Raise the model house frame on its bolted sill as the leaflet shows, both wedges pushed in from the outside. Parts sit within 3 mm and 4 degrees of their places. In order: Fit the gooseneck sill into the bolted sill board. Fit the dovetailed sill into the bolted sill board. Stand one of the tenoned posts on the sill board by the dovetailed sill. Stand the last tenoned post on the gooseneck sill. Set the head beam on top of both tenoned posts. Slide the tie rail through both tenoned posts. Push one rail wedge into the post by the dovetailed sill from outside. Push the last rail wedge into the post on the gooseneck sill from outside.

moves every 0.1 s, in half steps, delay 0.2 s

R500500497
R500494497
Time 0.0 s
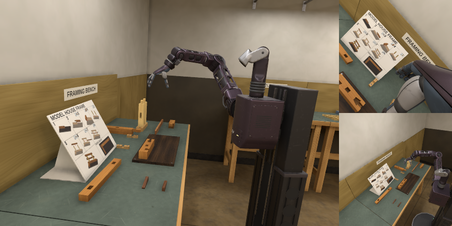C512 R487525558500600500400500493080t513490603i518589604m503590605r489590602l476588586e569490591

R501480499e501482501
R503462497e501464501
R502450496e500454500
R500448497e500456500
R500454497e499458501
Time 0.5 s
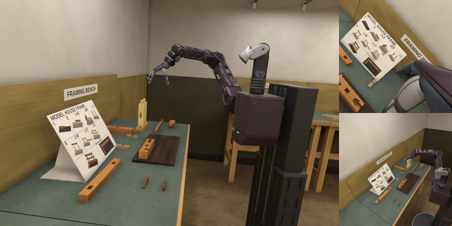C512 R487517558500600500400500493080t513490603i518589604m503590605r489590602l476588586e569484591

R501468499e500462506
hold
hold
hold
hold
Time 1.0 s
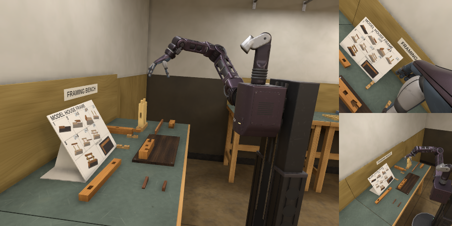C512 R487512558500600500400500493080t513490603i518589604m503590605r489590602l476588586e569476591

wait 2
R497498500501500501500
R490496507504498507500
R481492515507498516500
R471486525511496523500
R464480532515494530500
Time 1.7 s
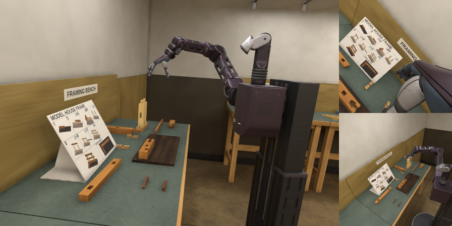C512 R484511560495600502400495492080t513490603i518589604m503590605r489590602l476588586e569477592

R457474538522492537500
R454466541526488542500
R452458543531486548500
R454454544537482551500
R458450540544476552500e511520520
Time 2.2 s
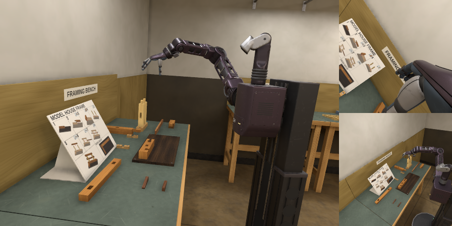C512 R473504570466592517407469481080t513490603i518589604m503590605r489590602l476588586e571480595

R467448532548472551500e512520519
R475452521554468551500e512522522
R483464511561466547500e509526521
R487488501571462540500e504526518
R489520494584460531500e498522516
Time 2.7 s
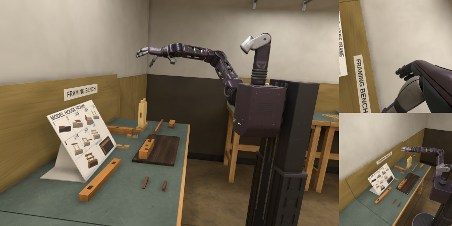C512 R462491579424554535437448442080t513490603i518589604m503590605r489590602l476588586e573485600

R489558488594458518500
R490594487603454507500
R497624491606450499500e480510499
R513644499604448490500e480510499
R529660511600446480500e482510498
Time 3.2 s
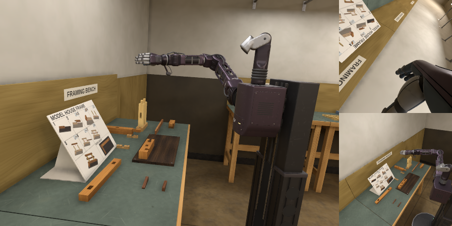C512 R459503578404511524477507403080t513490603i518589604m503590605r489590602l476588586e570489602

R546664525597442472500e480506497
R560660540590442464500e480506497
R572650553582444461500e482506498
R582634566573446458500e483506497
R589618573568448455500e483506497
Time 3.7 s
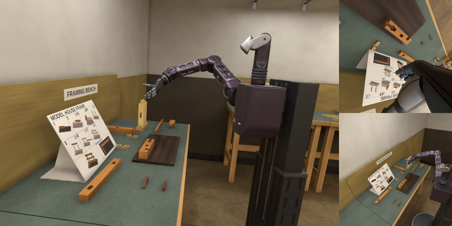C512 R470545583405528486530578445080t513490603i518589604m503590605r489590602l476588586e566491602

R588596576559454455500e486506497
R583574576551462458500e486504497
R574554570542468460500e487504498
R563538561535474464500e487504498
R554526551529478470500e490504498
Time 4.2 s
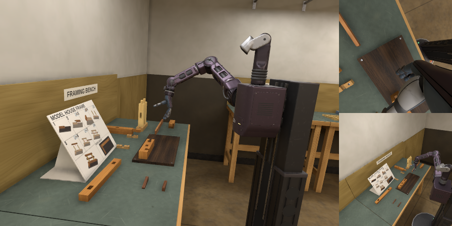C512 R493573603433571477571570510080t513490603i518589604m503590605r489590602l476588586e563493602

R540516539520484478500e493504498
R523508522513490488500e496502498
R511502509507496493500e497502500
hold
hold
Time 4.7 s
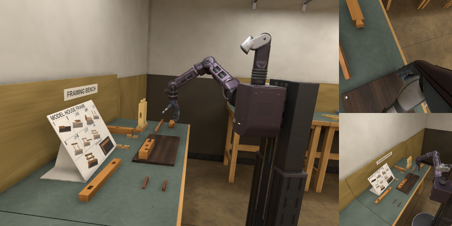C512 R505579614453587483580550535080t513490603i518589604m503590605r489590602l476588586e562493601

hold
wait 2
R502498496
hold
R500498497
hold
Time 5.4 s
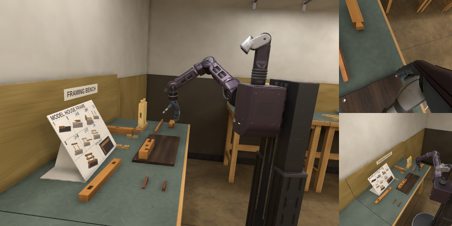C512 R505579614454587484580549535080t513490603i518589604m503590605r489590602l476588586e562493601

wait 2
B499499504
B498496512
B497493522
B496490531
B495487540
B494484548
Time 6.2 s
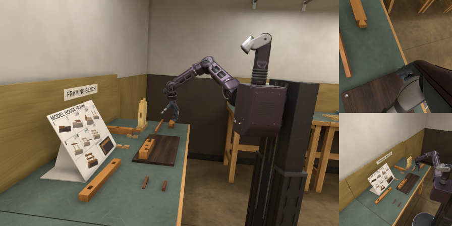C512 R501579611455587482578549538080t513490603i518589604m503590605r489590602l476588586e557493601

B494482555
B493480561
B492478567
B491476572
B491475577
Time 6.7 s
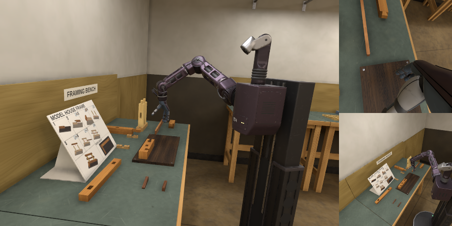C512 R483579597459587473569549553080t513490603i518589604m503590605r489590602l476588586e539493598

B491474580
B491473583
B491473583
B491473583
B491473583
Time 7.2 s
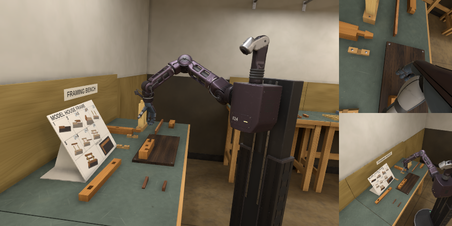C512 R462579567470587462549549572080t513490603i518589604m503590605r489590602l476588586e516493587

B490473581
B491475578
B491476575
B492477570
B492479563
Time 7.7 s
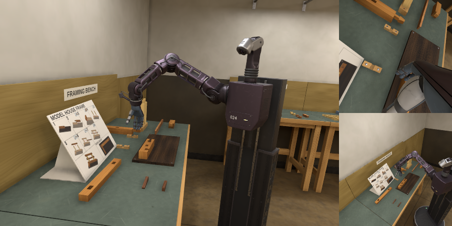C512 R452579538481587455528549583080t513490603i518589604m503590605r489590602l476588586e498493570

B493482556
B494484550
B495486543
B496489535
B497492524
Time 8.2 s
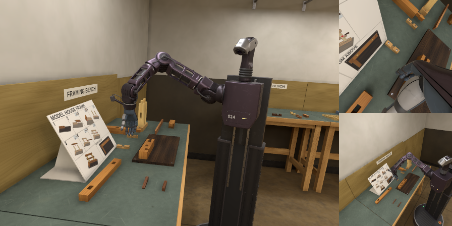C512 R450579513491587452510549587080t513490603i518589604m503590605r489590602l476588586e488493555

B498495516
hold
hold
hold
hold
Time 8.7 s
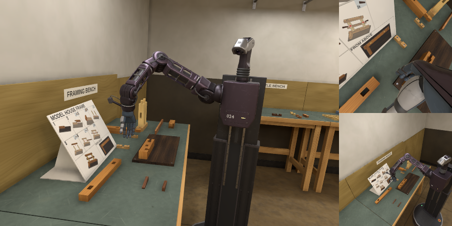C512 R451579506494587452504549587080t513490603i518589604m503590605r489590602l476588586e487493551

hold
R494500528t500510501i500490501m500489500r500489500l500492504
R487500559t500506502i500497501m500498500r500494500l500496502
R481500587t500524503i500488502m500492500r500493500l500495503
R477502601t500504500i500497500m500499500r500497500
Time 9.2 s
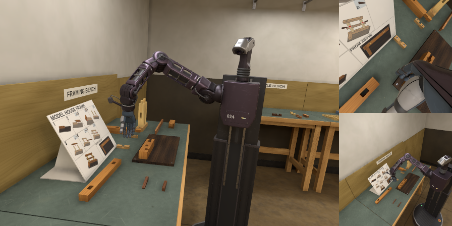C512 R449579509494587452504549587076t513495604i518583606m503584605r490584602l476584588e487493556

R474502610t501520500i500489501m500493500r500497500l500497501
R473502611504500502500t500493498i500501499m500497500l500499500
R474502610508502506500t500506500i500496500m500495500l500499500
R474502610514506509500t501524495i500486499m500490499
R476500608519506512500t500493499i500503499m500501500l501498501
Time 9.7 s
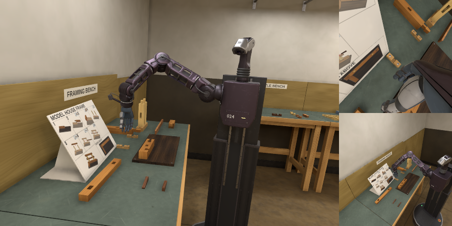C512 R442580540493588453503547588057t513507606i518576606m503578605r490580602l476580589e490493572

R473500608522506512500
R473502608521506513500
R473504608521508513500
R474504610522508515500l500501500
R474502607524506513500
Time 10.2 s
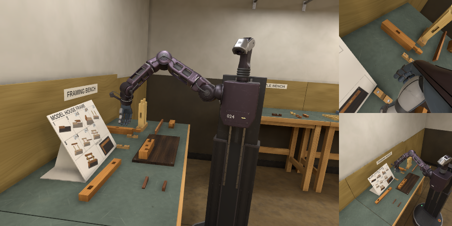C512 R435581566483593467504534594063t513502605i518578605m503578605r490580602l477578590e493491575

R474504607522506512500l500501500
R474506607522508512500
R473510608521508513500
R473512608521506513500
R475514604522506512500
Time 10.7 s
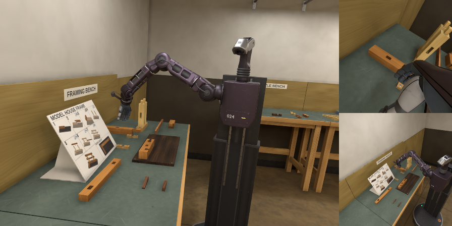C512 R427583596471595487507516598065t513501605i518578605m503579605r490579602l477579590e491495577

R476520603522508512500
R478534590521508513500
R481548573519506512500
R489552544517504509500
R498546516511504506500
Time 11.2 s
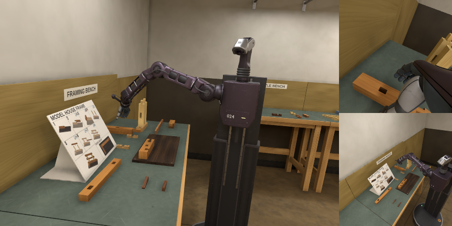C512 R420589622461592505512500599065t513501605i518578605m503579605r490579602l477579590e485510578

R503528500
R503510497503500503500
R503500497501500501500
hold
hold
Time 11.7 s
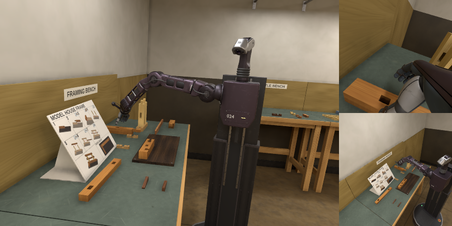C512 R419597627457590512514493599065t513501605i518578605m503579605r490579602l477579590e484517578

hold
hold
hold
R502498496
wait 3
R506518497
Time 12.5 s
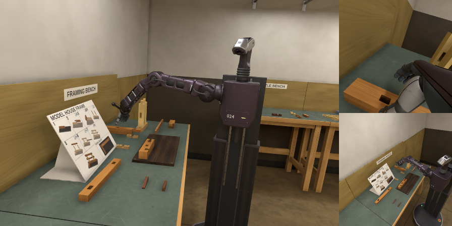C512 R419597626458590512514493599065t513501605i518578605m503579605r490579602l477579590e484517578

R509538497
R506550497
R503552497
R503544497
R503532497
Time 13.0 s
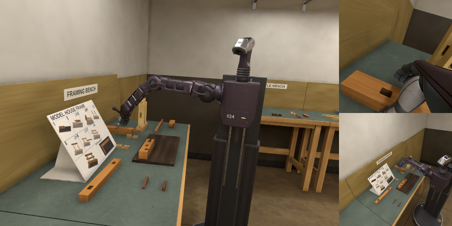C512 R420608626458590512514493599065t513501605i518578605m503579605r490579602l477579590e483525578

R503516497
R503504497
hold
hold
Rt500504500i500494500m500495500r500495500l500496502
hold
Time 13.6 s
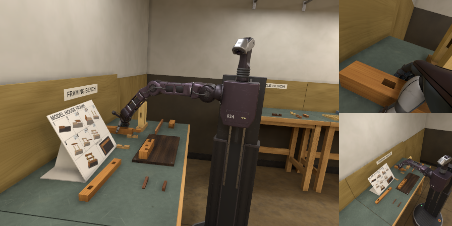C512 R420611626458590512514493599065t513501605i518578605m503579605r490579602l477579590e483529578

Rt500504500i500495500m500495500r500495500l500496501
Rt500504500i500495500m500495500r500495500l500494501
Rt500504500i500495500m500495500r500495500l500495500
Rt500504500i500495500m500495500r500495500l500495500
Rt500504500i500495500m500495500r500495500l500496500
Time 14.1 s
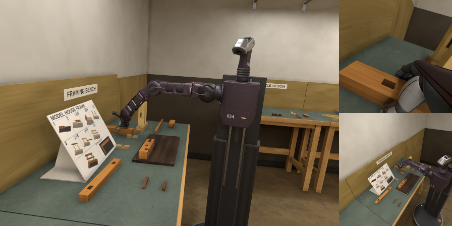C512 R420611626458590512514493599051t513506605i518570605m503571605r490571602l477571592e483529578

Rt500504500i500495500m500495500r500495500l500495500
Rt500504500i500495500m500495500r500495500l500496500
Rt500504500i500500501m500495500r500495500l500496500
Rt500500499i500499500m500499500r500494500l500495500
Rt500511499i500495499m500498499r500499500
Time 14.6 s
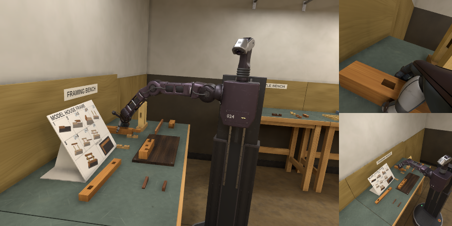C512 R420611626458590512514493599042t513510605i518565606m503564606r490564602l477564592e483529578

Rt501522496i500489497m500496498r500498499l499500500
Rt502529494i500487497m500493498r500495499l500499500
Rr500495499
Rt501528493i499485497m500491498l501498500
Rl501498500
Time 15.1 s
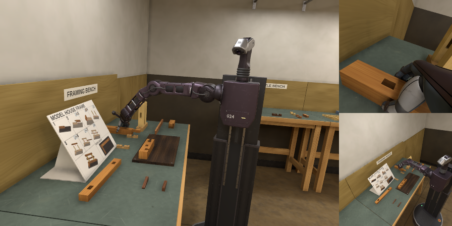C512 R420611626458590512514493599038t514512605i518563605m503563605r489562602l477562592e483529578

hold
hold
R503480497500504500500
R504462496500508500500
R509454495500514500500
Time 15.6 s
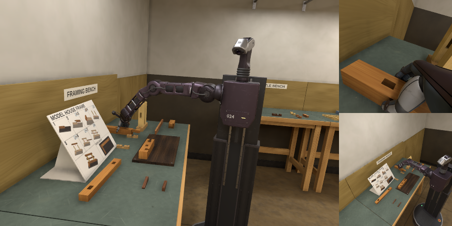C512 R420610626458590513515493599038t514512605i517563605m503562605r489562602l477562592e483529578

R513458493500516500500
R510474496500512500500
Rt499528493i500484497l500499500
hold
hold
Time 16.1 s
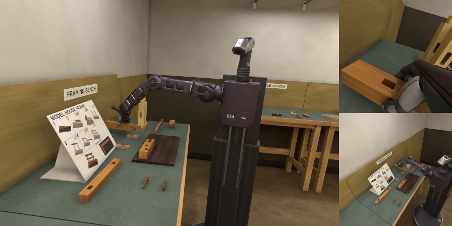C512 R421602626459590517525493597038t514512605i517563605m503562605r489562602l477562592e483522578

R519482493500510500500
R534466490500520500500
R550456483500528500500
R563456479500534500500
R570458475500538500500
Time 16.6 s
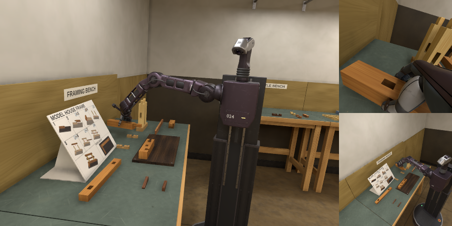C512 R427597624462590521537494593038t513512605i517563606m503562605r489562602l477562592e484515577

R576462472500540500500
R577466471501540499500
R579470470501540499500
R579474470500540500500t498528493m501492498l500499500
R580478468500540500500
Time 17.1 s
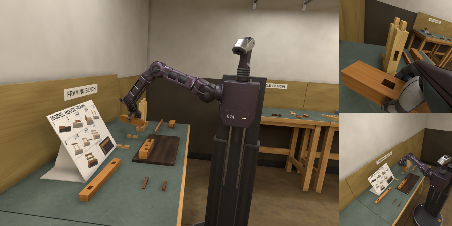C512 R446588618471590534566493575038t513512605i517563606m503562605r489562602l477562592e487501573

R580484465500540500500
R580488465499540499500
R579494464499540499500
R577498462500540497500
R575506460501540499500
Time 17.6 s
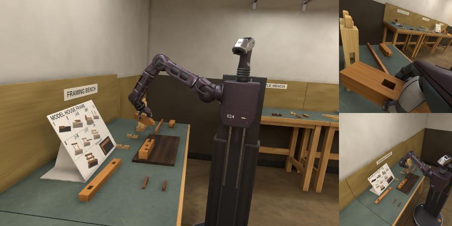C512 R467585610484590542588493547038t512512605i517563606m503563605r489562602l477562592e490493571

R573516455500540500500
R558532451500540500500
R541546447499540499500
R517554448499538499500
R498554452500534500500
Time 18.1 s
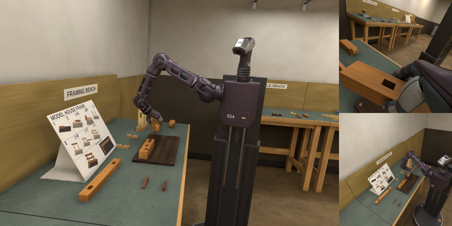C512 R484592598502589545599493510038t512512605i517563606m503563605r489562602l477562592e489495571

R493544460500524500500
R495530469500516500500
R501514480
hold
hold
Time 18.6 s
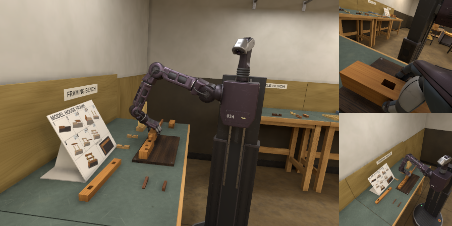C512 R483601590510589544599492493038t512512605i517563606m503563605r489562602l477562592e485506573

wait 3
R500498500
Rt500528492i501485496m500493498l499498500
hold
hold
R503498497500502500500
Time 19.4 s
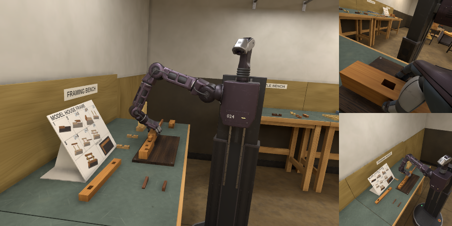C512 R483601590509589544600493494038t512511604i518562605m503562605r489562602l476562592e485506573

R502496496501504501500
R502496496503506503500
R503498497
R503504497
R501506499
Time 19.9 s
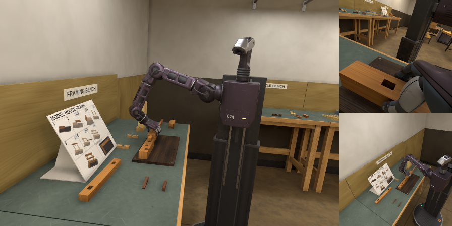C512 R483601590510589545599494490038t512511604i518562605m503562605r489562602l476562592e485506573

R501508499
R501508499
R501510499
R501510499t501529493i499486497l500497500
R501510499
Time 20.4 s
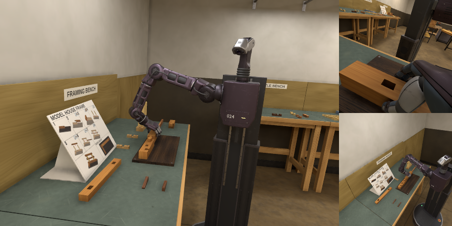C512 R483603590510589545599494490038t512511604i518562605m503562605r489562602l476562592e484508573

R501510499
R501510499
R501510499
R501508499
R501508499
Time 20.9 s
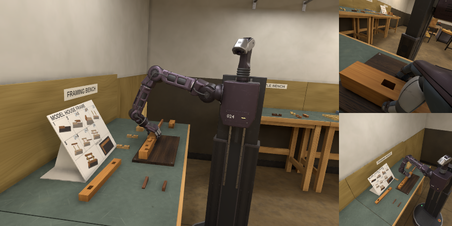C512 R483606590510589544599494491038t512511604i517562605m503562605r489562602l476562592e484511574

R501506499499500501500
hold
R501502499m500493499l501497500
hold
hold
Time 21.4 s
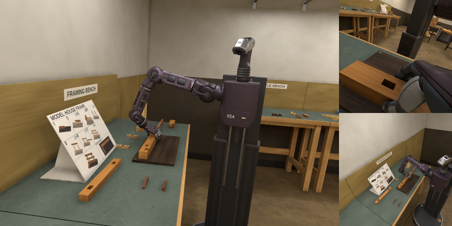C512 R483608590509589544599494491038t513511604i518562605m503562605r489562602l477561592e483512574

R501498499
hold
hold
R501500499
R501498499
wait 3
Rt500521496i500490498m501495499r501498500l501499500
Rt500506500i500497500m500499500r500499500l500499500
Rt500499500i500501500m500501500r500501500l500501500
Rt500497500i500504500m500504500r500503500l500503500
Rt500496500i500506500m500506500r500506500l500507500
Rt500489500i500513500m500514500r500514500l500514499
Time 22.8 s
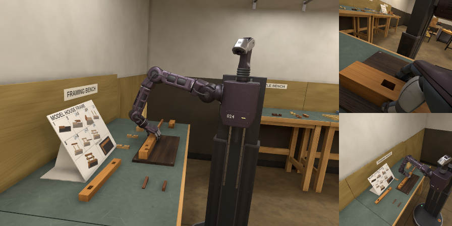C512 R482607590509589544599494491043t512508604i518564605m503564606r489564602l477563592e483512574

Rt500493500m500511500
Rt500497500
Rl500502499
Rt500501500
hold
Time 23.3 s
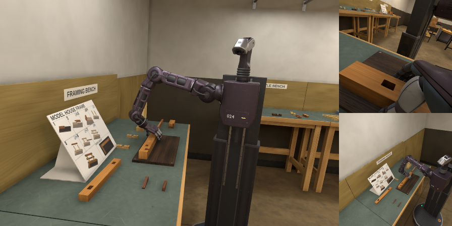C512 R482607590509589544599494491063t512501605i518577606m503577606r489577602l477577591e483512574

hold
hold
R501494499
R501484499e500488500
R501472499e499476501
R503462497e499466501
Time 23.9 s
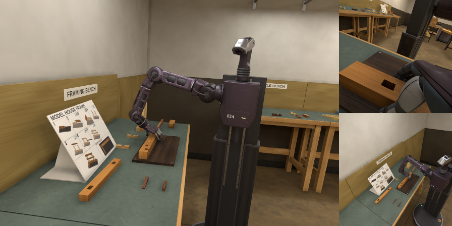C512 R482607590509589544599494491063t512501605i518577606m503577606r489577602l477575592e484510574

R503454497e500458500
R501446499e501450499
R503446500e501452499
R503456500e500460500
R501462499e499466501
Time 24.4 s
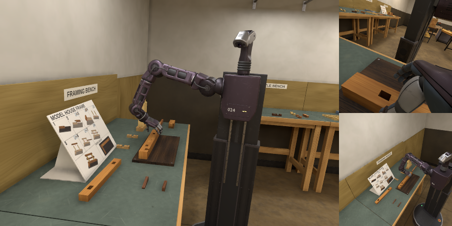C512 R482595589509589544599494491063t512501605i518577606m503577606r489577602l477575592e484498573

R501458499e499462501
R501456499e499460501
R503454497e499460501
R503454497e499458501
R501454499e500458500
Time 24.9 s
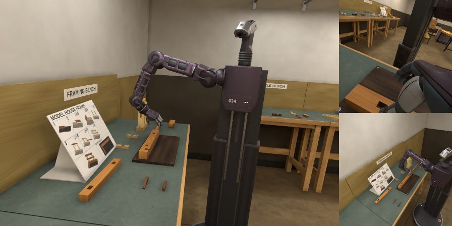C512 R482583590509589544599494491063t512501605i518577606m503577606r489577602l477575592e484487574

R501458499e500462500
R501460499e500466500
R501466499e499470501
R501464499e499466501
R501458499e499460501
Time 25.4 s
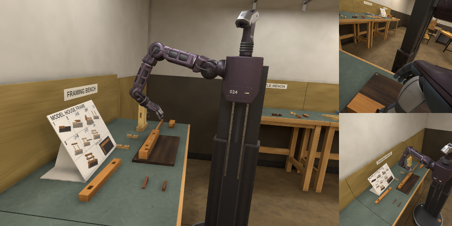C512 R482572590509589544599494491063t512501605i518577606m503577606r489577602l477575592e484476574

R503452497e500456500
R503454497e500460500
R503460497e500466500
R501466499e499470501
R501464499e499468501
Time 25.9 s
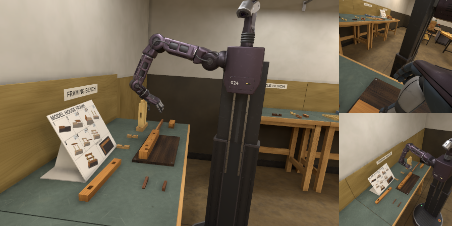C512 R482561589509589544599494491063t512501605i518577606m503577606r489577602l477575592e484465574

R503466500e499470501
R503472500e497476503
R503482497
hold
R501500499
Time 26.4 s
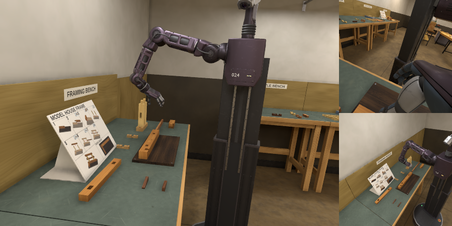C512 R483554590510589544599494491063t512501605i518577606m503577606r489577602l477575592e483458574

hold
hold
hold
R504502493499500501500
R508518476491502503500
R514540451483506505500
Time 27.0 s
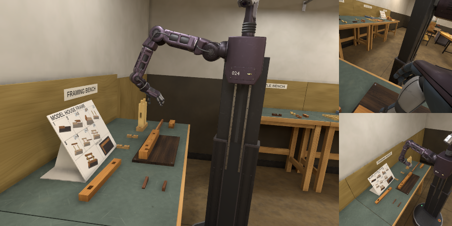C512 R482554590509589544599494491063t512501605i518577606m503577606r489577602l477575592e484458574

R523564423474512508500e493538504
R533580392466518510500e492546500
R543588363460526513500e492562500
R551588336454536513500e494574503
R556576318452548513500
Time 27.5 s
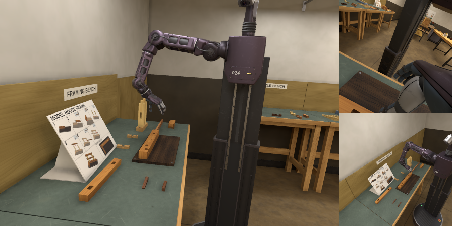C512 R488569570507597523598498481063t512501605i518577606m503577606r489577602l477575592e482468574

R556560303450560511500
R551540300455570507500
R541518307460578502500e520596509
R527500328469584496500e528596512
R515488353479592490500
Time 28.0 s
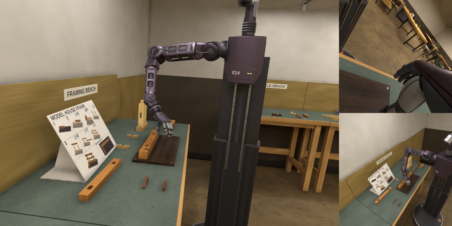C512 R501586520498598482577490437063t512501605i518577606m503577606r489577602l477575592e484491576

R508482380486592483500
R501480414495588477500
R499484443502584473500e555586517
R501488469506574469500e558578517
R505492490509566469500e556566516
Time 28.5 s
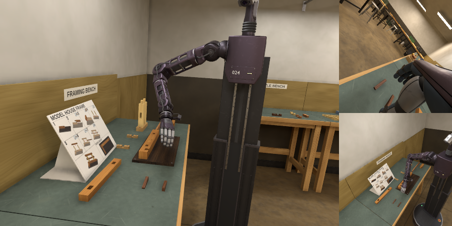C512 R503582489492596475507475403063t512501605i518577605m503577606r489577602l477575592e494513579

R508494503514556471500e549552511
R512498510513546473500e544542508
R514498512512536478500e535532505
R511498512510526482500e527524505
R508498509507516487500e517516503
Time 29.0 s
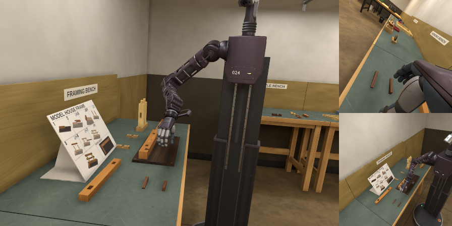C512 R505581488508599485453491412063t512501605i518577605m503577606r489577602l477575592e506527581

R506500503
hold
hold
hold
B498499497
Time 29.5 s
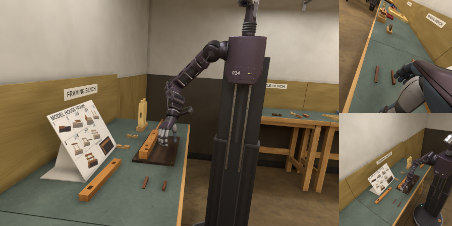C512 R506581490514598488444498417063t512501605i518577605m503577606r489577602l477575592e509529582

B492498490
B482495478
B472493466
B462491455
B455489445
B448488437
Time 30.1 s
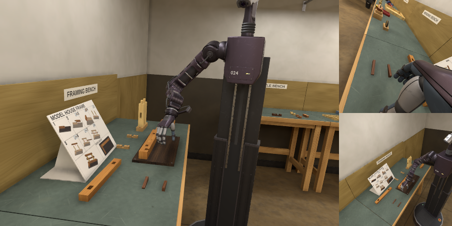C512 R503581505513598488438499422063t512501605i518577605m503577606r489577602l477575592e514529602

B443487431
B438487425
B435486421
B434487420
B435486421
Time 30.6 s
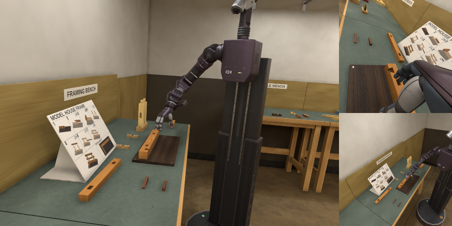C512 R501581561510598485420498440063t512501605i518577605m503577606r489577602l477575592e537529652

B435487422
B439487426
B444488432
B450488438
B457490448
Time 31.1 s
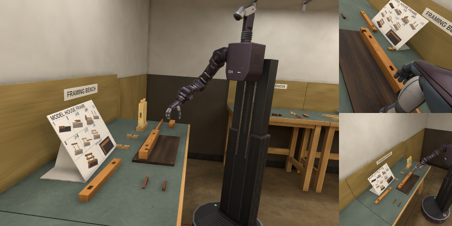C512 R517581622505598482407498464063t512501605i518577605m503577606r489577602l477575592e575529698

B465492458
B475494469
B485496480
B494498492
hold
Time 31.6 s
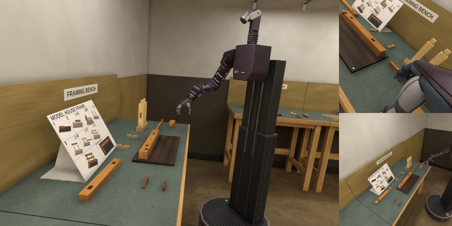C512 R534580653501598482402498480063t512501605i518577605m503577606r489577602l477575592e599529717

hold
hold
hold
R487500524t500501500r500499500
R466504549500502500500t501508500i500497500m500498499
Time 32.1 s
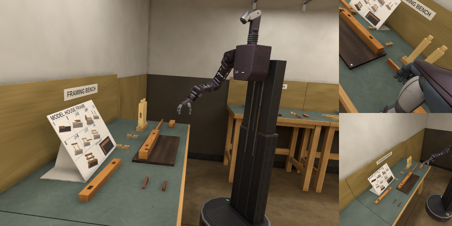C512 R533581654502598482402498481063t512501605i518577605m503577606r489577602l477575592e600529718

R450508572498508504500t500501500i500501500m500500499
R443512585495518510500i500499500m500499500
R441516592494526514500
R442522590494532517500
R453540575497532517500
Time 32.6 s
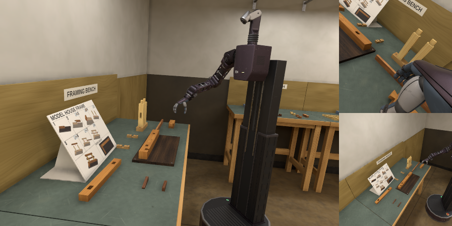C512 R521583673494598479401492492060t513503605i518576605m503576605r489577602l477575592e599523723

R465558556497530517500m500501500
R481560529500524514500i500501500
R494552508500518511500
R500532497
hold
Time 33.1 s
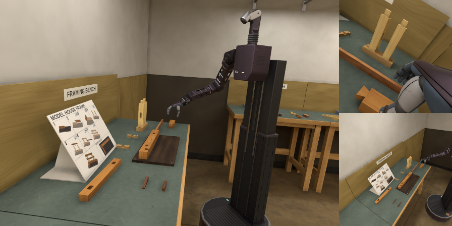C512 R512594686478595479403480514061t512503605i518576605m503576605r489577602l477575592e605535712

hold
hold
R502518496
R500536494
R502550496
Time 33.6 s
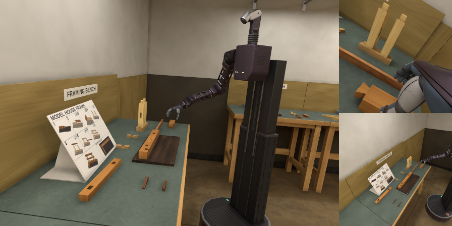C512 R512597686476595480404479516061t512503605i518576605m503576605r489577602l477575592e605537709

R500552497
R500544497
R499532499501502499500
R500516500
hold
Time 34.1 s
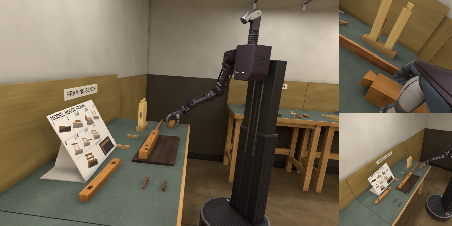C512 R512610686476595480404479516061t512503605i518576605m503576605r489577602l477575592e603541703

R501500499l500502499
hold
Rt500505500i500496500m500495500r500495500l500498500
Rl499500500
Ri500496500m500495500r500495500
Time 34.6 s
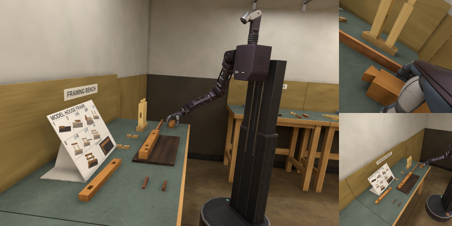C512 R512611686476595481404479517059t512504605i518575605m503575605r489575602l478574592e602542702

Rt500504500i500496500m500495500r500495500l499503499
Rt500504500i500496500m500495500r500495500
Rt500504500i500496500m500495500r500495500
Rt500504500i500495500m500495500r500495500
Rt500504500i500495500m500495500r500495500
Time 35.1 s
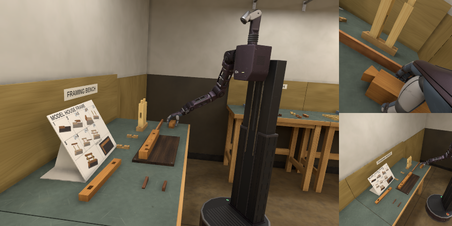C512 R512611686476595480404479517046t513510605i517569605m503568605r489568602l477573592e602542702

Rt500504500i500495500m500495500r500495500
Rt500499500i500495500m500497500r500495500
Ri500495500m500500499r500500499
Rt500510499i500496499m500497499r500499500
Rt501523495i500492498m500495498r500498500l500502500
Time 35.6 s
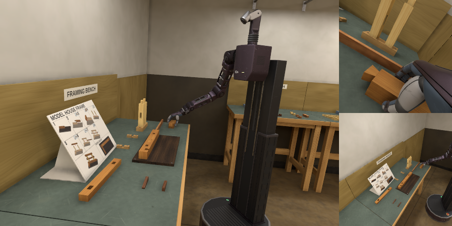C512 R512611686476595480404479517039t513511605i517563606m503562606r489561602l477573592e602542702

Rt502530492i500488497m500493498r500497499l500501500
Rt502527493m500492498r500495499
Rt501527493i500485497m501491498
hold
hold
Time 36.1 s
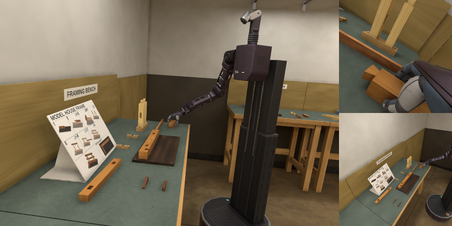C512 R512611686476595480404479517035t513514604i518562605m503562605r489561602l477574592e602542702

hold
R503476497500506500500
R507452496500512500500
R514432495500522500500e544506494
R521422494500532500500e550514480
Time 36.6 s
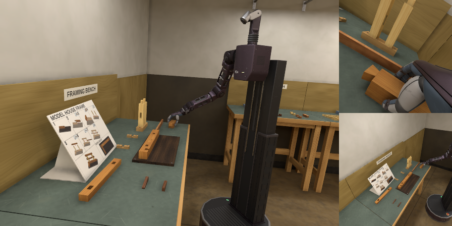C512 R512608686476595481404479520035t513514605i518562605m504561605r489561602l477574592e606542702

R526418492500536500500e549520465
R524418491500538500500e539522454
R517418492501538499500
R505422490501538499500
R473444492499538499500
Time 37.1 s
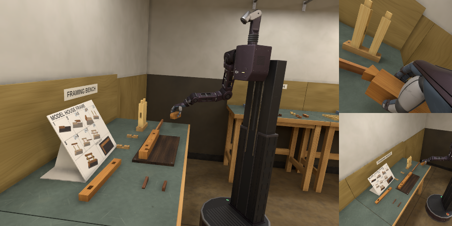C512 R518587685472595489414480547035t513514605i518562605m504561605r489561602l477574592e617546694

R445468494499538499500
R436494497501530499500
R448506497501524499500
R473506498
R493500498
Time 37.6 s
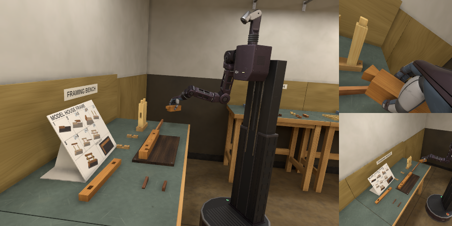C512 R507579684471596498434481573035t513514605i518562605m504561605r489561602l477574592e603551679

hold
hold
hold
B502503500
B504508499
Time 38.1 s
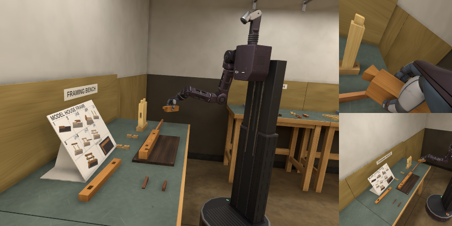C512 R506579685471596499435481574035t513514605i518562605m504561605r489561602l477574592e601551678

B506514498
B509520497
B512526496
B514531495
B516536495
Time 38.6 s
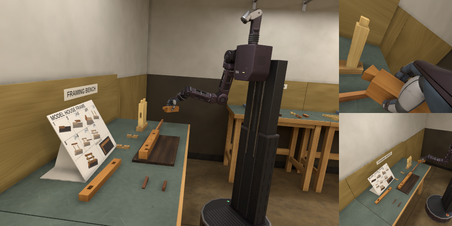C512 R507579677471596499436481574035t513514605i518562605m504561605r489561602l477574592e602551669

B518540494
B521545494
B523550493
B525553492
B526556491
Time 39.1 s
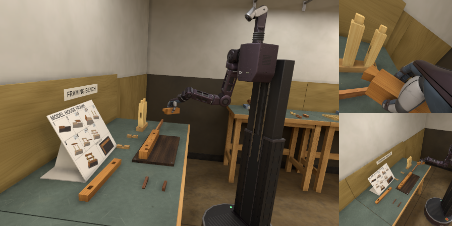C512 R507579655471596499437481575035t513514605i518562605m504561605r489561602l477574592e602551646

B527560491
B528563491
B530565491
Rt500528492r501495499 B531566491
B531567490
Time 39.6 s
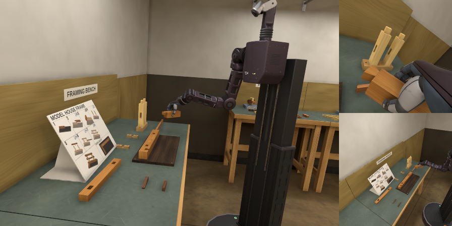C512 R507579628471596500439481577035t513514605i518562605m504561605r489561602l477574592e601551612

B531567490
R501500501 B531569490
B531569490
B531568490
B531566490
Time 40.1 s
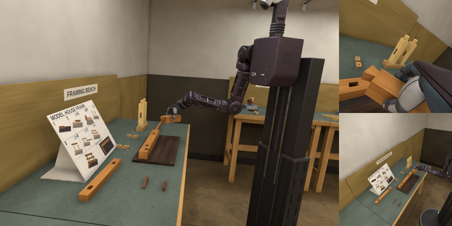C512 R505579590471596502443481580035t513514605i518562605m504561605r490561602l477574592e600551574

B529563491
B528561491
B527559492
B526556492
B524552492
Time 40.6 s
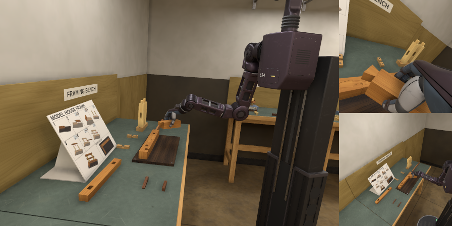C512 R503579557471596503445481582035t513514605i518562605m504561605r490561602l477574592e596551538

B522548493
B520544494
B518539494
B515533495
B513529496
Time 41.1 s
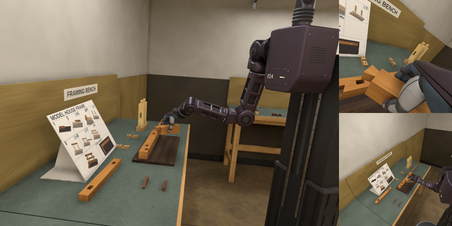C512 R500579533471596504447481583035t513514605i518562605m504561605r490561602l477574592e593551512

B511523497
B508518497
B505512498
B502506499
hold
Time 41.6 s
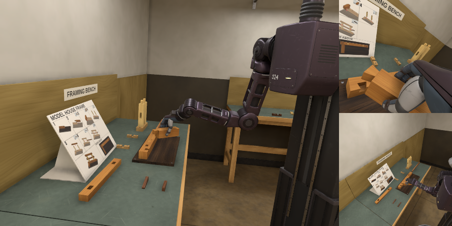C512 R499579522471596504448481584035t513514605i518562605m504561605r490561602l477574592e592551500

hold
hold
hold
hold
hold
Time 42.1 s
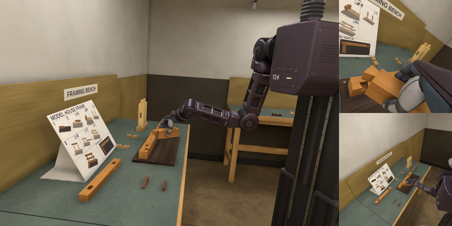C512 R499579522471596504449481584035t513514605i518562605m504561605r490561602l477574592e592551500

hold
hold
R500510497500510500500
R499522496500520500500
R497534494500528500500
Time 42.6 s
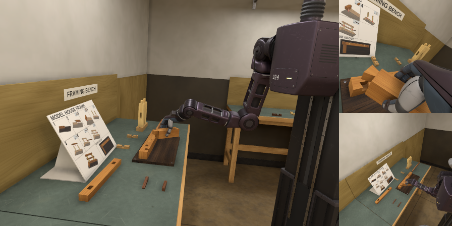C512 R499580522471596504451481585035t513514605i518562605m504561605r490561602l477574592e591551498

R494538497500534500500
R494544497500538500500
R493544498500538500500
R490542498500538500500
R487540498500538500500
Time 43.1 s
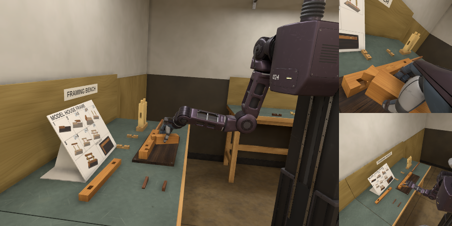C512 R498589522473596511475482595035t513514605i518562605m504561605r490561602l477574592e583552487

R484536498500534500500
R482530498500530500500
R480524499500524500500t502528492i499486496
R482518501500516500500
R490508501
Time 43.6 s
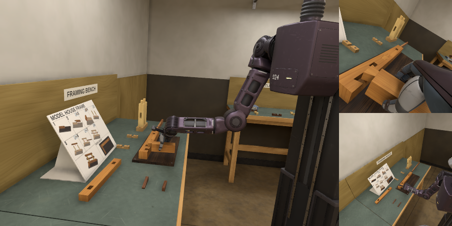C512 R493599522478596519505482598035t513514605i518562605m504561605r490561602l477574592e567547482

hold
R503498497
hold
hold
hold
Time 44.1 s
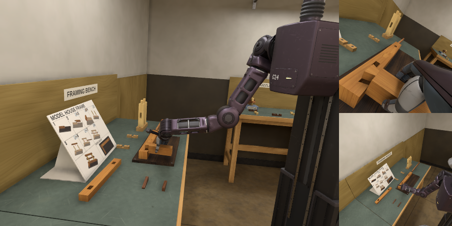C512 R491601522479596520510482598035t514514605i518562605m504561605r490561602l477574592e564546482

hold
R504498499
Rt500528492i499486497
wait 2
R499498499499500499500
R497498500499498496500
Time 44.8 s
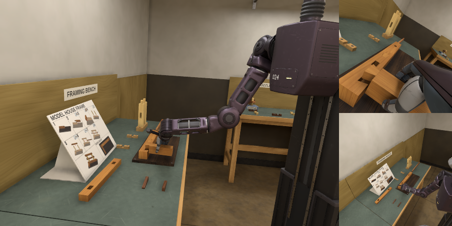C512 R492601522479596520509482598035t514514605i517562605m504561605r490561602l477574592e565546482

R496498498500496494500
R499500499499496496500
R499502499
R501504499
R501506499
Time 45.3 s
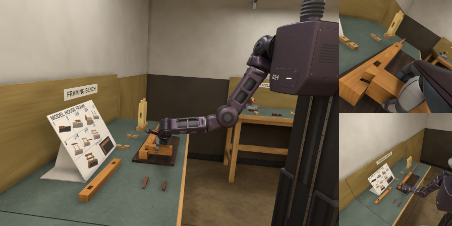C512 R491601523481597518507483598035t514514605i517562605m504561605r490561602l477574592e563545482

R501508499t499527492i500486497m500491497
R501508499
R501508499
R501510499
R501510499501500501500
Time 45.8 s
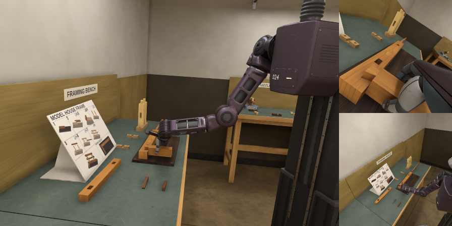C512 R491603522481597518507483598035t513514604i517562605m503561605r490561602l477574592e563545483

R501510499
R501508499
R503508497
R503510497
R501510499500500503500
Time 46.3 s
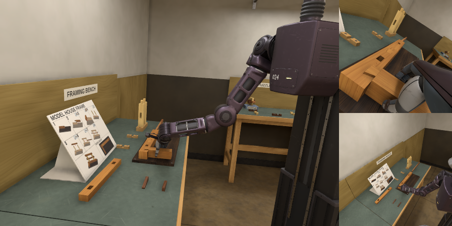C512 R491606523481596519507482598035t513514604i517562605m503561605r490561602l477574592e561544483

hold
hold
R501498499
hold
hold
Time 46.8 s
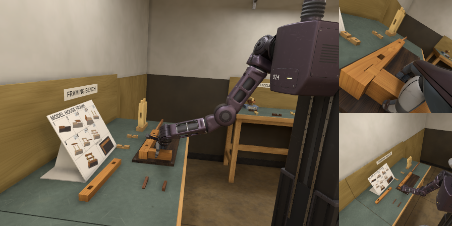C512 R491608523479596519507482598035t513514604i517562605m503561605r490561602l477574592e561544483

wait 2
R501500499
Rt499516497i500493499m500495499r500497499
Rt500501500i500499500m500499500r500499500
Rt500498500i500502500m500502500r500502500l500502499
Rt500497500i500504500m500504500r500504500l500504499
Rt500493500i500509500m500510500r500511500l500507497
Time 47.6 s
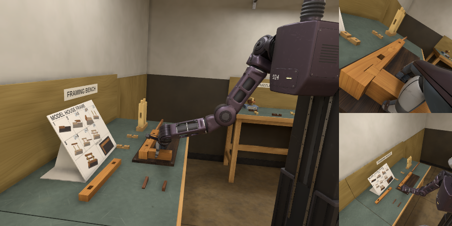C512 R491608523479596519507482598039t513511605i517563605m503563605r490562602l477574592e561544483

Rt500491500i500510500m500511500r500512500
Rt500494500l499505498
Rt499498500l499501500
Rl499498501
Rt500501500
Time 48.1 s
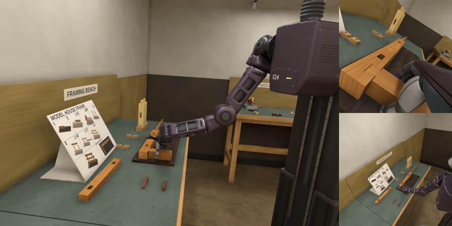C512 R491608523480596519507482598058t512504605i517574605m503574605r490575602l477577591e561544483

Rt500501500
hold
Ri501500500
R501486499t500501500l500499500
R501462499
R501440499501494499500
R500428500504482496500l500499500
R497426508506470494500l501499501
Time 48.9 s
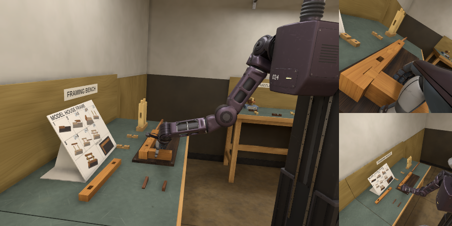C512 R491603523479596519507482598056t513505605i518574605m503574605r490575602l477575591e565546482

R490428521507464493500
R481430532507462493500
R476436539509464495500l500501500
R473442545509464495500
R472442549509464497500
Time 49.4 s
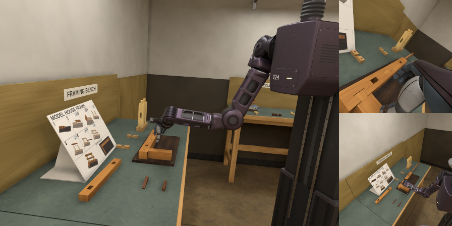C512 R488584528480596518478478595056t513505605i518574605m503574605r490575602l477574592e570548489

R473444550509464497500
R472446552509464497500
R472448552509464497500
R470450553510462499500e498470579
R472450554510462499500e498464582
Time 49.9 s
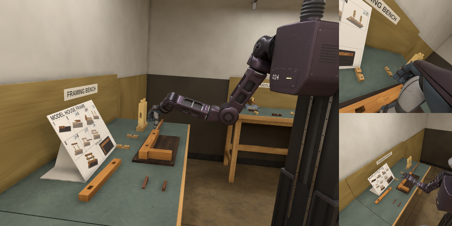C512 R480570541477596518448472581056t513505605i518574605m503574605r490575602l477576591e569544505

R472450554508464500500e496460578
R472450552510464502500
R472452549510464502500
R475456546507468502500
R479462539506474503500
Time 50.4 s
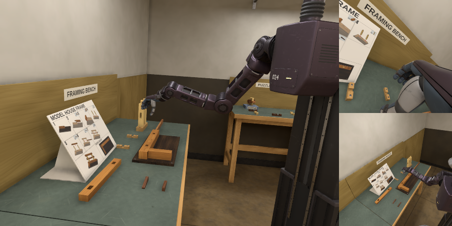C512 R471556557471594518422466553056t513505605i518574605m503574605r490575602l477576591e568533525

R487472527504482502500
R494486511501492501500r500499500
hold
hold
hold
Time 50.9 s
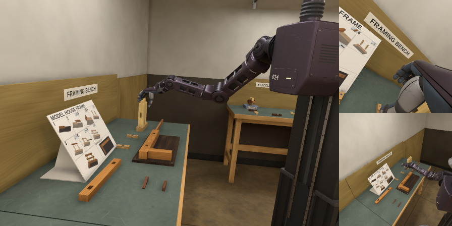C512 R467550563468593516416464541056t513505605i518574605m503574605r490574602l477576591e567526532

hold
hold
B499497501
B496493503
B492487505
B489481507
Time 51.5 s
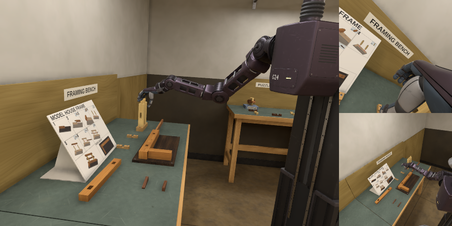C512 R467550563467593516416464541056t513505605i518574605m503574605r490574602l477576591e567527533

B486474510
B483469512
B481464514
B478460516
B476455517
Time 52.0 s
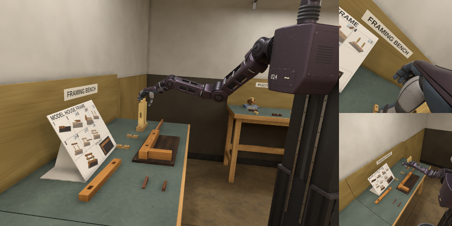C512 R467551573467593515415464538056t513505605i518574605m503574605r490574602l477576591e568526547

B474452518
B472447520
B471445521
B470443522
B469442523
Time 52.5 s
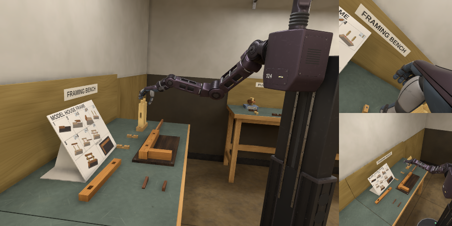C512 R466550591466593513412464532056t513505605i518574605m503574605r490574602l477576591e568526572

B468440524
B467439523
B467439523
B468440523
B469442523
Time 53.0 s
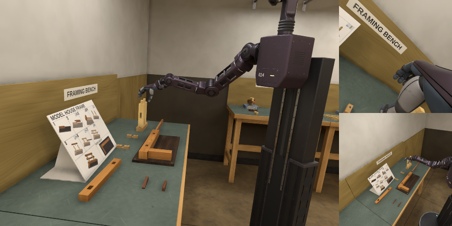C512 R463550610465593510410464525056t513505605i518574605m503574605r490574602l477576591e566527602

B469442522
B470444522
B472448520
B474452519
B476455517
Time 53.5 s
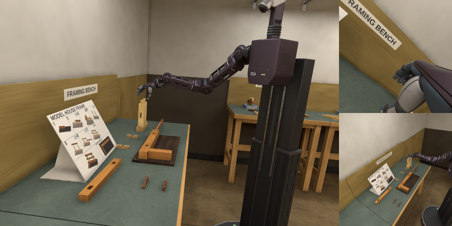C512 R458551630464593507408464517056t513505605i518574605m503574605r490574602l477576591e561527629

B479459516
B481465514
B483470512
B486475509
B489480507
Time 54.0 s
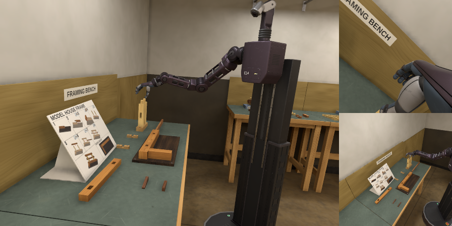C512 R453551645464593504408464512056t513505605i518574605m503574605r490574602l477576591e557527648

B492486505
B496492503
hold
hold
hold
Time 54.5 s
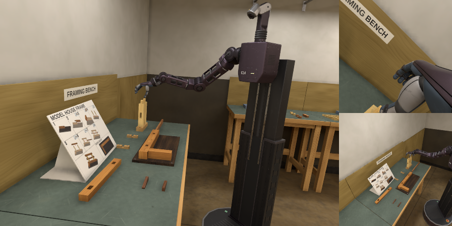C512 R452550650464593504407464510056t513505605i518574605m503574605r490574602l477576591e555527654

hold
hold
hold
hold
hold
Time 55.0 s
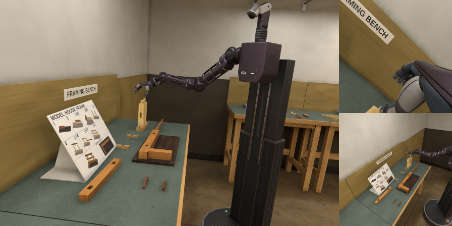C512 R451551649464593504407464510056t513505605i518574605m503574605r490574602l477576591e555527654

R510516505
R517536512
R517556512
R513566507
R507568502
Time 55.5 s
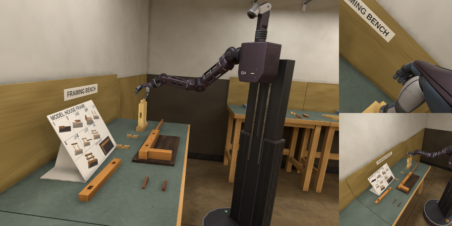C512 R453557651464593504407464510056t513505605i518574605m503574605r490574602l477576591e558529655

R503562500
R503548497
R503532497
R501516499
hold
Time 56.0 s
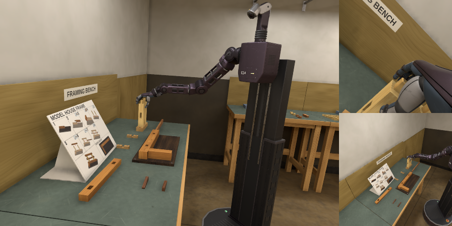C512 R454571652464593504407464510056t513505605i518574605m503574605r490574602l477576591e559532651

hold
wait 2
Rt500505500i500495500m500495500r500495500l500496500
Rl500495500
Ri500495500m500495500r500495500l500496500
Rt500504500i500495500m500495500r500495500l500496500
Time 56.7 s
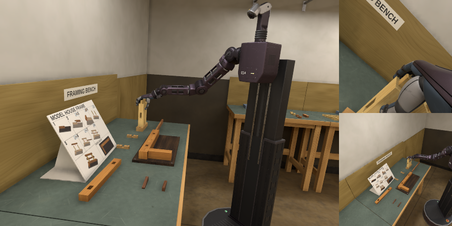C512 R454573652464593504407464510049t513508605i518570605m503570605r490570602l477571592e558532650

Rt500504500i500495500m500495500r500495500l500495500
Rt500504500i500495500m500495500r500495500
Rt500504500i500495500m500495500r500495500l500496500
Rt500504500i500495500m500495500r500495500l500495500
Rt500499500i500499500m500495500r499500500l500495500
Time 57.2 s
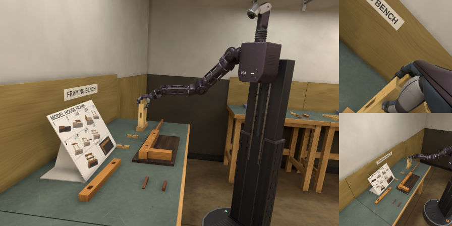C512 R454573652464593504407464510038t513513605i518564605m503564605r490564602l477566592e558532650

Rt500501500i500499500m501500500r500499500l500494500
Rt500512498i499494499m500499499r500498499
Rt501523495i499489497m500496498r500497499
Rt502528492i499485496m500493498r500496499
hold
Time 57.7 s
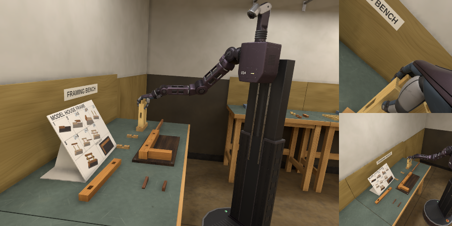C512 R454573652464593504407464510034t513514604i517561605m503561605r489561602l477558592e558532650

Rt502527492i500484496m500492498l500499500
R501498499500500503500
hold
hold
R503472497
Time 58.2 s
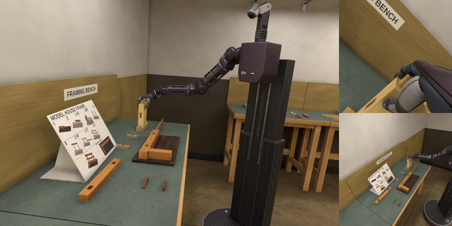C512 R454573652464593504407464510033t513515604i518561605m503561605r489561602l477557592e558532650

R503444497
R503428494
R502432493
R503460494
R503484497
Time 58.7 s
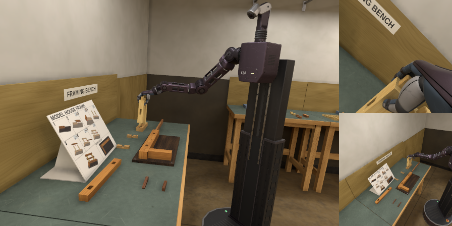C512 R454562651463593504408463510031t513516604i518560605m503560605r489560602l477557592e559530654

R503496497
hold
R503498494
R508494473
R511490445500500503500
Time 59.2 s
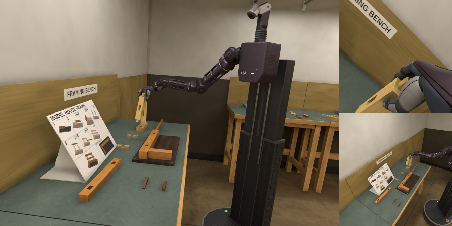C512 R454559650463593504408463510031t513516604i518560605m503560605r489560602l477557592e559530654

R518488420501500504500
R521486403501500507500
R523484393501500510500
R523484390501500513500
R523484393501500513500t500525493r500497500
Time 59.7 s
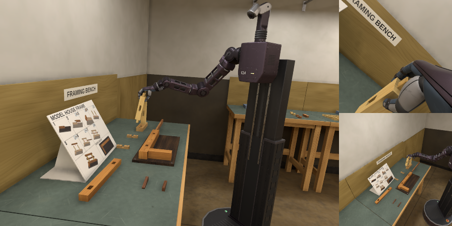C512 R458556633460591504409459510031t513516604i518560605m503560605r489560602l477557592e562538643

R523484393501498513500
R523484390501498510500
R523484390t501526493r501496499
R521484392501498501500e499504432
R521484392501496499500e495498439
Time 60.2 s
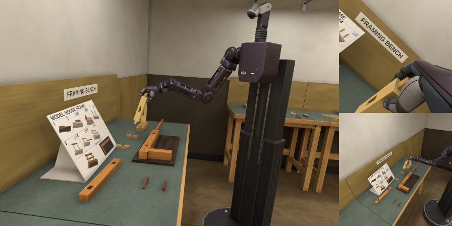C512 R463552605451587505414450509031t513516604i518560605m503560605r489560602l477557592e565544623

R521486392499496493500e482490449
R521486392497498489500e470482457
R521486392499498484500e466474452
R520488393499498482500e472470436
R520488393499498482500e478468422
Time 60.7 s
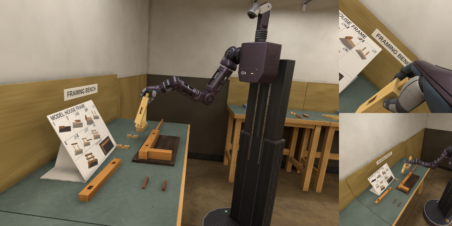C512 R469548573457590504410457507031t513516604i518560605m503560605r490560602l477557592e560541609

R520490390498498480500
R521494392498498480500
R520502396499498482500
R517520410499498484500e490458440
R515538431499498487500e487466466
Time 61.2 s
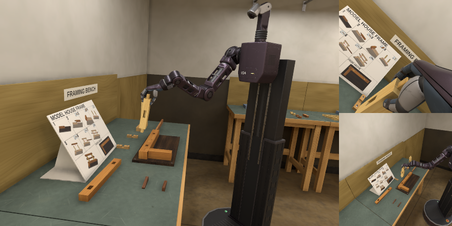C512 R473547548472596502404472506031t513516604i518560605m503560605r490560602l477557592e556531588

R511546462e489484486
R505540487500500497500
R504526499
hold
hold
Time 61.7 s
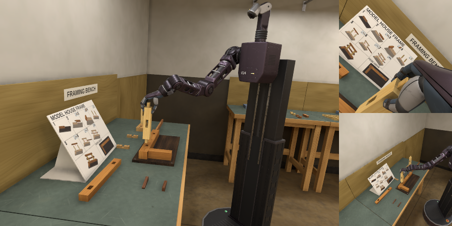C512 R476557536480598502402479506031t513516604i518560605m503560605r490560602l477557592e554526583

hold
hold
hold
R506498500
R506500500500502500500
R507502499
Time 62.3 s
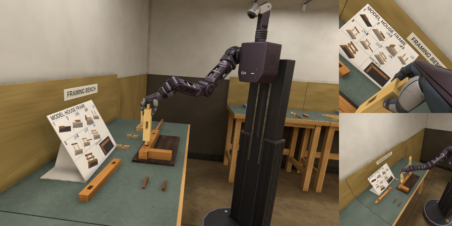C512 R476558535480598502402479506031t513516604i518560605m503560605r490560602l477557592e555527583

R504502499
R504504499
R503508500
R503510500
R503510500
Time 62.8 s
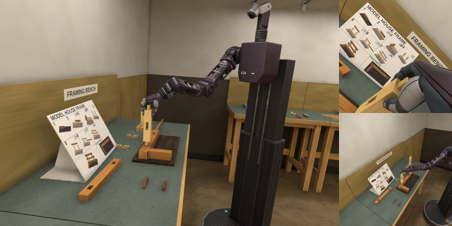C512 R476560535480598503402480507031t513516604i518560605m503560605r490560602l477557592e555527583

R504508499
R503510500
R503510500
R503508500
R503508500
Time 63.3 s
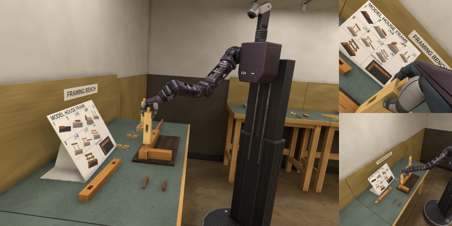C512 R476562536480598503402480507031t513516604i518560605m503560605r490560602l477557592e555527583

R503510500
R501510499499500499500
R501510499
R503508500
hold
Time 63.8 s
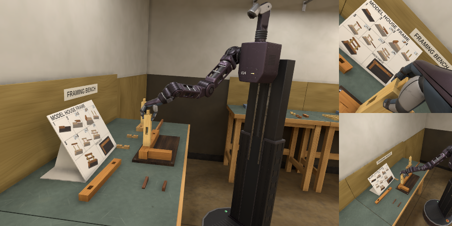C512 R476565535481598502402480507031t513516604i518560605m503560605r490560602l477557592e555527583

hold
hold
R501498499
hold
hold
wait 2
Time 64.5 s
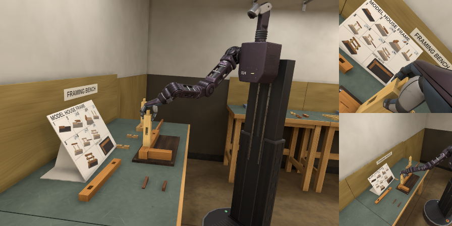C512 R476565535481598502402481507031t513516604i518560605m503560605r490560602l477557592e555527583

R503500500t501514497i500493498m500496499r500498500
Rt500499500i500499500m500499500r500499500
Rt500498500i500502500m500502500r500502500l500502500
Rt500497500i500504500m500505500r500505500l500505500
Rt500492500i500511500m500511500r500511500l500515500
Rt500492500i500510500r500510500l501512500
Rt500495500
Rt500499500i500502500l500504500
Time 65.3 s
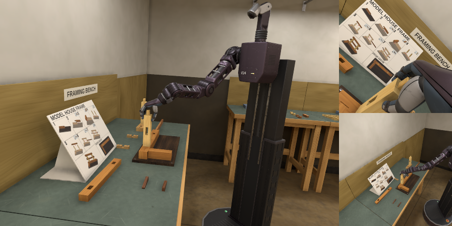C512 R476566536481598502402481507046t513509605i518568605m503568605r490568602l477567592e555527583

Rl499503500
Rt500501500
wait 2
R501472499t500498500i500502500m501502500r500502500l500502500
R501442499
R497414503
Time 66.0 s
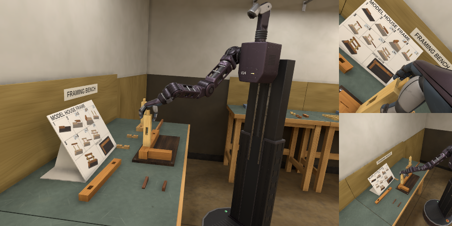C512 R475562535481598502402480507054t513506604i518573605m503572605r490573602l477575592e555527583

R488404511500500503500m500501500
R472418537
R458442570501502504500
R454462594500502506500
R458478604500502506500
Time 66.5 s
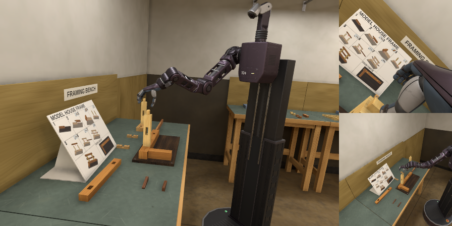C512 R470544543479598502403479507056t513505604i518574605m504573605r490574602l477575592e550524586

R465486608501500507500
R472490610501500507500
R476494608500502506500
R477496610501502504500e494512578
R479498611503502506500
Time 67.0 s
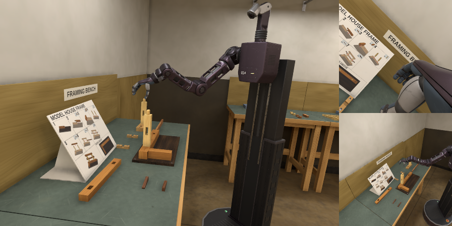C512 R459540574473596502404473508056t512505604i518574605m504573605r490574602l477575592e547529603

R480498613501502507500
R484498611500502506500
R486498613500502506500
R489498610
R490502611501502504500
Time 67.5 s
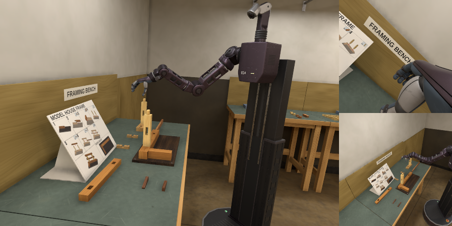C512 R454540601469595503405469509056t512505604i518574605m504573605r490574602l477575592e547531623

R493502612501502507500
R496502612
R497504613500500506500
R498506615501502504500
R503508613501502504500
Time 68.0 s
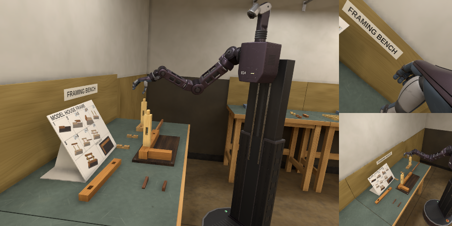C512 R451541631465594503407465510056t512505604i518574605m504573605r490574602l477575592e551529642

R505508610
R511512611
R516518607
R522532593
R526542574
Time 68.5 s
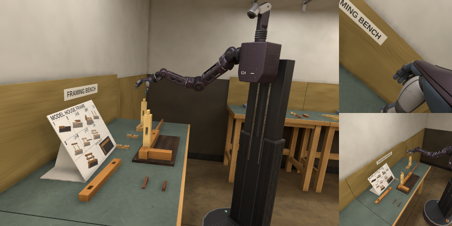C512 R452545661463593504408463510056t513505604i518574605m504573605r490574602l477575592e556525657

R523546544
R514542517
R507528502
hold
hold
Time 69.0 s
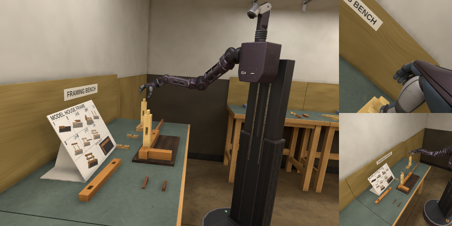C512 R456555672463593504408463510056t512505604i518574605m504573605r490574602l477575592e561525662

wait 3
R502498496
hold
R502498496
hold
hold
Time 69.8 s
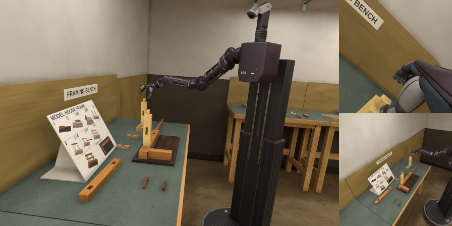C512 R456555671463593504408463510056t513505604i518574605m504573605r490574602l477575592e561526661

R503522497
R503546497
R501562499
R501564499
R501556499
R501540499
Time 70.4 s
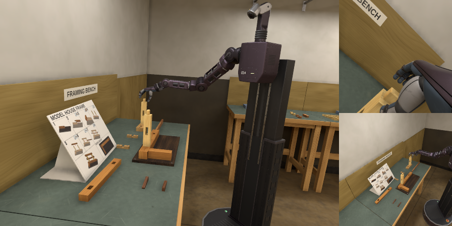C512 R456567671463593504408463510056t513505604i518574605m504573605r490574602l477575592e560527658

R501520499
hold
R503498497
hold
Rt500505500i500495500m500495500r500495500l500496500
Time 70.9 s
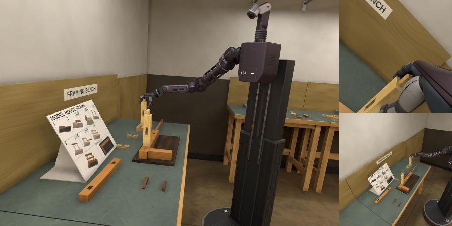C512 R456573671463593504408463510056t513505604i518574605m504573605r490574602l477575592e558527657

Rl500495500
Rt500505500i500495500m500495500r500495500l500496500
Rt500505500i500495500m500495500r500495500l500496500
Rt500504500i500495500m500495500r500495500l500495500
Rt500504500i500495500m500495500r500495500
Rt500504500i500495500m500495500r500495500l500496500
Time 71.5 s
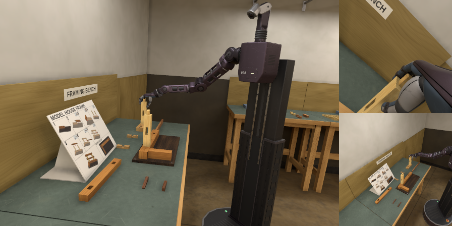C512 R456573671463593504408463510041t513512605i518566605m504565605r490566602l477567592e559527657

Rt500501500i500495500m500495500r500495500l500495500
Rt500499500i500499500m500498500r500499500l500495500
Rt500511498i500496499r500499500l500496500
Rt501522495i500492498m500498499r500498499
Rt502529492i500487497m500495498r500496499
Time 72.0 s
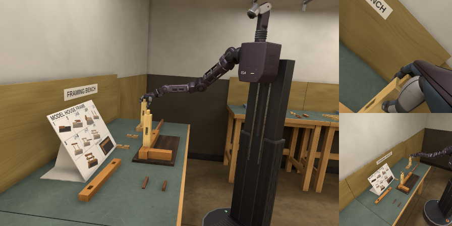C512 R456573671463593504408463510037t513512605i518562605m504561605r490562602l477561592e559527657

Rt502526493m500493498r500495499
Rt502527493i499485497m500492498l500498500
hold
hold
hold
R503472497
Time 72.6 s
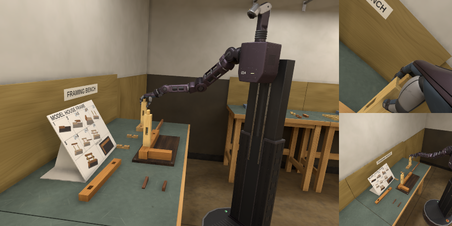C512 R456573671464593504407464510033t513515604i517561605m503561605r489561602l477558592e558527657

R503444497
R503428494
R504432493
R504458493
hold
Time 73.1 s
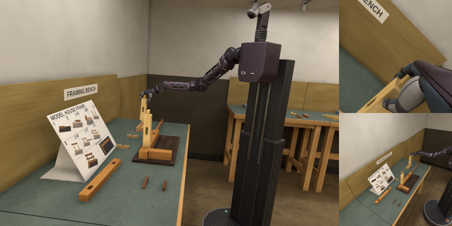C512 R457560671464593504408463510031t514517604i517561605m503560605r489560602l477558592e561527660

Rt500525493i500485496r501496499
hold
R503498494
R511492471501500501500
R520486445501500504500
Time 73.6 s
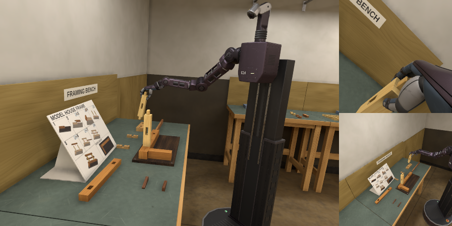C512 R457559670463593504408463510031t513517604i517561605m503560605r490560602l477558592e561527660

R528482419500500508500
R534480402501500513500
R537478393501498516500
R537478393501496516500
R535480395501496510500
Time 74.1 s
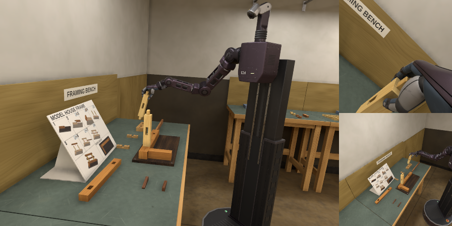C512 R462555653457590505410457510031t513517604i517560605m503560605r490560602l477558592e569538651

R534480393500496506500
R533480392499496499500
R533480392500496492500
R533482392498494483500
R531484393498494477500
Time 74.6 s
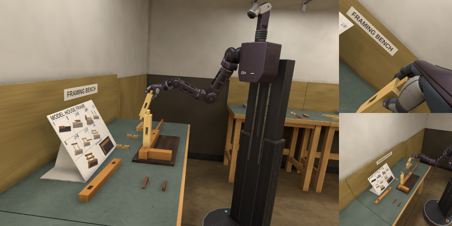C512 R472549622453588503412453507031t513517604i517560605m503560605r490560602l477558592e574546634

R531488393498496472500
R531496396498496472500t499525492
R528516407498494474500
R522538430499496479500
R512546461499498487500
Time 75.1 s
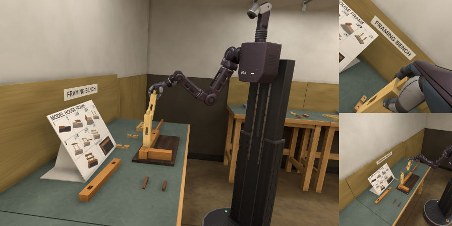C512 R480548598472596500404472504031t513517604i517560605m503560605r490560602l477558592e568546618

R506544486500498494500
R503528497
hold
hold
hold
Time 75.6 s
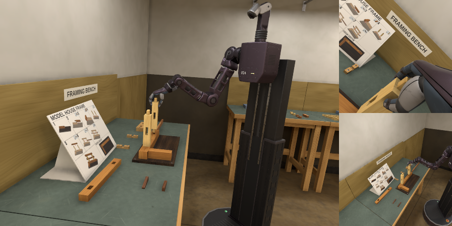C512 R482557590481598500402481503031t512516604i517560605m503560605r490560602l477558592e570546615

R503500500500502500500
R503500497500506500500
R503502497500508500500
R503502497
R503504497t501525492i500486496r499497500
R501506499
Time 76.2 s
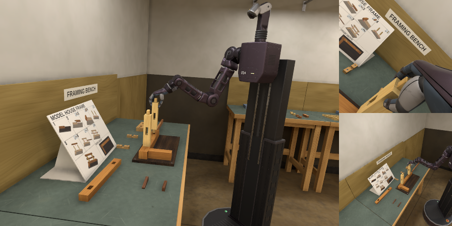C512 R482558590481598500402481506031t512516604i517560605m503560605r490560602l477558592e570547613

R501508499
R503510500r500495499
R504512499
R501498499500500500500
hold
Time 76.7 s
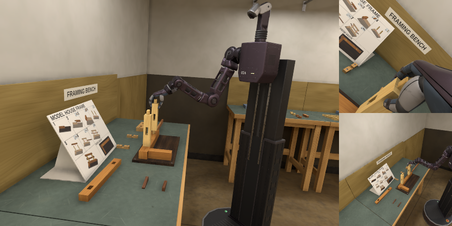C512 R482560590480598500402480506031t512517604i518560605m503560605r489560602l477558592e571547614

R499498499
hold
hold
hold
hold
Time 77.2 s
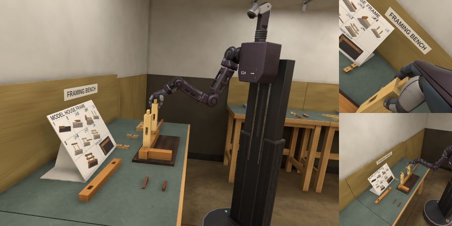C512 R482559590481598500402481506031t512517604i518560605m503560605r489560602l477558592e571547613

R503494500
R506492500
R507492502
R510496502
hold
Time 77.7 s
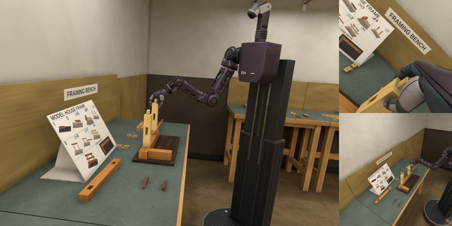C512 R482559590481598500402481506031t512517604i518560605m503560605r489560602l477558592e571547614

hold
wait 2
R500498500
hold
R501502501
R503508500
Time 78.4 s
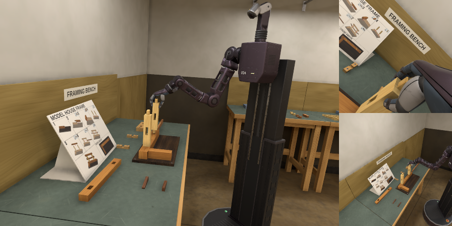C512 R483558591481598500402481506031t512517604i518560605m503560605r489560602l477558592e571547614

R501510499
R503510497t502525493m501492497r501495499
R503510497
R501510499500498497500
R501510499500500497500
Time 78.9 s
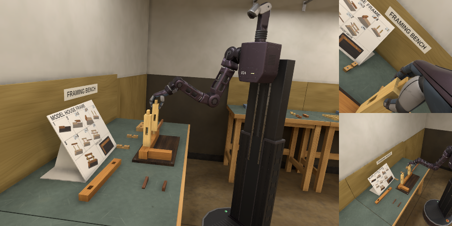C512 R483561591481598500402481506031t513517604i518560605m504560605r489560602l477558592e572547614

R500510500
R500510497
R500510497501500499500
R500510497501502499500
R500510497
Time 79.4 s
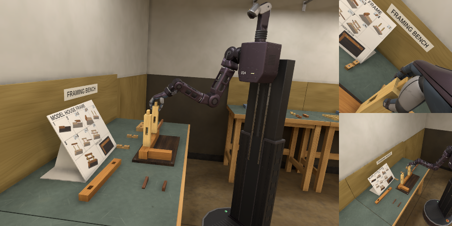C512 R482564591482598500402482506031t513516604i518560605m504560605r489560602l477558592e572547614

R501508499
R501504499
hold
R501504499500500497500
hold
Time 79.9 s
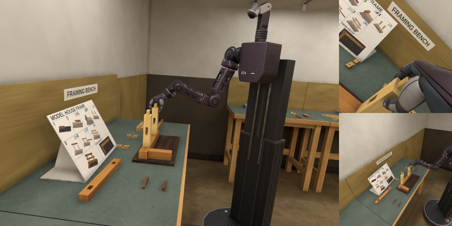C512 R482566590482598501402482507031t513516604i518560605m504560605r489560602l477558592e572547613

Rm500493498r501495499
R501500499500500500500
hold
hold
R501500499
R501498499
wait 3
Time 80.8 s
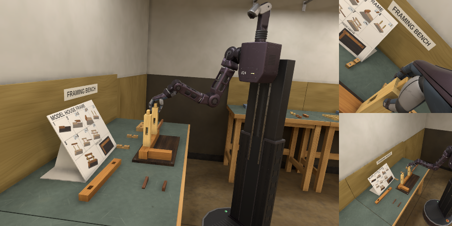C512 R482566591484599501402484507032t513516605i518560605m504560605r490560602l477558592e572547613

Rt501520496i499490498m500495499r500497499
Rt500507499i500496499m500498499r500499500
Rt500499500i500501500m500501500r500501500l500501500
Rt500497500i500503500m500503500r500503500l500504500
Rt500496499i500505500m500505500r500505500l500506500
Rt500490499i500512500m500511500r500512500l500515500
Rt500493500i500509500m500508500r500510500
Ri500505500
Rt500500501
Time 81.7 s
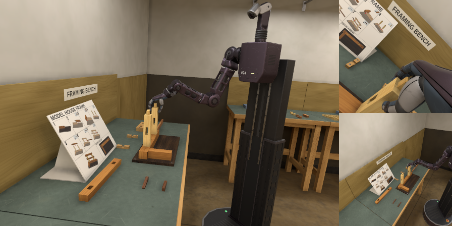C512 R482566591484599501402484507048t513508604i518570605m504569605r490569603l476570592e572547613

hold
Rt500501500
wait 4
R503500500
hold
hold
hold
R503476500t500501500i500499500r500499500l500499500
R501450501
R500424500497504500500e478488474
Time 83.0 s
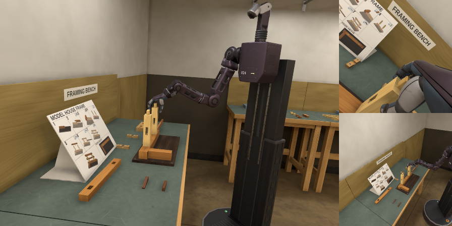C512 R482565591484599501402484507052t513507604i518572605m504571605r490573602l476574592e571547613

R494414503493510501500e487480405
R477422514490518504500e480470395
R458444526487526504500e464464435
R437474541486532505500
R426504550484532507500
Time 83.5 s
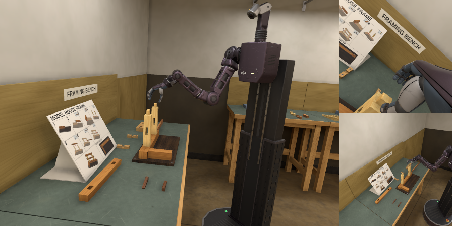C512 R478546593482598496403482517051t513508604i518571605m504571605r490572602l476573592e565541597

R429526548487530510500
R439540541487530510500
R460546524490524510500e487496518
R477544514491518508500e496504525
R493530507496512507500e501506518
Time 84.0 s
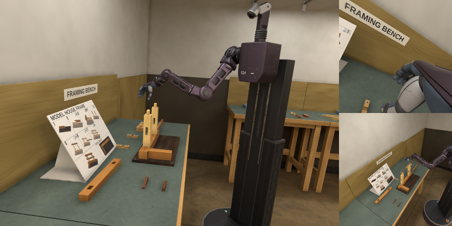C512 R460551604474596489413481545051t513508604i518571605m504571605r490572602l476573592e556536599

R500510503e500504508
R503500500500500500500
hold
hold
hold
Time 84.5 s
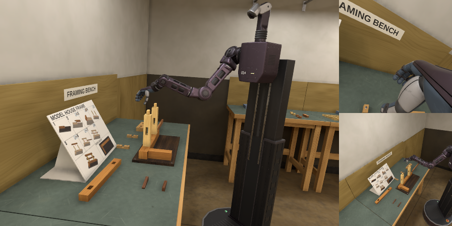C512 R458556605470595489416480551051t513508604i518571605m504571605r490572602l476573592e556537602

B505501503
B513504507
B523508512
B532511517
B540513522
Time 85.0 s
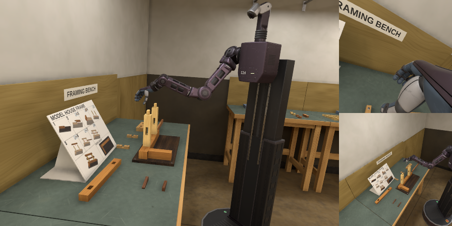C512 R455555599470595488416480550051t513508604i518571605m504571605r490572602l476573592e553537596

B547516526
B553518529
B558520531
R502500496 B562521533
B563522535
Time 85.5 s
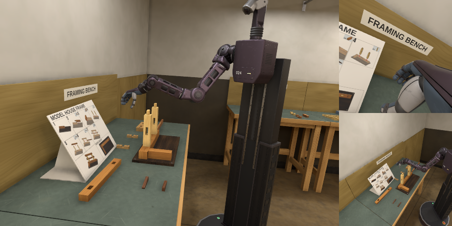C512 R439556559472595485411480541051t513508604i518571605m504571605r490572602l476573592e537537566

B564522535
B564522535
B561521533
B558520532
B552517529
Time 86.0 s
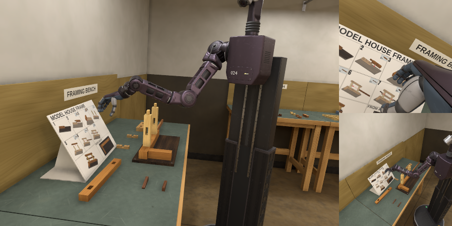C512 R424556499474595482406480528051t513508604i518571605m504571605r490572602l476573592e521537524

B546515525
B540513521
B531511517
B521507512
B512504507
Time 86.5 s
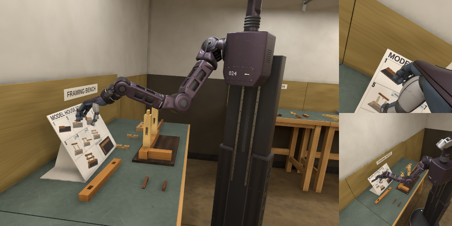C512 R419556463476595480404480521051t513508604i518571605m504571605r490572602l476573592e513537495

hold
hold
hold
hold
hold
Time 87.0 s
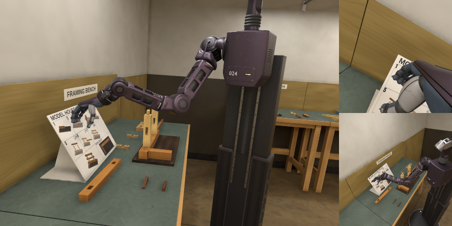C512 R419556461476595479404480520051t513508604i518571605m504571605r490572602l476573592e512537491

hold
hold
hold
R515518505e506514521
R531540506e513528546
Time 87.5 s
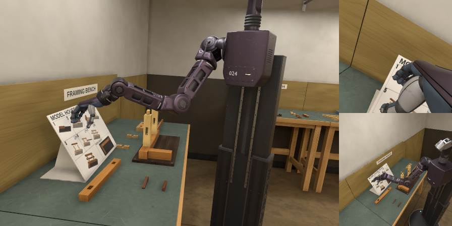C512 R419556460476595479404480520051t513508604i518571605m504571605r490572602l476573592e512537491

R544560508e519536564
R551572510e522534573
R552580511e522530573
R553584510e524524563
R549588508e520518553
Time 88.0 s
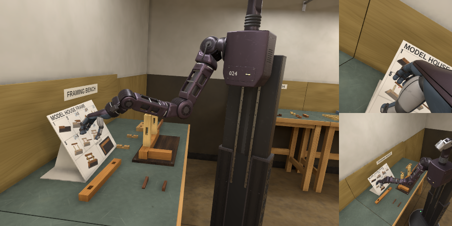C512 R429572463476595480404480520051t513508604i518571605m504571605r490572602l476573592e517545506

R542590507e522514535
R530584505e515508516
R521578502e501502510
R510560502500500503500e493498504
R503542500
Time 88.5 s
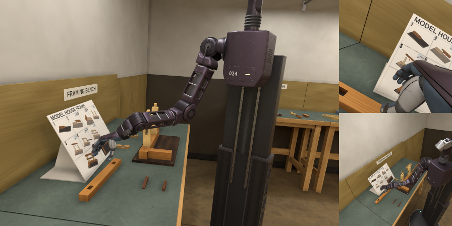C512 R438595464476595479404480520051t513508604i518571605m504571605r490572602l476573592e521548514

R501522499500500500500
hold
hold
hold
R500514500
R500530500
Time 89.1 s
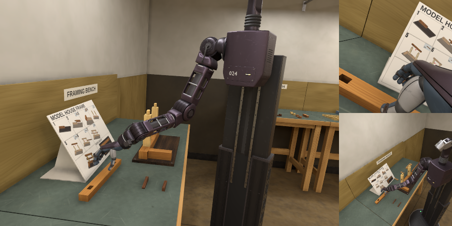C512 R438601464475595479404479520051t513508604i518571605m504571605r490572602l476573592e521548513

R501540499
R501542499
R503536500
R503524500
R503512500
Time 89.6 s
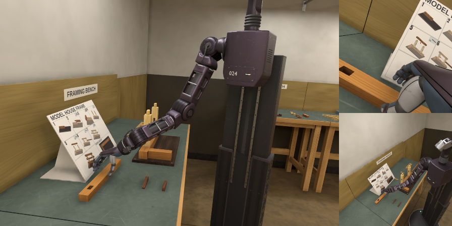C512 R438609464475595479404480520051t513508604i518571605m504571605r490572602l476573592e519546509

hold
hold
hold
Rt500505500i500495500m499495500r500495500l500495500
hold
Rt500505500i500495500m500495500r500495500l500496500
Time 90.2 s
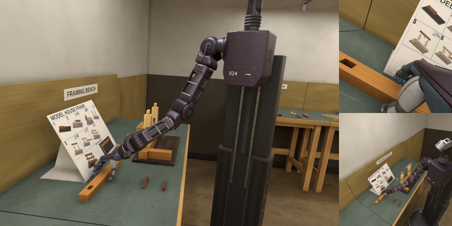C512 R438612464475595479404479520049t513509604i518570605m504570605r490571602l477571592e519546508

Rt500504500i500495500m500495500r500495500l500496500
Rt500504500i500495500m500496500r500495500l500496500
Rt500504500i500495500m500496500r500494500l500496500
Rt500504500i500495500m500496500r500494500l500496500
Rt500499500i500501500m500496500r500499500l500495500
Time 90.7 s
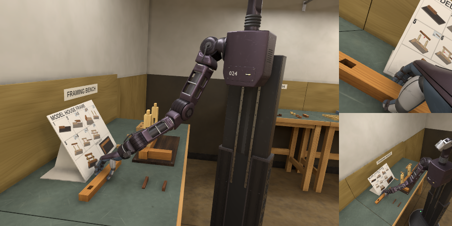C512 R438612465475595479404479520035t513514605i518562605m503562605r490562603l476564592e519546508

Rt500501500i500499500m500501500r500499499l501495500
Rt500512498i500495499m500499500r500497499l501500500
Rt501523495i499489498m500496499l501499500
Rt502529492i499486497m500493498r500496499
Rt502527492i499486496
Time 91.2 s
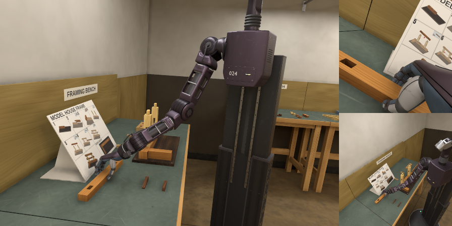C512 R438612465475595479404480520032t513515604i518560605m503561605r489560602l477562592e519546508

Rt502527492i500484496m501492498l500498500
hold
Rt501527492
Rm500493498l500498500
R501486499
R501460499
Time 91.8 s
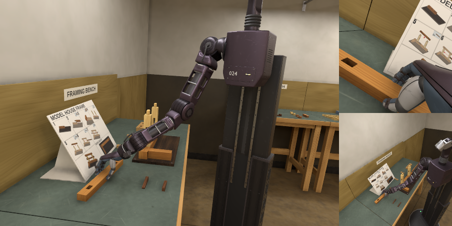C512 R438612465475595479404480520031t514516605i518560605m504560605r489560602l477561592e519546508

R505434490
R511416476
R515414458e499500501
R519420438e486492488
R520426426500496500500e479488478
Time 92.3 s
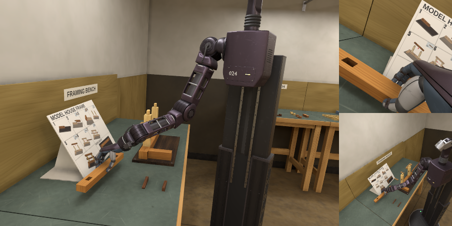C512 R439598461475595479404480520031t514516605i518560605m503560605r489560602l477561592e521547511

R523430420500492500500e477486472
R523434420501488499500e481484466
R525436419500484497500e487484457
R526436417499484499500e490482452
R525436419500484500500
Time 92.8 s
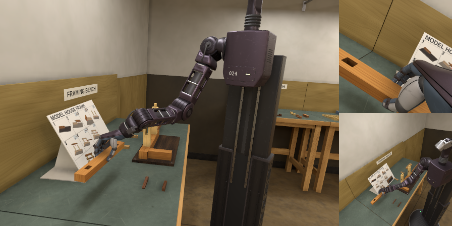C512 R445578440478595478403480512031t514516605i518559605m503560605r489560602l477560592e517544503

R523438417501484499500
R525438416500482497500
R525438416499484499500
R526438417499484499500
R526438417500484500500
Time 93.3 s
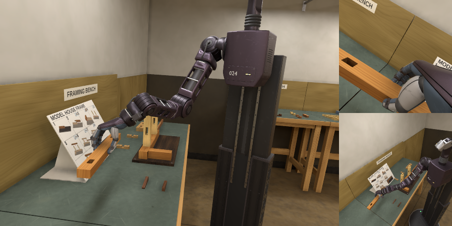C512 R451563420482595475402482499031t514516605i518559605m503559605r489560602l477560592e515537488

R526438417500484500500
R526440417501484499500
R525442421500484497500
R522448430499486499500
R520456443500488500500
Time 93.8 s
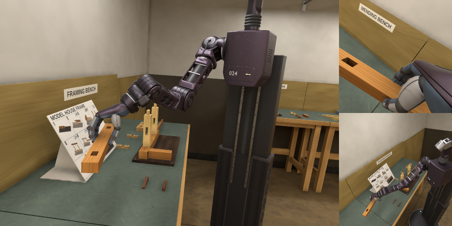C512 R457547396488596474403483484031t514516605i518559605m503559605r489560602l477560592e514524472

R517468462500492500500
R509484483
hold
Rt500528491l500498499
hold
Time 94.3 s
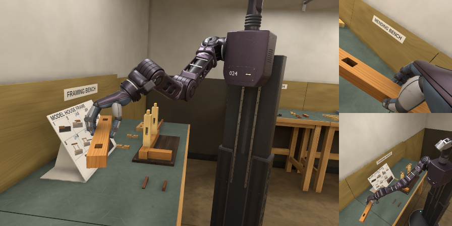C512 R460540387490596473404483478031t514516605i518559605m503559605r489560602l477560592e514517466

hold
hold
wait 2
B498499499
B493497497
B486494494
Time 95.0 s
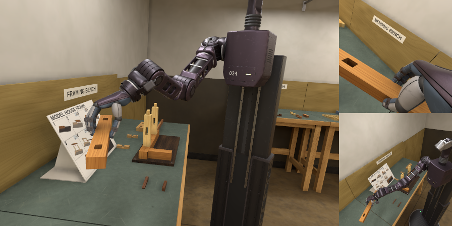C512 R460540387490596473404483478031t514516605i518560605m503559605r489559602l477560591e514517466

B478491491
R504494510 B471488488
B464485485
B458482482
B451480479
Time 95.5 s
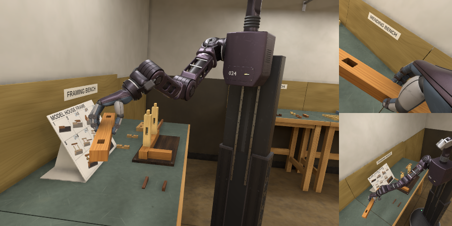C512 R459540405489596473403483482031t514516605i518560605m503559605r489559602l477560591e516518482

B446478477
B442477476
R506496503 B439476474
B435474472
B435473472
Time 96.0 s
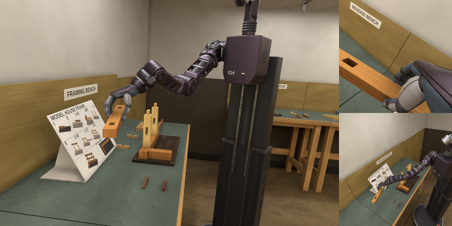C512 R459540447487596474402484490031t514516605i518560605m503559605r489559602l477560591e522517519

B433473472
B433473472
Rt499528492r501497500 B433473472
B435474472
B437475473
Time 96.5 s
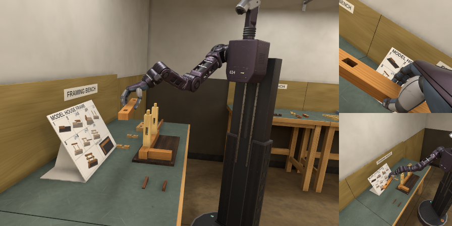C512 R463540498484596476401483500031t514516605i518560605m503559605r490560602l477560591e533517563

B440476475
B445478477
Rt500528491r500496499 B450480479
B455481480
B461484483
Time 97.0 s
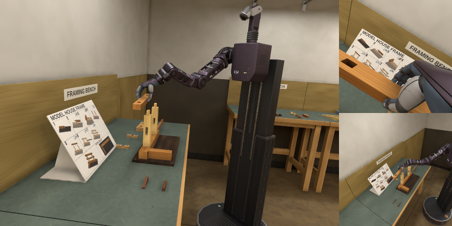C512 R471540539482596477402483509031t513516605i518559605m503559605r490560602l477560591e548517600

B467486486
B475490490
B483493493
B490496496
hold
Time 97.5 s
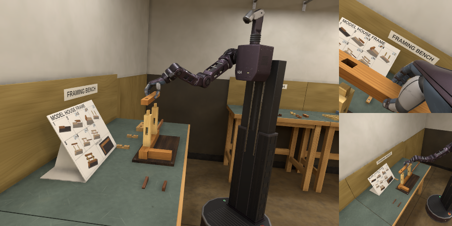C512 R478540564481596478402483514031t513516605i518559605m503559605r490559602l477560591e556517619

hold
hold
hold
hold
hold
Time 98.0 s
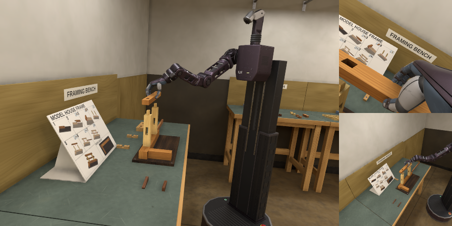C512 R478541565481596478402484514031t513516605i518559605m503559605r490559602l477560591e557517620

hold
hold
hold
hold
R506508492497496500500
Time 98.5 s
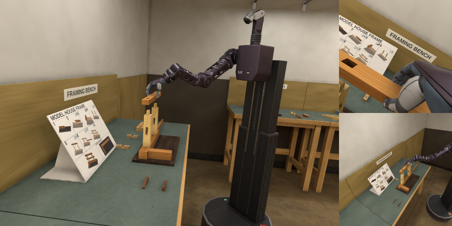C512 R478540566481596478402483514031t513516605i518559605m503559605r490559602l477560591e557517620

R507520485497494500500e494500508
R506526486497494500500
R503522494497496500500
R504514499
hold
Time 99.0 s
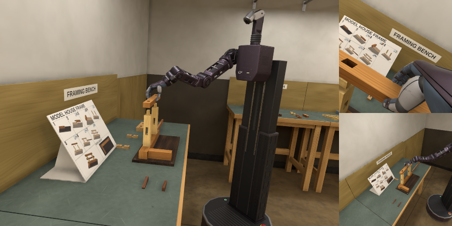C512 R479545563482595476402484511031t513516605i518559605m503559605r490559602l477560591e556518621

hold
hold
R501496499
hold
R503500500500498500500
R503504500
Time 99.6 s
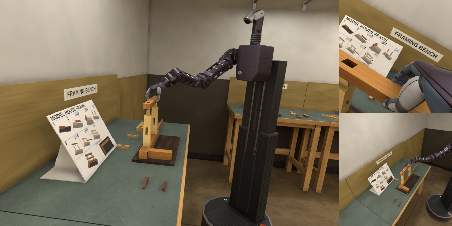C512 R479546563482595475402484510031t513516605i518559605m503559605r490559602l477560591e556518621

R503506500
R503506500
R504508499
R504508499
R504508499
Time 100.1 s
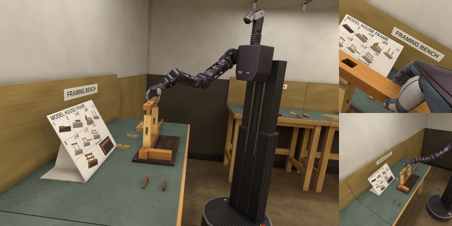C512 R478548563482595475402484510031t513516605i518559605m503559605r490559602l477560591e556518621

R503510500
R503510500
R503510500
R504508499
R504508499
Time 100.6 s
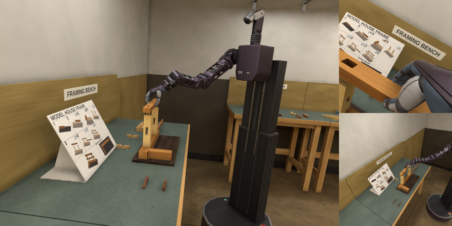C512 R478551563482595475402484510031t513516605i518559605m503559605r490559602l477560591e557519621

R504510499
R503510500
R503510500t501528491r500496499l499498501
R504508499
R506510500500502500500
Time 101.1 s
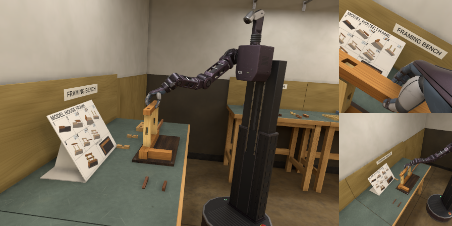C512 R478554563482595475402484510031t513516605i518559605m503559605r490559602l476560592e557519621

R506508500l501497500
R504504499
hold
hold
R503502500t500520495i499489497m500495499r500497499l500498500
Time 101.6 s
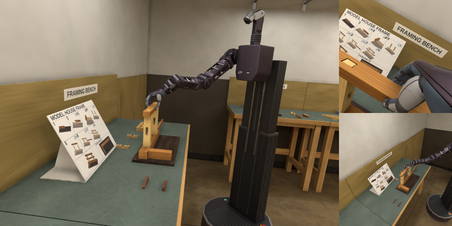C512 R479556563482595475402484510031t513515605i518559605m503559605r490559602l476560592e558519621

Rt500506499i500497499m500499499r500499500l500499500
Rt500499500i500501500m500501500r500501500l500501500
Rt500497500i500504500m500504500r500504500l500504500
Rt500495499i500505500m500506500r500506500l500506500
Rt499493499i500510500m500509500r500509500l501509499
Rt499496500i500506500m500506500l500508499
Rt500499500
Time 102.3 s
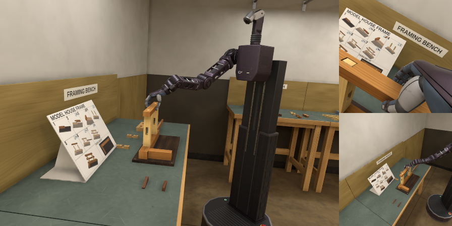C512 R479556563482595475402484510046t513509604i518568605m503568605r490567602l477568592e558519621

Rl500502500
Rt500501500
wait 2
R501472499t500506500i500495500m500495500r500495500l500494500
R499444501
R487426518t500505500i500495500m500495500r500495500l500495500
R473426539t500504500i500495500m500495500r500495500l500495500
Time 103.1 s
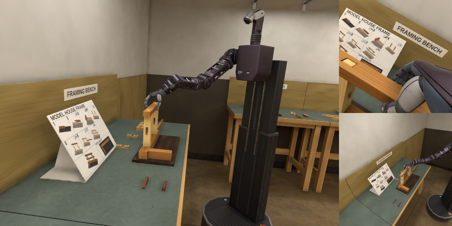C512 R479553563482595475402484511042t513512604i518567605m503567605r490567602l477568592e557518621

R470448570t500504500i500495500m500496500r500495500
R473476594m500497500
R483496607t500502500m500499500
R491506610t500511498i500494499m500497500e495538585
R497512610t500504499i500497499m500499500
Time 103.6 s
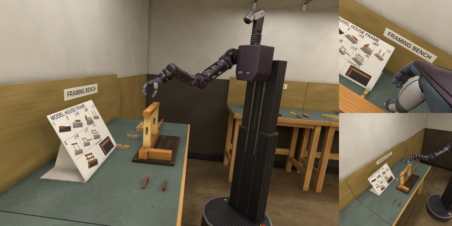C512 R471540582482595475402484511029t513518604i518560605m503560605r490560602l477562592e553522633

R501518609t501512497i500494498m500496499
R506522608t500495501i500504500m500501500
R508526608500502500500i500505501
R511528605t499493502
R513534604
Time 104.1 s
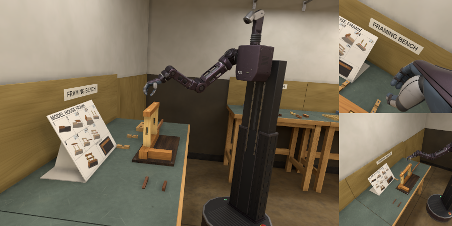C512 R471545608482595475402484511021t513524603i518557604m503558605r490560602l477562592e555531656

R516538604501502499500
R517540599
R520546600500502500500
R521550595
R523554591
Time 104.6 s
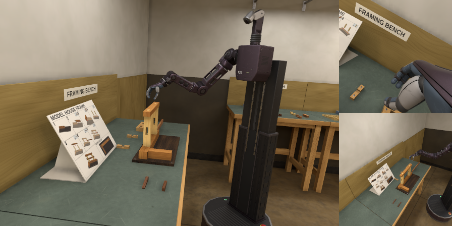C512 R474556639482595475402485512028t513519605i518560605m503559605r490560602l477562592e564536676

R526560588500502500500
R529568583
R530574576503502500500
R531580567503502500500
R530586557500502500500
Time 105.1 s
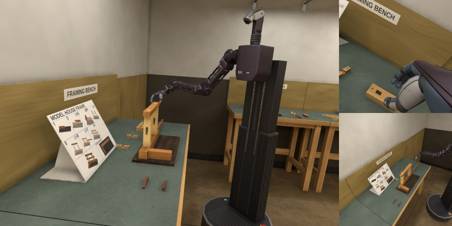C512 R480571660482595475402485513028t513519605i518560605m503559605r490560602l477562592e576538690

R527588543500502500500
R523584528
R515568513
R510552505500502500500
R506528500
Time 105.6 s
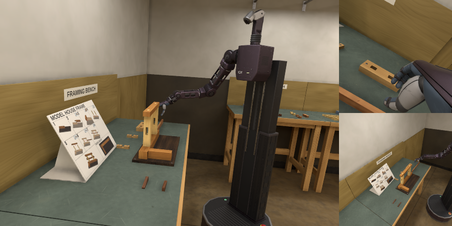C512 R487595672482595476402485514028t513519605i518560605m503559605r490560602l477562592e582540692

hold
hold
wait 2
R500498497
R499498496
R499498496
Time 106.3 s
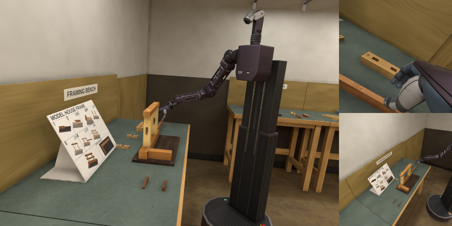C512 R488598672481595476402485515028t513519605i518560605m503559605r490560602l477562592e582541691

hold
hold
R503516500
R504534502501500499500
R503546500
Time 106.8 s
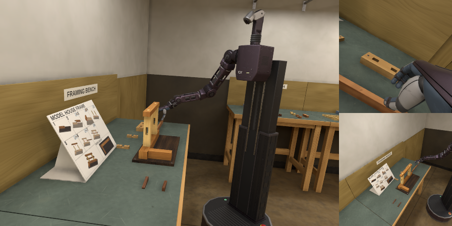C512 R487598672481595476402485515028t513519605i518560605m503559605r490560602l477562592e581541690

R501546499
R501540499
R501528499
R501514499
hold
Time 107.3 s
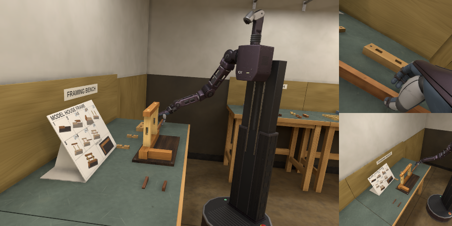C512 R488610672482595476402485515028t513519605i518560605m503559605r490560602l477562592e577541686

hold
hold
hold
R504500499
hold
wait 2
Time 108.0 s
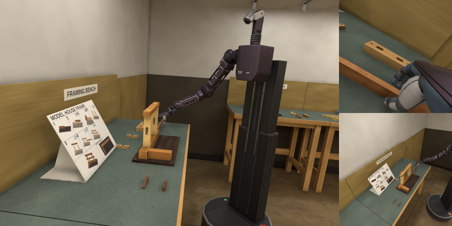C512 R488611673482595476402485515028t513519605i518560605m503559605r490560602l477562592e577540686

Rt500506500i500496500m500496500r500495500l500495500
hold
Rt500506500i500496500m500496500r500495500l500495500
Rt500505500i500496500m500496500r500495500l500495500
Rt500504500i500496500m500496500r500495500l500495500
Rt500505500i500496500m500496500r500495500l500495500
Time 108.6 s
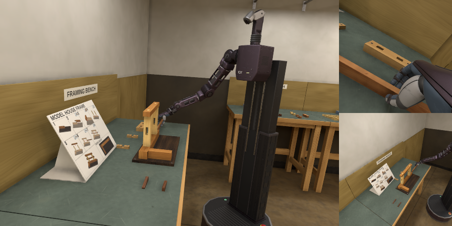C512 R488611672482596476402485515014t513527605i518554605m503554605r490553602l477555592e577540686

Rt500505500i500496500m500496500r500495500l500495500
Rt500500499i500496500m500496500r500500499l500495500
Rt500500499i500495500m500495500r500501499l500501500
Ri500495500m500501500
Rt500503499i500499500m500500499l500499500
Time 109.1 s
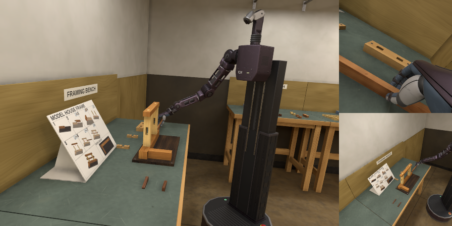C512 R488611672482596476402485515010t513526605i518549605m503549605r489550602l477550592e577540686

Rt500508498i500498499m500499499l500499500
Rt501512497i499496498m500497499
Rt501511497l500499500
Rt501509497
Ri500494498
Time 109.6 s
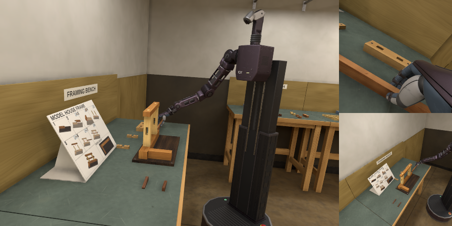C512 R488611672482596476402485515008t513529604i517549606m503550605r489551602l477550592e577540686

Rt500508498l500498499
hold
hold
R503474497
R501448499t500509497l500501500
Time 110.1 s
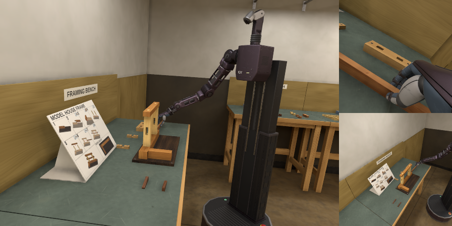C512 R488611672482596476402486515008t513528605i518549605m503549605r489551602l477549591e577540686

R501434499501498499500
R503436497500496497500
R503458497
R500484497499500499500
R500498497
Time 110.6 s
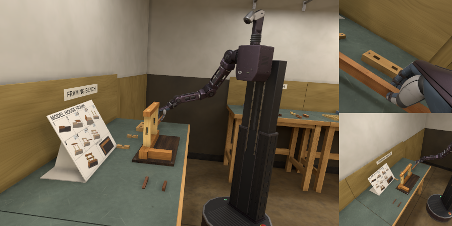C512 R488598672484596476402487513008t513528604i518549605m503549605r489551602l477550591e582540692

hold
R502496496
R503482483501498499500e498496504
R502464468
R503448451500498497500
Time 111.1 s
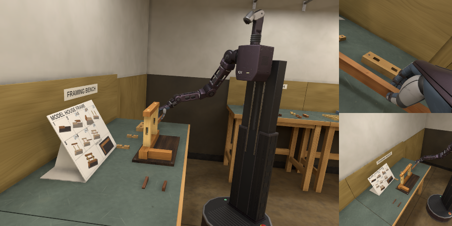C512 R488596671485596476402487513008t513528604i518549605m503549605r489551602l477550591e582540692

R505440438499498496500
R502440426502496496500
R499448421502496496500
R496466421502496496500
R496484426
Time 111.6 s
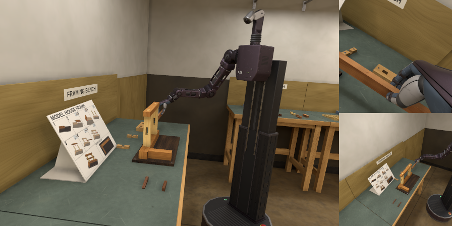C512 R488582655488597477401490511008t513528604i518549605m503549605r489551602l477550591e580542687

R495494439
R497498456
R499500476
hold
hold
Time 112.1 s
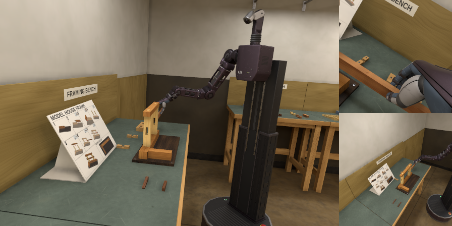C512 R487580641490597477401492510008t513528604i518549605m503549605r489551602l477550591e577543678

R503498500
hold
R504498496
R504498493
R503498492500500497500
R502498490
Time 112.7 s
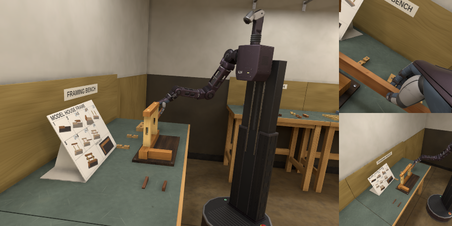C512 R487580641490597477401492510008t513528604i518549605m503549605r489551602l477550591e577543677

R500498489500500500500
R500500489
R500498489
R502498490
R502498490
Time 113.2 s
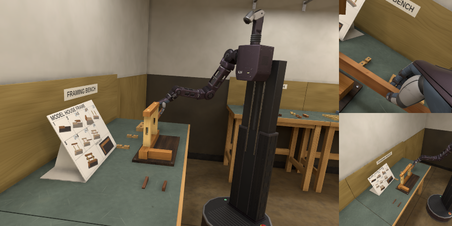C512 R487580639490597477401492510008t513528604i518549605m503549605r489551602l477550591e576543676

R502498490
R502498493
hold
hold
R499500482t499508498m500496499
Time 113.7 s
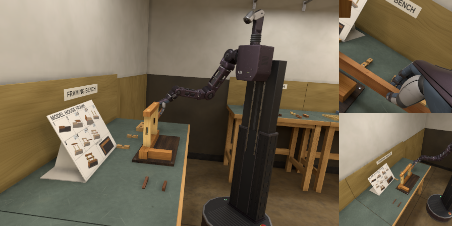C512 R487580637490597477401492510008t513528604i518549605m503549605r489551602l477550591e576544674

R497502462
R496500443
R493500432
R494500423
R494500423500498500500
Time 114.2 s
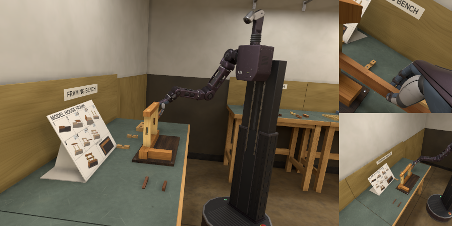C512 R486581626490597477401492510008t512528605i518549605m503549605r489551602l477550591e573544666

R495504425490498501500
R496508432480500502500
R497510453473500504500
R499510476472500505500
R502510490476500504500
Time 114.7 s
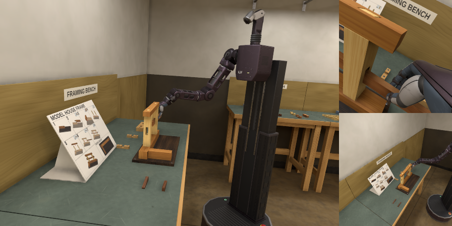C512 R484582609490594468401493510008t512528605i518549605m503548605r489551602l477550591e571543654

R504508496482500501500
R503502497490500501500
hold
hold
Rt500507498i500496498m501498498
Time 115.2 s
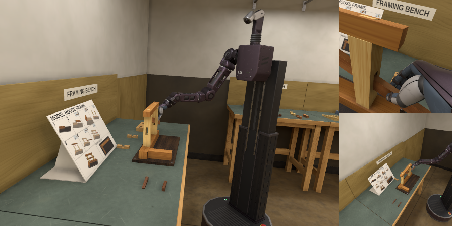C512 R484584607488588453401492511008t512528605i518549605m503549605r489551602l477550591e572543656

Rt500502500i500499500m500499500
Rt500499500i500501500m500501500r500501500l500501500
Rt500497500i500503500m499503500r500504500l500504500
Rt500495500i500505500m500505500r500506500l500506500
Rt500493500i500508500m500508500r500506500l500508500
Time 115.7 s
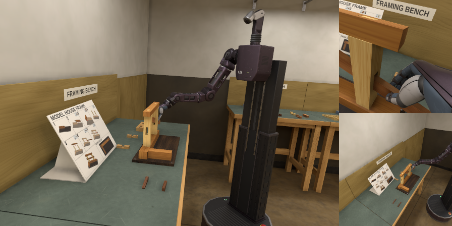C512 R484584607488588453401492511011t512526605i518550605m503550605r489553602l477551591e572543656

Rt500496500i500506500r500503500
hold
hold
Rl500501500
Rm501500500
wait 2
R505506523500502500500
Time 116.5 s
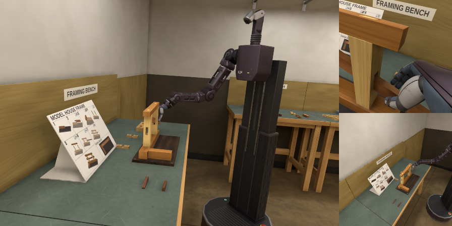C512 R484584607488588453401492511024t512521605i518558605m503558605r489558602l477560591e572543656

R509514547501502501500
R511522570503504503500
R512524582503504503500
R513526592503504503500
R513528592504504504500
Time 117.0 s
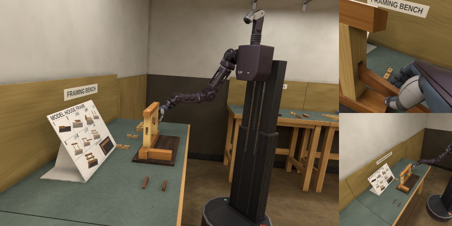C512 R485588620486588455401491513024t512521605i518558605m504558605r489558602l477560591e576545664

R515528588504506504500
R512526580
R510520563501504501500
R507514545
R505508523501502501500
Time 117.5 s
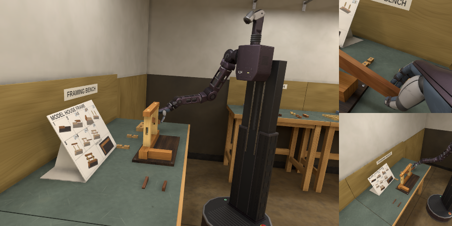C512 R488596643482589457402488517024t512521605i518558605m504558605r489558602l477560591e581545678

Re497496511
hold
hold
Rt500507500i500495500m500495500r500496500l500495500
hold
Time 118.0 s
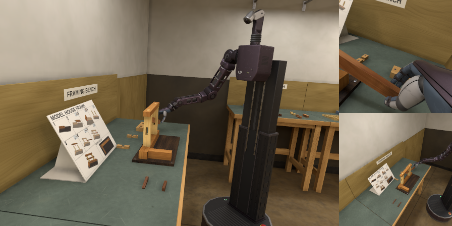C512 R488596645481589458402487518024t512521605i518558605m504558605r489558602l477560591e581544681

Rt500507500i500495500m500495500r500496500l500495500
Rt500506500i500494500m500495500r500496500l500495500
Rt500506500i500495500m500495500r500496500l500496500
Rt500502500i500494500m500494500r500496500l500496500
Rt501506498i500497499m500499499r500494500l500495500
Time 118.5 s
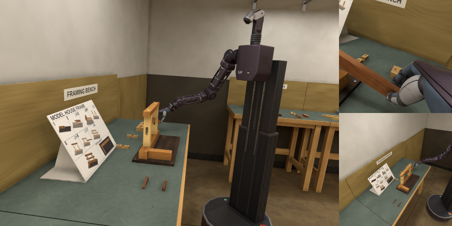C512 R488596645481589458402487518009t512529606i518551606m504551606r489551602l477551591e581544681

Rt501512496i499496498m500499498
Rt502513495
Rt501512496i500494498m500496499r500497500l500498500
Ri500492498
Rt501510497m500494498
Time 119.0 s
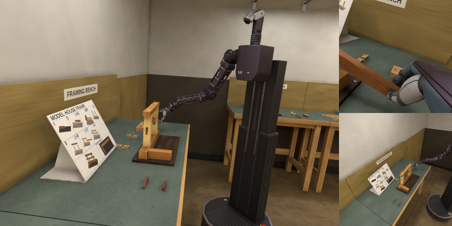C512 R488596645481589458402487518008t512531604i518551606m504552606r489545602l477547591e581544681

hold
R501496499
R503482500
R503466500
R503450492
R501444480
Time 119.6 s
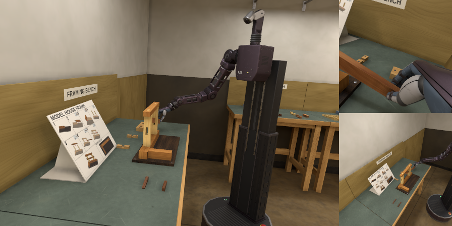C512 R488592645481589458402487518008t512530605i518550606m503551605r489544602l477546591e582544682

R497454456
R495470439
R495484433
R495492439t501509498i500495498m500497499
R496496452
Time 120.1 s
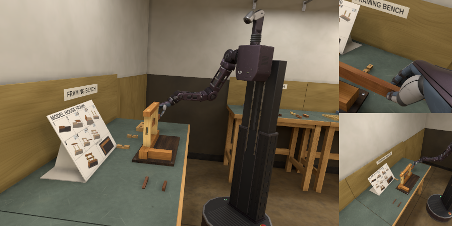C512 R487583634481589458402487518008t512530605i518550606m503551605r489544602l477546591e581546675

R498498466
R501498480
hold
hold
hold
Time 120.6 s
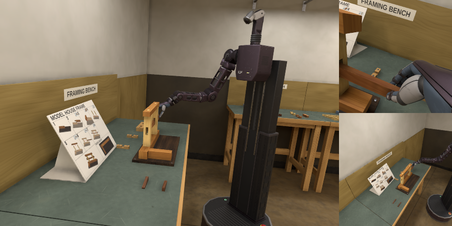C512 R486583627481589458402487518008t512530605i518550606m503551606r489544602l477546591e579546669

hold
hold
R501502501
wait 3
R500498497
Rt501510497i499494498
R500498494501500499500
R500498492
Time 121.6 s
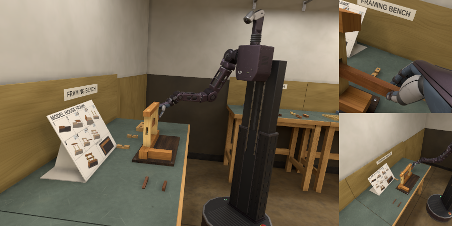C512 R486583627481589458402487518008t512530605i518550606m503551606r489544602l477546591e579546669

R500498489
R500498489
R500498489
R500500489
R500500489
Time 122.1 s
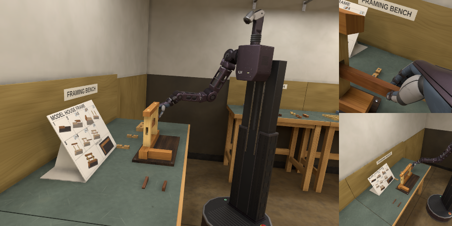C512 R486583625482589459402488517008t512530605i518550606m503551606r489544602l477546591e578546667

R500498489t500509497i500495498
R500498492
hold
hold
hold
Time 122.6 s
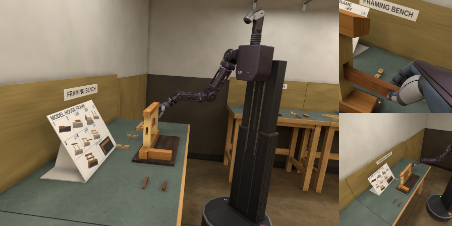C512 R485583623482589459402488517008t512530605i518550605m503551606r489544602l477546591e578546666

R502498484
R501496469
R497496453
R496496443
R496498443
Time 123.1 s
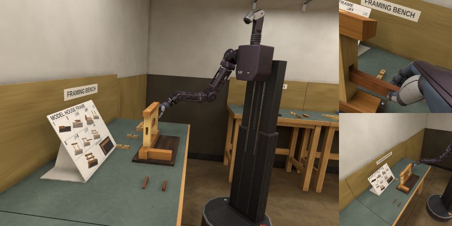C512 R485582616482589459402488517008t512530605i518550605m503551606r489544602l477546591e577546661

R497498448e485492470
R498500458e485492484
R499500470e487492493
hold
hold
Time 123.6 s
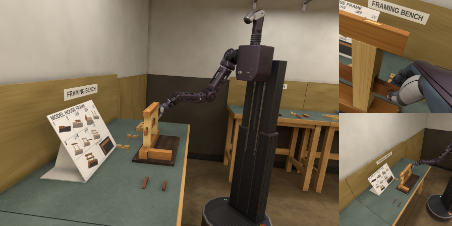C512 R484582605481589459402488517008t512530605i518550605m503551606r489544602l477546591e573544654

hold
R502500496
hold
hold
hold
R502500496
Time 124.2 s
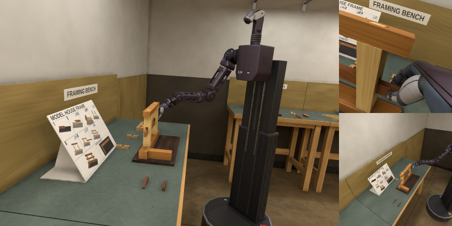C512 R484582605482589459402488517008t512530605i518550605m503551606r489544602l477546591e573544654

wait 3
Rt500504499i499497500m500498500
Rt499500500i500499500m500499500
Rt500498500i500502500m500502500r500502500l500502500
Rt500496500i500504500m500504500r500505500l500505500
Rt500490499i500509499m500509499r499513500l500509500
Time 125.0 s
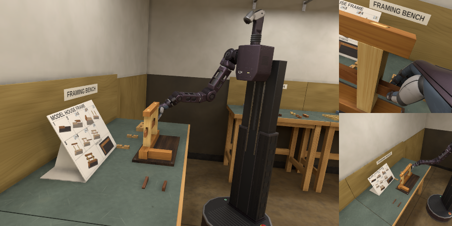C512 R484582605482589459402488517010t512529605i518551606m503551606r489544602l477546591e573544654

Rt500492499i500506499m500506499r500510500l500509500
R501498499t500495500i500503500m500502500r500509500l500508500
Rt501499500m500499500l500506500
Ri500499500m500499500l500503500
hold
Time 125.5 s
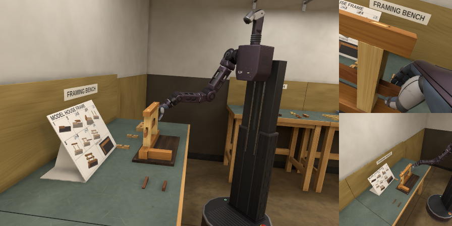C512 R484582604482589459402488517026t512520605i518559606m503558606r489558602l477558592e573544653

Rt500501500
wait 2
R505494520
R507488545
R514482570502498496500
R525478581500496492500
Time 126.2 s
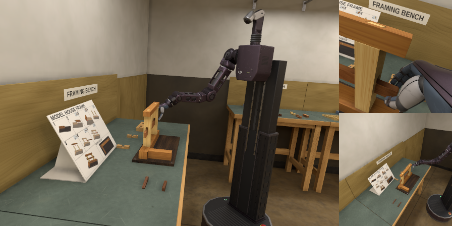C512 R484581610482589459402488517024t513521605i518557605m503558605r489558602l477559592e574544657

R553482565497494489500
R581490539497494489500
R597498515499494487500
R603502499499494487500
R604506490499494487500
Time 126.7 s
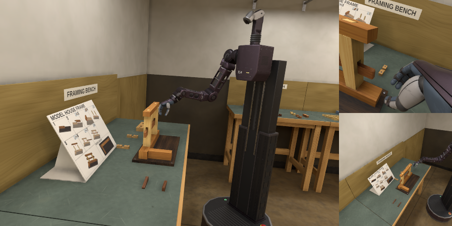C512 R499578623492590457401497513024t513521605i518557605m503558605r489558602l477559592e584547674

R602508486499494487500
R599508486499496490500
R594508486
R578506487500498497500e558504511
R563504488
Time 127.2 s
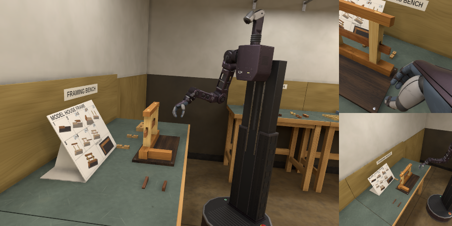C512 R528580620501590456401506509024t513521605i518557605m503558605r489558602l477559592e602550678

R534504492
hold
hold
hold
hold
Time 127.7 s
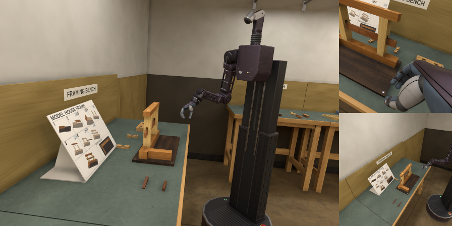C512 R534580619502590456401506509024t513521605i518557605m503558605r489558602l477559592e609550679

hold
R500500497
hold
hold
R500500497
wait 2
Rt500497500i499505501m500497498r501499500
Rt500487501i498515502m501486488r501490495l501495499
Rt500477500i496525500m501480474r502477479l503483491
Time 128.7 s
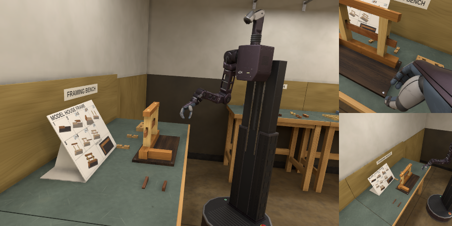C512 R534580619502590456401506509024t513521605i518558605m503558605r489558602l477559592e608551679

Rt500473498i496525497m501485465r502478465l506473474
Rm501494472r502488463l504480466
Rm501498487r501497479l501492473
Rt500496499m501499495l500500485
Rm500500497r500500498l500501494
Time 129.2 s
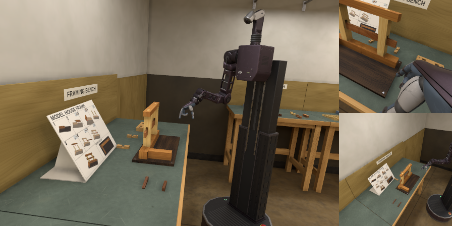C512 R534580619502590456401506509059t513491603i513588604m505537565r492533560l482532557e608551679

Rr500501496l500501496
hold
Rl500500499 B501501500
B502504499
B505507497
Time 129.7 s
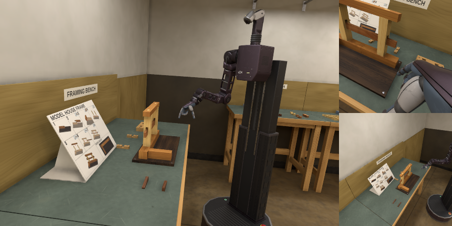C512 R534580619502590456401506509060t513490603i513589604m505537562r492534555l482533550e608551679

B507511496
B510516495
B512520494
B515524492
B518527491
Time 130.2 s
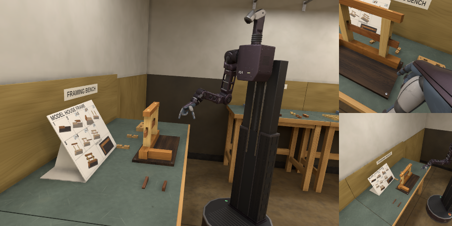C512 R534580614501590456401506510060t513490603i513589604m505537562r492534555l482533550e609551671

B520531490
B522534489
B524538488
B526541486
B528544485
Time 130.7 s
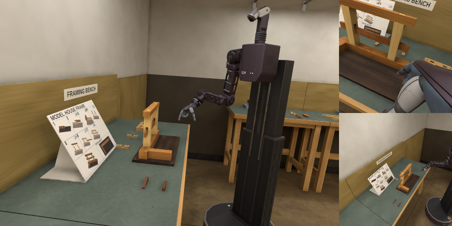C512 R533580597499590456401506514060t513490603i513589604m505537562r492534555l482533550e610551653

B530547484
B532550484
B534552483
B536555482
B536556482
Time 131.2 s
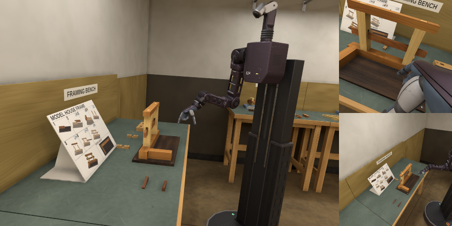C512 R530580576497590456402506519060t513490603i513589604m505537562r492534555l482533550e611551624

B537557481
B539559480
B540561480
B540562480
B541563479
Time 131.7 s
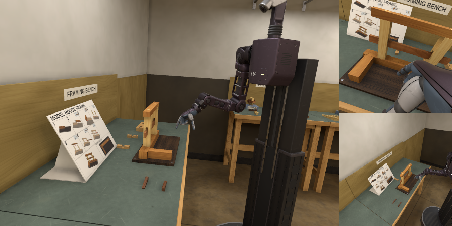C512 R525580545494590457404506527060t513490603i513589604m505537562r492534555l482533550e609551590

B542564479
B543565478
B542565478
B542564479
B542564479
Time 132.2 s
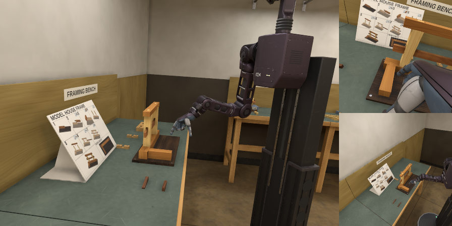C512 R517580514490590457406506534060t513490603i513589604m505537562r492534555l482533550e604551552

B542564479
B540563479
B540562480
B540560480
B538558481
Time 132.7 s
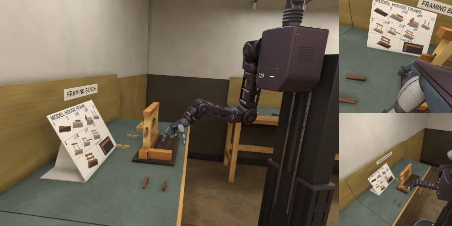C512 R508580487487590458409506541060t513490603i513589604m505537562r492534555l482533550e597550515

B537558481
B535555482
B534552482
B533550483
B531548484
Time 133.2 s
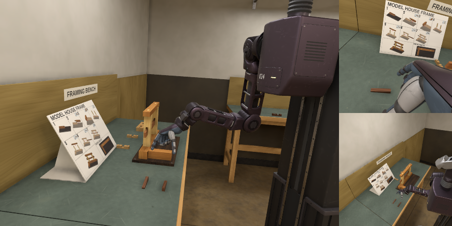C512 R496580460485590459412506547060t513490603i513589604m505537562r492534555l482533550e588550484

B529545485
B527542486
B525539488
B522535489
B521532489
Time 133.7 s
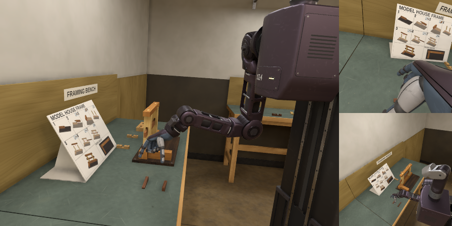C512 R485580438482590460415506552060t513490603i513589604m505537562r492534555l482533550e579550459

B518529490
B516525492
B513521494
B511517494
B508513495
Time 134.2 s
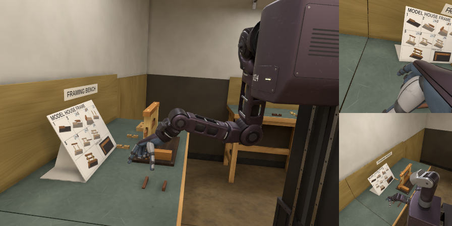C512 R479580426481590461417506555060t513490603i513589604m505537562r492534555l482533550e573550444

B506509497
B503505499
hold
hold
hold
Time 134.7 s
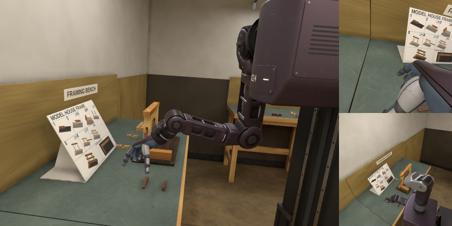C512 R477580423481590461417506556060t513490603i513589604m505537562r492534555l482533550e571550440

hold
hold
hold
hold
hold
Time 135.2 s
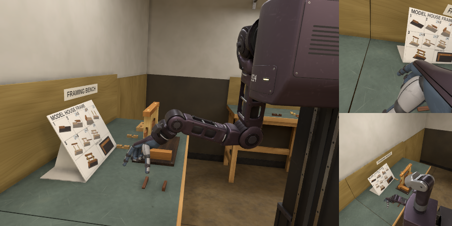C512 R477580423480590461417506556060t513490603i513589604m505537562r492534555l482533550e571551440

hold
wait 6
R517506517t500517502i499482502
R534512536501500499500
R545516548507496496500t500514501i500486501
R543514548513492493500t500510500i500490500
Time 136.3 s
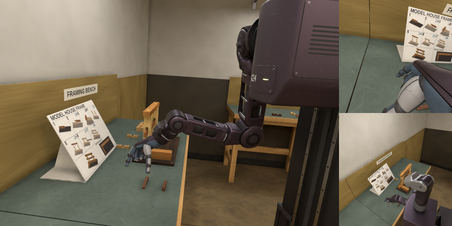C512 R480582427481590461417507556041t513502605i512575606m505537562r492534555l482533550e575549443

R533512538522490488500t500511500i500489500
R525510526527488485500t500511500i500490500
R521510519532486484500
R518510519532486484500t500503499i500493499
R519510520532486484500t500502500i500499500
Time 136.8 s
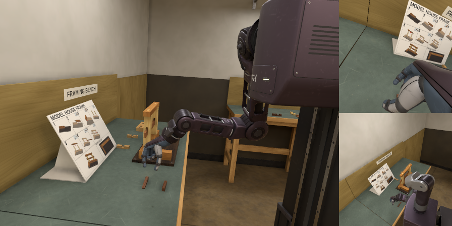C512 R489585437493597479413505549019t513517605i513560606m505537562r492534555l482533550e579546451

R519510520533484485500t500501500i500501500
R521512519531484487500t500501500
R521514519531486487500
R519516518533486488500
R518516516534486490500
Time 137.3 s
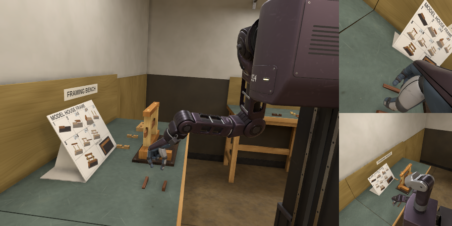C512 R496589445508599511407504537016t513519605i513560606m505537562r492534555l482533550e578544455

R519520518534486490500
R518522516533486491500
R517526512534484492500e512506481
R513530507533484494500e517514462
R510534505533486494500e514516454
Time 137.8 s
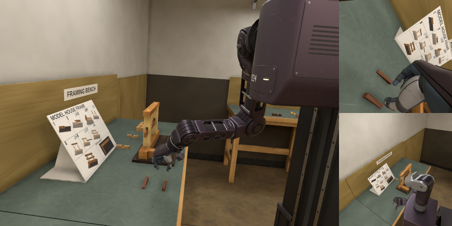C512 R500594450512591539403502526016t513519605i513560606m505537562r492534555l482533550e579544454

R507536502534486495500e508516454
R503534497531488495500e505514456
R502530496527488496500e499510467
R502526496523490498500
R500520497518492499500
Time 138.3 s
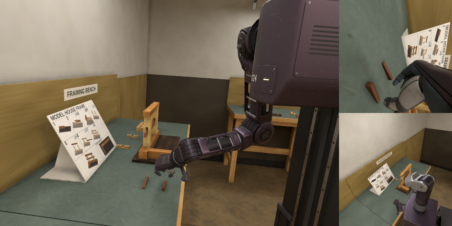C512 R502602451509575566401500514016t513519605i513560606m505537562r492534555l482533550e581548443

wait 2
R499500499
hold
R500502497
R500514497
R499528499
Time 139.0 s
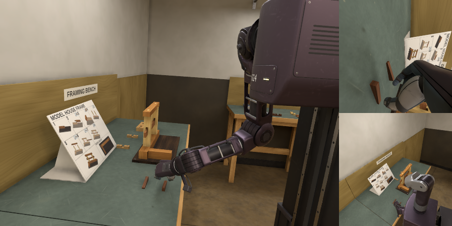C512 R502604451508571570401500511016t513519605i513560606m505537562r492534555l482533550e580548441

R499536499
R500538497
R500530497
R500522497
R499512499
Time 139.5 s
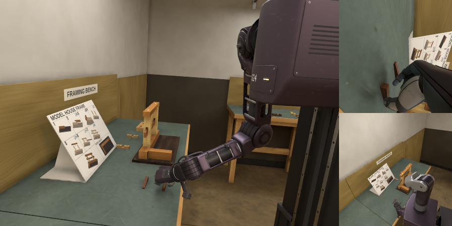C512 R502612451508571570401500511016t513519605i513560606m505537562r492534555l482533550e578549439

hold
hold
R500500497
Rt500505500i500494500
hold
Rt500505500i500494500
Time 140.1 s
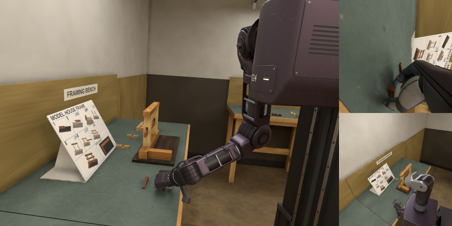C512 R502614451508571570401500511015t513520605i513559606m505537562r492534555l482533550e577550439

Rt500505500i501494500
Rt500505500i501494500
Rt500505500i501494500
Rt500505500i501493500
Rt500502499i500495498
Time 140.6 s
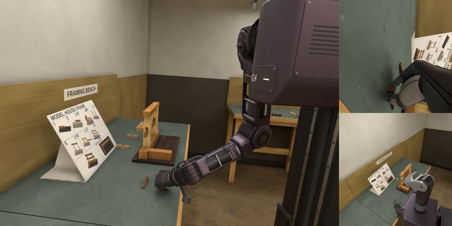C512 R502614451508571570401500511003t513528605i513550606m505537562r492534555l482533550e577550439

Rt501507497i501492496m500500499r500500499l500500499
Rm500500497r500500497l501500498
Rt501506498i501496498
Rm500500497r500500498l500500498
Rt500505499m500500497r500501498
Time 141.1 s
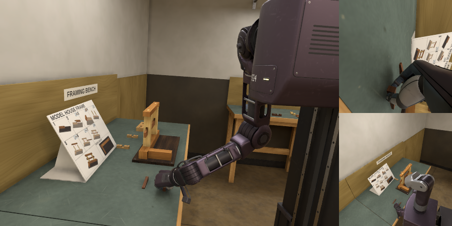C512 R502615451508571570401500511002t513528604i514549605m505537560r492534553l483533548e577550439

Rl500501499
hold
R499496499
R499474499500498500500
R499448501500496500500
R494428514500490500500
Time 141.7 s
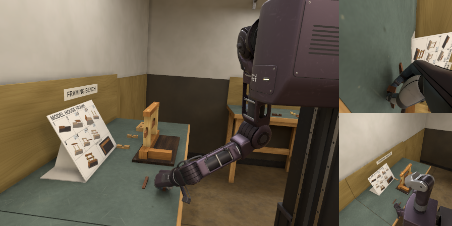C512 R502612451507571570401500511002t513528604i514549605m505537557r492535551l482534547e578549439

R484416529501486499500
R470420550501484499500e499474575
R461432567501484499500t501507498i500494498r499500499l500500499e486468585
R454440577501484499500t501506499i500495499m500500499e478462587
R453446581500484500500t501505499
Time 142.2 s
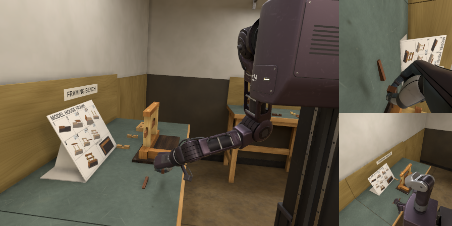C512 R497595459500571571400500500002t513528604i514549605m505537557r492535551l482534547e580544455

R453450581500484500500
R455452584501484499500m500500501
R457456585501484499500
R458458587500484500500
R462464591500490500500
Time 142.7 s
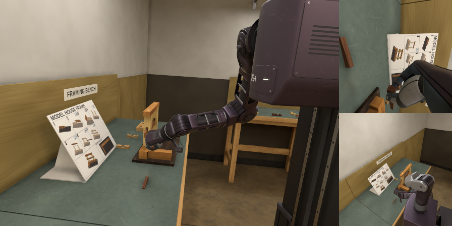C512 R485581481491571570401502485002t513528605i513549606m505537557r491535550l482534546e573530475

R469474595500496500500
R483488593
R496500583
R504508565
R506508547
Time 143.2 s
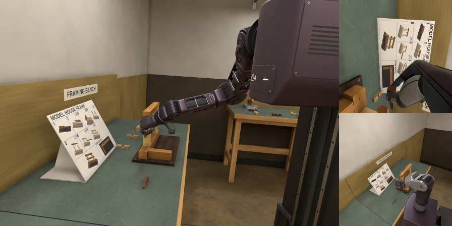C512 R477575508487571569402502479002t513528605i513549606m505537557r491535550l482534546e568518486

R504504524
hold
hold
R500500497
hold
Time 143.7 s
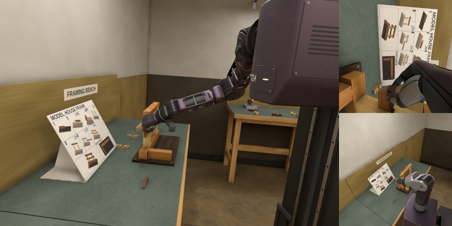C512 R478577515487571569402502479002t513528605i513549606m505537557r491535550l482534546e567516487

R500500500503502500500
R500502503504504502500
hold
R504500502503500500500
R506498500
R507498502
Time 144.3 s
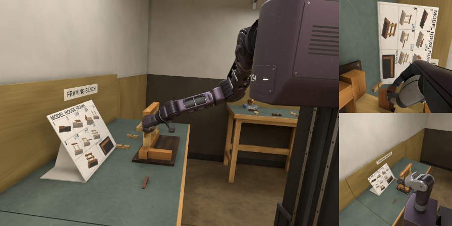C512 R478577516487569571402501481002t513528605i513549606m505537557r491535550l482534546e568518486

R504498502500502500500
R504498502500504500500
R497498500500510500500
R492500500500516500500
R486500500500518500500
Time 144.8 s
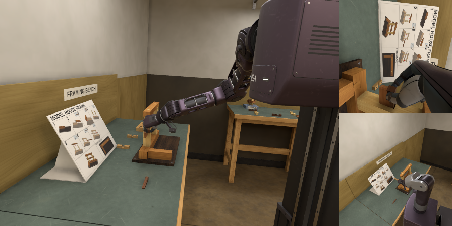C512 R480577517489569572402502483002t513528605i513549606m505537557r491535550l482534546e568518486

R487500501500518500500
R487500501500516500500
R487500501500516500500
R487500504500516500500e475510491
R487500504500516500500
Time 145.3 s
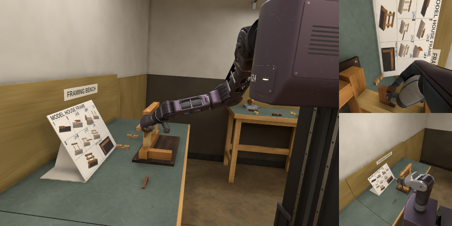C512 R477577517500569572400502498002t513528605i513549606m505537557r491535550l482534546e563523482

R490498504501514499500
R493498507500512500500
R496498507500508500500
R498500504
hold
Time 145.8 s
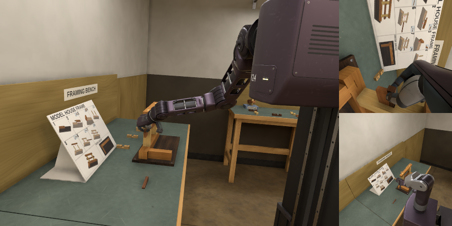C512 R474577520509569572401502511002t513528605i513549606m505537557r491535550l482534546e557526480

hold
Rt500505498
hold
hold
R501498499
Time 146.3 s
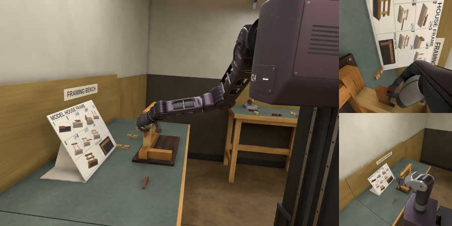C512 R474577520510569572401502511002t513528604i513549606m505537557r491535550l482534546e557526480

hold
hold
R500498497500502500500
hold
R500498500
R501498507503500500500
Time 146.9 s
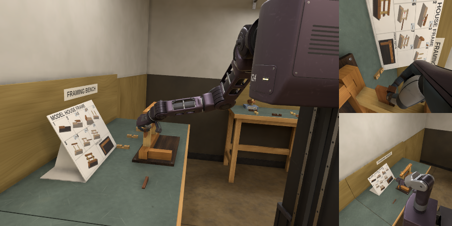C512 R474577520510569571401502512002t512528604i513549606m505537557r491535550l482534546e557526480

R502498514508500500500
R504500516516500499500
R502502514520500498500
R502504514520500498500
R501502513514498498500
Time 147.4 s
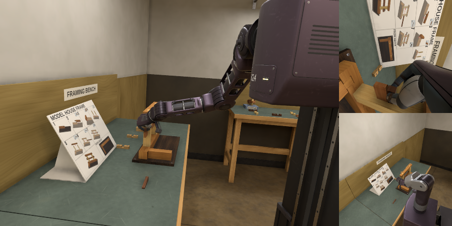C512 R475577524511562578401502512002t512528604i513549606m505537557r491535550l482534546e556527479

R501500510
R503498506503500500500
hold
R501500499
hold
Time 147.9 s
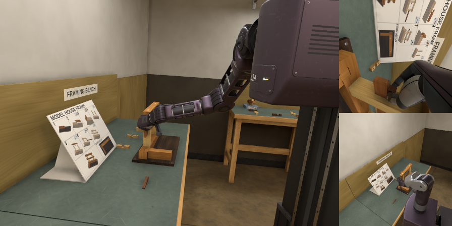C512 R475577526511557582401502512002t513528604i513549606m505537557r491535550l482534546e556528478

hold
hold
Rt500502499i501497499
Rt500501500i500499500
Rt500498500i500502500
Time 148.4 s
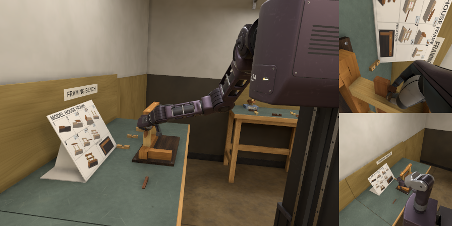C512 R475578526511557582401502512002t513528604i513549606m505537557r491535550l482534546e556528478

Rt500496500i499504500
Rt500493500i499509499m500500501r500500501l500500501
Rt500495500m500500502r500500502
Ri500504500l500500502
Rm500500502r500500502
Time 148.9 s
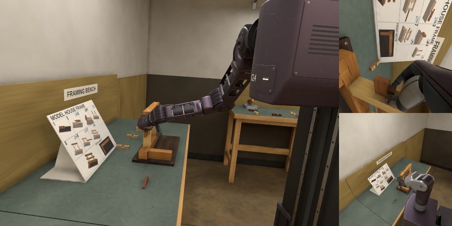C512 R475578526511557582401502512012t512522604i513557605m505537558r491535551l482534547e556528478

Rm500500502
Rr500500502l500500501
Rm500500502
hold
Rr500500501l501500501
R500498486t500498501i500502500
R497498462r500499501
R495496439494500500500l500499501
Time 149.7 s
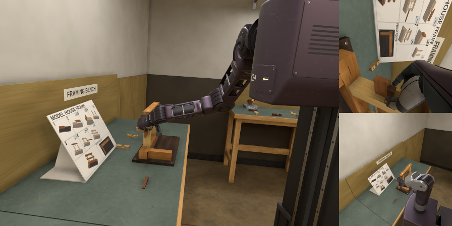C512 R475578526511557582401502512014t512520604i513558606m505537562r491535555l482534549e556528478

R495492428487500501500
R495484428477500502500
R496474435469500505500
R500464442463500505500
R506462445463500505500
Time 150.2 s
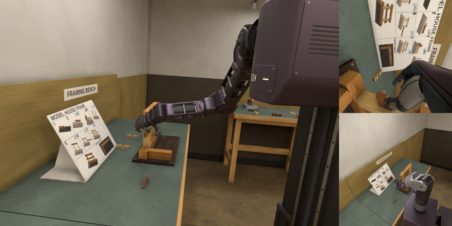C512 R474575508509569572401501512016t512519605i513560606m505537562r491534556l482533550e558529477

R509464445463500505500
R511468442463502505500
R514476440462502503500
R516488438462500503500e520494506
R517502440463500505500e523500501
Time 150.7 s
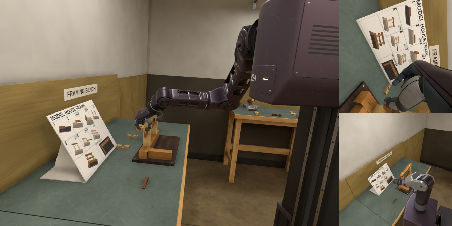C512 R476567493507589545401501512016t512519605i513560606m505537562r491534556l482533550e563526480

R519516441463500505500
R517528445463500505500
R517538451463500505500
R514548459463500505500
R512554466463500505500
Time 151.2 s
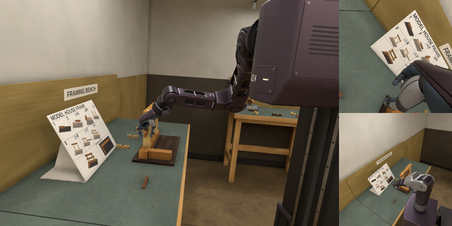C512 R481573477502600509401501511016t512519605i513560606m505537562r491534556l482533550e569528478

R509558472462500506500
R509564478462500506500
R507566485463500505500
R505566490463500505500
R503566494465502503500
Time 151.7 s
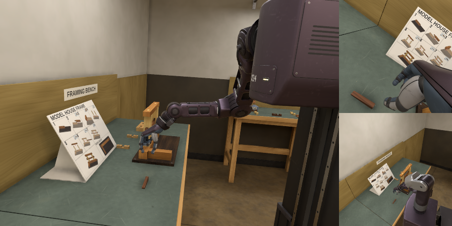C512 R483588470498598478401500511016t512519605i513560606m505537562r491534556l482533550e572531475

R501562499467502503500
R500552500473500504500
R501538499479500504500
R500524497486500502500
hold
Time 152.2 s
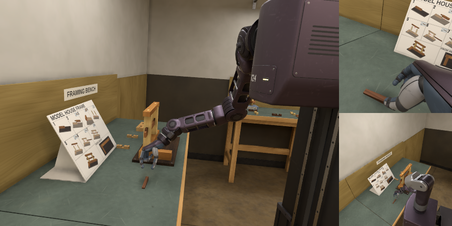C512 R484603469495587452401500511016t512519605i513560606m505537562r491534556l482533550e566536470

R500502497
hold
hold
R500512497
R499528499
R499536499
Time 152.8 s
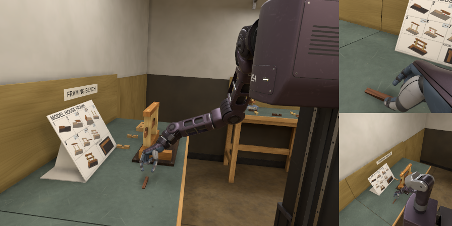C512 R484606469495587450401500511016t512519605i513560606m505537562r491534556l482533550e564537469

R497536497
R500532497
R500524497
hold
hold
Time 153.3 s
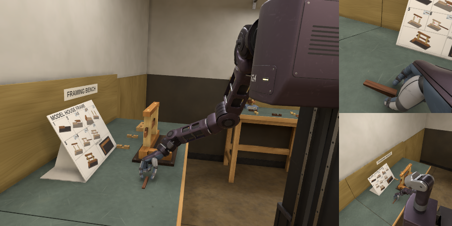C512 R483614469495587450401500511016t512519605i513560606m505537562r491534556l482533550e558540464

hold
R501500499t501507500i500494500
hold
Rt500507500i500494500
Rt499507500i500494500
Rt499506500i500494500
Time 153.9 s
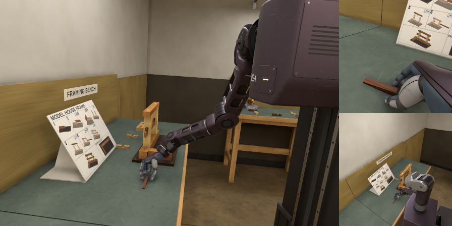C512 R484614469495587450401500511007t513525605i513554606m505537562r491534556l482533550e558540464

Rt500507499i501494500
Rt500504499i501497499
Rt500508497i501492497m500500499r500500499l501500499
Rt500510496i501490496m500500497r500500497l501500498
Rt500507498i501494498
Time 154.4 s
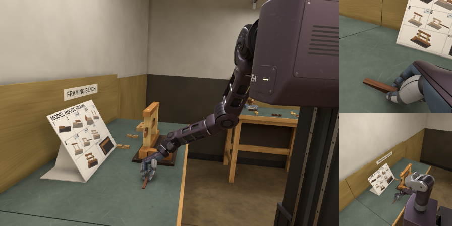C512 R484614469495587450401500511002t513529605i513551606m505537562r491534556l482533550e558540464

Rt501506498m500500497l500500498
Rr500501498l500500498
Rm500500498
hold
hold
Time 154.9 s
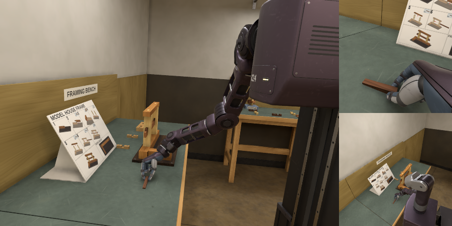C512 R484614469495587450401500511001t513530605i513550606m505537558r492534552l482533547e558540464

R501478499
R504456499
R517440498
R533436494
R548438490t501507498i501493498r500500499l500501499
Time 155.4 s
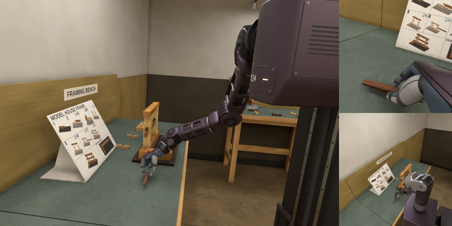C512 R485607469495587451401501511001t513530605i513550606m505537557r492534551l482533547e564538468

R557448487t501508498i501492498m500500499r500501498
R553460492t501509497i501491497m500500498l500501499
R543470493t501510497i501490497m500500498r500501498l500501498
R523484495m500500498r500501498
Rt501509497i501492497m500500498
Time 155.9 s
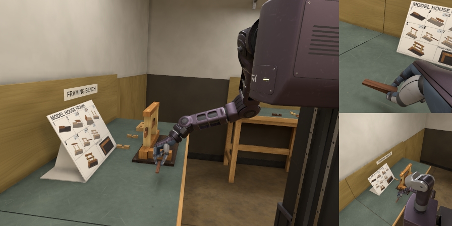C512 R498594467495587451401500511001t513530605i513550606m505537556r492535549l482534545e582530473

Rt501506498i501494498m500500499
Ri501495498m500500501r500499501l501500501
Rt501506499m500500502r500499502l501499501
R500498497m500500502l500499502
B500499500
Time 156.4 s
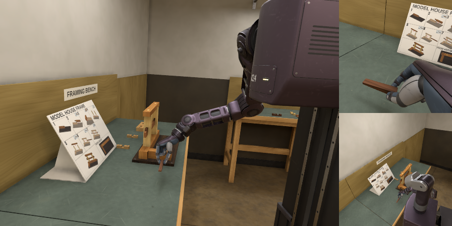C512 R499594467495587450401500511001t513530605i513550605m506537555r492535549l482534545e583529473

B499495500
B497489500
B496482500
B495476500
B493470500
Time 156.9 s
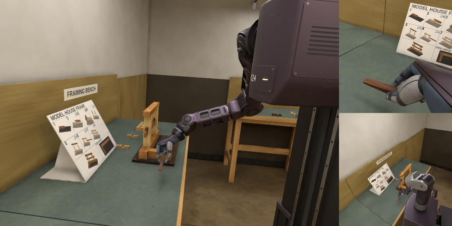C512 R499593471495587451401500511001t513530605i513550605m506537556r492535550l482534546e584529478

B492465500
B491460500
R500500497 B490455500
B489452501
B488448501
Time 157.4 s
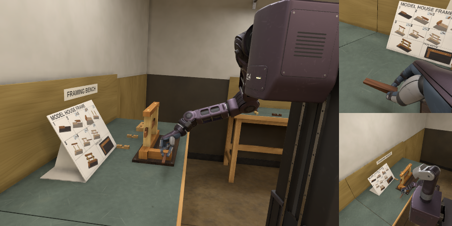C512 R503594493495587451401500511001t513530605i513550605m506537556r492535550l482534546e587529497

B487444500
B487443500
B487440500
B487440500
B486438500
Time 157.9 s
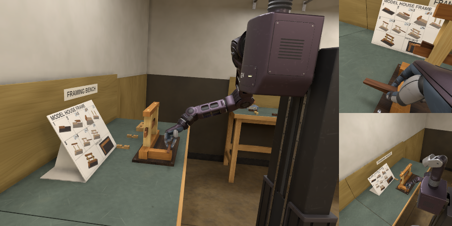C512 R508594521495587450401500511001t513530605i513550605m506537556r492535550l482534546e592529527

B486439501
B486439501
B486441500
B487442500
B487445500
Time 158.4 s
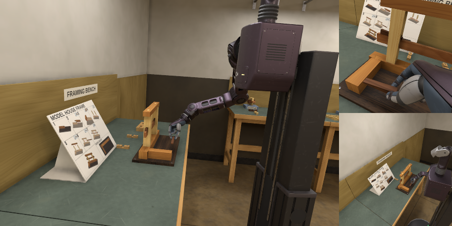C512 R513594556495587450401500511001t513530605i513550605m506537556r492535550l482534546e597529560

B488448500
B489452500
B490456501
B491461501
B492465500
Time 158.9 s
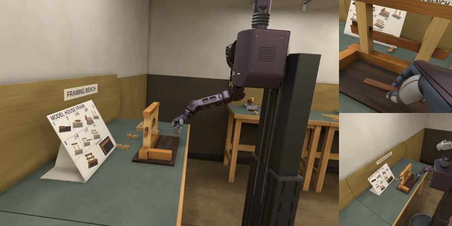C512 R517594581495587450401500511001t513530605i513550605m506537556r492535550l482534546e602529587

B494470500
B495477500
B496483500
B497489500
B499494500
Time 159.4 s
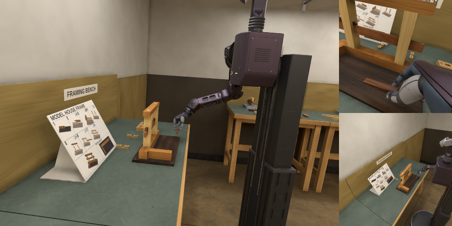C512 R520594595495587450401500511001t513530605i513550605m506537556r492535550l482534546e604529602

hold
hold
R488480508500506500500
R481460521499512499500
R468450539499516499500
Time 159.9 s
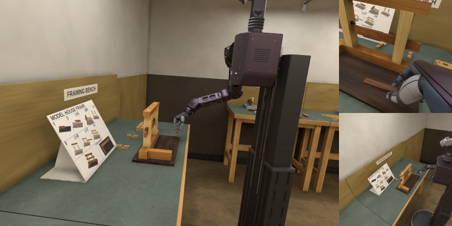C512 R518591598494587451401500514001t513530605i513550605m506537556r492535550l482534546e604529604

R456450553499520499500
R446452562499522499500
R442458566500522497500
R437464568500522497500
R436468566499522499500
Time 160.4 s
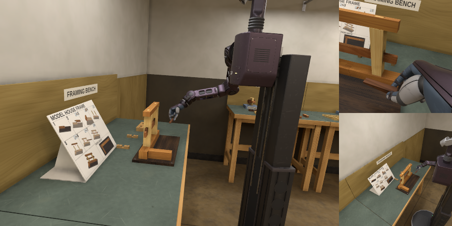C512 R508580611487586451404502529001t513530605i513550605m506537556r492535550l482534546e597523611

R431474558500518500500
R430482542500512500500
R445494497
R469506452t501508498i501492498
R487510440t501507498i501493498l501500499
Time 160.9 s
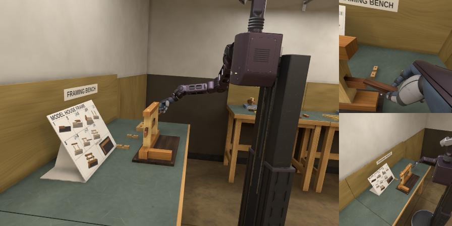C512 R490575623482586452409504541001t513530605i513550605m506537556r492535550l482534546e582522613

R497508453t501505498i501494498
R499504473
R500502489500502500500l500500501
Rm500500501
hold
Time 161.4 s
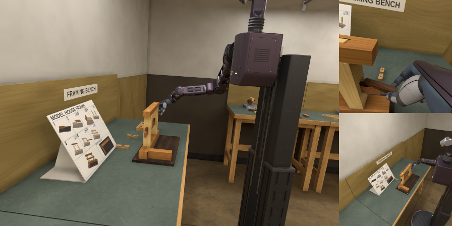C512 R489577614481586453410503542001t513529605i513550605m506537556r492535550l482534546e582525611

hold
R500498494500498500500
R502498493
R502498493500498500500
R503498494
R504500493
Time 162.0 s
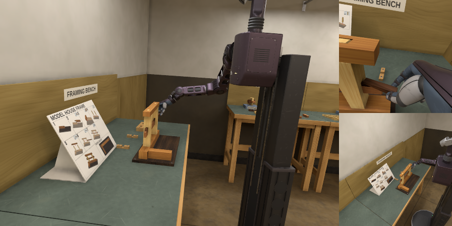C512 R489577613481586452409503541001t513529605i513550605m506537557r492535550l482534546e582525611

R504500493
R504498493500498500500
R504498493500496500500
R497498494500490500500
R492498497500484500500
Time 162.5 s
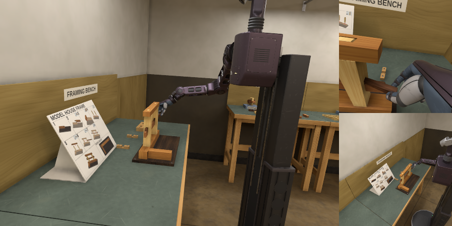C512 R490577612482586452408503540001t514529605i513550605m506537557r492535550l482534546e583524611

R487500498500482500500
R486502497500482500500
R486500497500484500500
R487500495500484500500
R489498494500484500500
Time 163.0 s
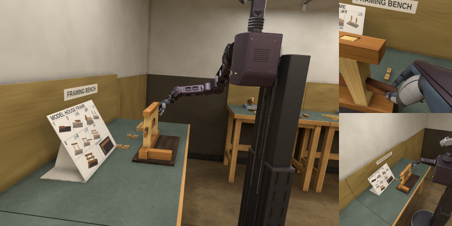C512 R487577612489586450403503526001t514529605i513550605m506537557r492535550l482534546e577524611

R489498494500484500500
R489498494500486500500
R490500490500488500500
R495500489503492500500
R497498491
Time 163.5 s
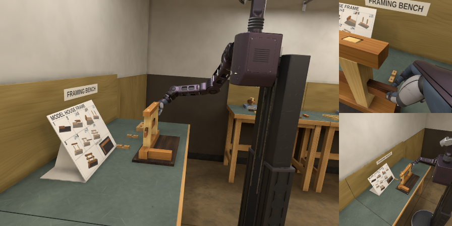C512 R484577610496585448401503513001t514529605i513550605m506537557r492535550l482534546e570525610

hold
hold
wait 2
R500500492
R499500484
R499500479
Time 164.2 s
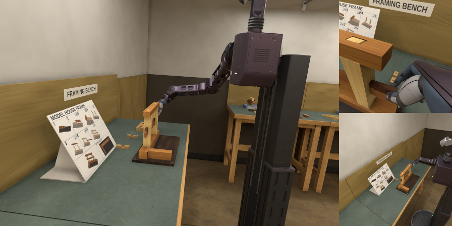C512 R484577610497586449401503511001t514529605i513550605m506537557r492535550l482534546e570525609

R499498476
R501500477
R501500480
R500500486t499506499
R500500489
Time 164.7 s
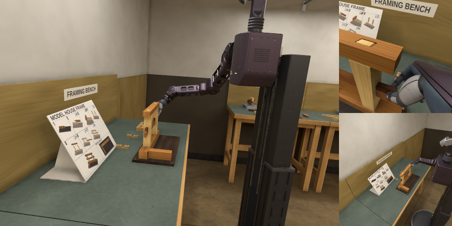C512 R484577605497586449401503511001t514529605i513550605m506537557r492535550l482534546e571526609

R500500492
hold
hold
hold
Rt500503499i500497499
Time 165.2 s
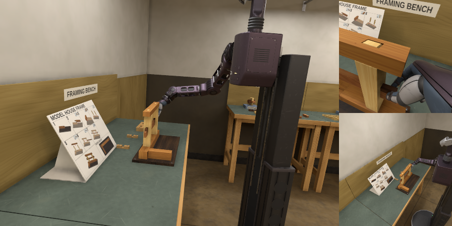C512 R484577603497586449401503511001t513529605i513550605m506537557r492535550l482534546e572526609

Rt500500499i500499500
Rt500498500i500502500
Rt500496500i500504500
Rt500490500i500509500m500500501r500500501l500500501
Rt500493500i499506500m500499503r500500502l500499502
Ri499503500
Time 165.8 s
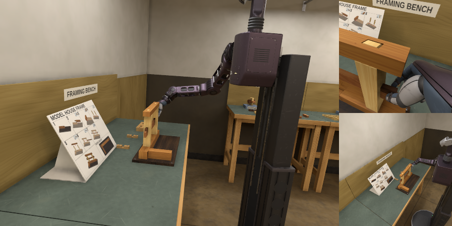C512 R484577603497586449401503511012t512522605i513557605m506537558r492535551l482534547e572526609

Rm500499503r500500502l501499502
Rm500500502
Rt500501500r500500502l500500501
Ri500499500m500501501l500500501
hold
Rr500499501
R501500510t500489500i500511500
R505500534t500487500i500513500
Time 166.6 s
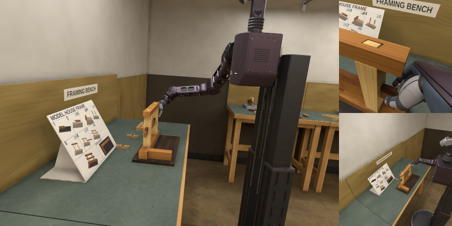C512 R484577603497586449401503511013t512521605i512558605m506537562r492535555l482532550e572526609

R510492560
R518478577
R532464572
R554456551
R561458530
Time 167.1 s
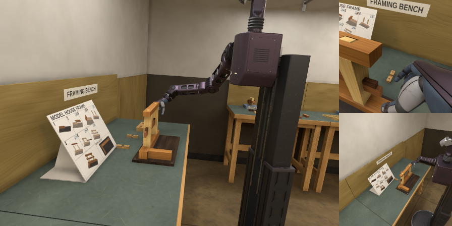C512 R487574618497586449401503511032t512509605i512570605m506537562r492534555l482532550e571522612

R553470516
R534484507
R516494502
hold
hold
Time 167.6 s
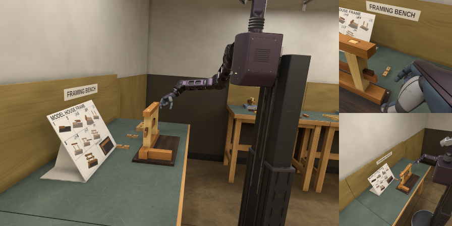C512 R498567624497586449401503511033t512508605i512570605m506537562r492534555l482532550e582517616

hold
hold
hold
hold
hold
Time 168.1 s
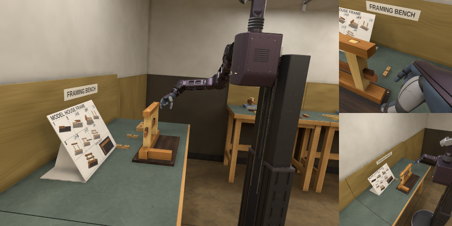C512 R498567624497586449401503511033t512508605i512570605m506537562r492534555l482532550e582517616

hold
hold
hold
hold
hold
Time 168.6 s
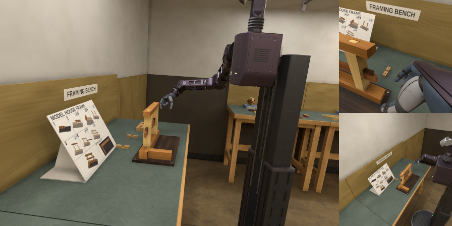C512 R498567624497586449401503511033t512508605i512570605m506537562r492534555l482532550e582517616

hold
hold
hold
hold
hold
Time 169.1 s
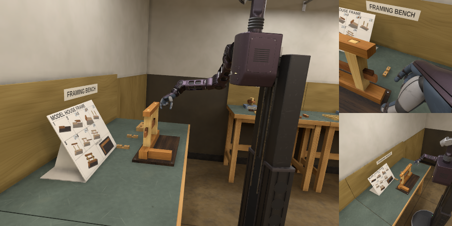C512 R498567624497586449401503511033t512508605i512570605m506537562r492534555l482532550e582517616

done
